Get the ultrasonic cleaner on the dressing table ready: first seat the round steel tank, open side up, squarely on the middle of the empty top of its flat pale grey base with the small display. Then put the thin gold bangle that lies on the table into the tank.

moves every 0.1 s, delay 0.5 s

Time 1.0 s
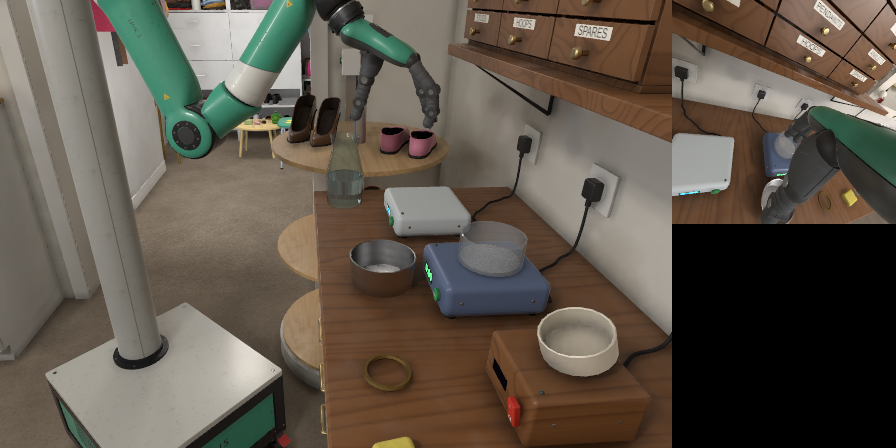C526 R524545465507600503591495458119t521486652i530630654m506630655

hold
R498506493501504499500t500506501i500494501m500494500
R496516482503510498500t500511501i500489501m500488500
R494522477504514497500t500511501i500487500m500488500
R494522477505516497500t500512500i500489500m500488500
R495520479505517497500t500512500i500489500m500488500
R496519480504518496500t500512500i500488500m500488500
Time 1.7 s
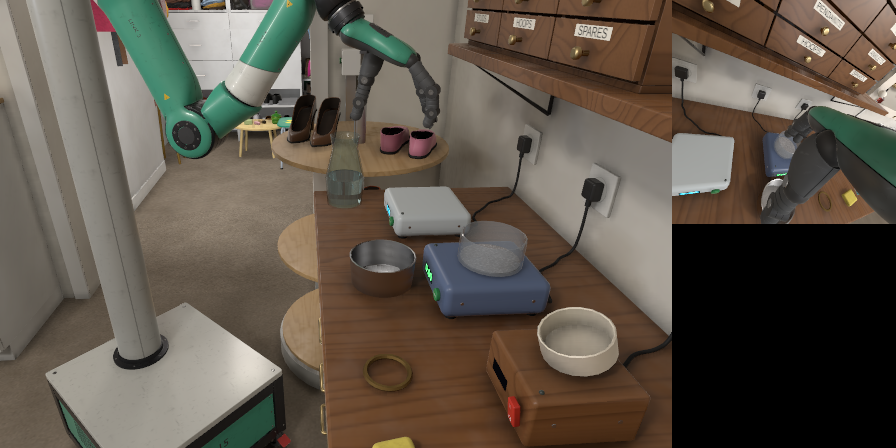C526 R524546464507600503590495457119t521487652i530629654m506630655

R495518482504518496500t500512500i500489500m500488500
R495518483505517497500t500511500i500488500m500488500
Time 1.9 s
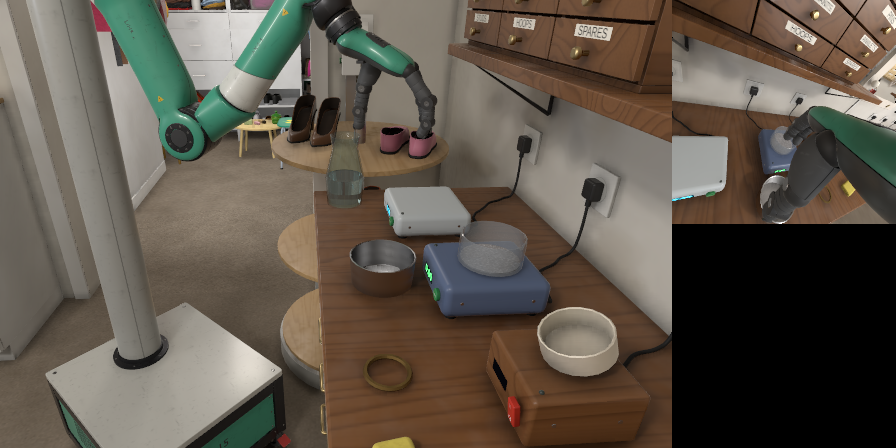C526 R523550460509599505586495449105t522495653i530620655m506621654

R496518484505517497500t500510500i500489500m500488500
R496517484504518497500t500509500i500495500m500495500
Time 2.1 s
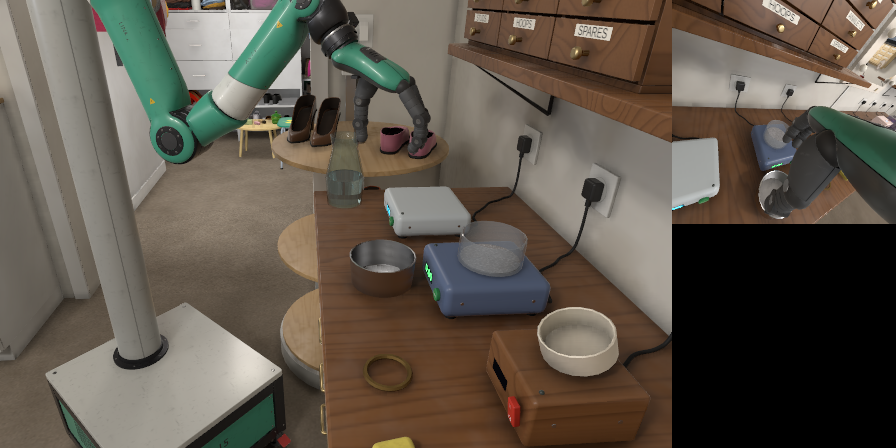C526 R522555455512599508579495438091t521502653i530613655m506614654

R496517485504518497500t500502500i500496500m500496500
R495518485505517496500t500502500
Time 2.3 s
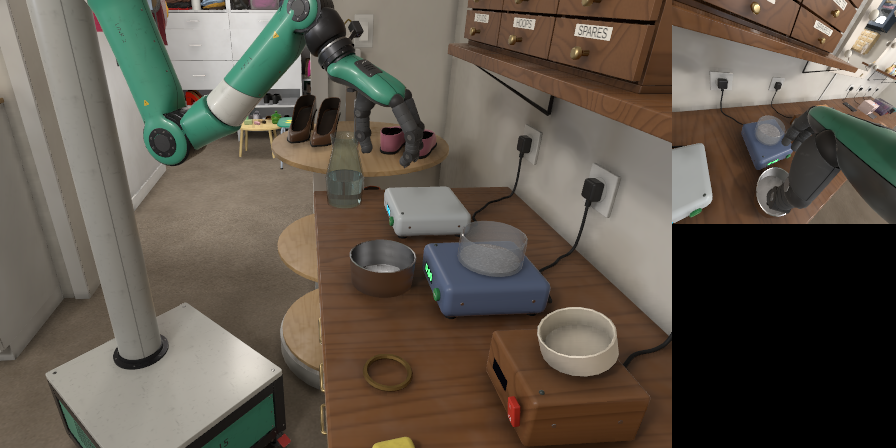C526 R521559450516598510569496428075t521510653i530604655m506606655

R495518485505517496500
R496518486504517497500t500506499i500495499m500497499
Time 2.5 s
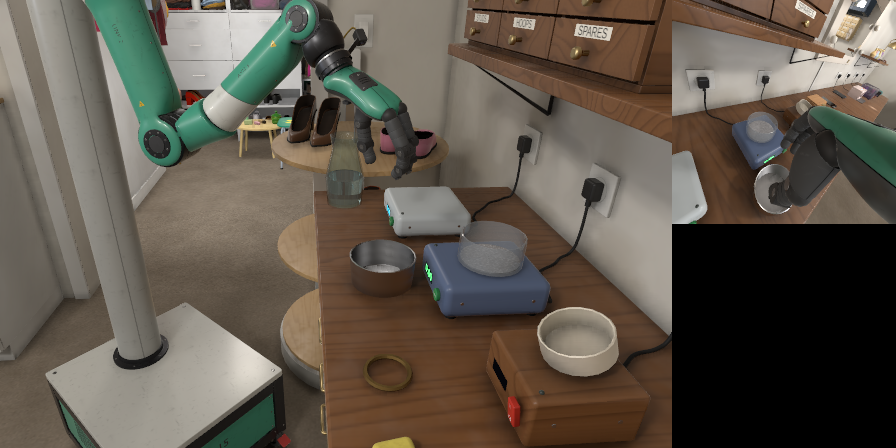C526 R520564446521597512556498417057t521518653i530595655m506596655

R496519485504518497500t500501500i500499500m500499500
R496520485505518497500t500501500i500501500
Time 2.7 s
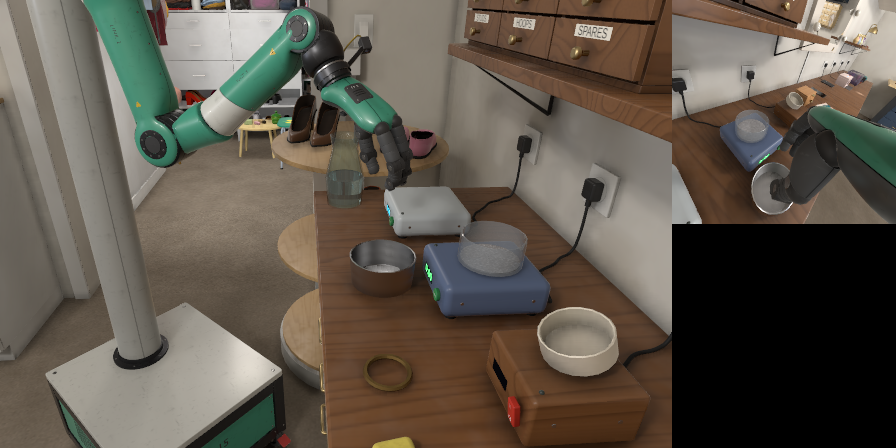C526 R520567443524596512547500412051t521522653i530594655m506594655

R496522485505517497500t500499500
R496524484504517497500
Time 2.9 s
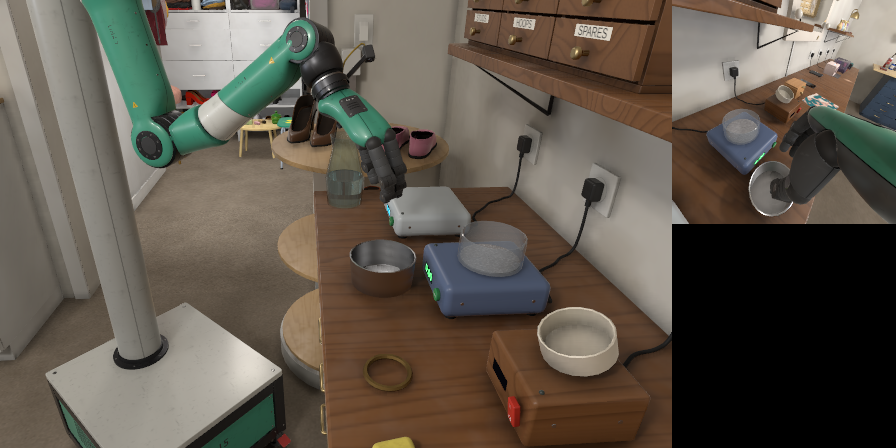C526 R519571440528595513535502406050t521522653i530592655m506592655

R495527484504516497500
R495529484504514497500
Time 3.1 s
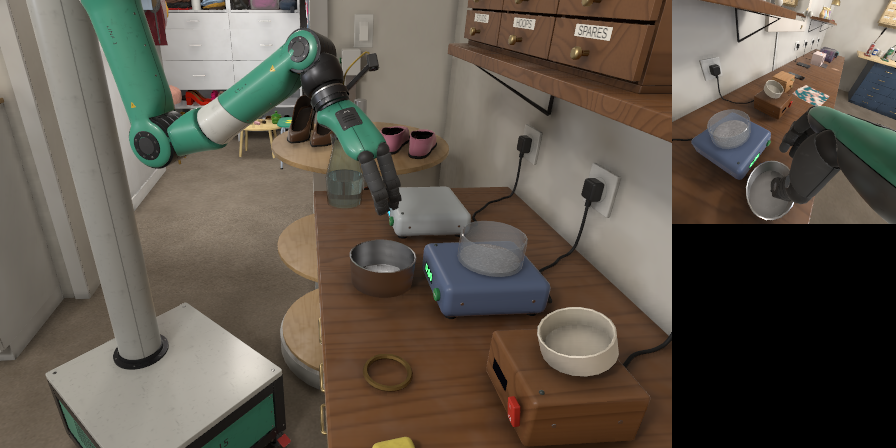C526 R518575437532594512522505403045t522525653i530589654m506591654

R496526486502509498500
R498520490500504500500
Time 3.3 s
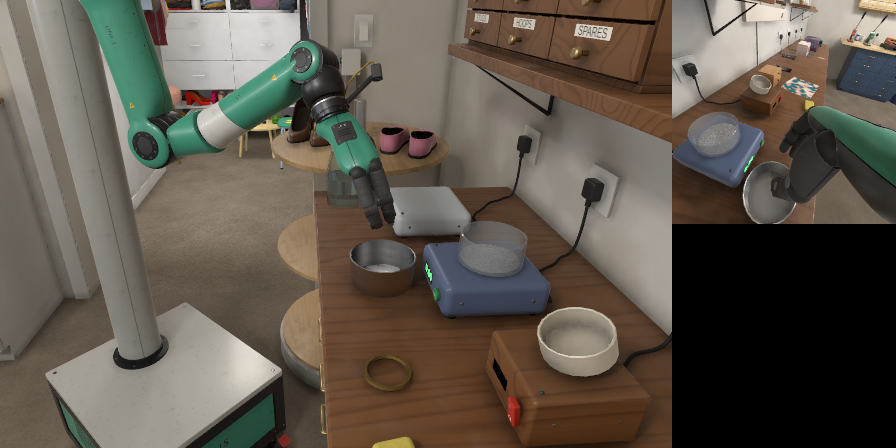C526 R518581432537592511505510401046t521525653i530591655m506591654

R499512494
R499506497500500500500
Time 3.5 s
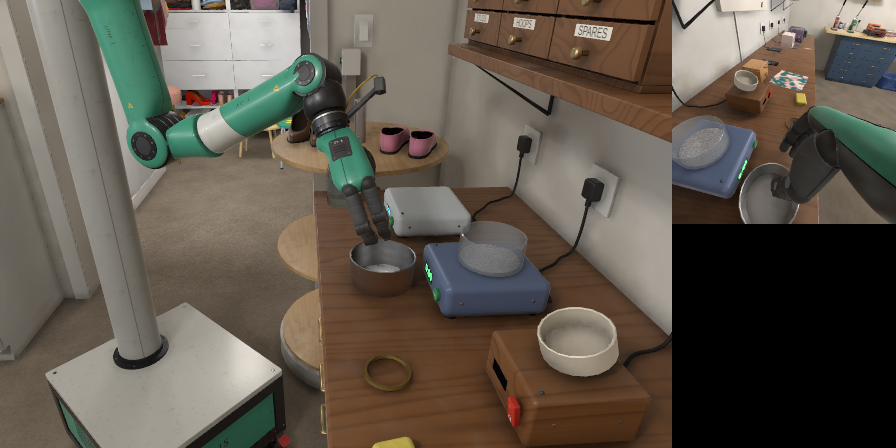C526 R517585429540591510496512401046t522525653i530591655m506591654

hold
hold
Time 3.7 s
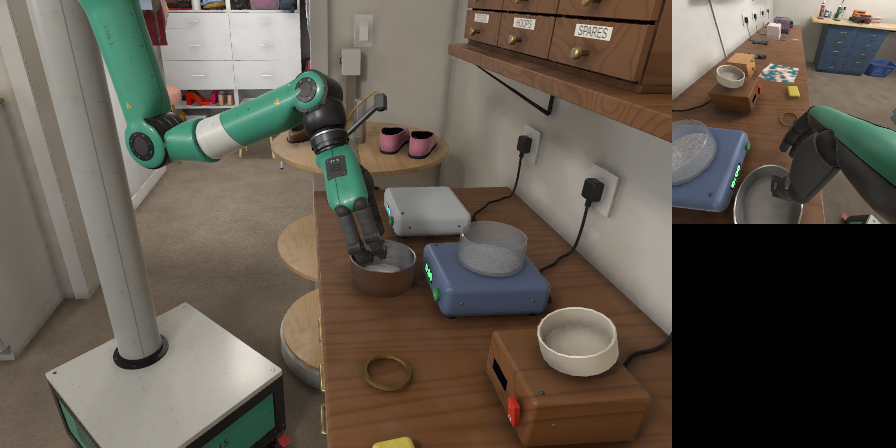C526 R516592426543590509487516402047t521524653i530591655m506591654

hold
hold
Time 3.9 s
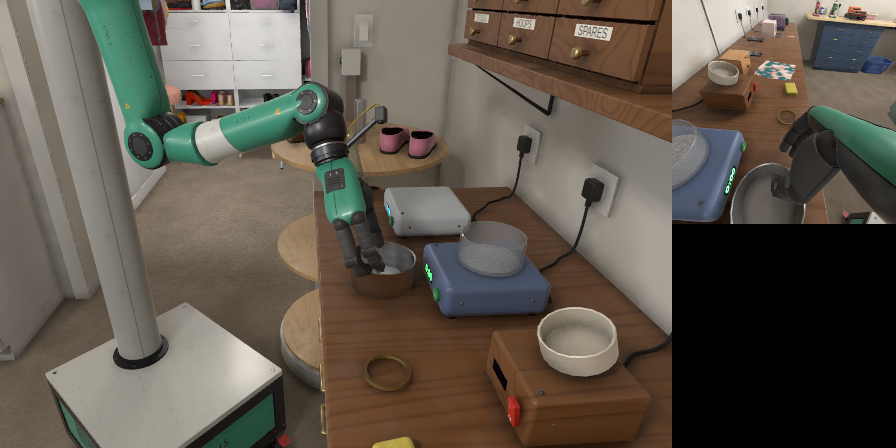C526 R516596424542590508485516402047t521524653i530591655m506591654

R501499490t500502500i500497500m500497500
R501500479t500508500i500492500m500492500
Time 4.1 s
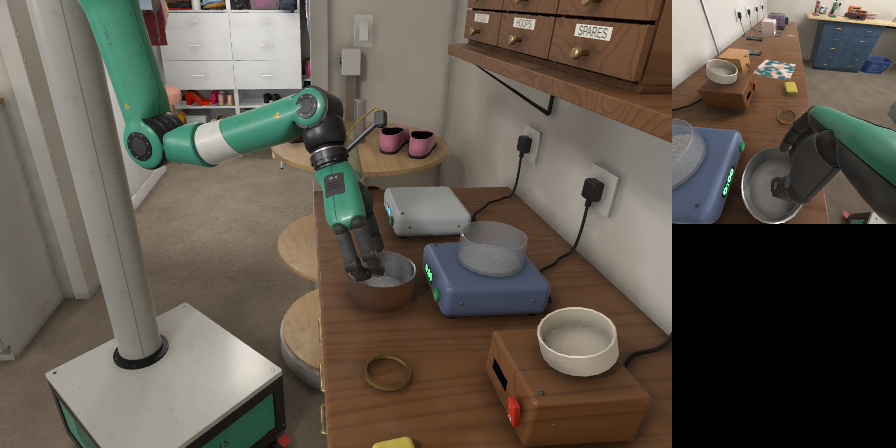C526 R515597423543590508485516402047t521524653i530591655m506591654

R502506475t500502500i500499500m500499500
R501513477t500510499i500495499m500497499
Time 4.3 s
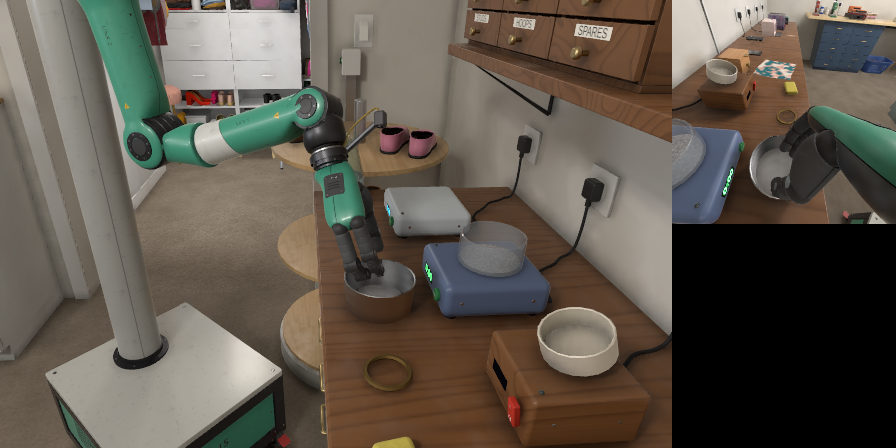C526 R515597423543590508485516402047t521524653i530591655m506591654

R500519486t500502500i500496500m500496500
R500522496t500503500i500496500
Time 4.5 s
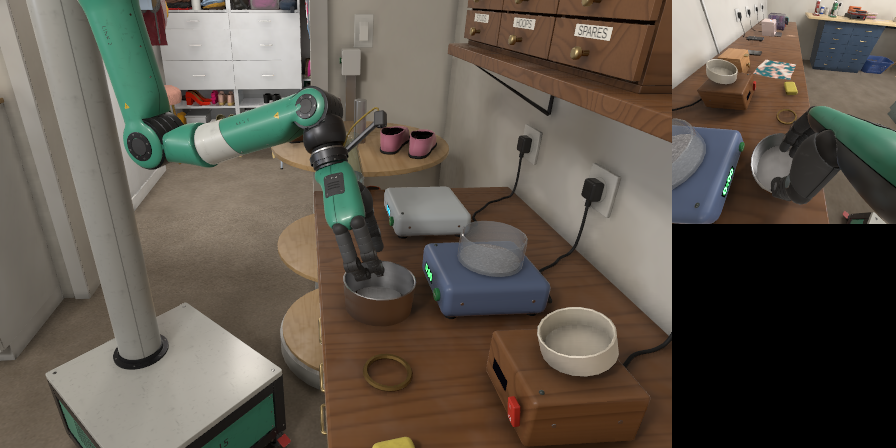C526 R516597423543590508485516402046t521524653i530591655m506591654

R499526501t500502501i500497501m499500503
R498528503i500496500m499502503
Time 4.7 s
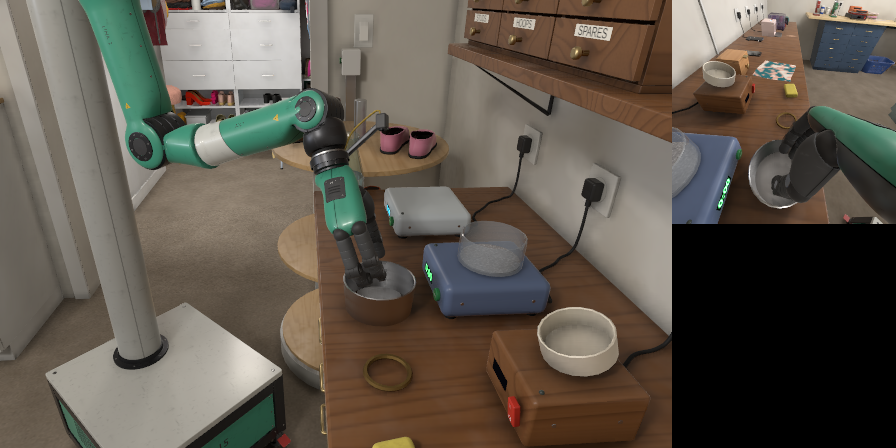C526 R516597417543590508485516402037t522529653i530586655m506586655

R498528505t500504500i500495500m499504505
Rt500505500i500495500
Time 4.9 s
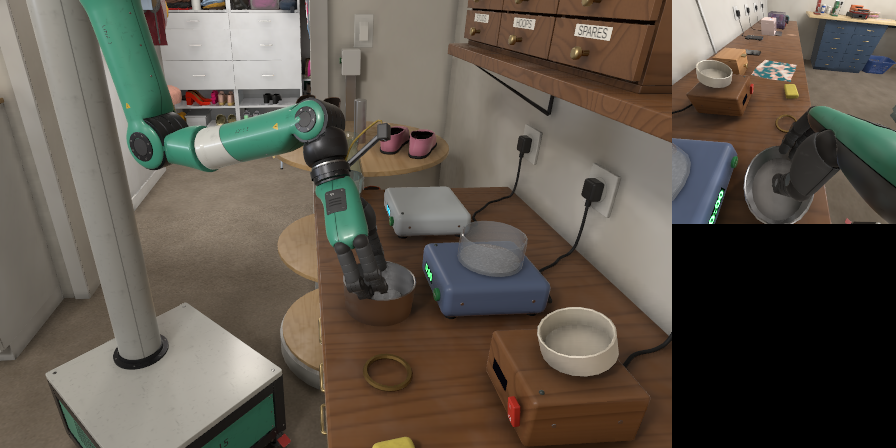C526 R516600413543590508485516402031t522532653i530585654m506583653

Rt500506500i500495500m499506506
Rt500505500i500495500m499505505
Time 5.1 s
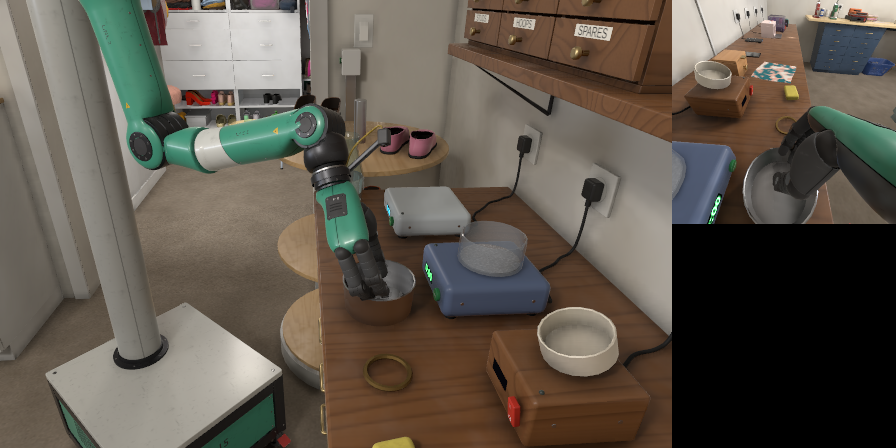C526 R517601411543590506485514402025t522533653i530583654m507573650

Rt499505500i500495500
Rt499505500i500495500m499505505
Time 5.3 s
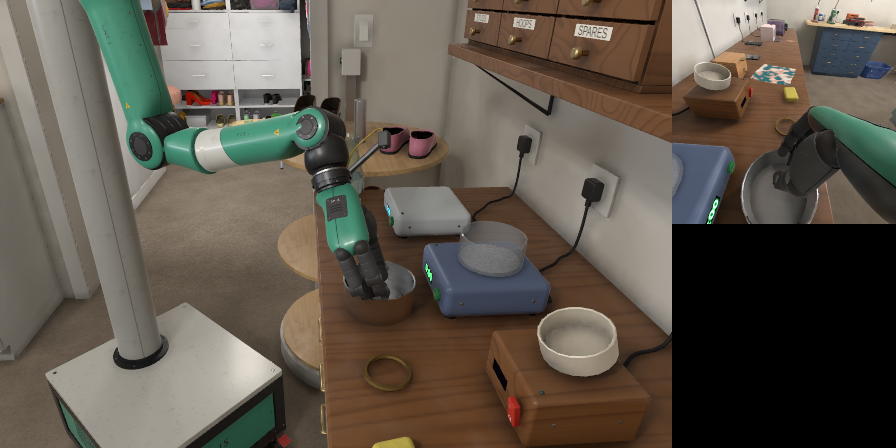C526 R517602411543590504484511402019t522535653i530580655m507569649

Rt500505500i500494500
Rt500506500i500494500m499505505
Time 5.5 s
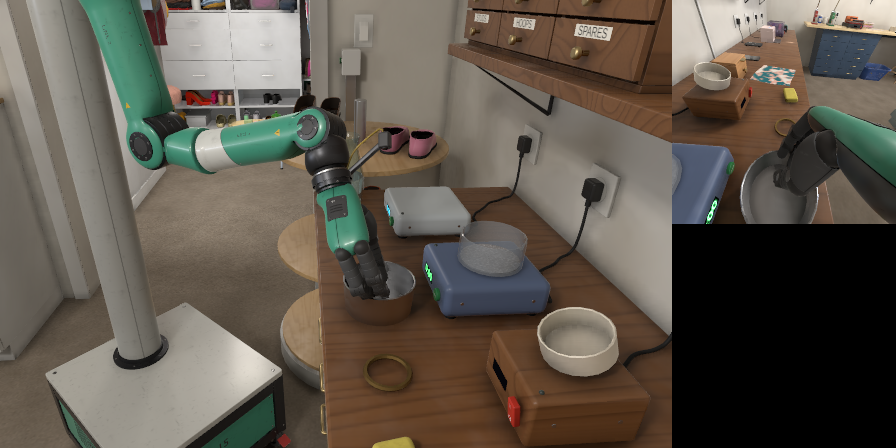C526 R517602411542591503484510402014t522538653i530577655m507567649

Rt500505500i500495500m498505505
Rt500505500m498505505
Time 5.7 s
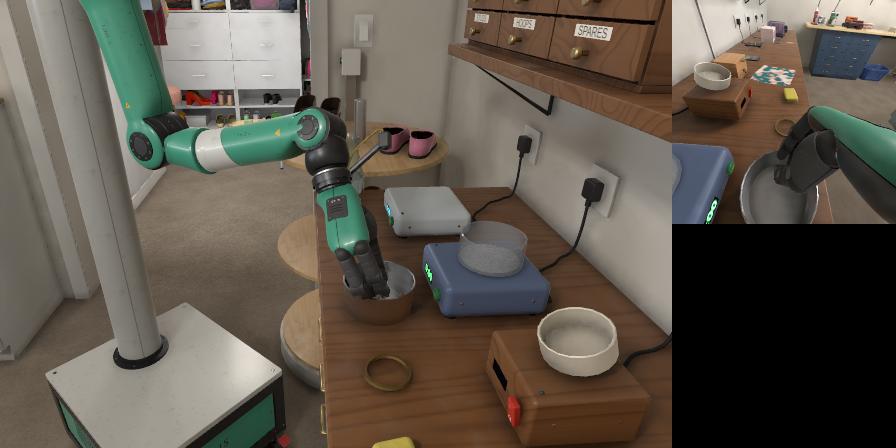C526 R517602411542591503485510402009t522541653i530573655m507566649

Rm499504505
hold
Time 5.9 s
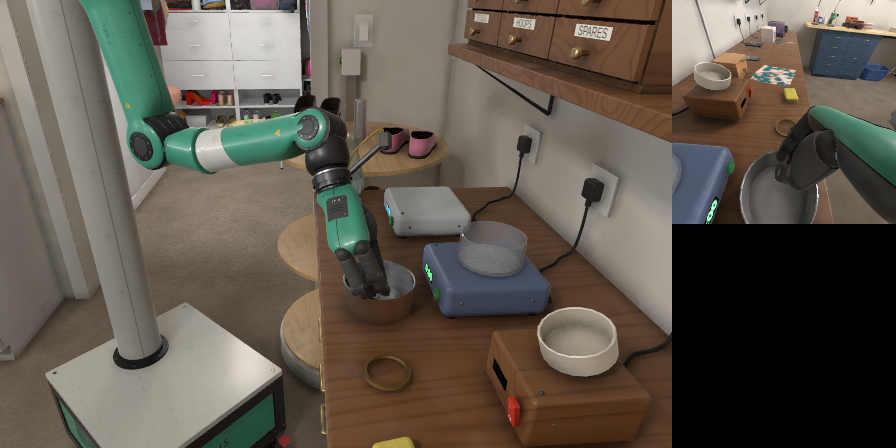C526 R517602410542591503485510402003t521544653i530570655m507565650

Rm499504504
Rm499503504
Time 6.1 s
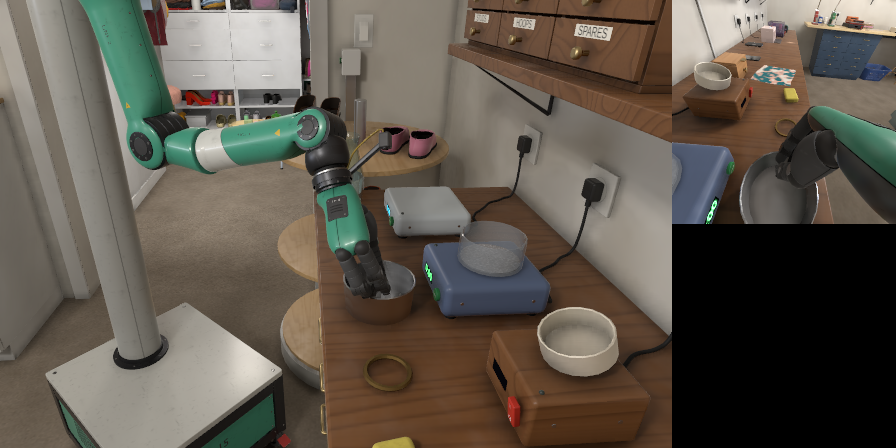C526 R517602410542591503485510402000t521548654i530567655m507564650

R498527508
Rm499503504
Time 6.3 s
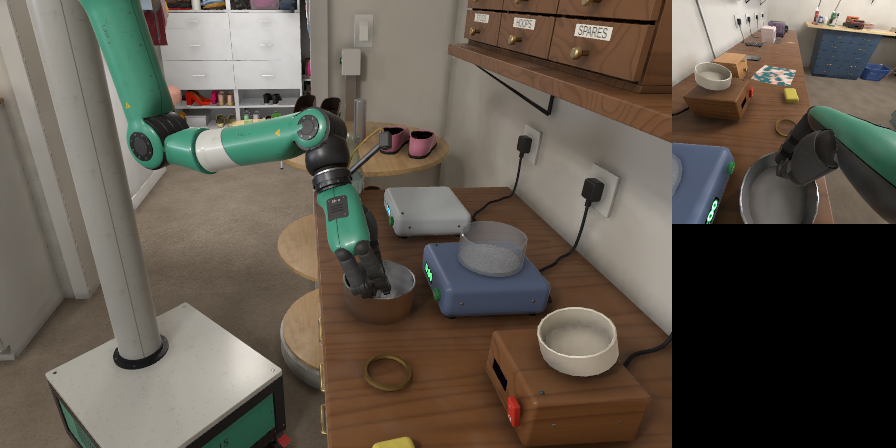C526 R517602410542591503485511402000t521550654i530566655m507563650

R498520509m499503504
R498510509t500505498i500496498m499507503
R498498507t500502499i500500499m499509503
R498485503t500492500i500507500m499513502
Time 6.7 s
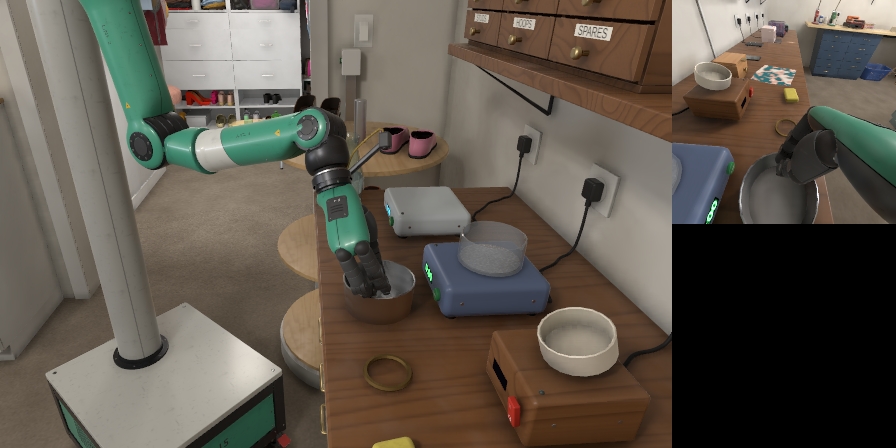C526 R517602410542591503485511402000t521550654i530566655m507562650

R497481493t501488500i500515501m499516502
R493488483t500481500i500518500m500514500
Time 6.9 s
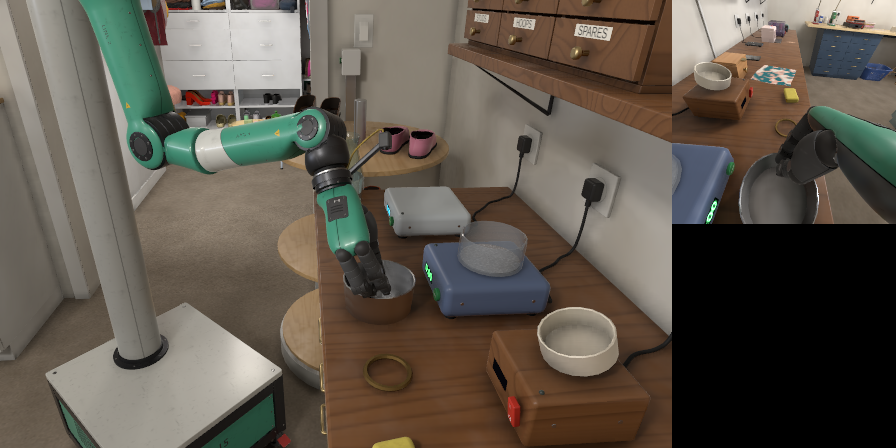C526 R517602410542591504485511402000t521550654i530566655m507562651

R492497482m500510500
R494502485
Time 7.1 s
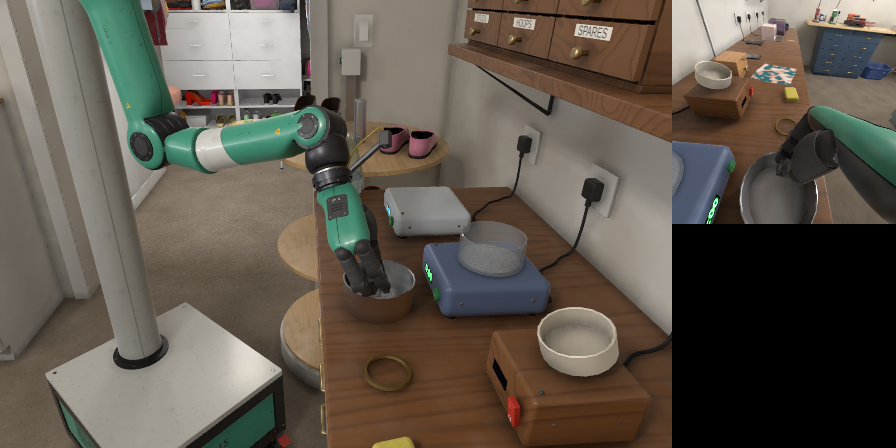C526 R517601411542591505485512402000t521550654i530565655m507562652

R496503491
R498501496
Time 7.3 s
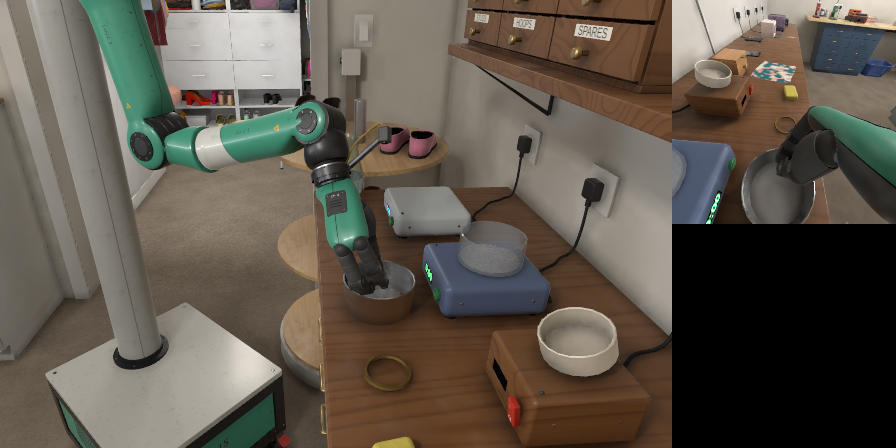C526 R516599412542591507485515402000t521549653i530568655m506571654

hold
hold
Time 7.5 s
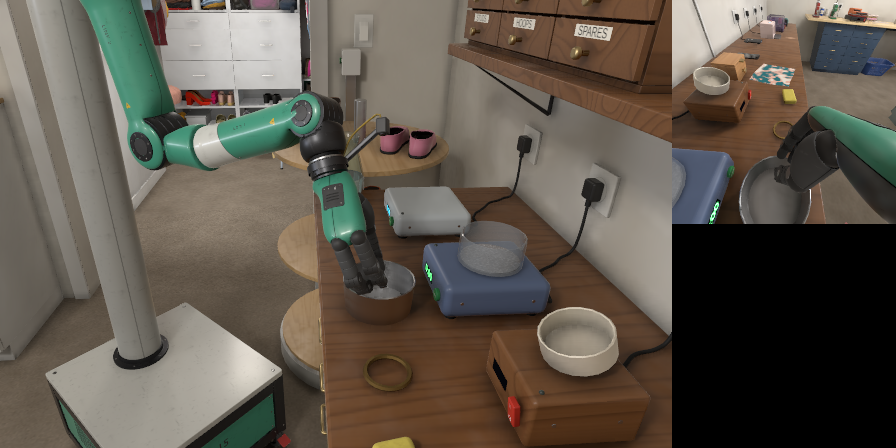C526 R515596409542590508485516402021t522539654i530579655m506581654

R500500500
hold
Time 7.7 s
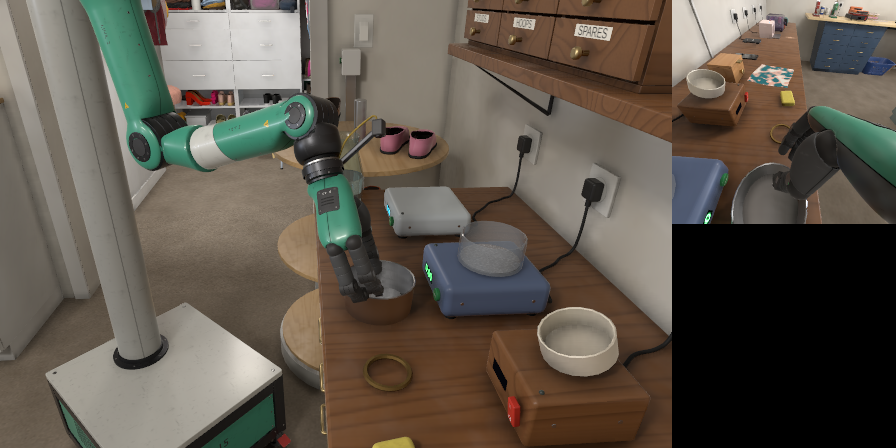C526 R513596405543590508485516402034t521531653i530585655m506585654

Rt500502500i500498500m500499500
R502507500t500505500i500495500m500495500
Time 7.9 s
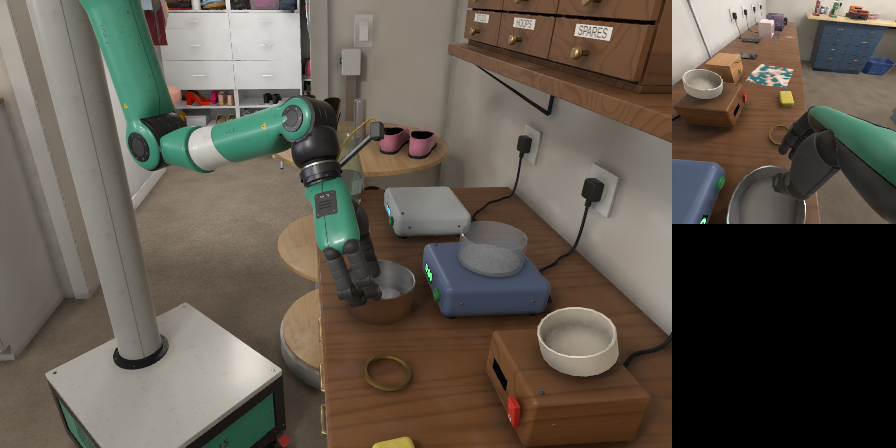C526 R513597404543590508485516402035t521530653i530585655m506585654

R504515500t500502500i500499500m500501500
R505520501t501507499i500496499m500498500
R503520501t500503500i500497500m500497500
R501518500t500504500i500496500m500495500
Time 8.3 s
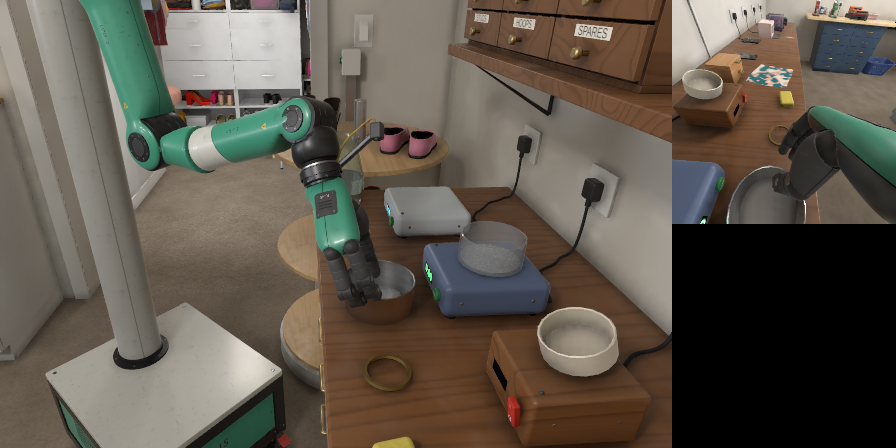C526 R513597404543590508485516402035t521530653i530585655m506585654

R500514500t499503500i500496500m500495500
R500508500t500504500i500495500m500495500
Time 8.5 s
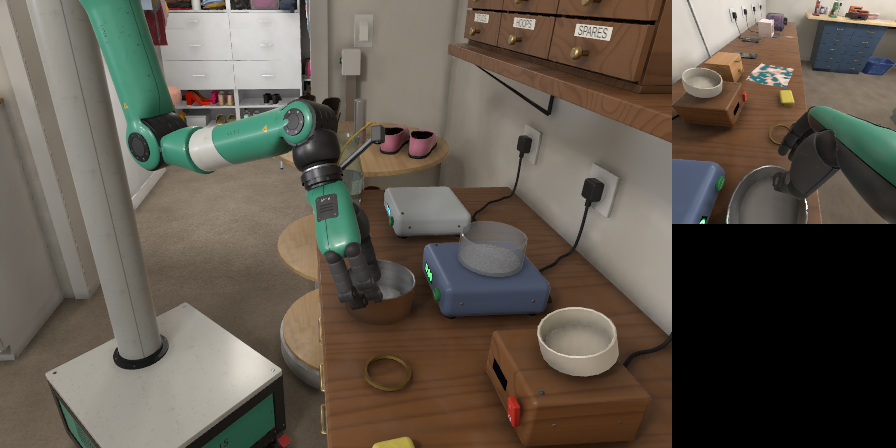C526 R513599404543590508485516402029t521533653i530582655m506583654

Rt500504500i500495500m500495500
R500500500t500504500i500495500m500495500
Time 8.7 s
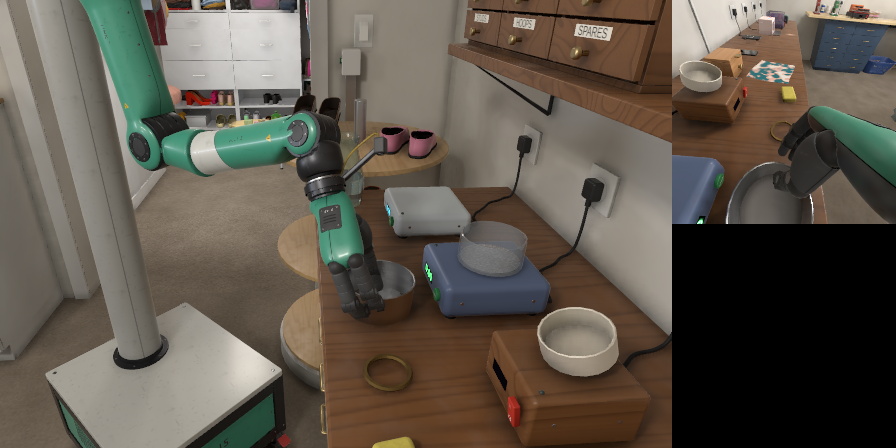C526 R514604404542590508485516402026t522536653i530581654m506583654

Rt500504500i500495500m500495500
Rt500504500i500495500m500495500
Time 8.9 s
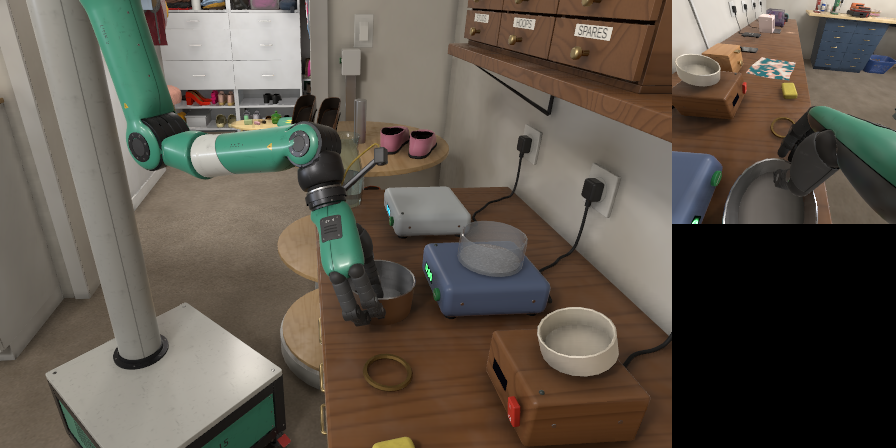C526 R515608404543590508485516402020t521538653i530578654m506579654

Rt500504500i500495500m500495500
Rt500504500i500495500m500495500
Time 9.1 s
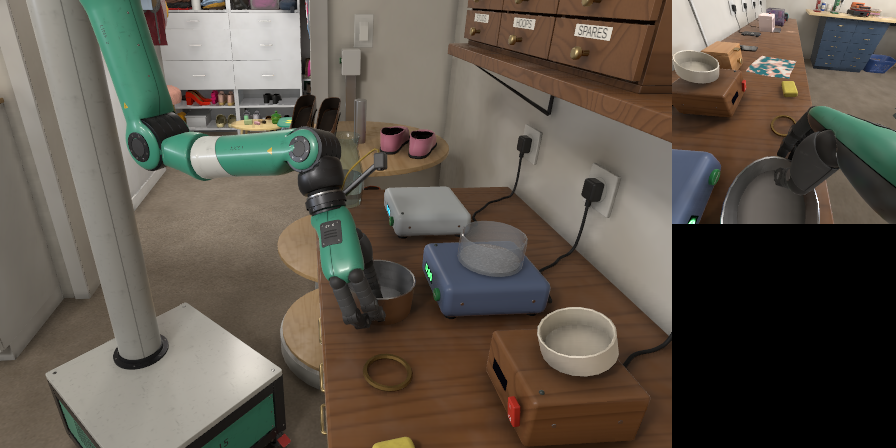C526 R515609404543590508485516402016t521540653i530576655m506576654

Rt500504500i500499500m500495500
Rt500502500
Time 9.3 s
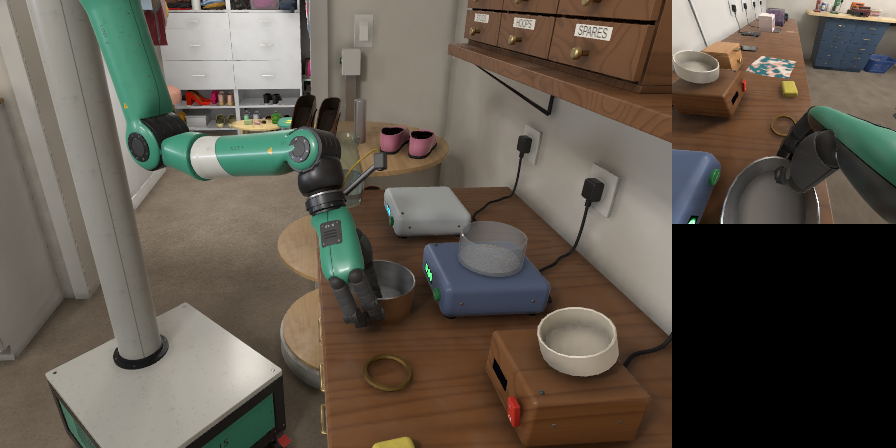C526 R515609404543590508485516402010t522542653i530572655m506573654

Rt500508497i500493497m500498498
Rt502517494i499487495m500496497
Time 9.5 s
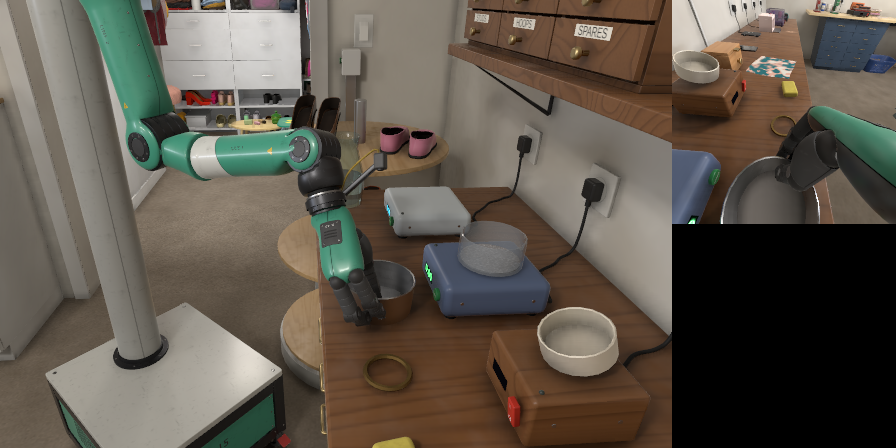C526 R515609404543590508485516402005t522545653i530569655m506570654

Rt503525490i499482493m501493496
hold
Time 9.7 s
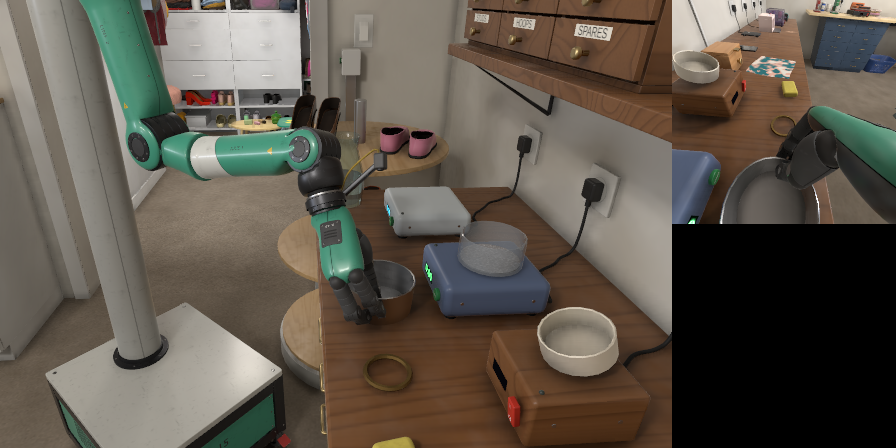C526 R515609404543590508485516402000t522547654i530567655m506567655

R500494500m501492496
R500486500
R500477500t503524490
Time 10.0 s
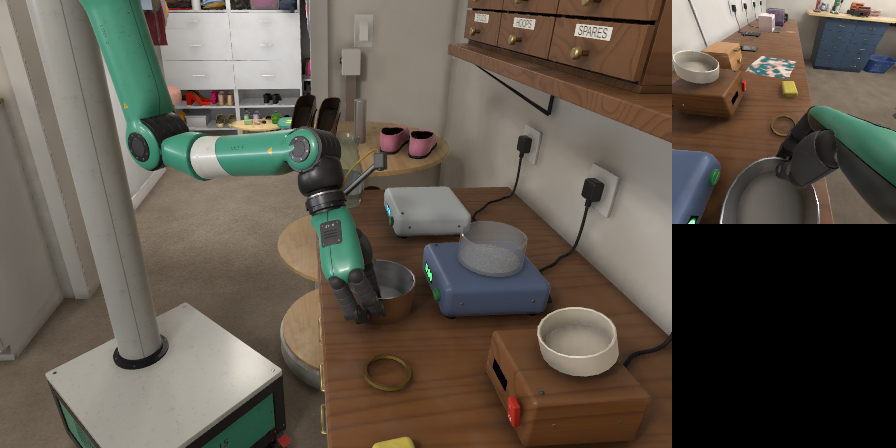C526 R515609404543590508485516402000t522548653i530566654m506566654

R501470500
R501469500
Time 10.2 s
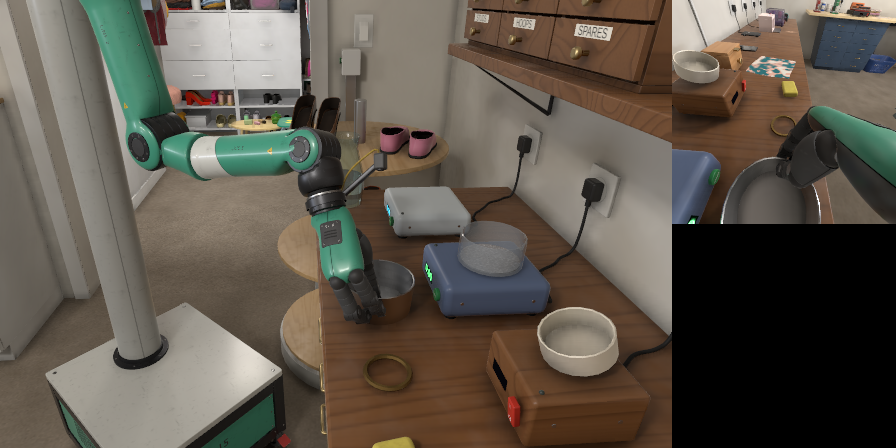C526 R515609404543590508485516402000t522549653i530565654m506566654

R500473500
R500482500
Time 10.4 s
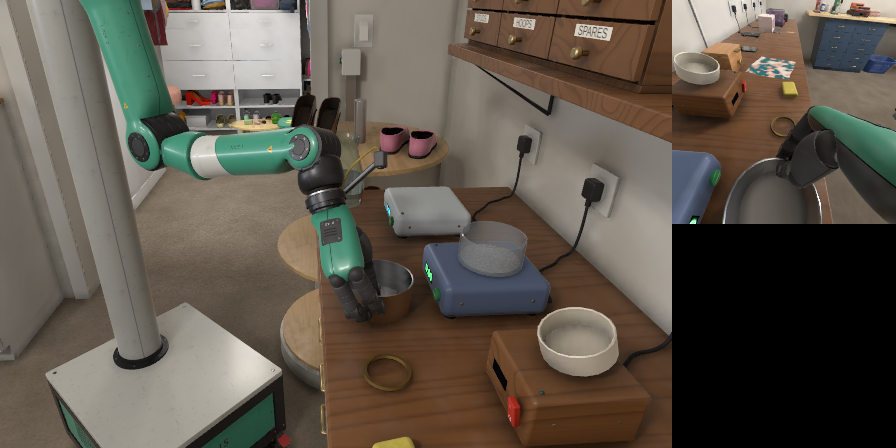C526 R515607404543590508485516402000t522549653i530565654m506566654

hold
hold
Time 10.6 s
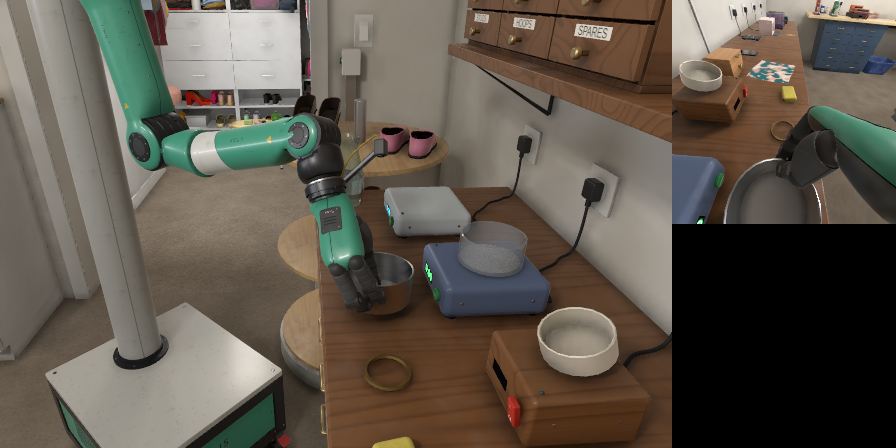C526 R515601404543590508485515402000t521549653i530565654m507566654

R507494512500498500500
R514488526500496500500
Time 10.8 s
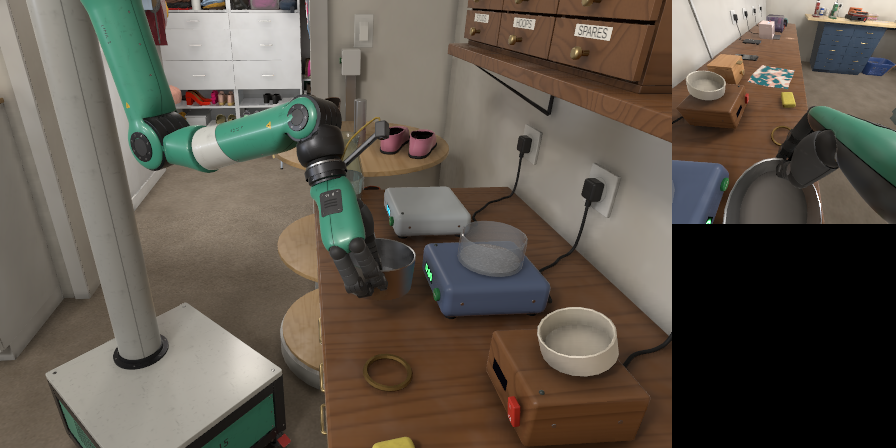C526 R515595404543590508485515402000t521549653i530565654m507566654

R519487536501495500500
R521489542501493500500
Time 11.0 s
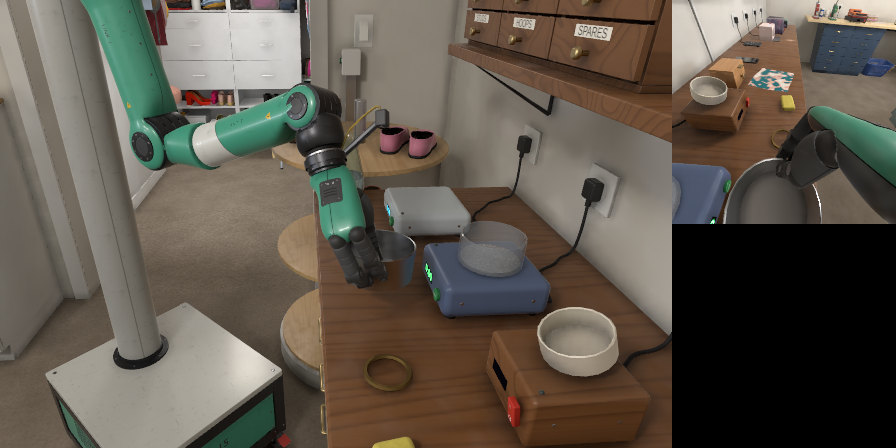C526 R515592404543590508485515402000t521549653i530565654m507566654

R523494545500491500500
R524498545501490500500
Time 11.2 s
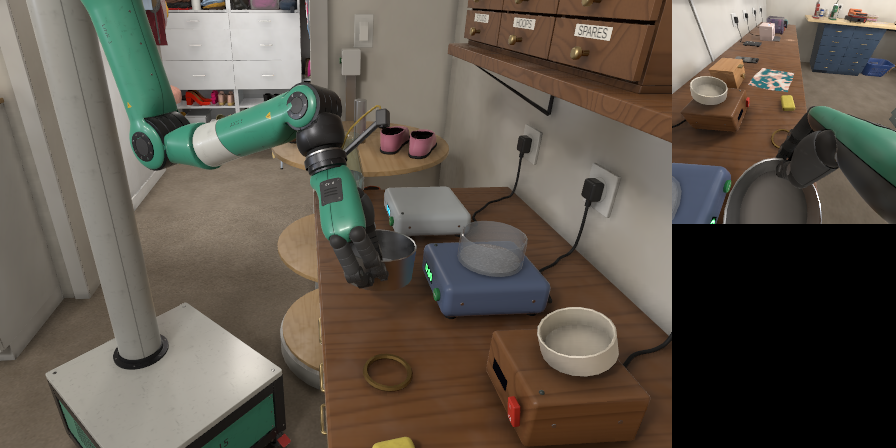C526 R515592405543590508485515402000t521549653i530565654m507566654

R524499546501489500500
R524500546501489500500
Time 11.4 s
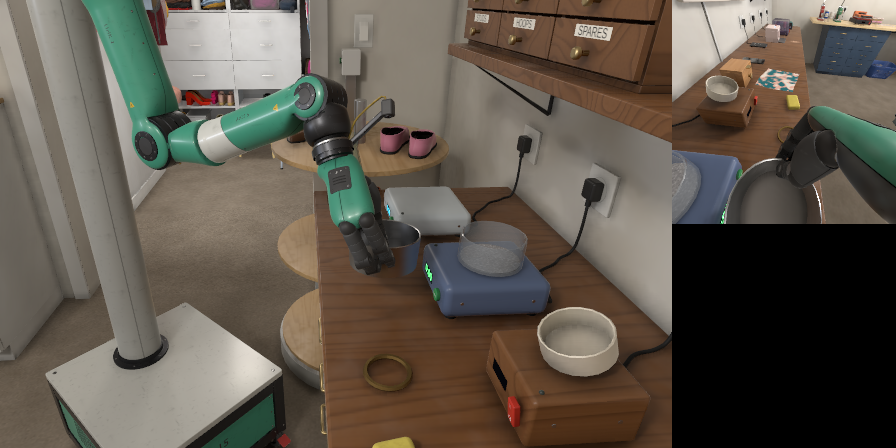C526 R519589412542590509489515402000t521549653i530565654m507566654

R524500546501489500500
R524500545501489499500
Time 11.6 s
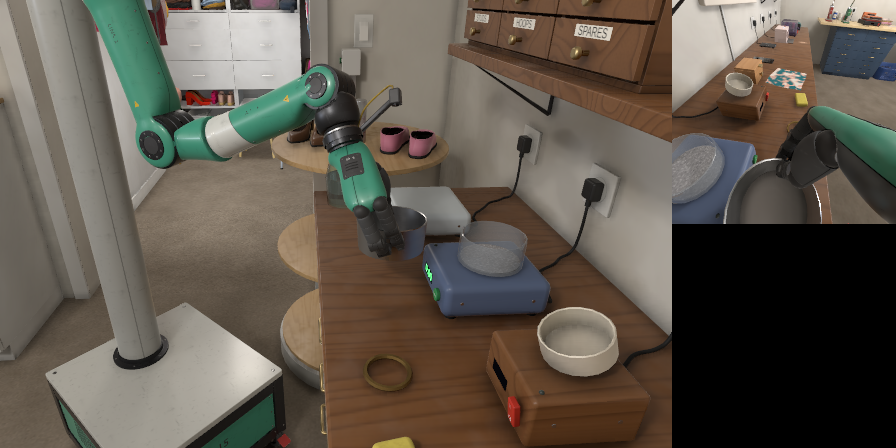C526 R525586425541590512496515401000t521549653i530565654m507566654

R524500545501490499500
R524500545501491500500
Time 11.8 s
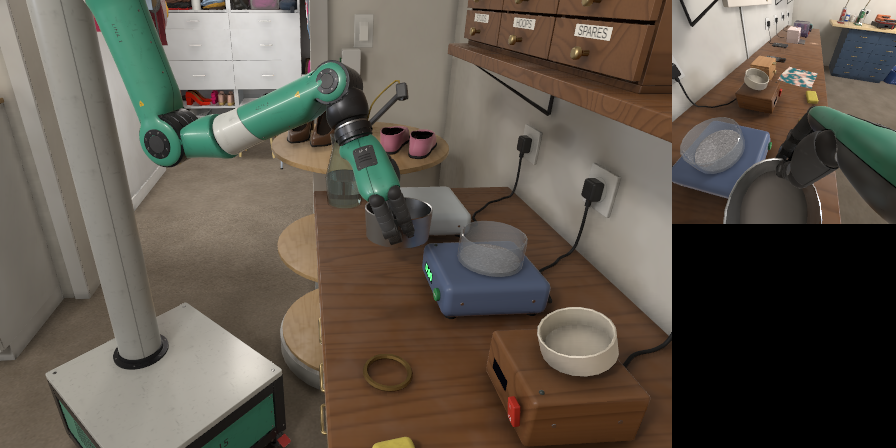C526 R530586435540590515504515401000t521549653i530565654m507566654

R523499544501492500500
R521500541501494500500
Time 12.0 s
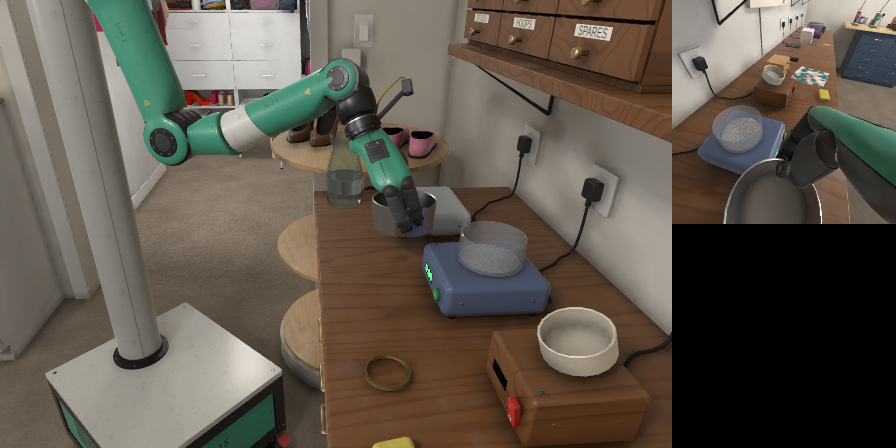C526 R536587446538590519512515402000t521549653i530565654m507566654

R519500537
R517500533501498499500
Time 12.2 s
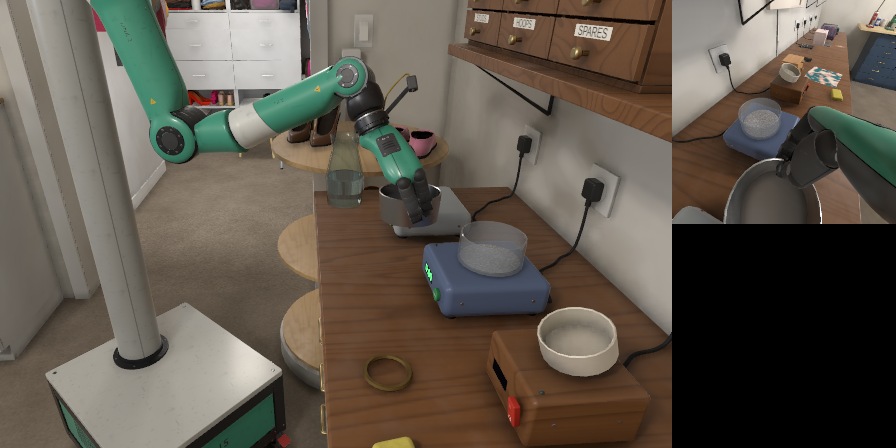C526 R539587454538590521518515403000t521549653i530565654m507566654

R515502528
R512506523501500500500
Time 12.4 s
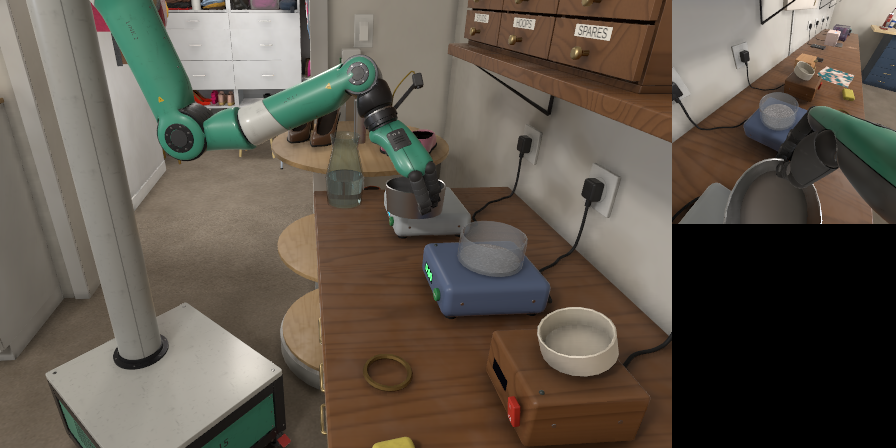C526 R545587464536590523524515404000t521549653i530565654m507566654

R509510517
R505512511
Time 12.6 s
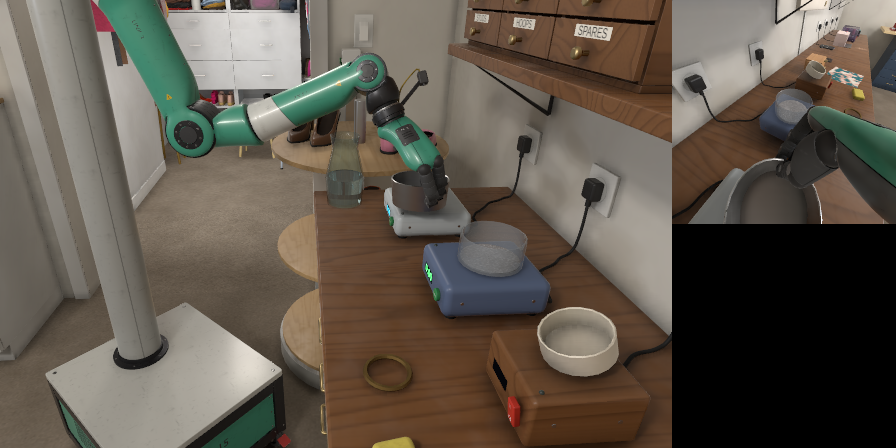C526 R549587473535590525528515405000t521549653i530565654m507566654

R502512506
R501509502t504525490m500492496
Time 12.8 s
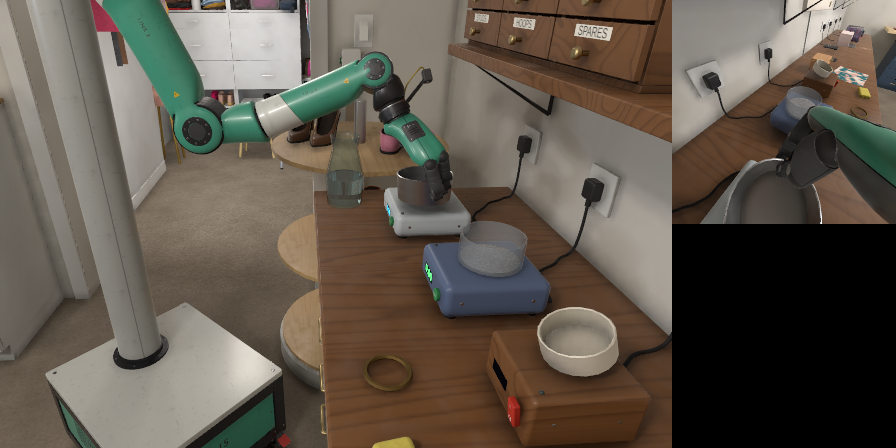C526 R553587480535590525529515405000t521549653i530565654m507566654

R500505500
hold
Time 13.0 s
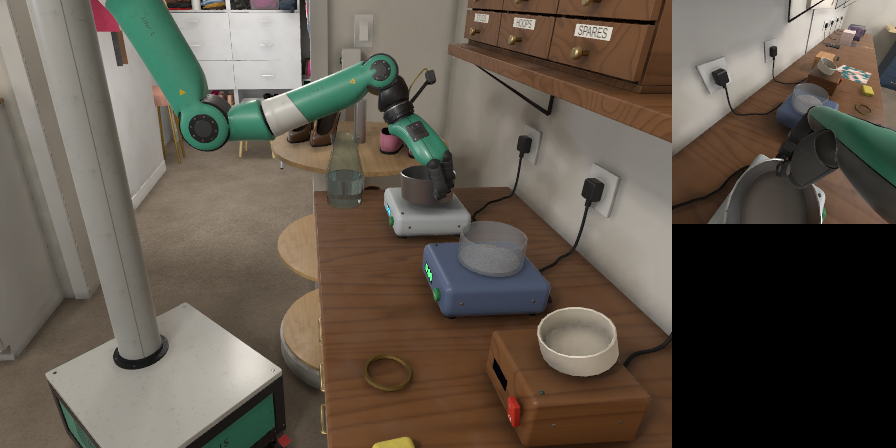C526 R555589485535590525528515405000t521549653i530565654m507566654

hold
Rt503519493i499488495m500494497
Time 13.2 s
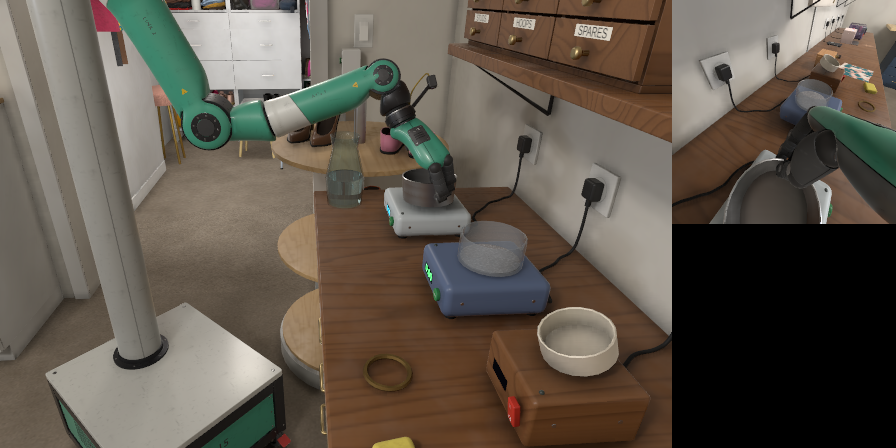C526 R556592487535590525529516405000t521549653i530565654m507566654

Rt501506498i500496499m500498499
Rt500499500i500501500m500501500
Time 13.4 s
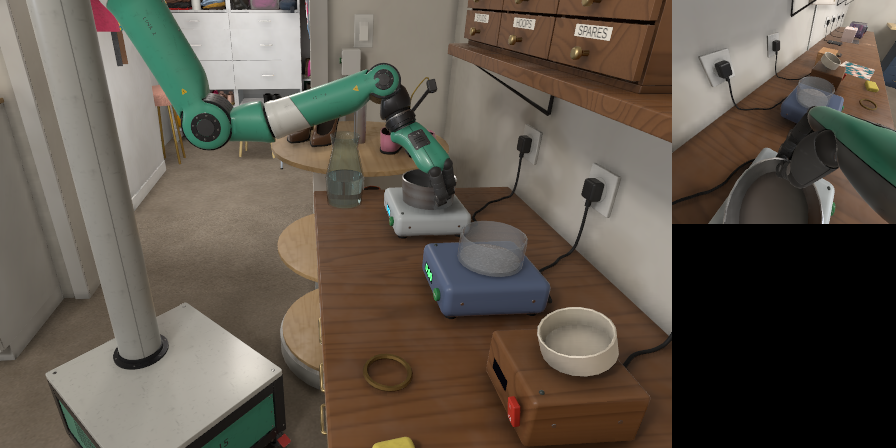C526 R557594487535590526529516405000t522549653i530565654m506566654

Rt500499500i500501500m500501500
Rt500499500i500502500m500502500
Rt500498500i500502500m500503500
Rt500495500i500507500m500506500
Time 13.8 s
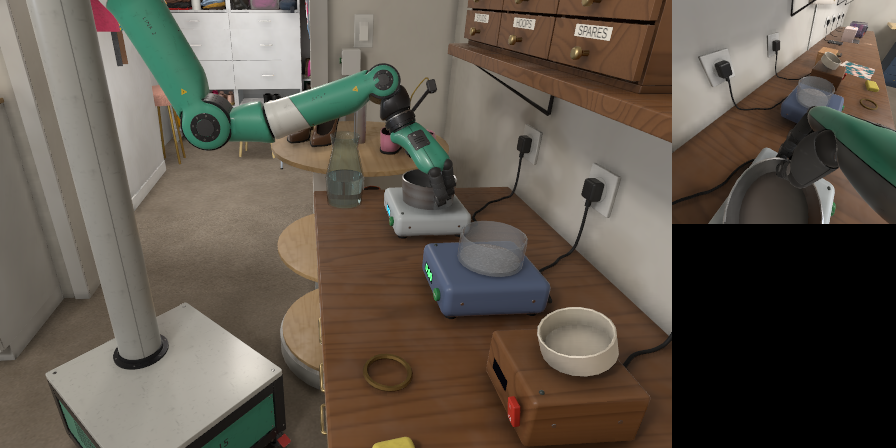C526 R556594487535590526529516405000t521548653i530566655m506567654

Rt500493500i500508500m500507500
Rt500496500
hold
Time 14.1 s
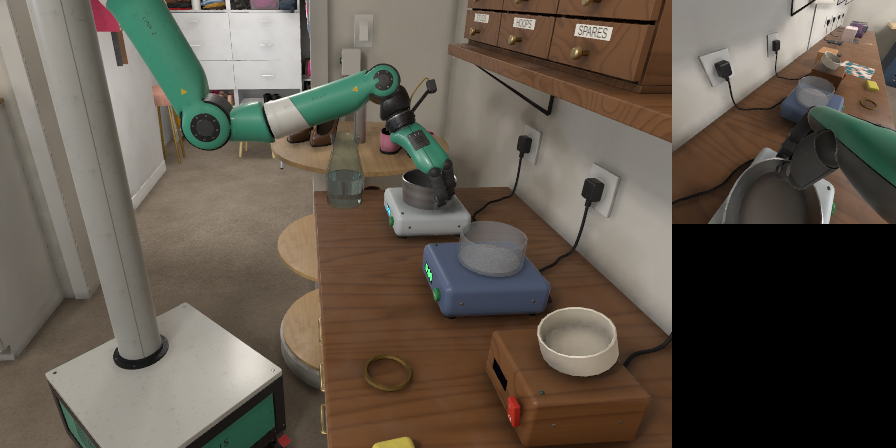C526 R556594487535590526529516406000t521546653i530567655m506568654

R500499500t500499500i500502500m500502500
R500493500t500493500i500507500m500507500
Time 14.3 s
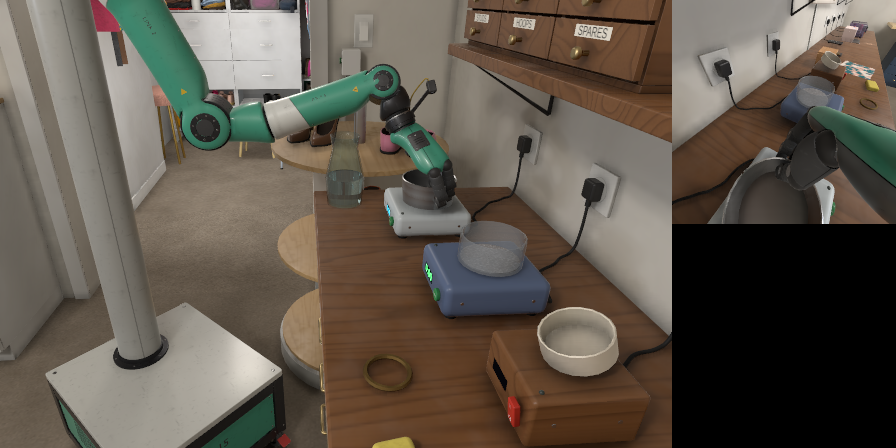C526 R556594487535590526529516406003t521545653i530568655m506570654

R499486500t500491500i500508500m500508500
R498479500
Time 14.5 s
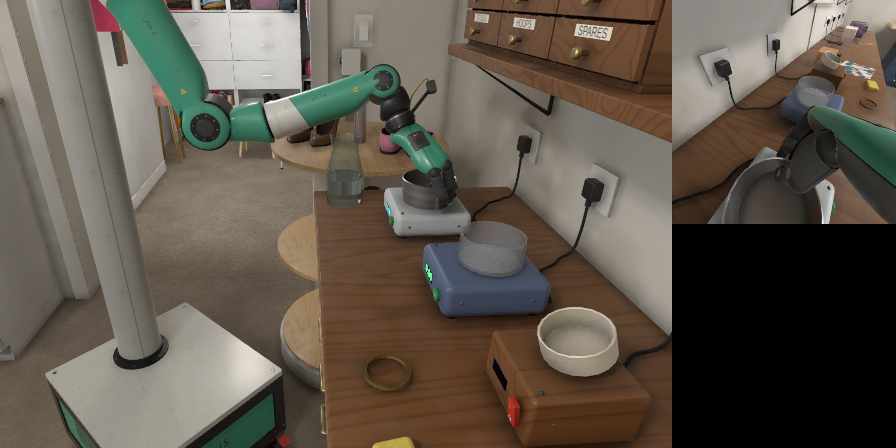C526 R556594487535590526529516406014t521540653i530575655m506575654

R495474500t500497500i500503500
R489474498
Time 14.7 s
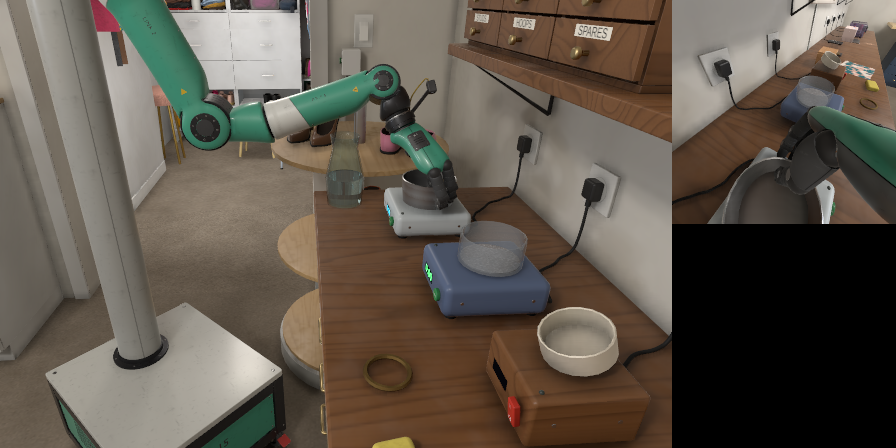C526 R556594487535590526529516406015t521540653i530576655m506576654

R483477496
R481483495
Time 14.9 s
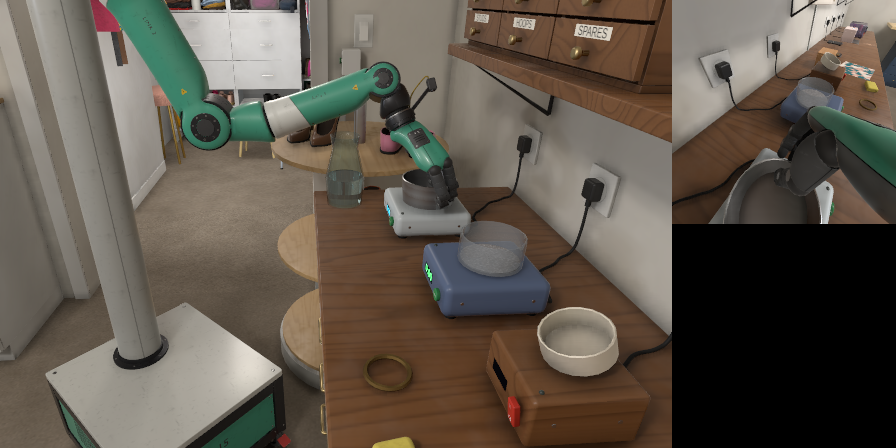C526 R556591487535590526529516406026t521535653i530581655m506581654

R483489495
R490495497
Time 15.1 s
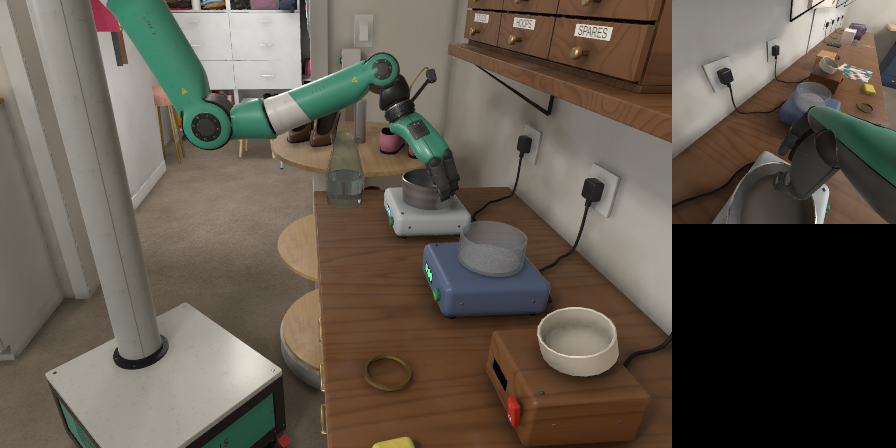C526 R555585487535590526529516405032t521532653i530584655m506584654

hold
hold
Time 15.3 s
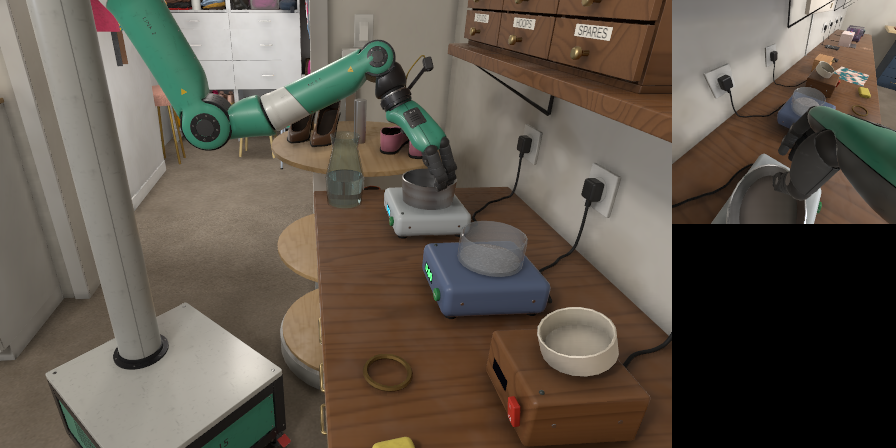C526 R552581486535590526529516405032t521532653i530584655m506584654

hold
Rt500495501i499507501m500496498
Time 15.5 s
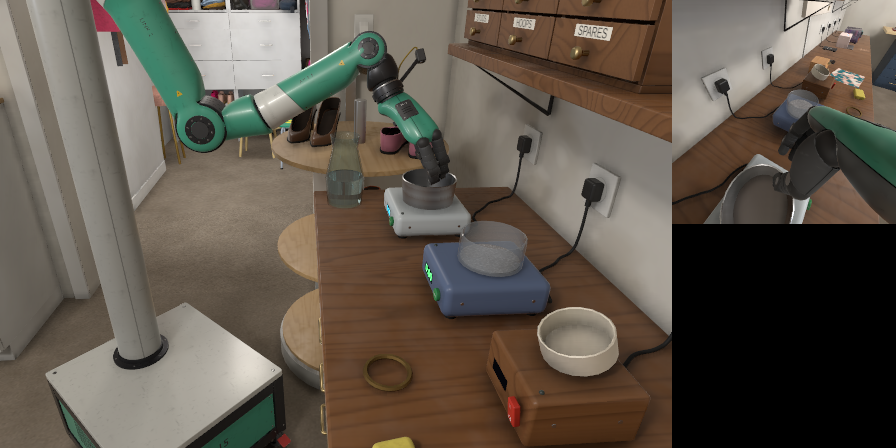C526 R548578485536590526529516405032t521532653i530584655m506584654

Rt500482503i497521503m501481483
Rt500469501i494535500m502474464
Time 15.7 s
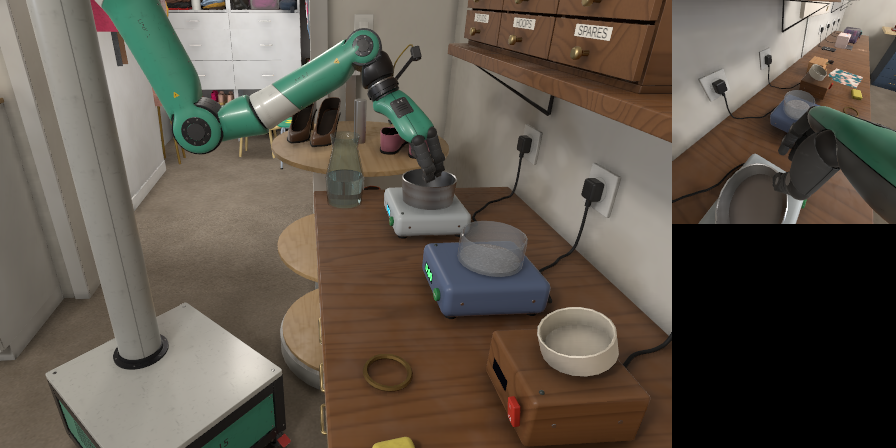C526 R546577485535590526529516405032t521532653i530584655m506584654

Rt501466499i493534497m502478452
Rt501475497m502491461
Rt500485497i498510497m501497481
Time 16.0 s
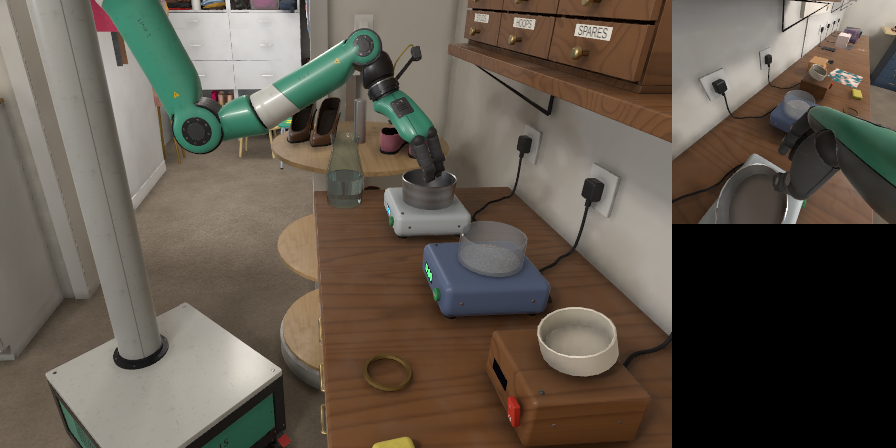C526 R547577485535590526529516405032t521532653i530584655m506584654

Rm500499493
Rm500500496
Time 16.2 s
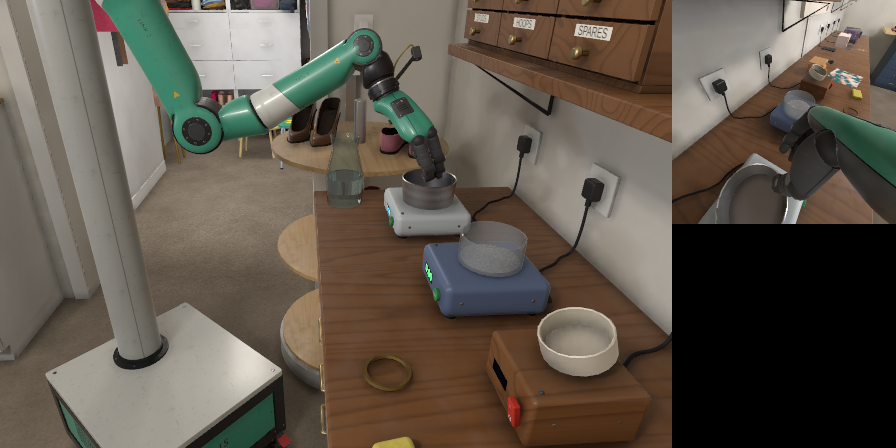C526 R547577485535590526529516406045t521519656i528600657m506569642

hold
hold
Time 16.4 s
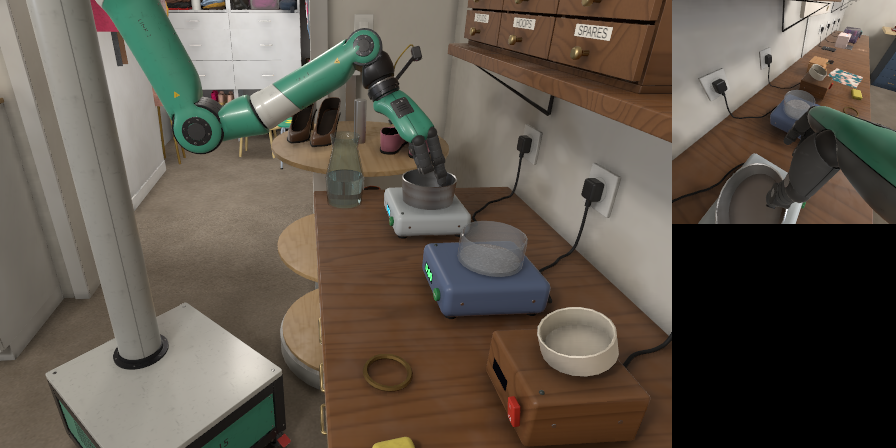C526 R547577485535590526529516405066t521501655i524620656m508556616

hold
hold
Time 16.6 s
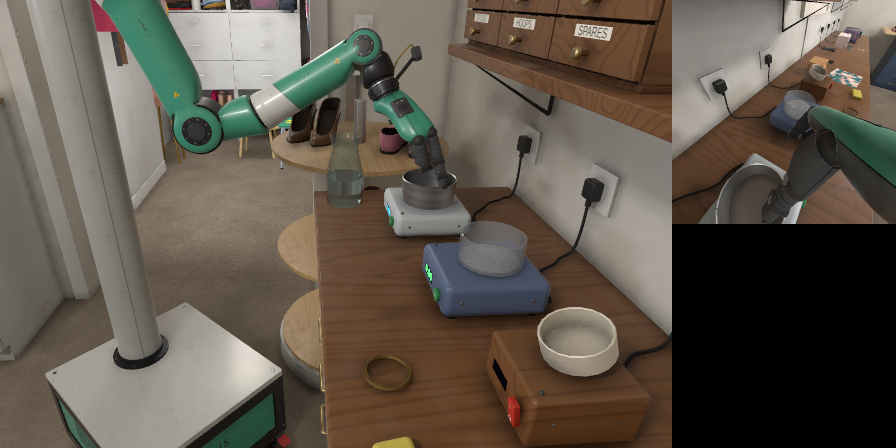C526 R547577485535590526529516405081t522489653i522628653m509554597

hold
hold
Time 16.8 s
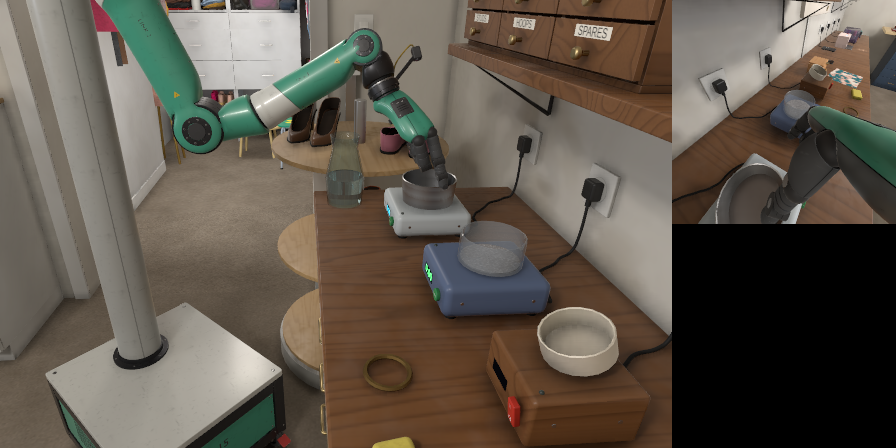C526 R547577485535590526529516406084t521487652i522629653m508554595

R495500488499499500500t500507501i499490502
R490501475497498500500t500513501i499485502
R486501466496497501500t500515501i500484501
R484502460495496501500t500513500i500488500
R484502455493494501500t500512500i500488497
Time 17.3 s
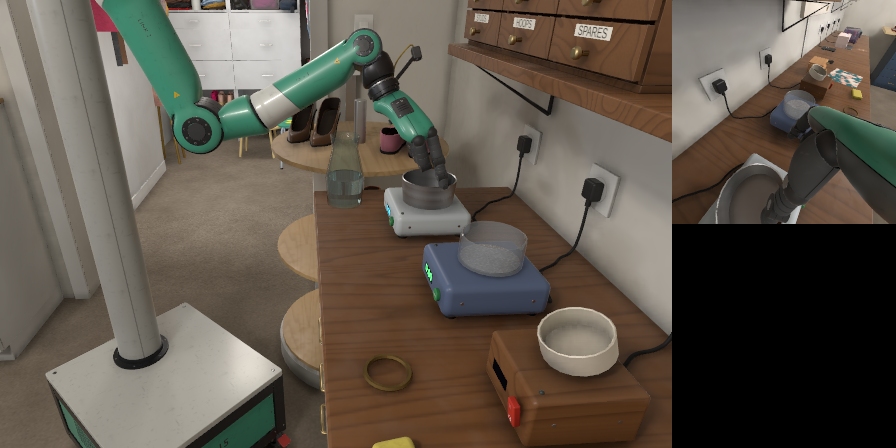C526 R547577485535590526529516406085t521486652i522630653m509554593

R482503454492494502500t500511497i501488490
R482504455491494501500t501512489i503487483
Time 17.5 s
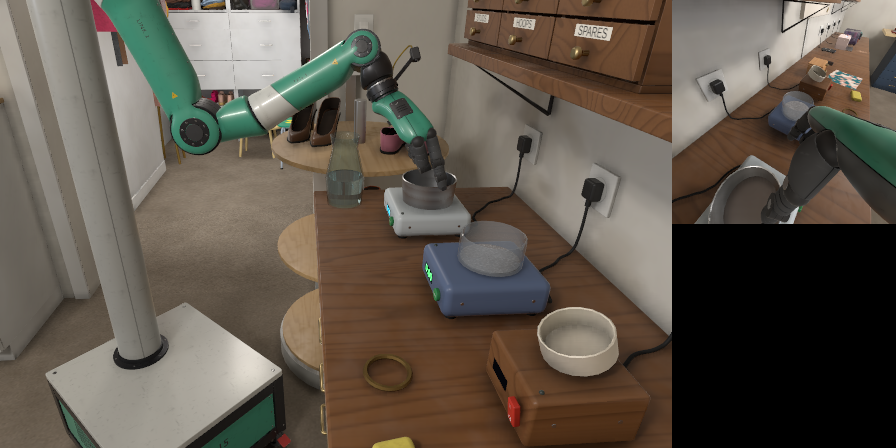C526 R545577479535591524530514406073t522494653i521620654m509554593

R482506456490493501500t502511483i503489485
R483507455490493502500t502508484i502490491
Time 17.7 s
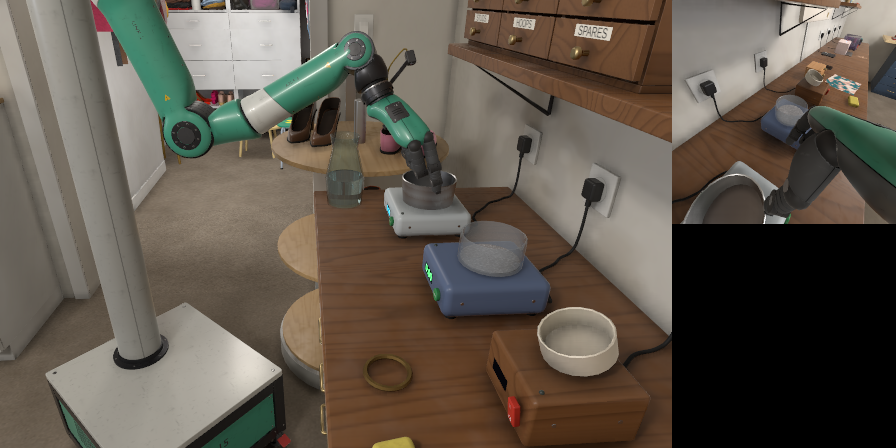C526 R542578473533591523532512406062t522501653i521612655m509554593

R483509455490493502500t501509490i501492497
R483511456490492501500t500506496i500497499
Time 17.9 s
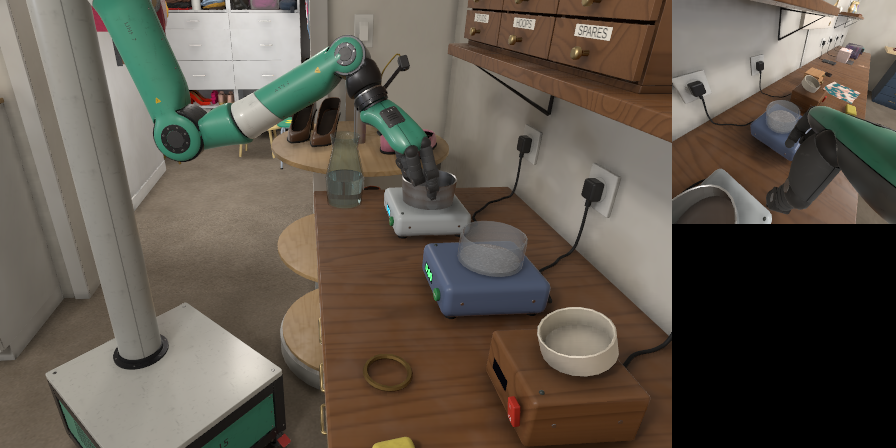C526 R538578462531593519537507407050t522509653i521604653m509554593

R483512457490492501500t500503499i500498500
R483514457489493501500
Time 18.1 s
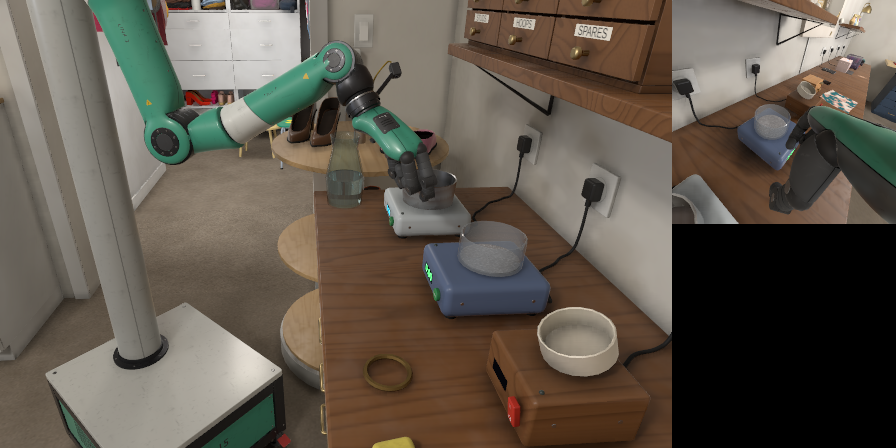C526 R534579452530594515542501409036t522518646i524594640m509554593

R482516458489493501500t500503500
R483518458490493502500t500501500
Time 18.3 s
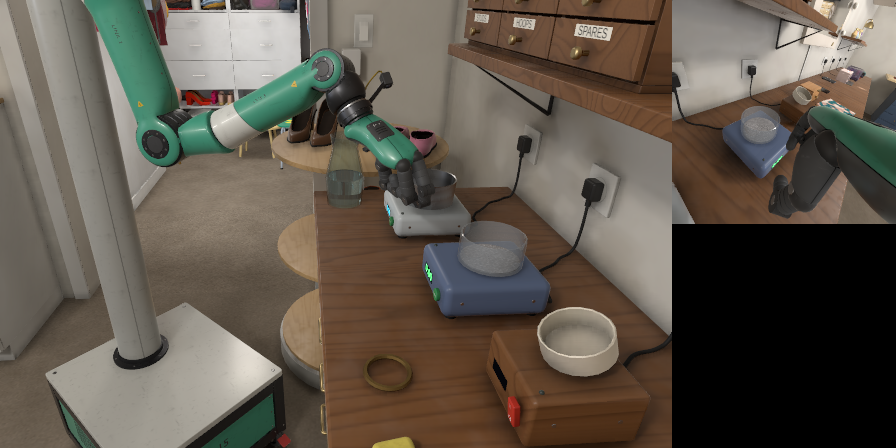C526 R530581442527596509547495412028t524523635i525588635m509554593

R483520458491493502500t500504499i500496499m500500498
R484520459491493501500t500502500i500499500m500501500
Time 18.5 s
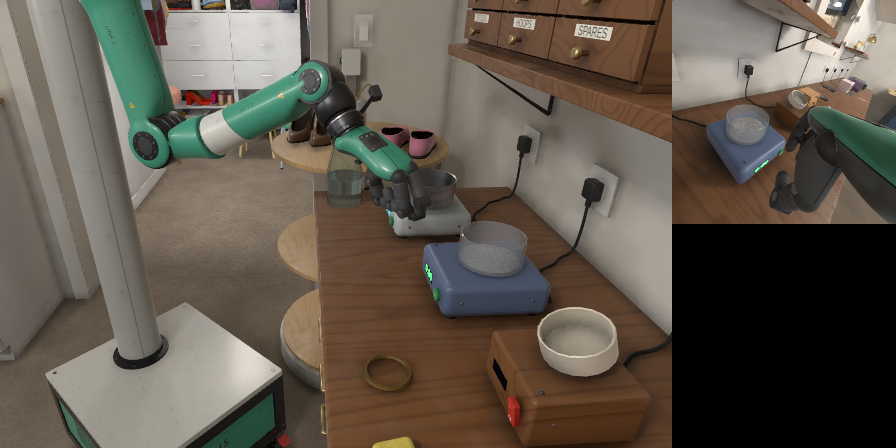C526 R526584429526597503554488417022t524528633i525586635m509554593

R484522460491494501500t500503499i500497499m500500499
R484523461492495501500t500501501i500502501m500500501
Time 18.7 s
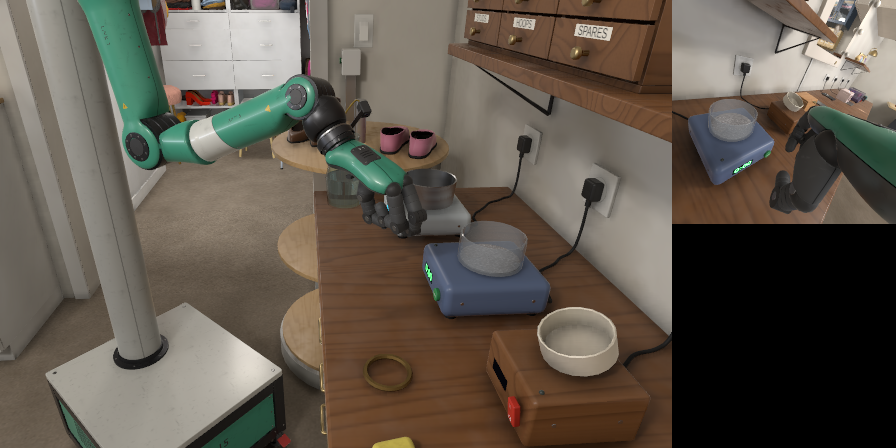C526 R523587422525597498558483420022t524528633i525585635m509554593

R485523463494496500500
R487522467495497500500
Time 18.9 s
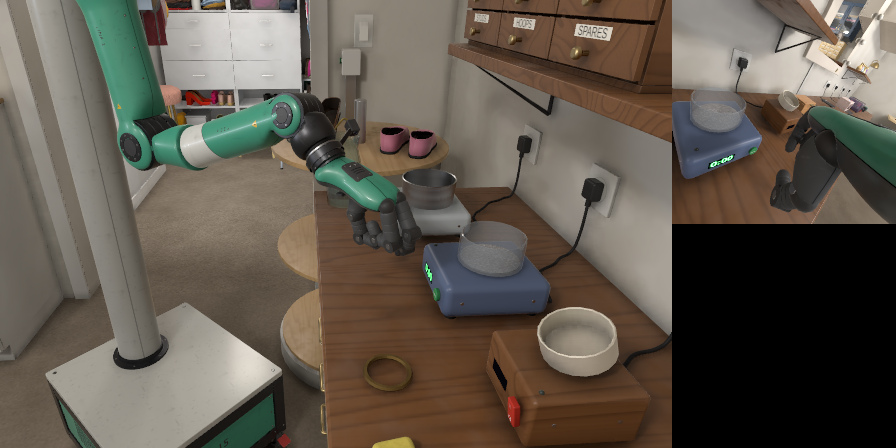C526 R519591412523597492563479425020t524529633i525585635m509554593

R489519472496498500500
R492515479498499500500
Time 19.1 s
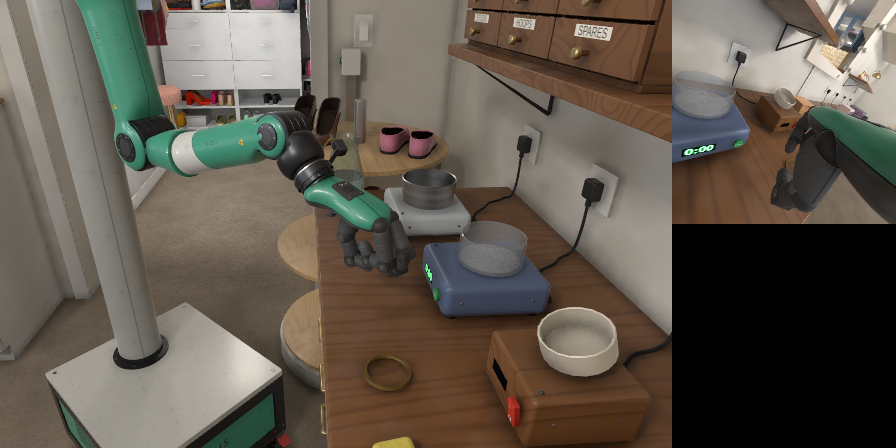C526 R515596403523597487567475430017t524531633i526583635m509555592

R494511485
R497506492
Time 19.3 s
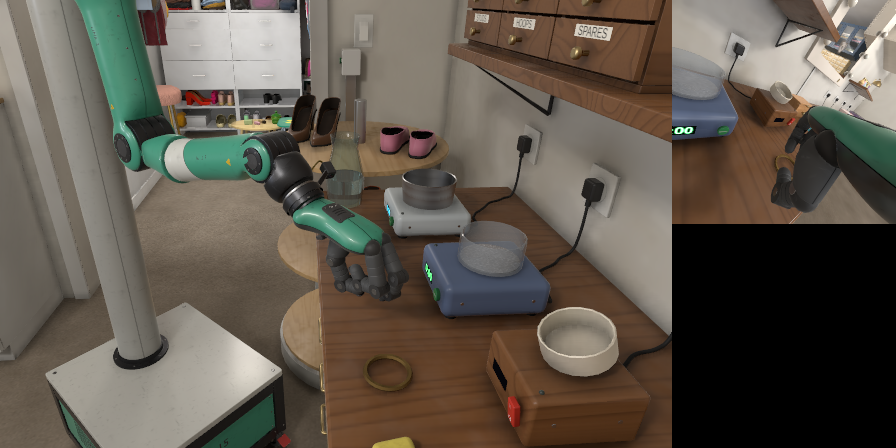C526 R512601394523596483570472434016t524532633i526583635m509554592

R499502497
hold
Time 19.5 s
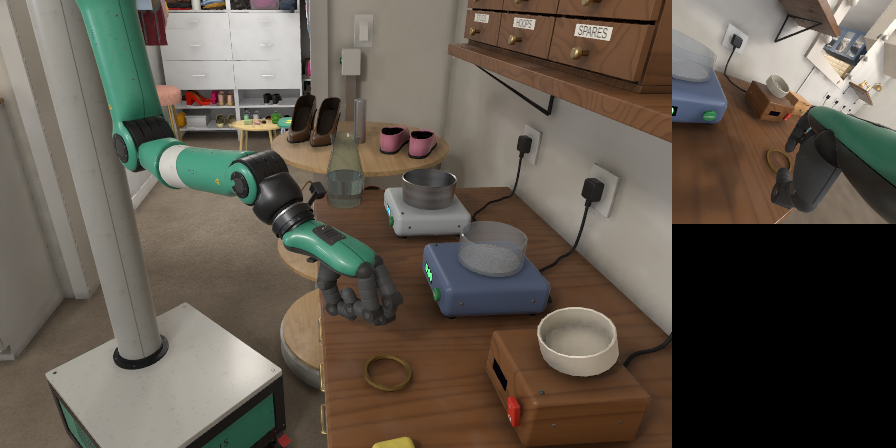C526 R509606386523595481571470437017t524532634i526584636m509554593

hold
R505504500504500504500t500503500i500497500
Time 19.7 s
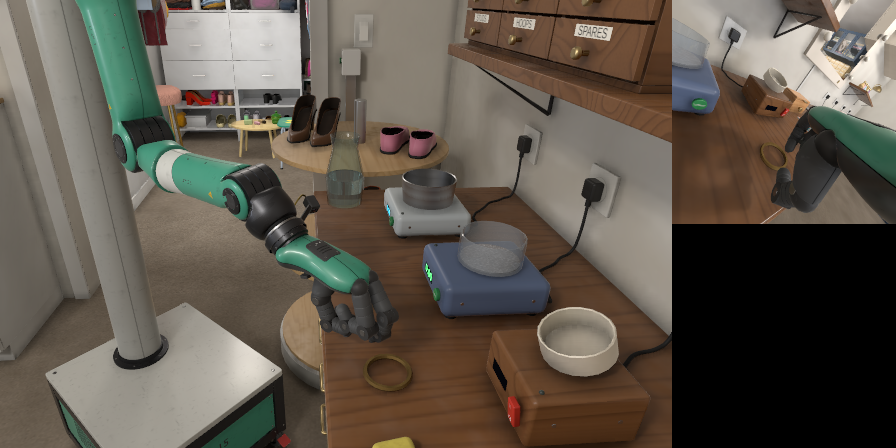C526 R507609382523595480572469438017t524532634i526584636m509554593

R510509499507500509500t500501499i500498499
R511511498509500511500t500505498i500496498m500500498
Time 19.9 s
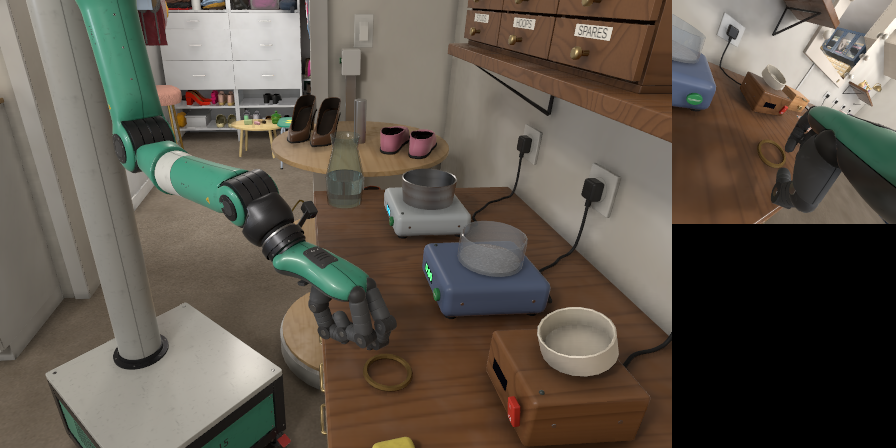C526 R507610381523595480572469438017t524532634i526584636m509554593

R508510499509500510500t500504500i500497500m500500501
R506510499507500508500t500501500i500497500m500500499
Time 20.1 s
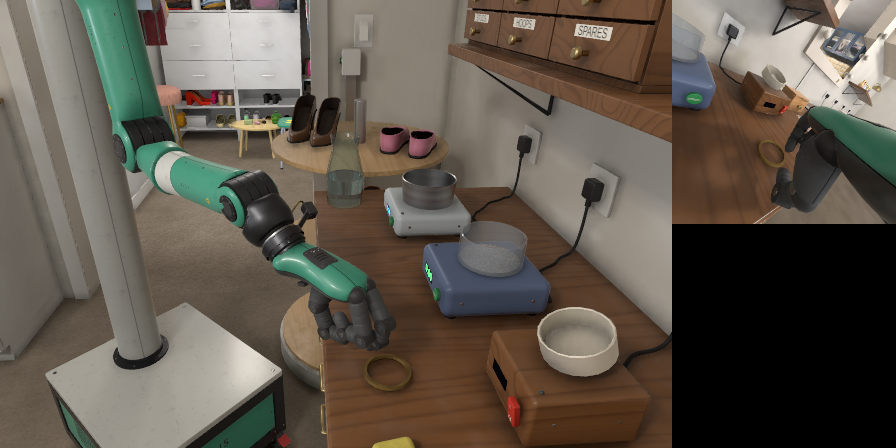C526 R507610381523595480572469437017t524532634i526584636m509554593

R505511500505500506500i500499501m500500501
R503510500503500503500t500502500i501496500
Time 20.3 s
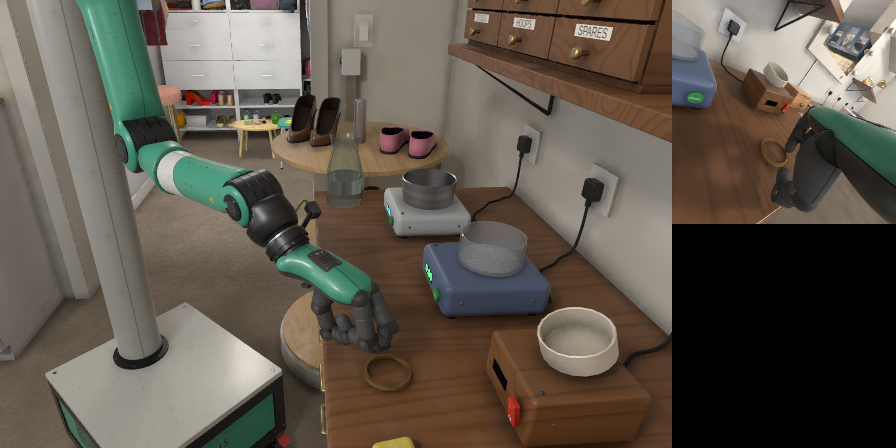C526 R508612381519597484573475436015t524533634i526583635m509554593

R501507500t500503500i501496500
R500504500t500504500i500495500
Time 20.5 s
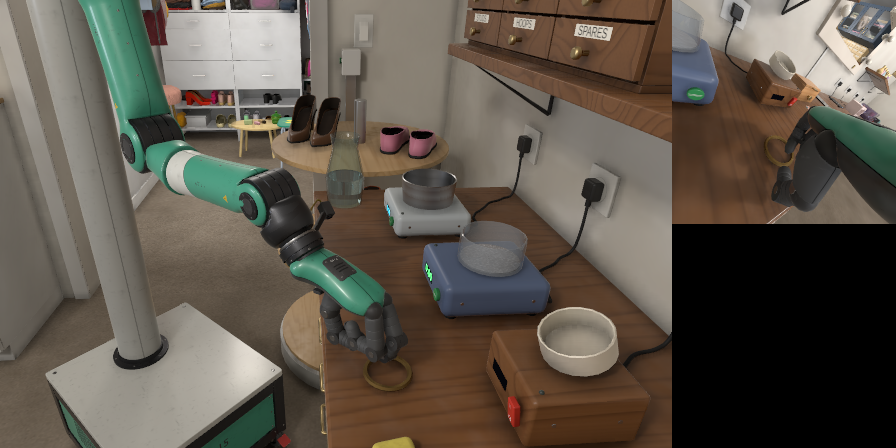C526 R510615381509599492575488435011t524536633i526581634m509554592

Rt500503500i500496500
Ri500496500
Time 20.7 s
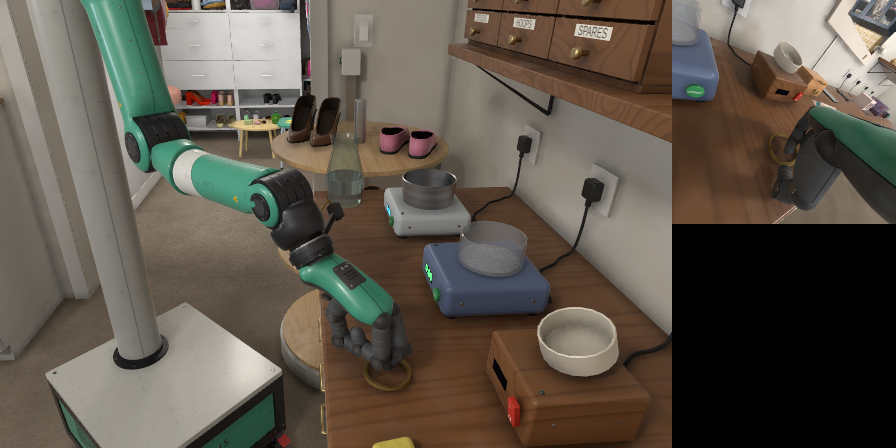C526 R511617381505600495575493434010t524536633i526580635m509554592

Rt500503500i501496500
Rt500503500i501496500
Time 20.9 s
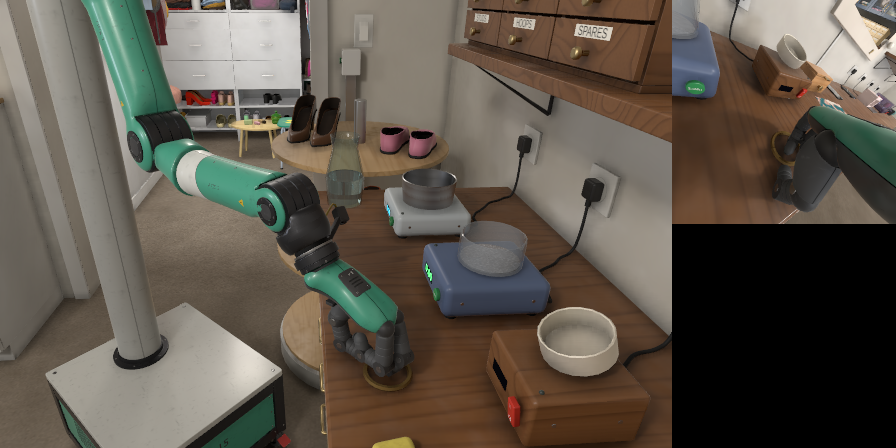C526 R511619381504600497575495434009t524537633i527578635m509554593

Rt500504500i500496500
Rt500504501i500496501
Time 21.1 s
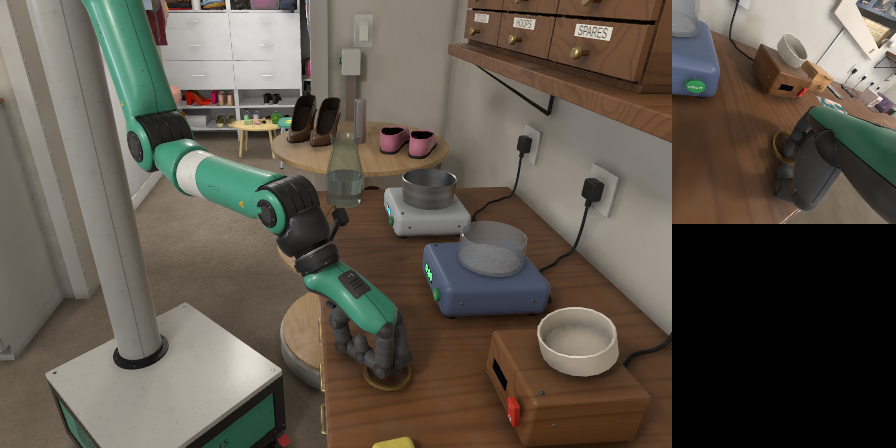C526 R512619381504600497575495434005t524539633i527575635m509554593

Rt500500501i500501501
Rt500502498i500498498m500500499
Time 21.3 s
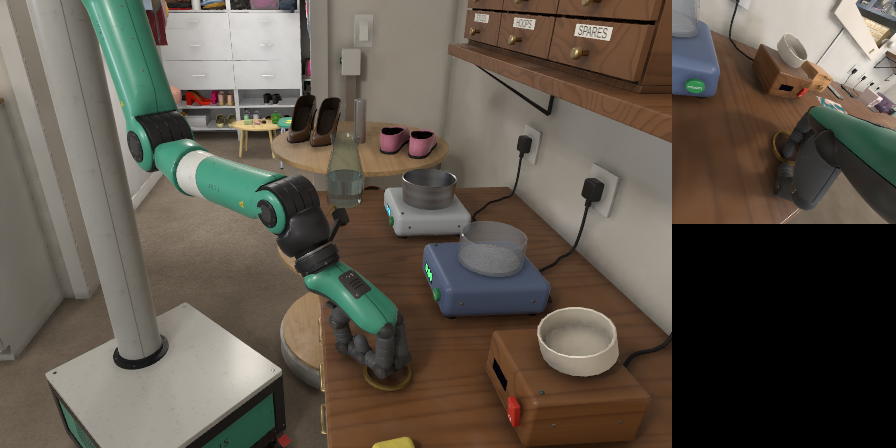C526 R512619381504600497575495434003t524540633i527572635m509554593

Rt501506496i501494496m500499496
Rt502509495i502491495
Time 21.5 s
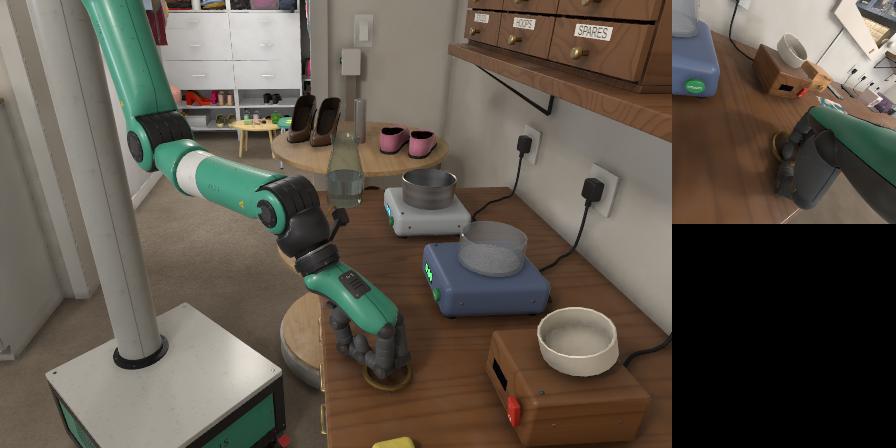C526 R512619381504600497575495434000t524543633i528569635m509554593

Rm500500496
Rt501509497i502491496m500500496
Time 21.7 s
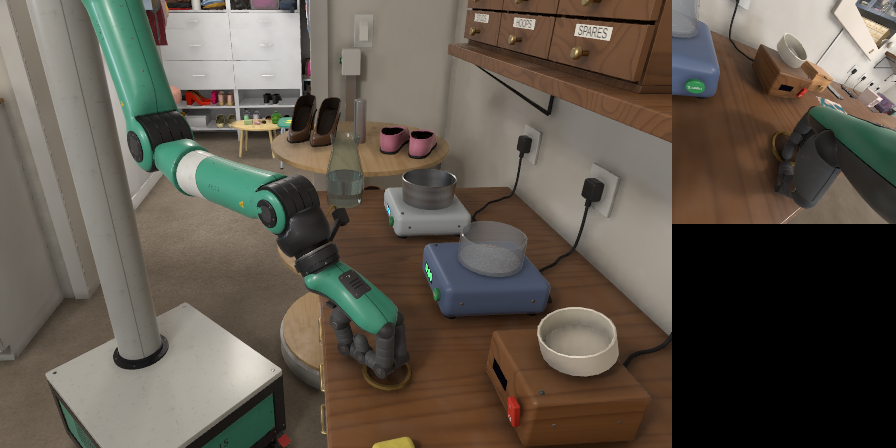C526 R512619381504600497575495434000t524544634i527568636m509554593

R500497500m500500496
R500493500m500500496
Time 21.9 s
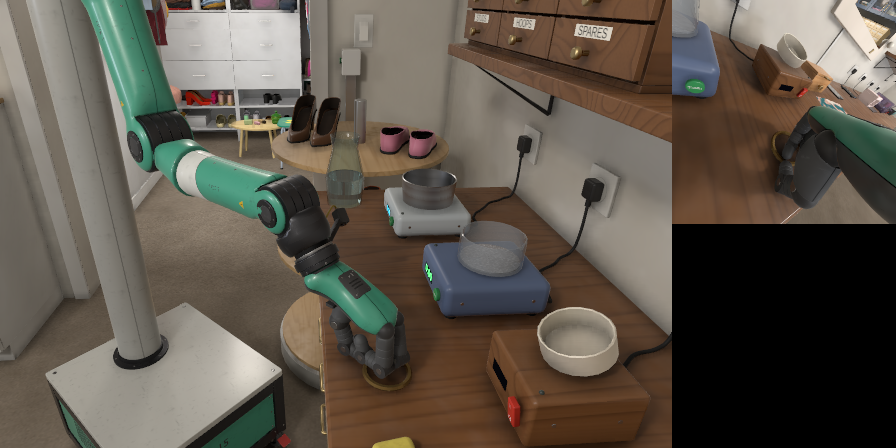C526 R512619381504600497575495434000t524544633i527569635m509554592

R500488500t501510496i501490495m500500496
R499485501499500499500
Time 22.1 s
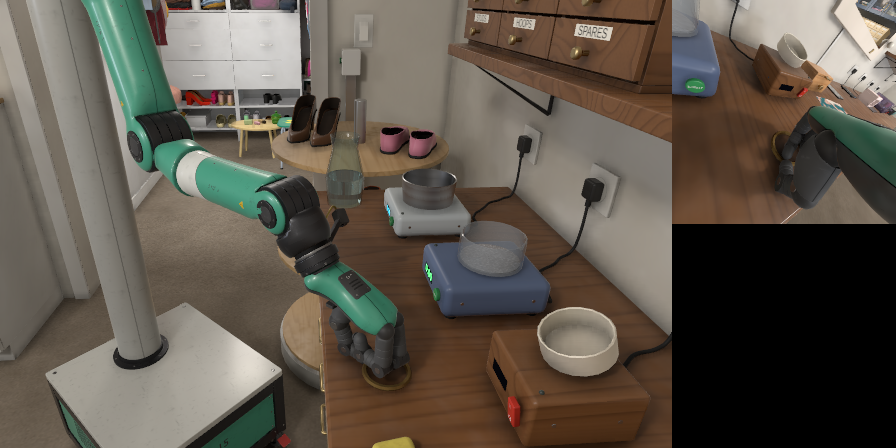C526 R512620381504600497575495434000t525545632i528568634m509554589

R498481502497500496500m500500496
R497478502494500493500
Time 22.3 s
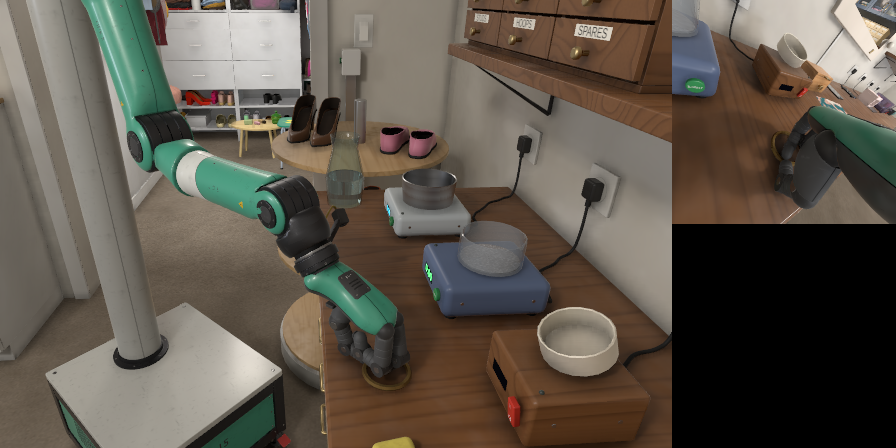C526 R511619381504600497575495434000t525545632i529568635m509554587

R497476503492500492500
R496478504492500491500m500502499
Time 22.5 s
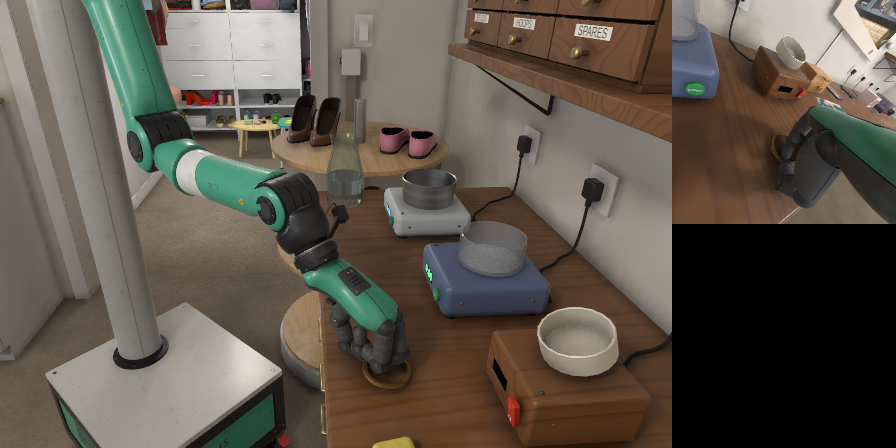C526 R511617381504600497575495434000t525545633i529568635m509554584

R497486502495500494500
hold
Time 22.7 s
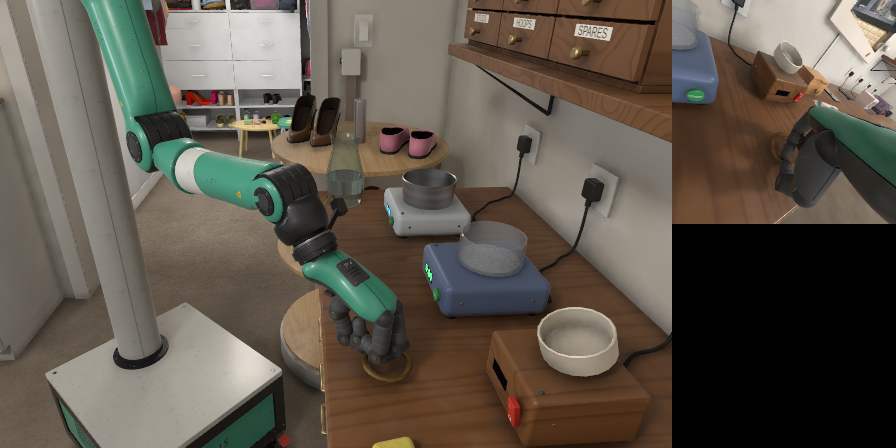C526 R511614381505600495575493434000t524545633i528568636m509554582

R501500500
hold
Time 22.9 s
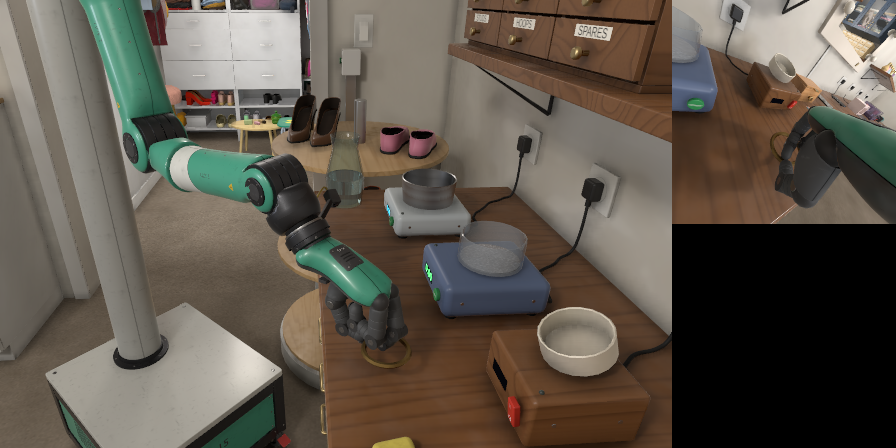C526 R511609381511599490574485435000t524545633i528568636m509554580

hold
hold
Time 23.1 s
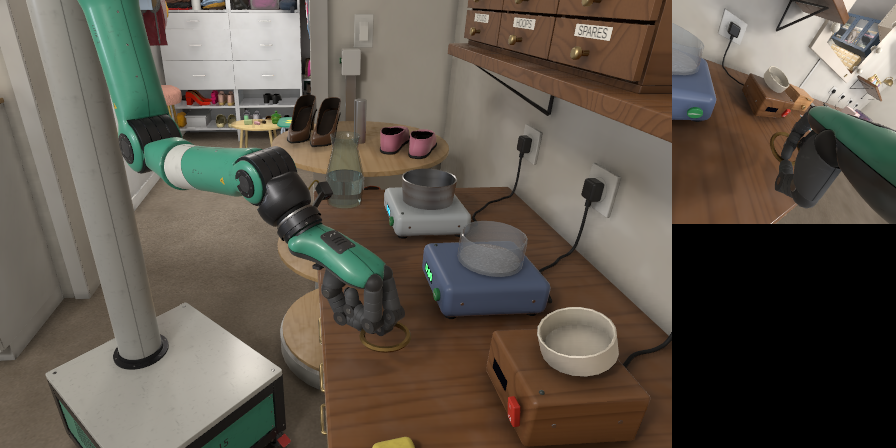C526 R510604382517597485573477436000t524545633i528568636m509555579

R503491510
R507482522
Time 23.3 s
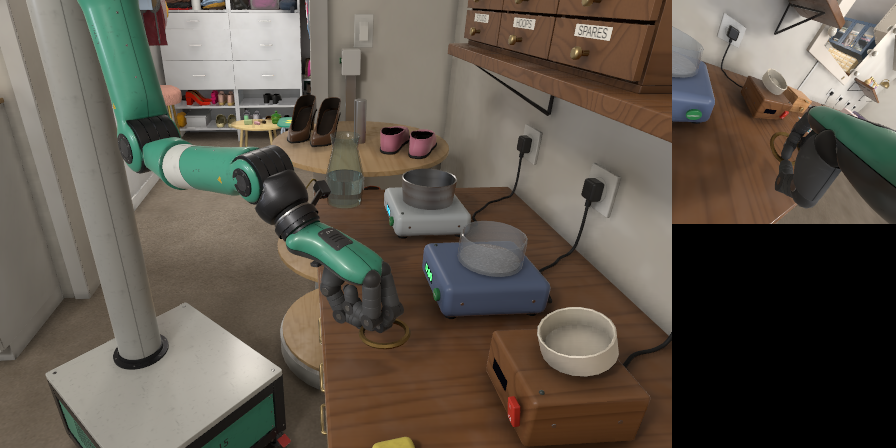C526 R510604382518597484573476436000t524545633i528568636m509556579

R509477531
R511475537
R513475542
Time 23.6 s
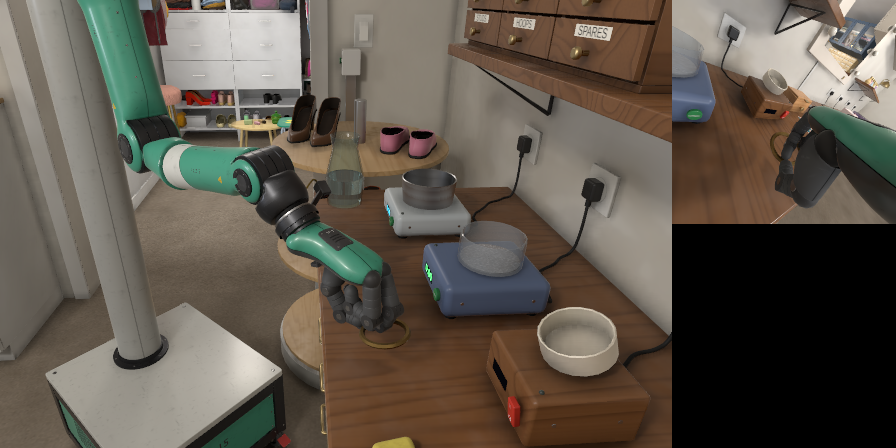C526 R510604382518597484573476436000t524545633i528568636m509556579

R514477545
R514479546
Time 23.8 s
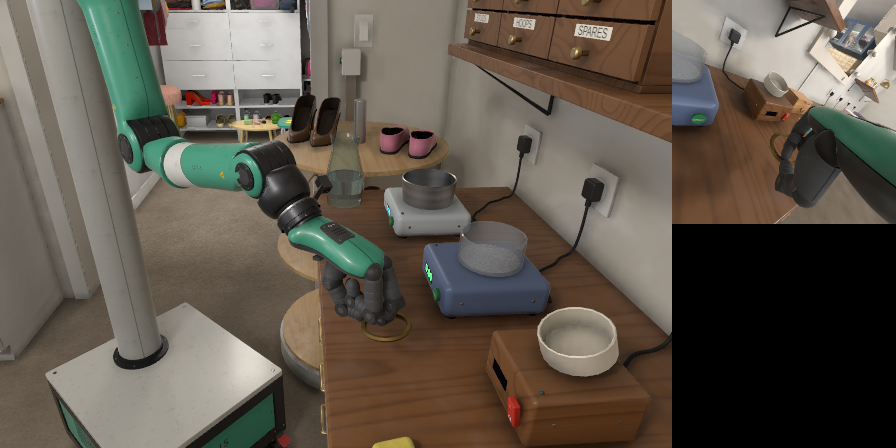C526 R511601385518597484573476436000t524545633i528568636m509556579

R514482547502500501500
R515484548505500502500
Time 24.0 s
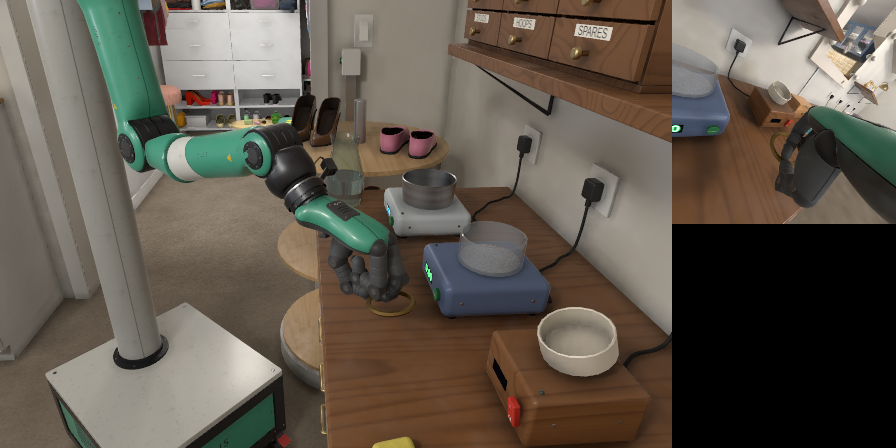C526 R513596393518597484573476436000t524545633i528568636m509556579

R516486547507501502500
R516488547510501503500
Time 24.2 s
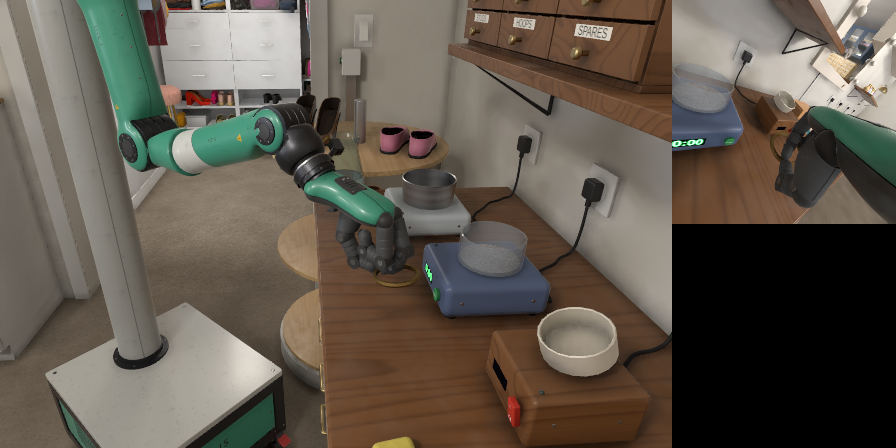C526 R516590402518597484573476436000t524545633i528568636m509556579

R516490548512501504500
R516492548513502505500
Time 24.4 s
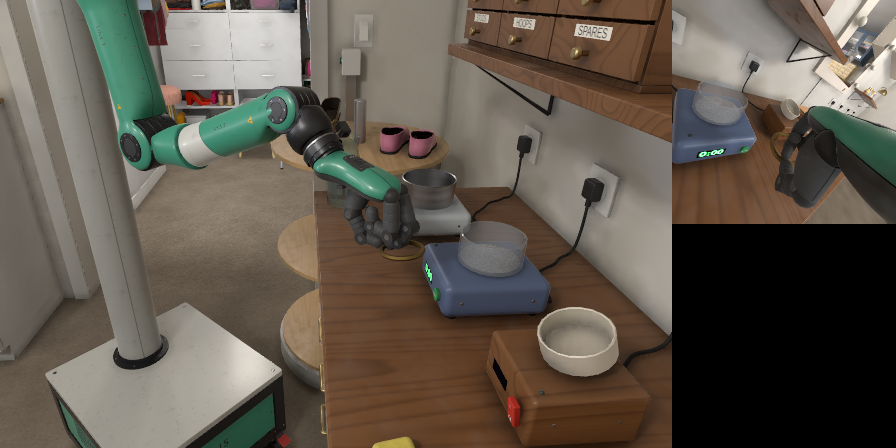C526 R519586413518597484573476436000t524545633i528568636m509556579

R517494548514502505500
R517496547515502506500
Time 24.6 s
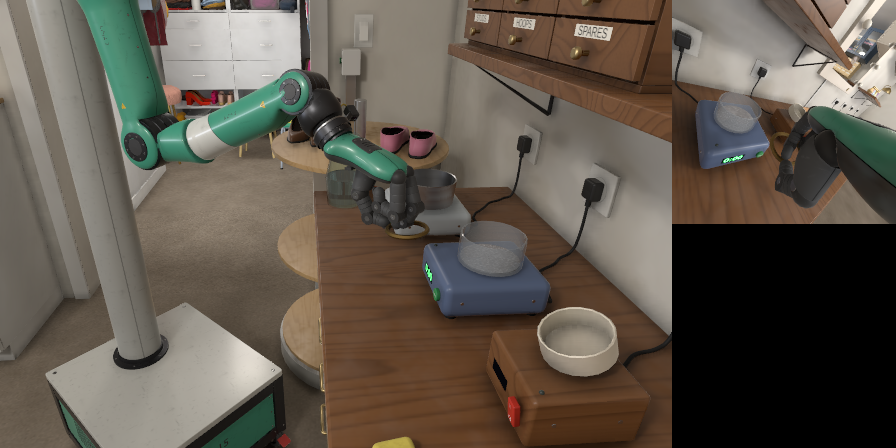C526 R522582424517598487573479435000t524545633i528568636m509556579

R517497548515502506500
R516498548515502505500
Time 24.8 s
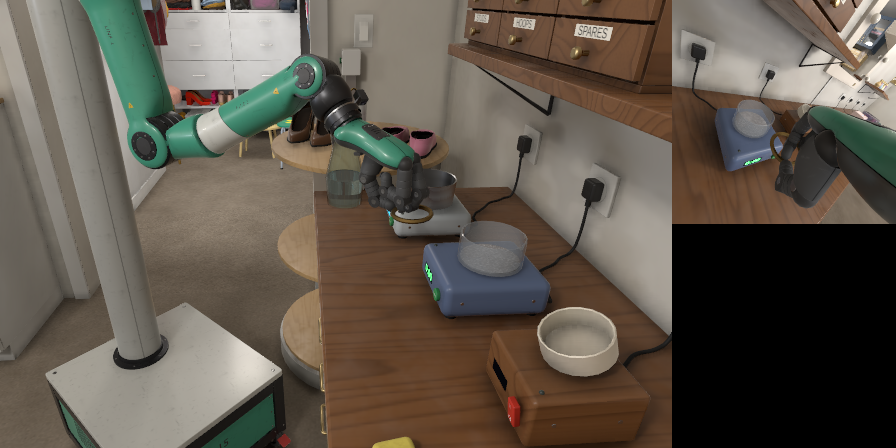C526 R526580435514599495572486433000t524545633i528568636m509556579

R516500548515502505500
R516501548515502505500
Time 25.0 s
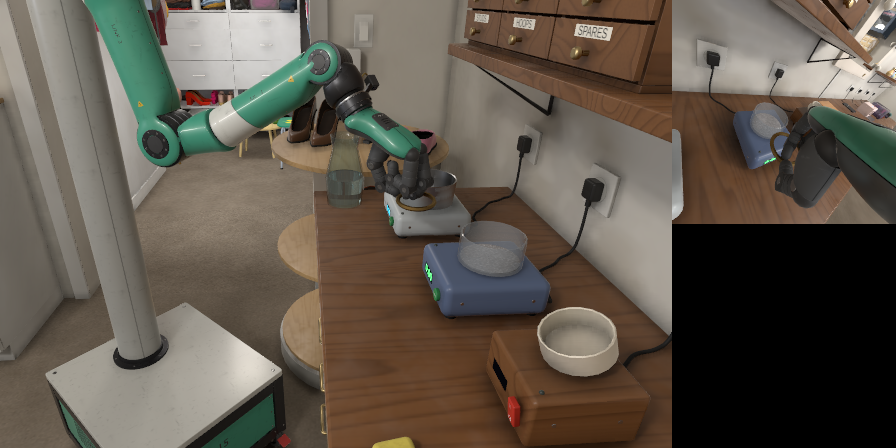C526 R529578446511599504571495430000t524545633i528568636m509556579

R516501547514502505500
R516502546512502504500
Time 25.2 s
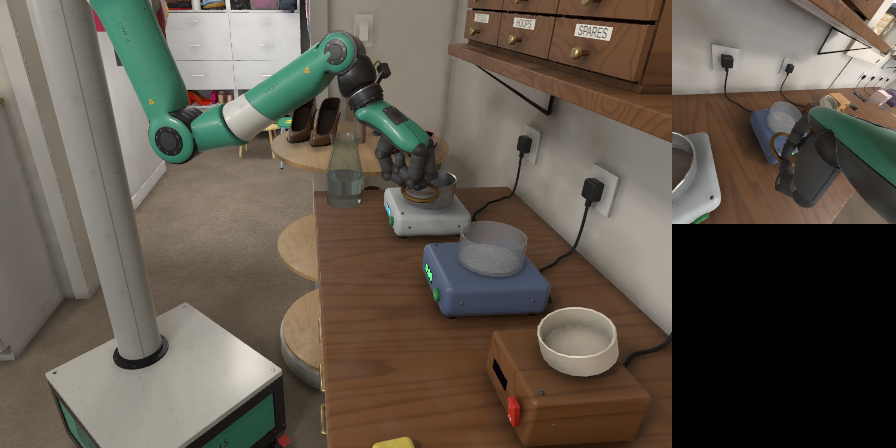C526 R532578457507599515570506429000t524545633i528568636m509556579

R515502544511502504500
R513501539509502503500
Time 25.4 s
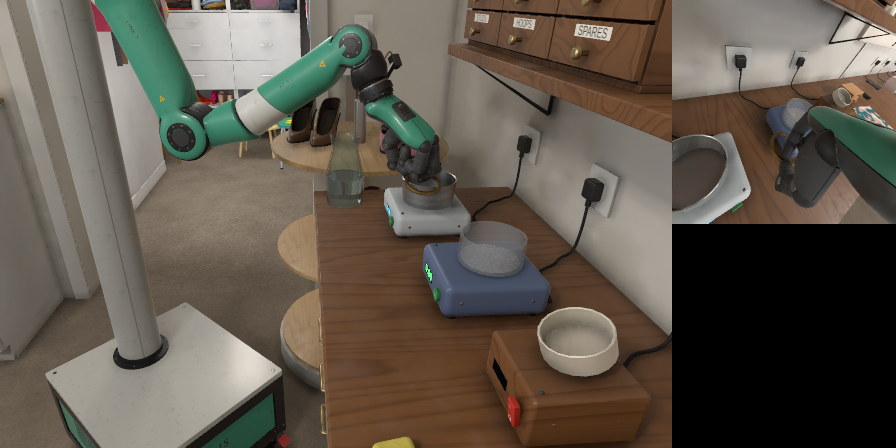C526 R535578468503597525568516429000t524545633i528568636m509556579

R511501533507501502500
R508500526505500501500
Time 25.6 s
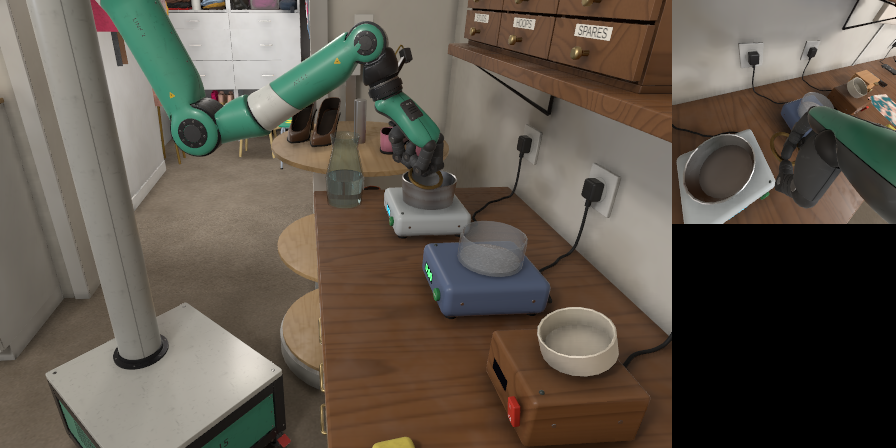C526 R539578482499593537566529430000t524545633i528568636m509556579

R506500518503501500500
R503500510502501500500
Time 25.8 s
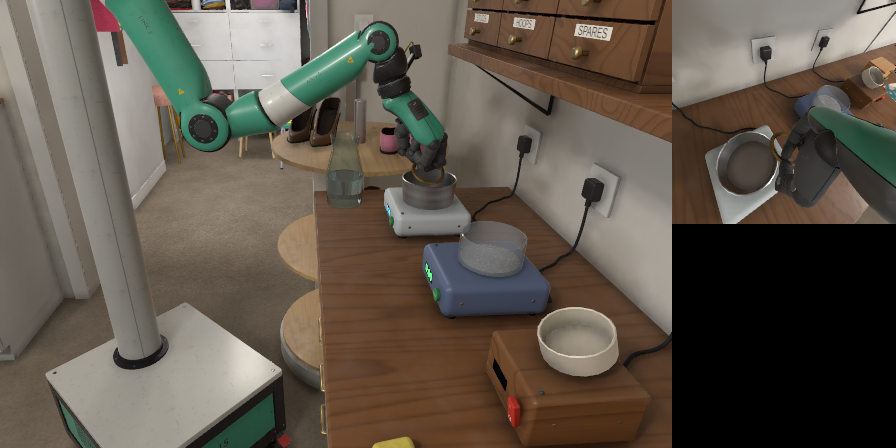C526 R543578493497589545564537432000t524545633i528568636m509556579

R501500504
hold
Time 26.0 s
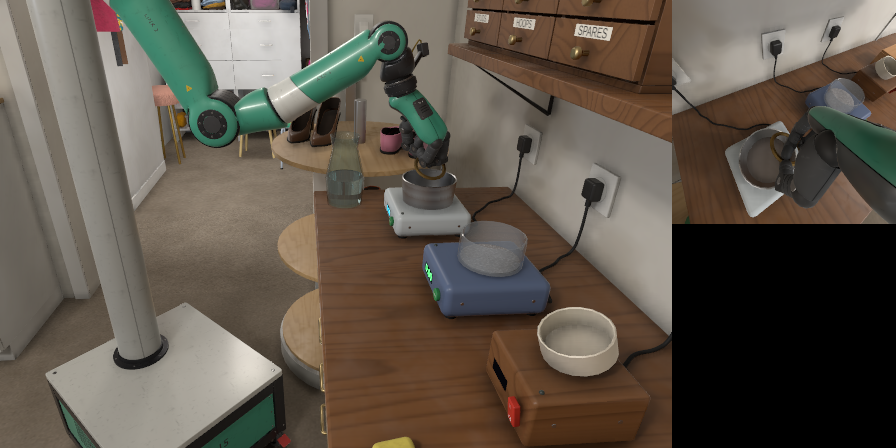C526 R545578499496587549562540433000t524545633i528568636m509556579

hold
hold
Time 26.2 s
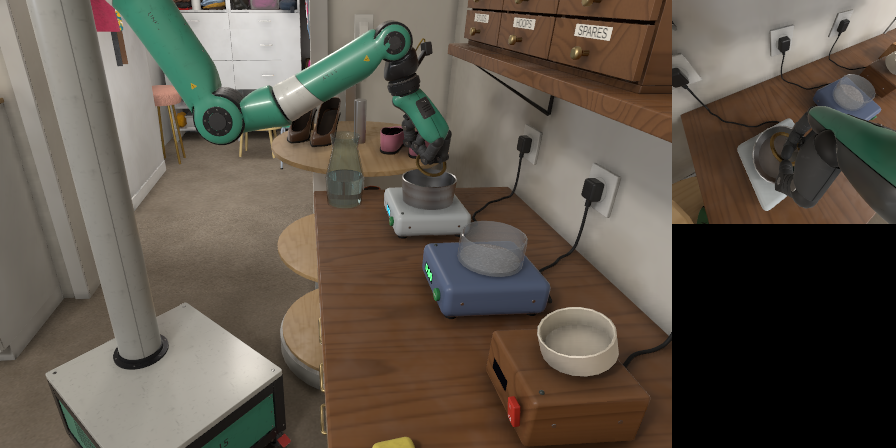C526 R546578504495586551562543434000t524545633i528568636m509556579

R501509500
R503518500t502509496i501489494
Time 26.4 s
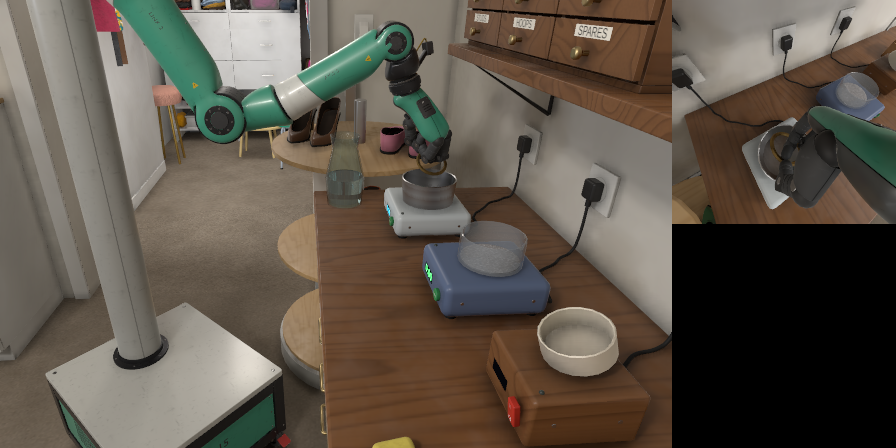C526 R547579506495585552561544434000t524545633i528568636m509556579

R503522500
R502522500
R501521500
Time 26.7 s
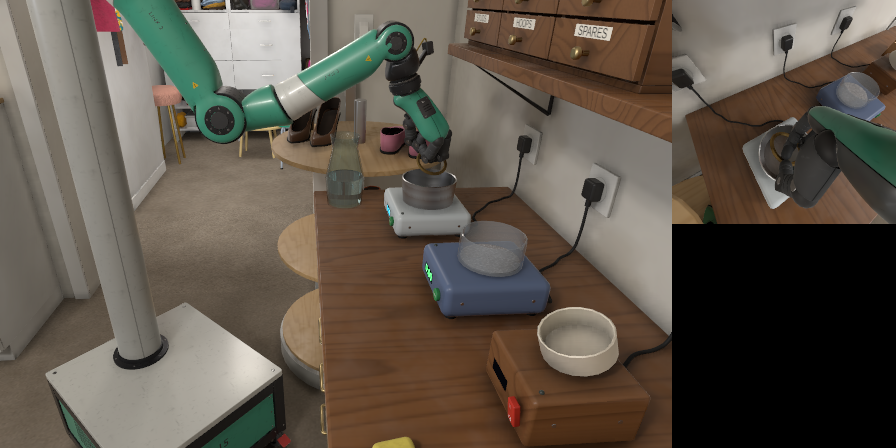C526 R547579506495585552561544434000t524545633i528568636m509556579

R501518500
R500514500
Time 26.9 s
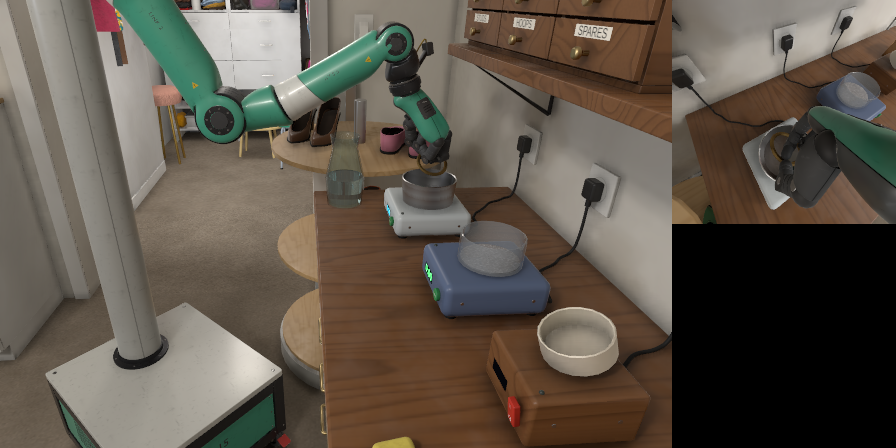C526 R547581506495585552561544434000t524545633i528568636m509556579

R499511500
hold
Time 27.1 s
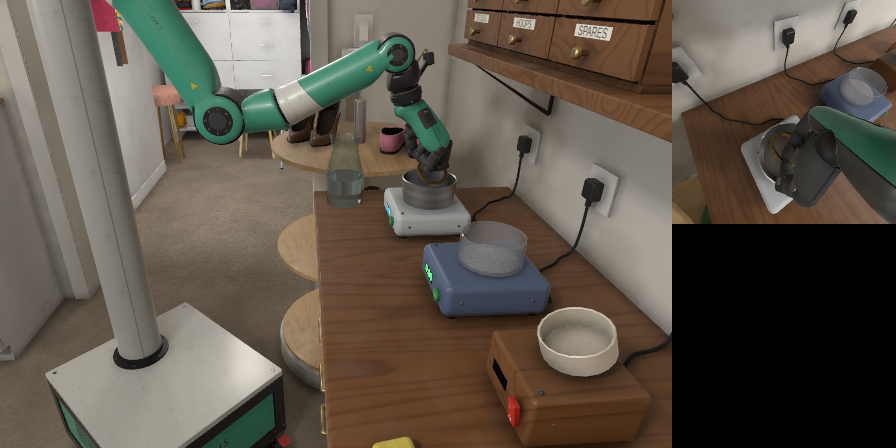C526 R548585506495585552561544434000t524545633i527568636m509556579

R500501500
hold
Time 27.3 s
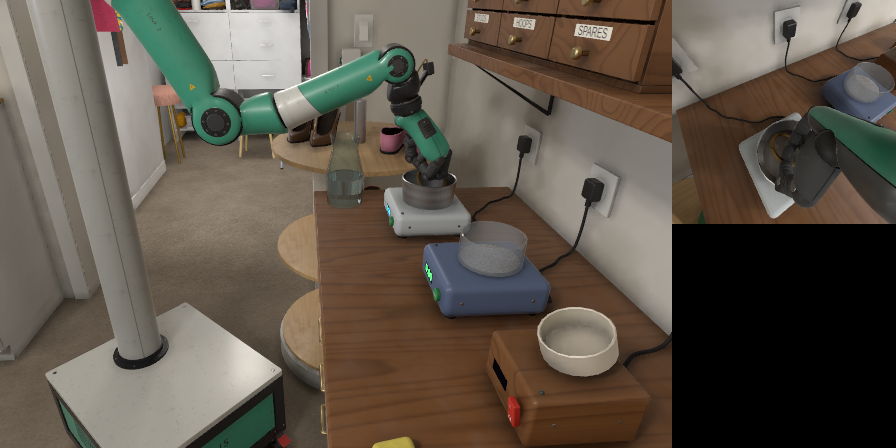C526 R548590506495585552561544434000t524545633i527567636m509556579

hold
Rt502508496i502492495
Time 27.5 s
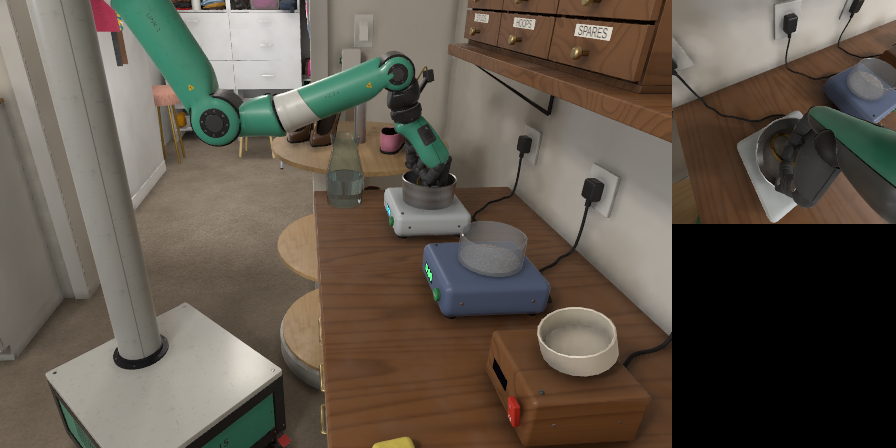C526 R548593506495585552561544434000t524545633i527567636m509556579

Rt501503499i501497499
Rt500499500i500501500
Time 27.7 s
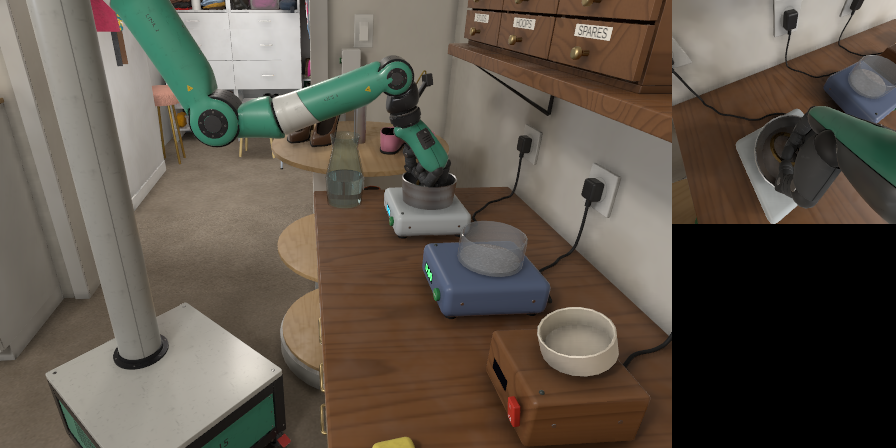C526 R548595506495585552561544434000t524545633i527567636m509556579

hold
Rt499497500i499502500
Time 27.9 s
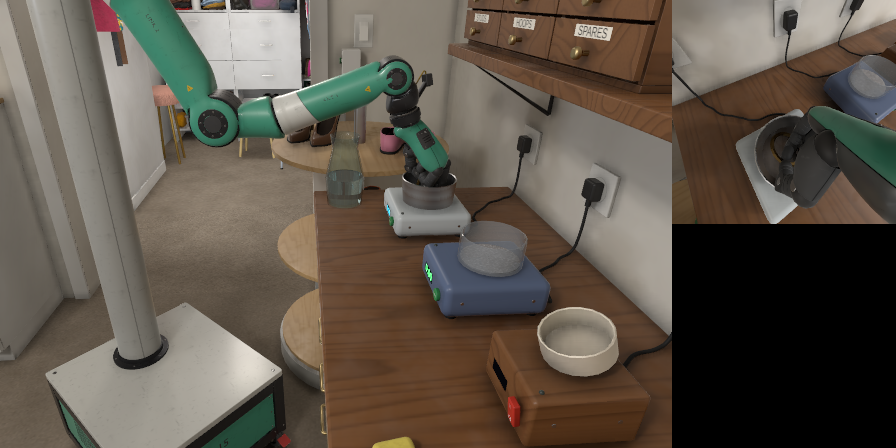C526 R548595506496585552561544434000t524545633i527567636m509556579

Rt500495500i499508500m500499506
Rt500497500m500498509
Rt500500499m500498509
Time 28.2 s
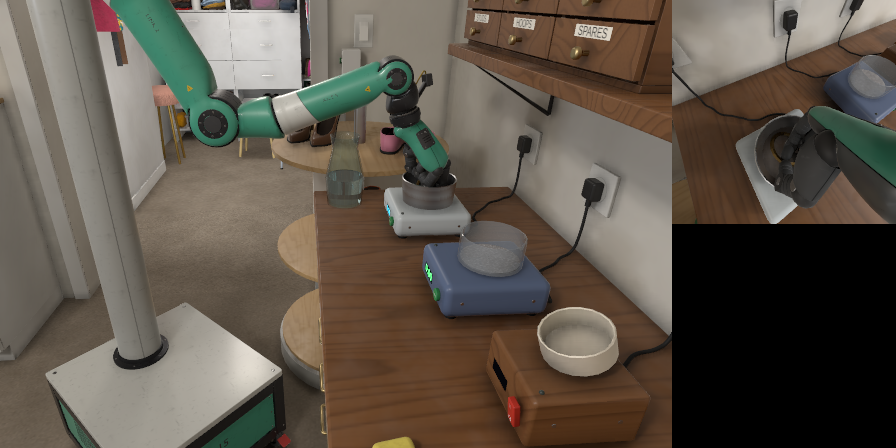C526 R548595506496585552561544434000t525545634i528567636m509556579

R500498500t500501500i500501500m500500507
R500492500m500501505
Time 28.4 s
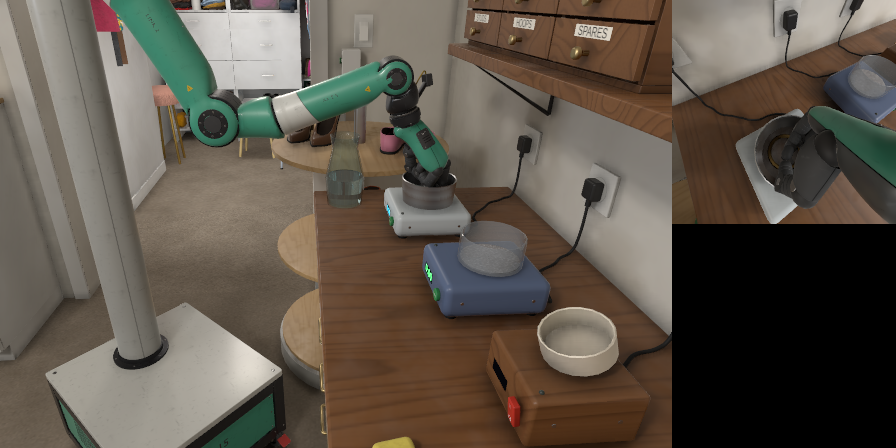C526 R548595506496585552561544434000t525544634i528568636m509556579

R499484499t500498500i500502499
R496475499t500492500i499508499
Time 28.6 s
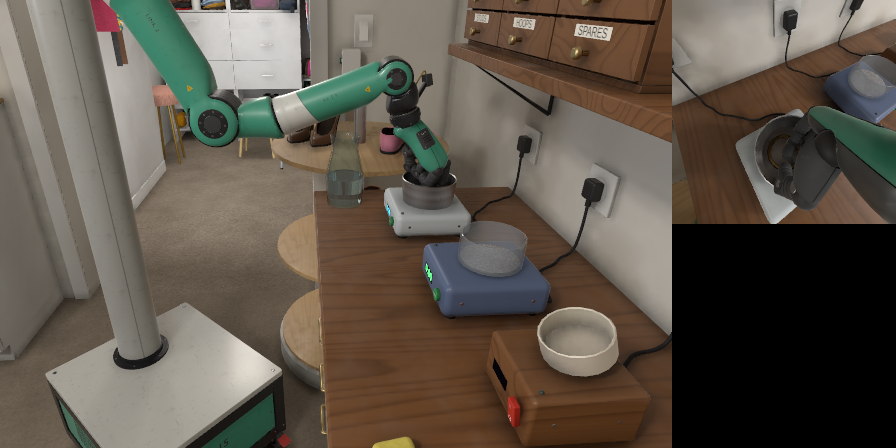C526 R548595506495585552561544434003t524541634i527573636m509555583

R493469499t500488499i498513499
R486466499497500496500t500485502i498515503
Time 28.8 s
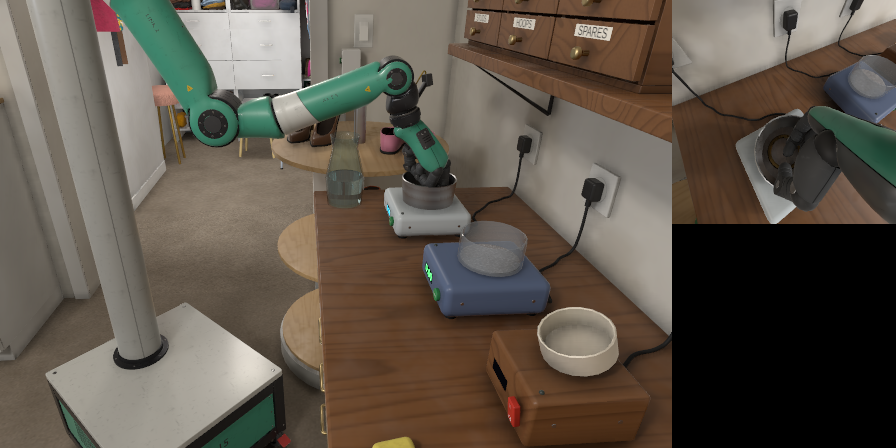C526 R548595506495585552561544434003t524541633i527575636m509554589

R479465499494500492500t497485511i496516512
R473471499492500489500t496489511
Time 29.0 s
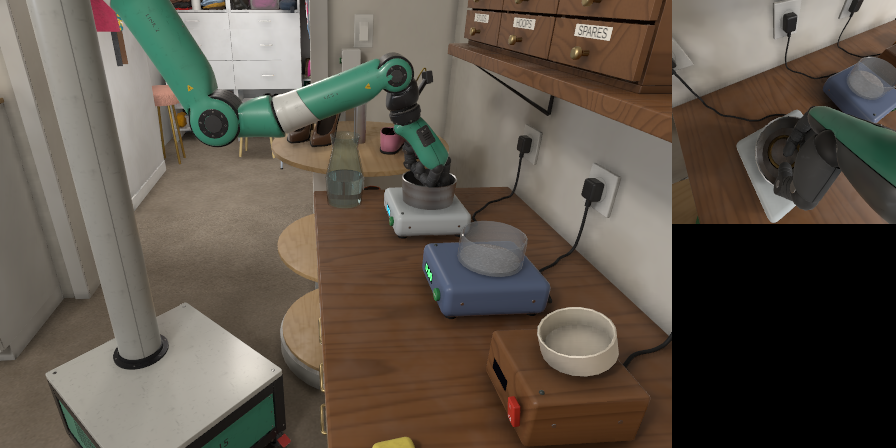C526 R548592506496585552561544434004t524541633i527575636m509554592

R471479499491500488500t497494507
R470484499491500488500t498498502
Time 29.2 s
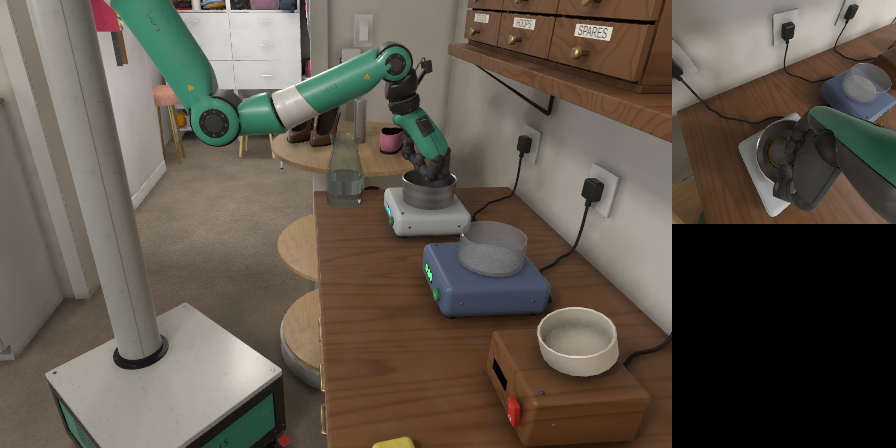C526 R547586506496585552561543434011t524536633i526581635m509555592

R470485499492501487500t499499501
R471487499493501489500t501499501
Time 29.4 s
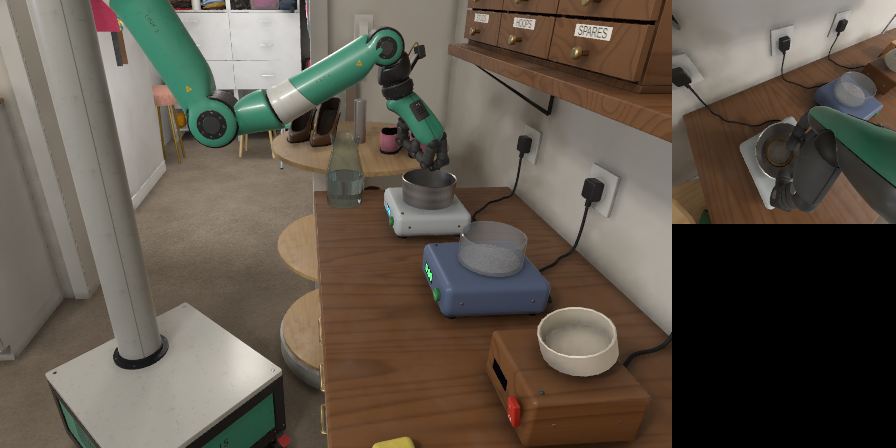C526 R542576505502588548564536432030t524524637i524594641m509555592

R474488499494500491500t502499500
R480491499495500494500
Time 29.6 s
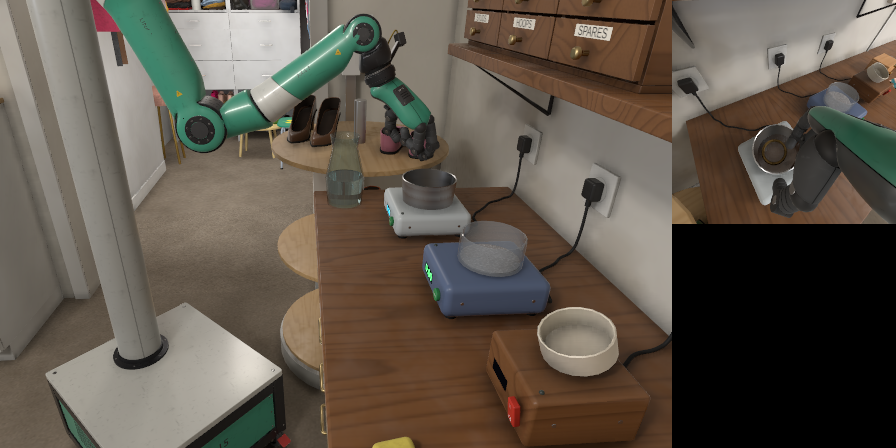C526 R537573505509590544566528430038t521519643i522599646m509555592

R486493499497500496500
R493497499
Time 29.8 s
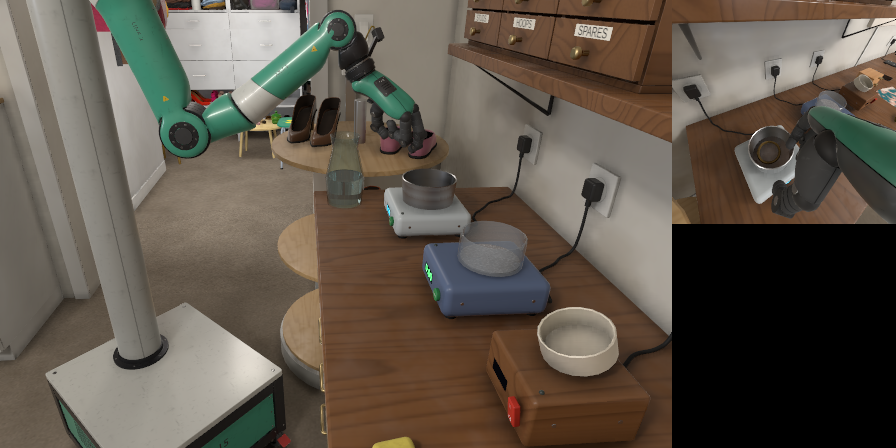C526 R530568504521591536568513428039t520518645i522599647m509555592

hold
R500500500
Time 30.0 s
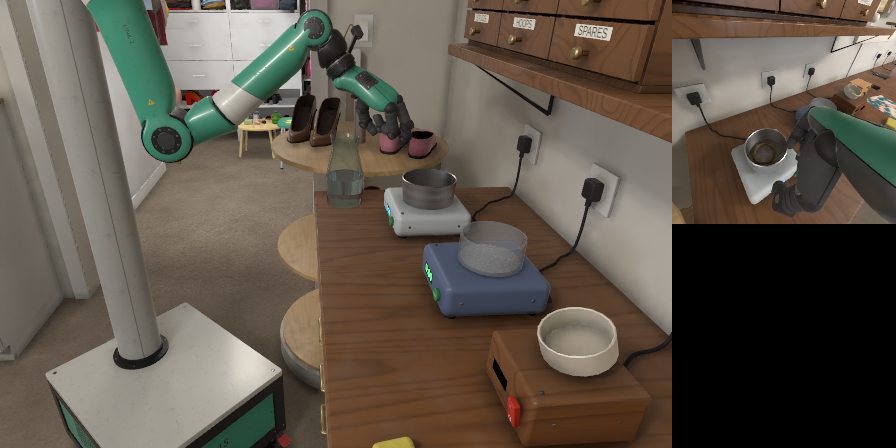C526 R525566504526591533568507427039t521517645i522599647m509555592

hold
hold
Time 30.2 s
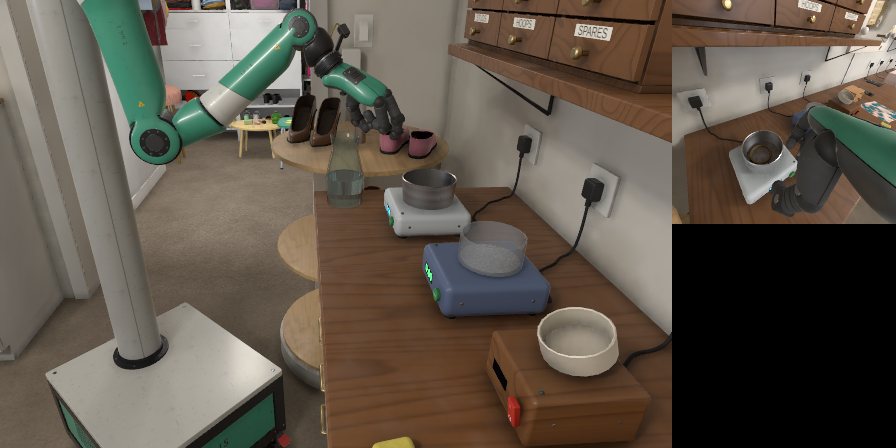C526 R521564503531591529568500427040t522517645i522599647m509555592

hold
hold
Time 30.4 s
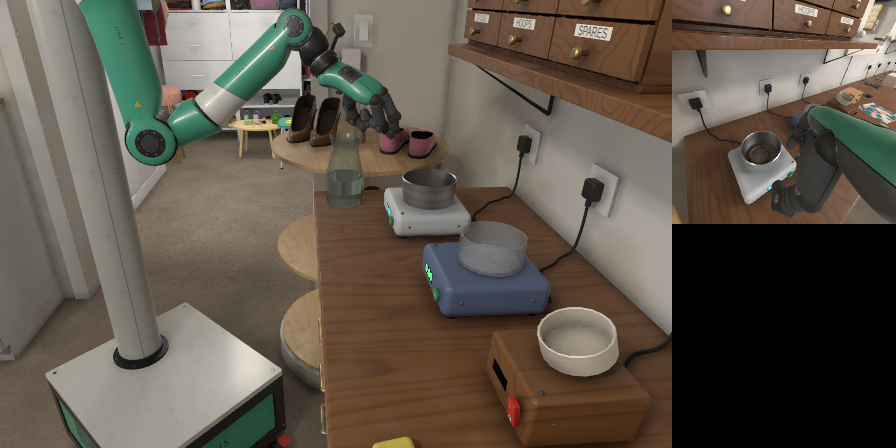C526 R520563503531591529568500427040t522517645i522599647m509555592

hold
hold
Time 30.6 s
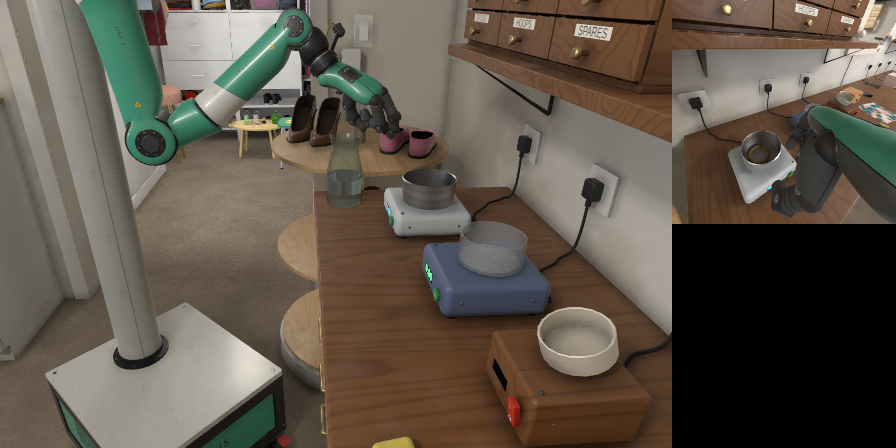C526 R520563503531591529569500427040t522517645i522599647m509555592

hold
hold
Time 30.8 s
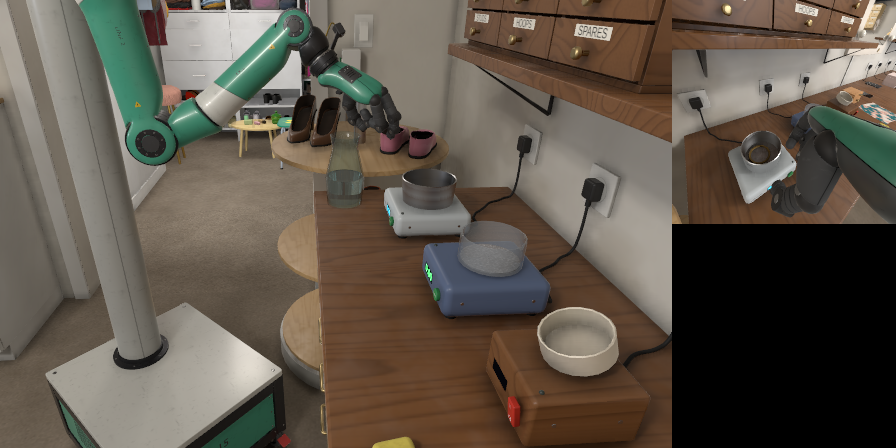C526 R520563503531591529569500427040t522517645i522599647m509555592

hold
hold
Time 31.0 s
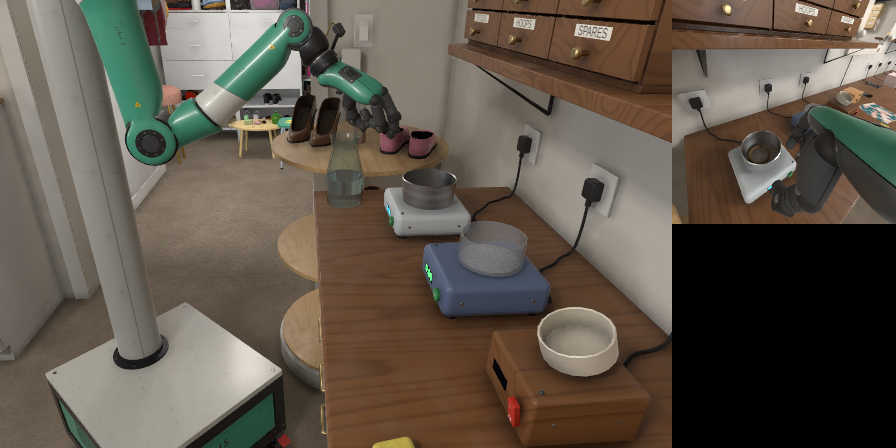C526 R520563503531591529569500427040t522517645i522599647m509555592

hold
hold
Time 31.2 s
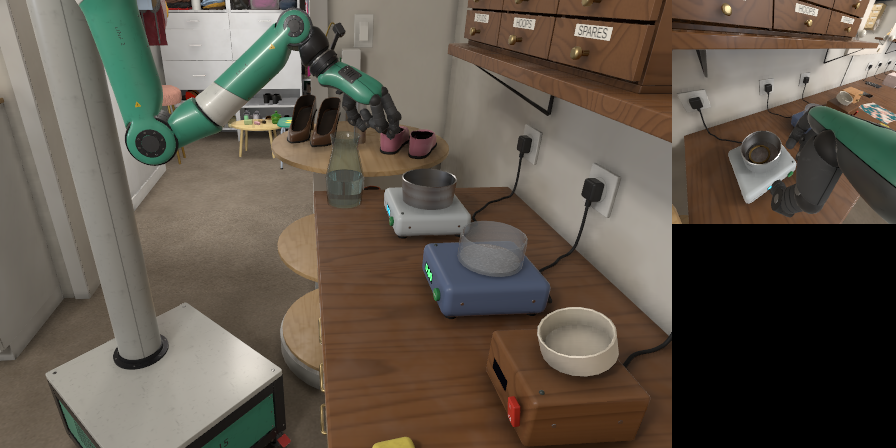C526 R520563503531591529569500427040t522517645i522599647m509555592

done
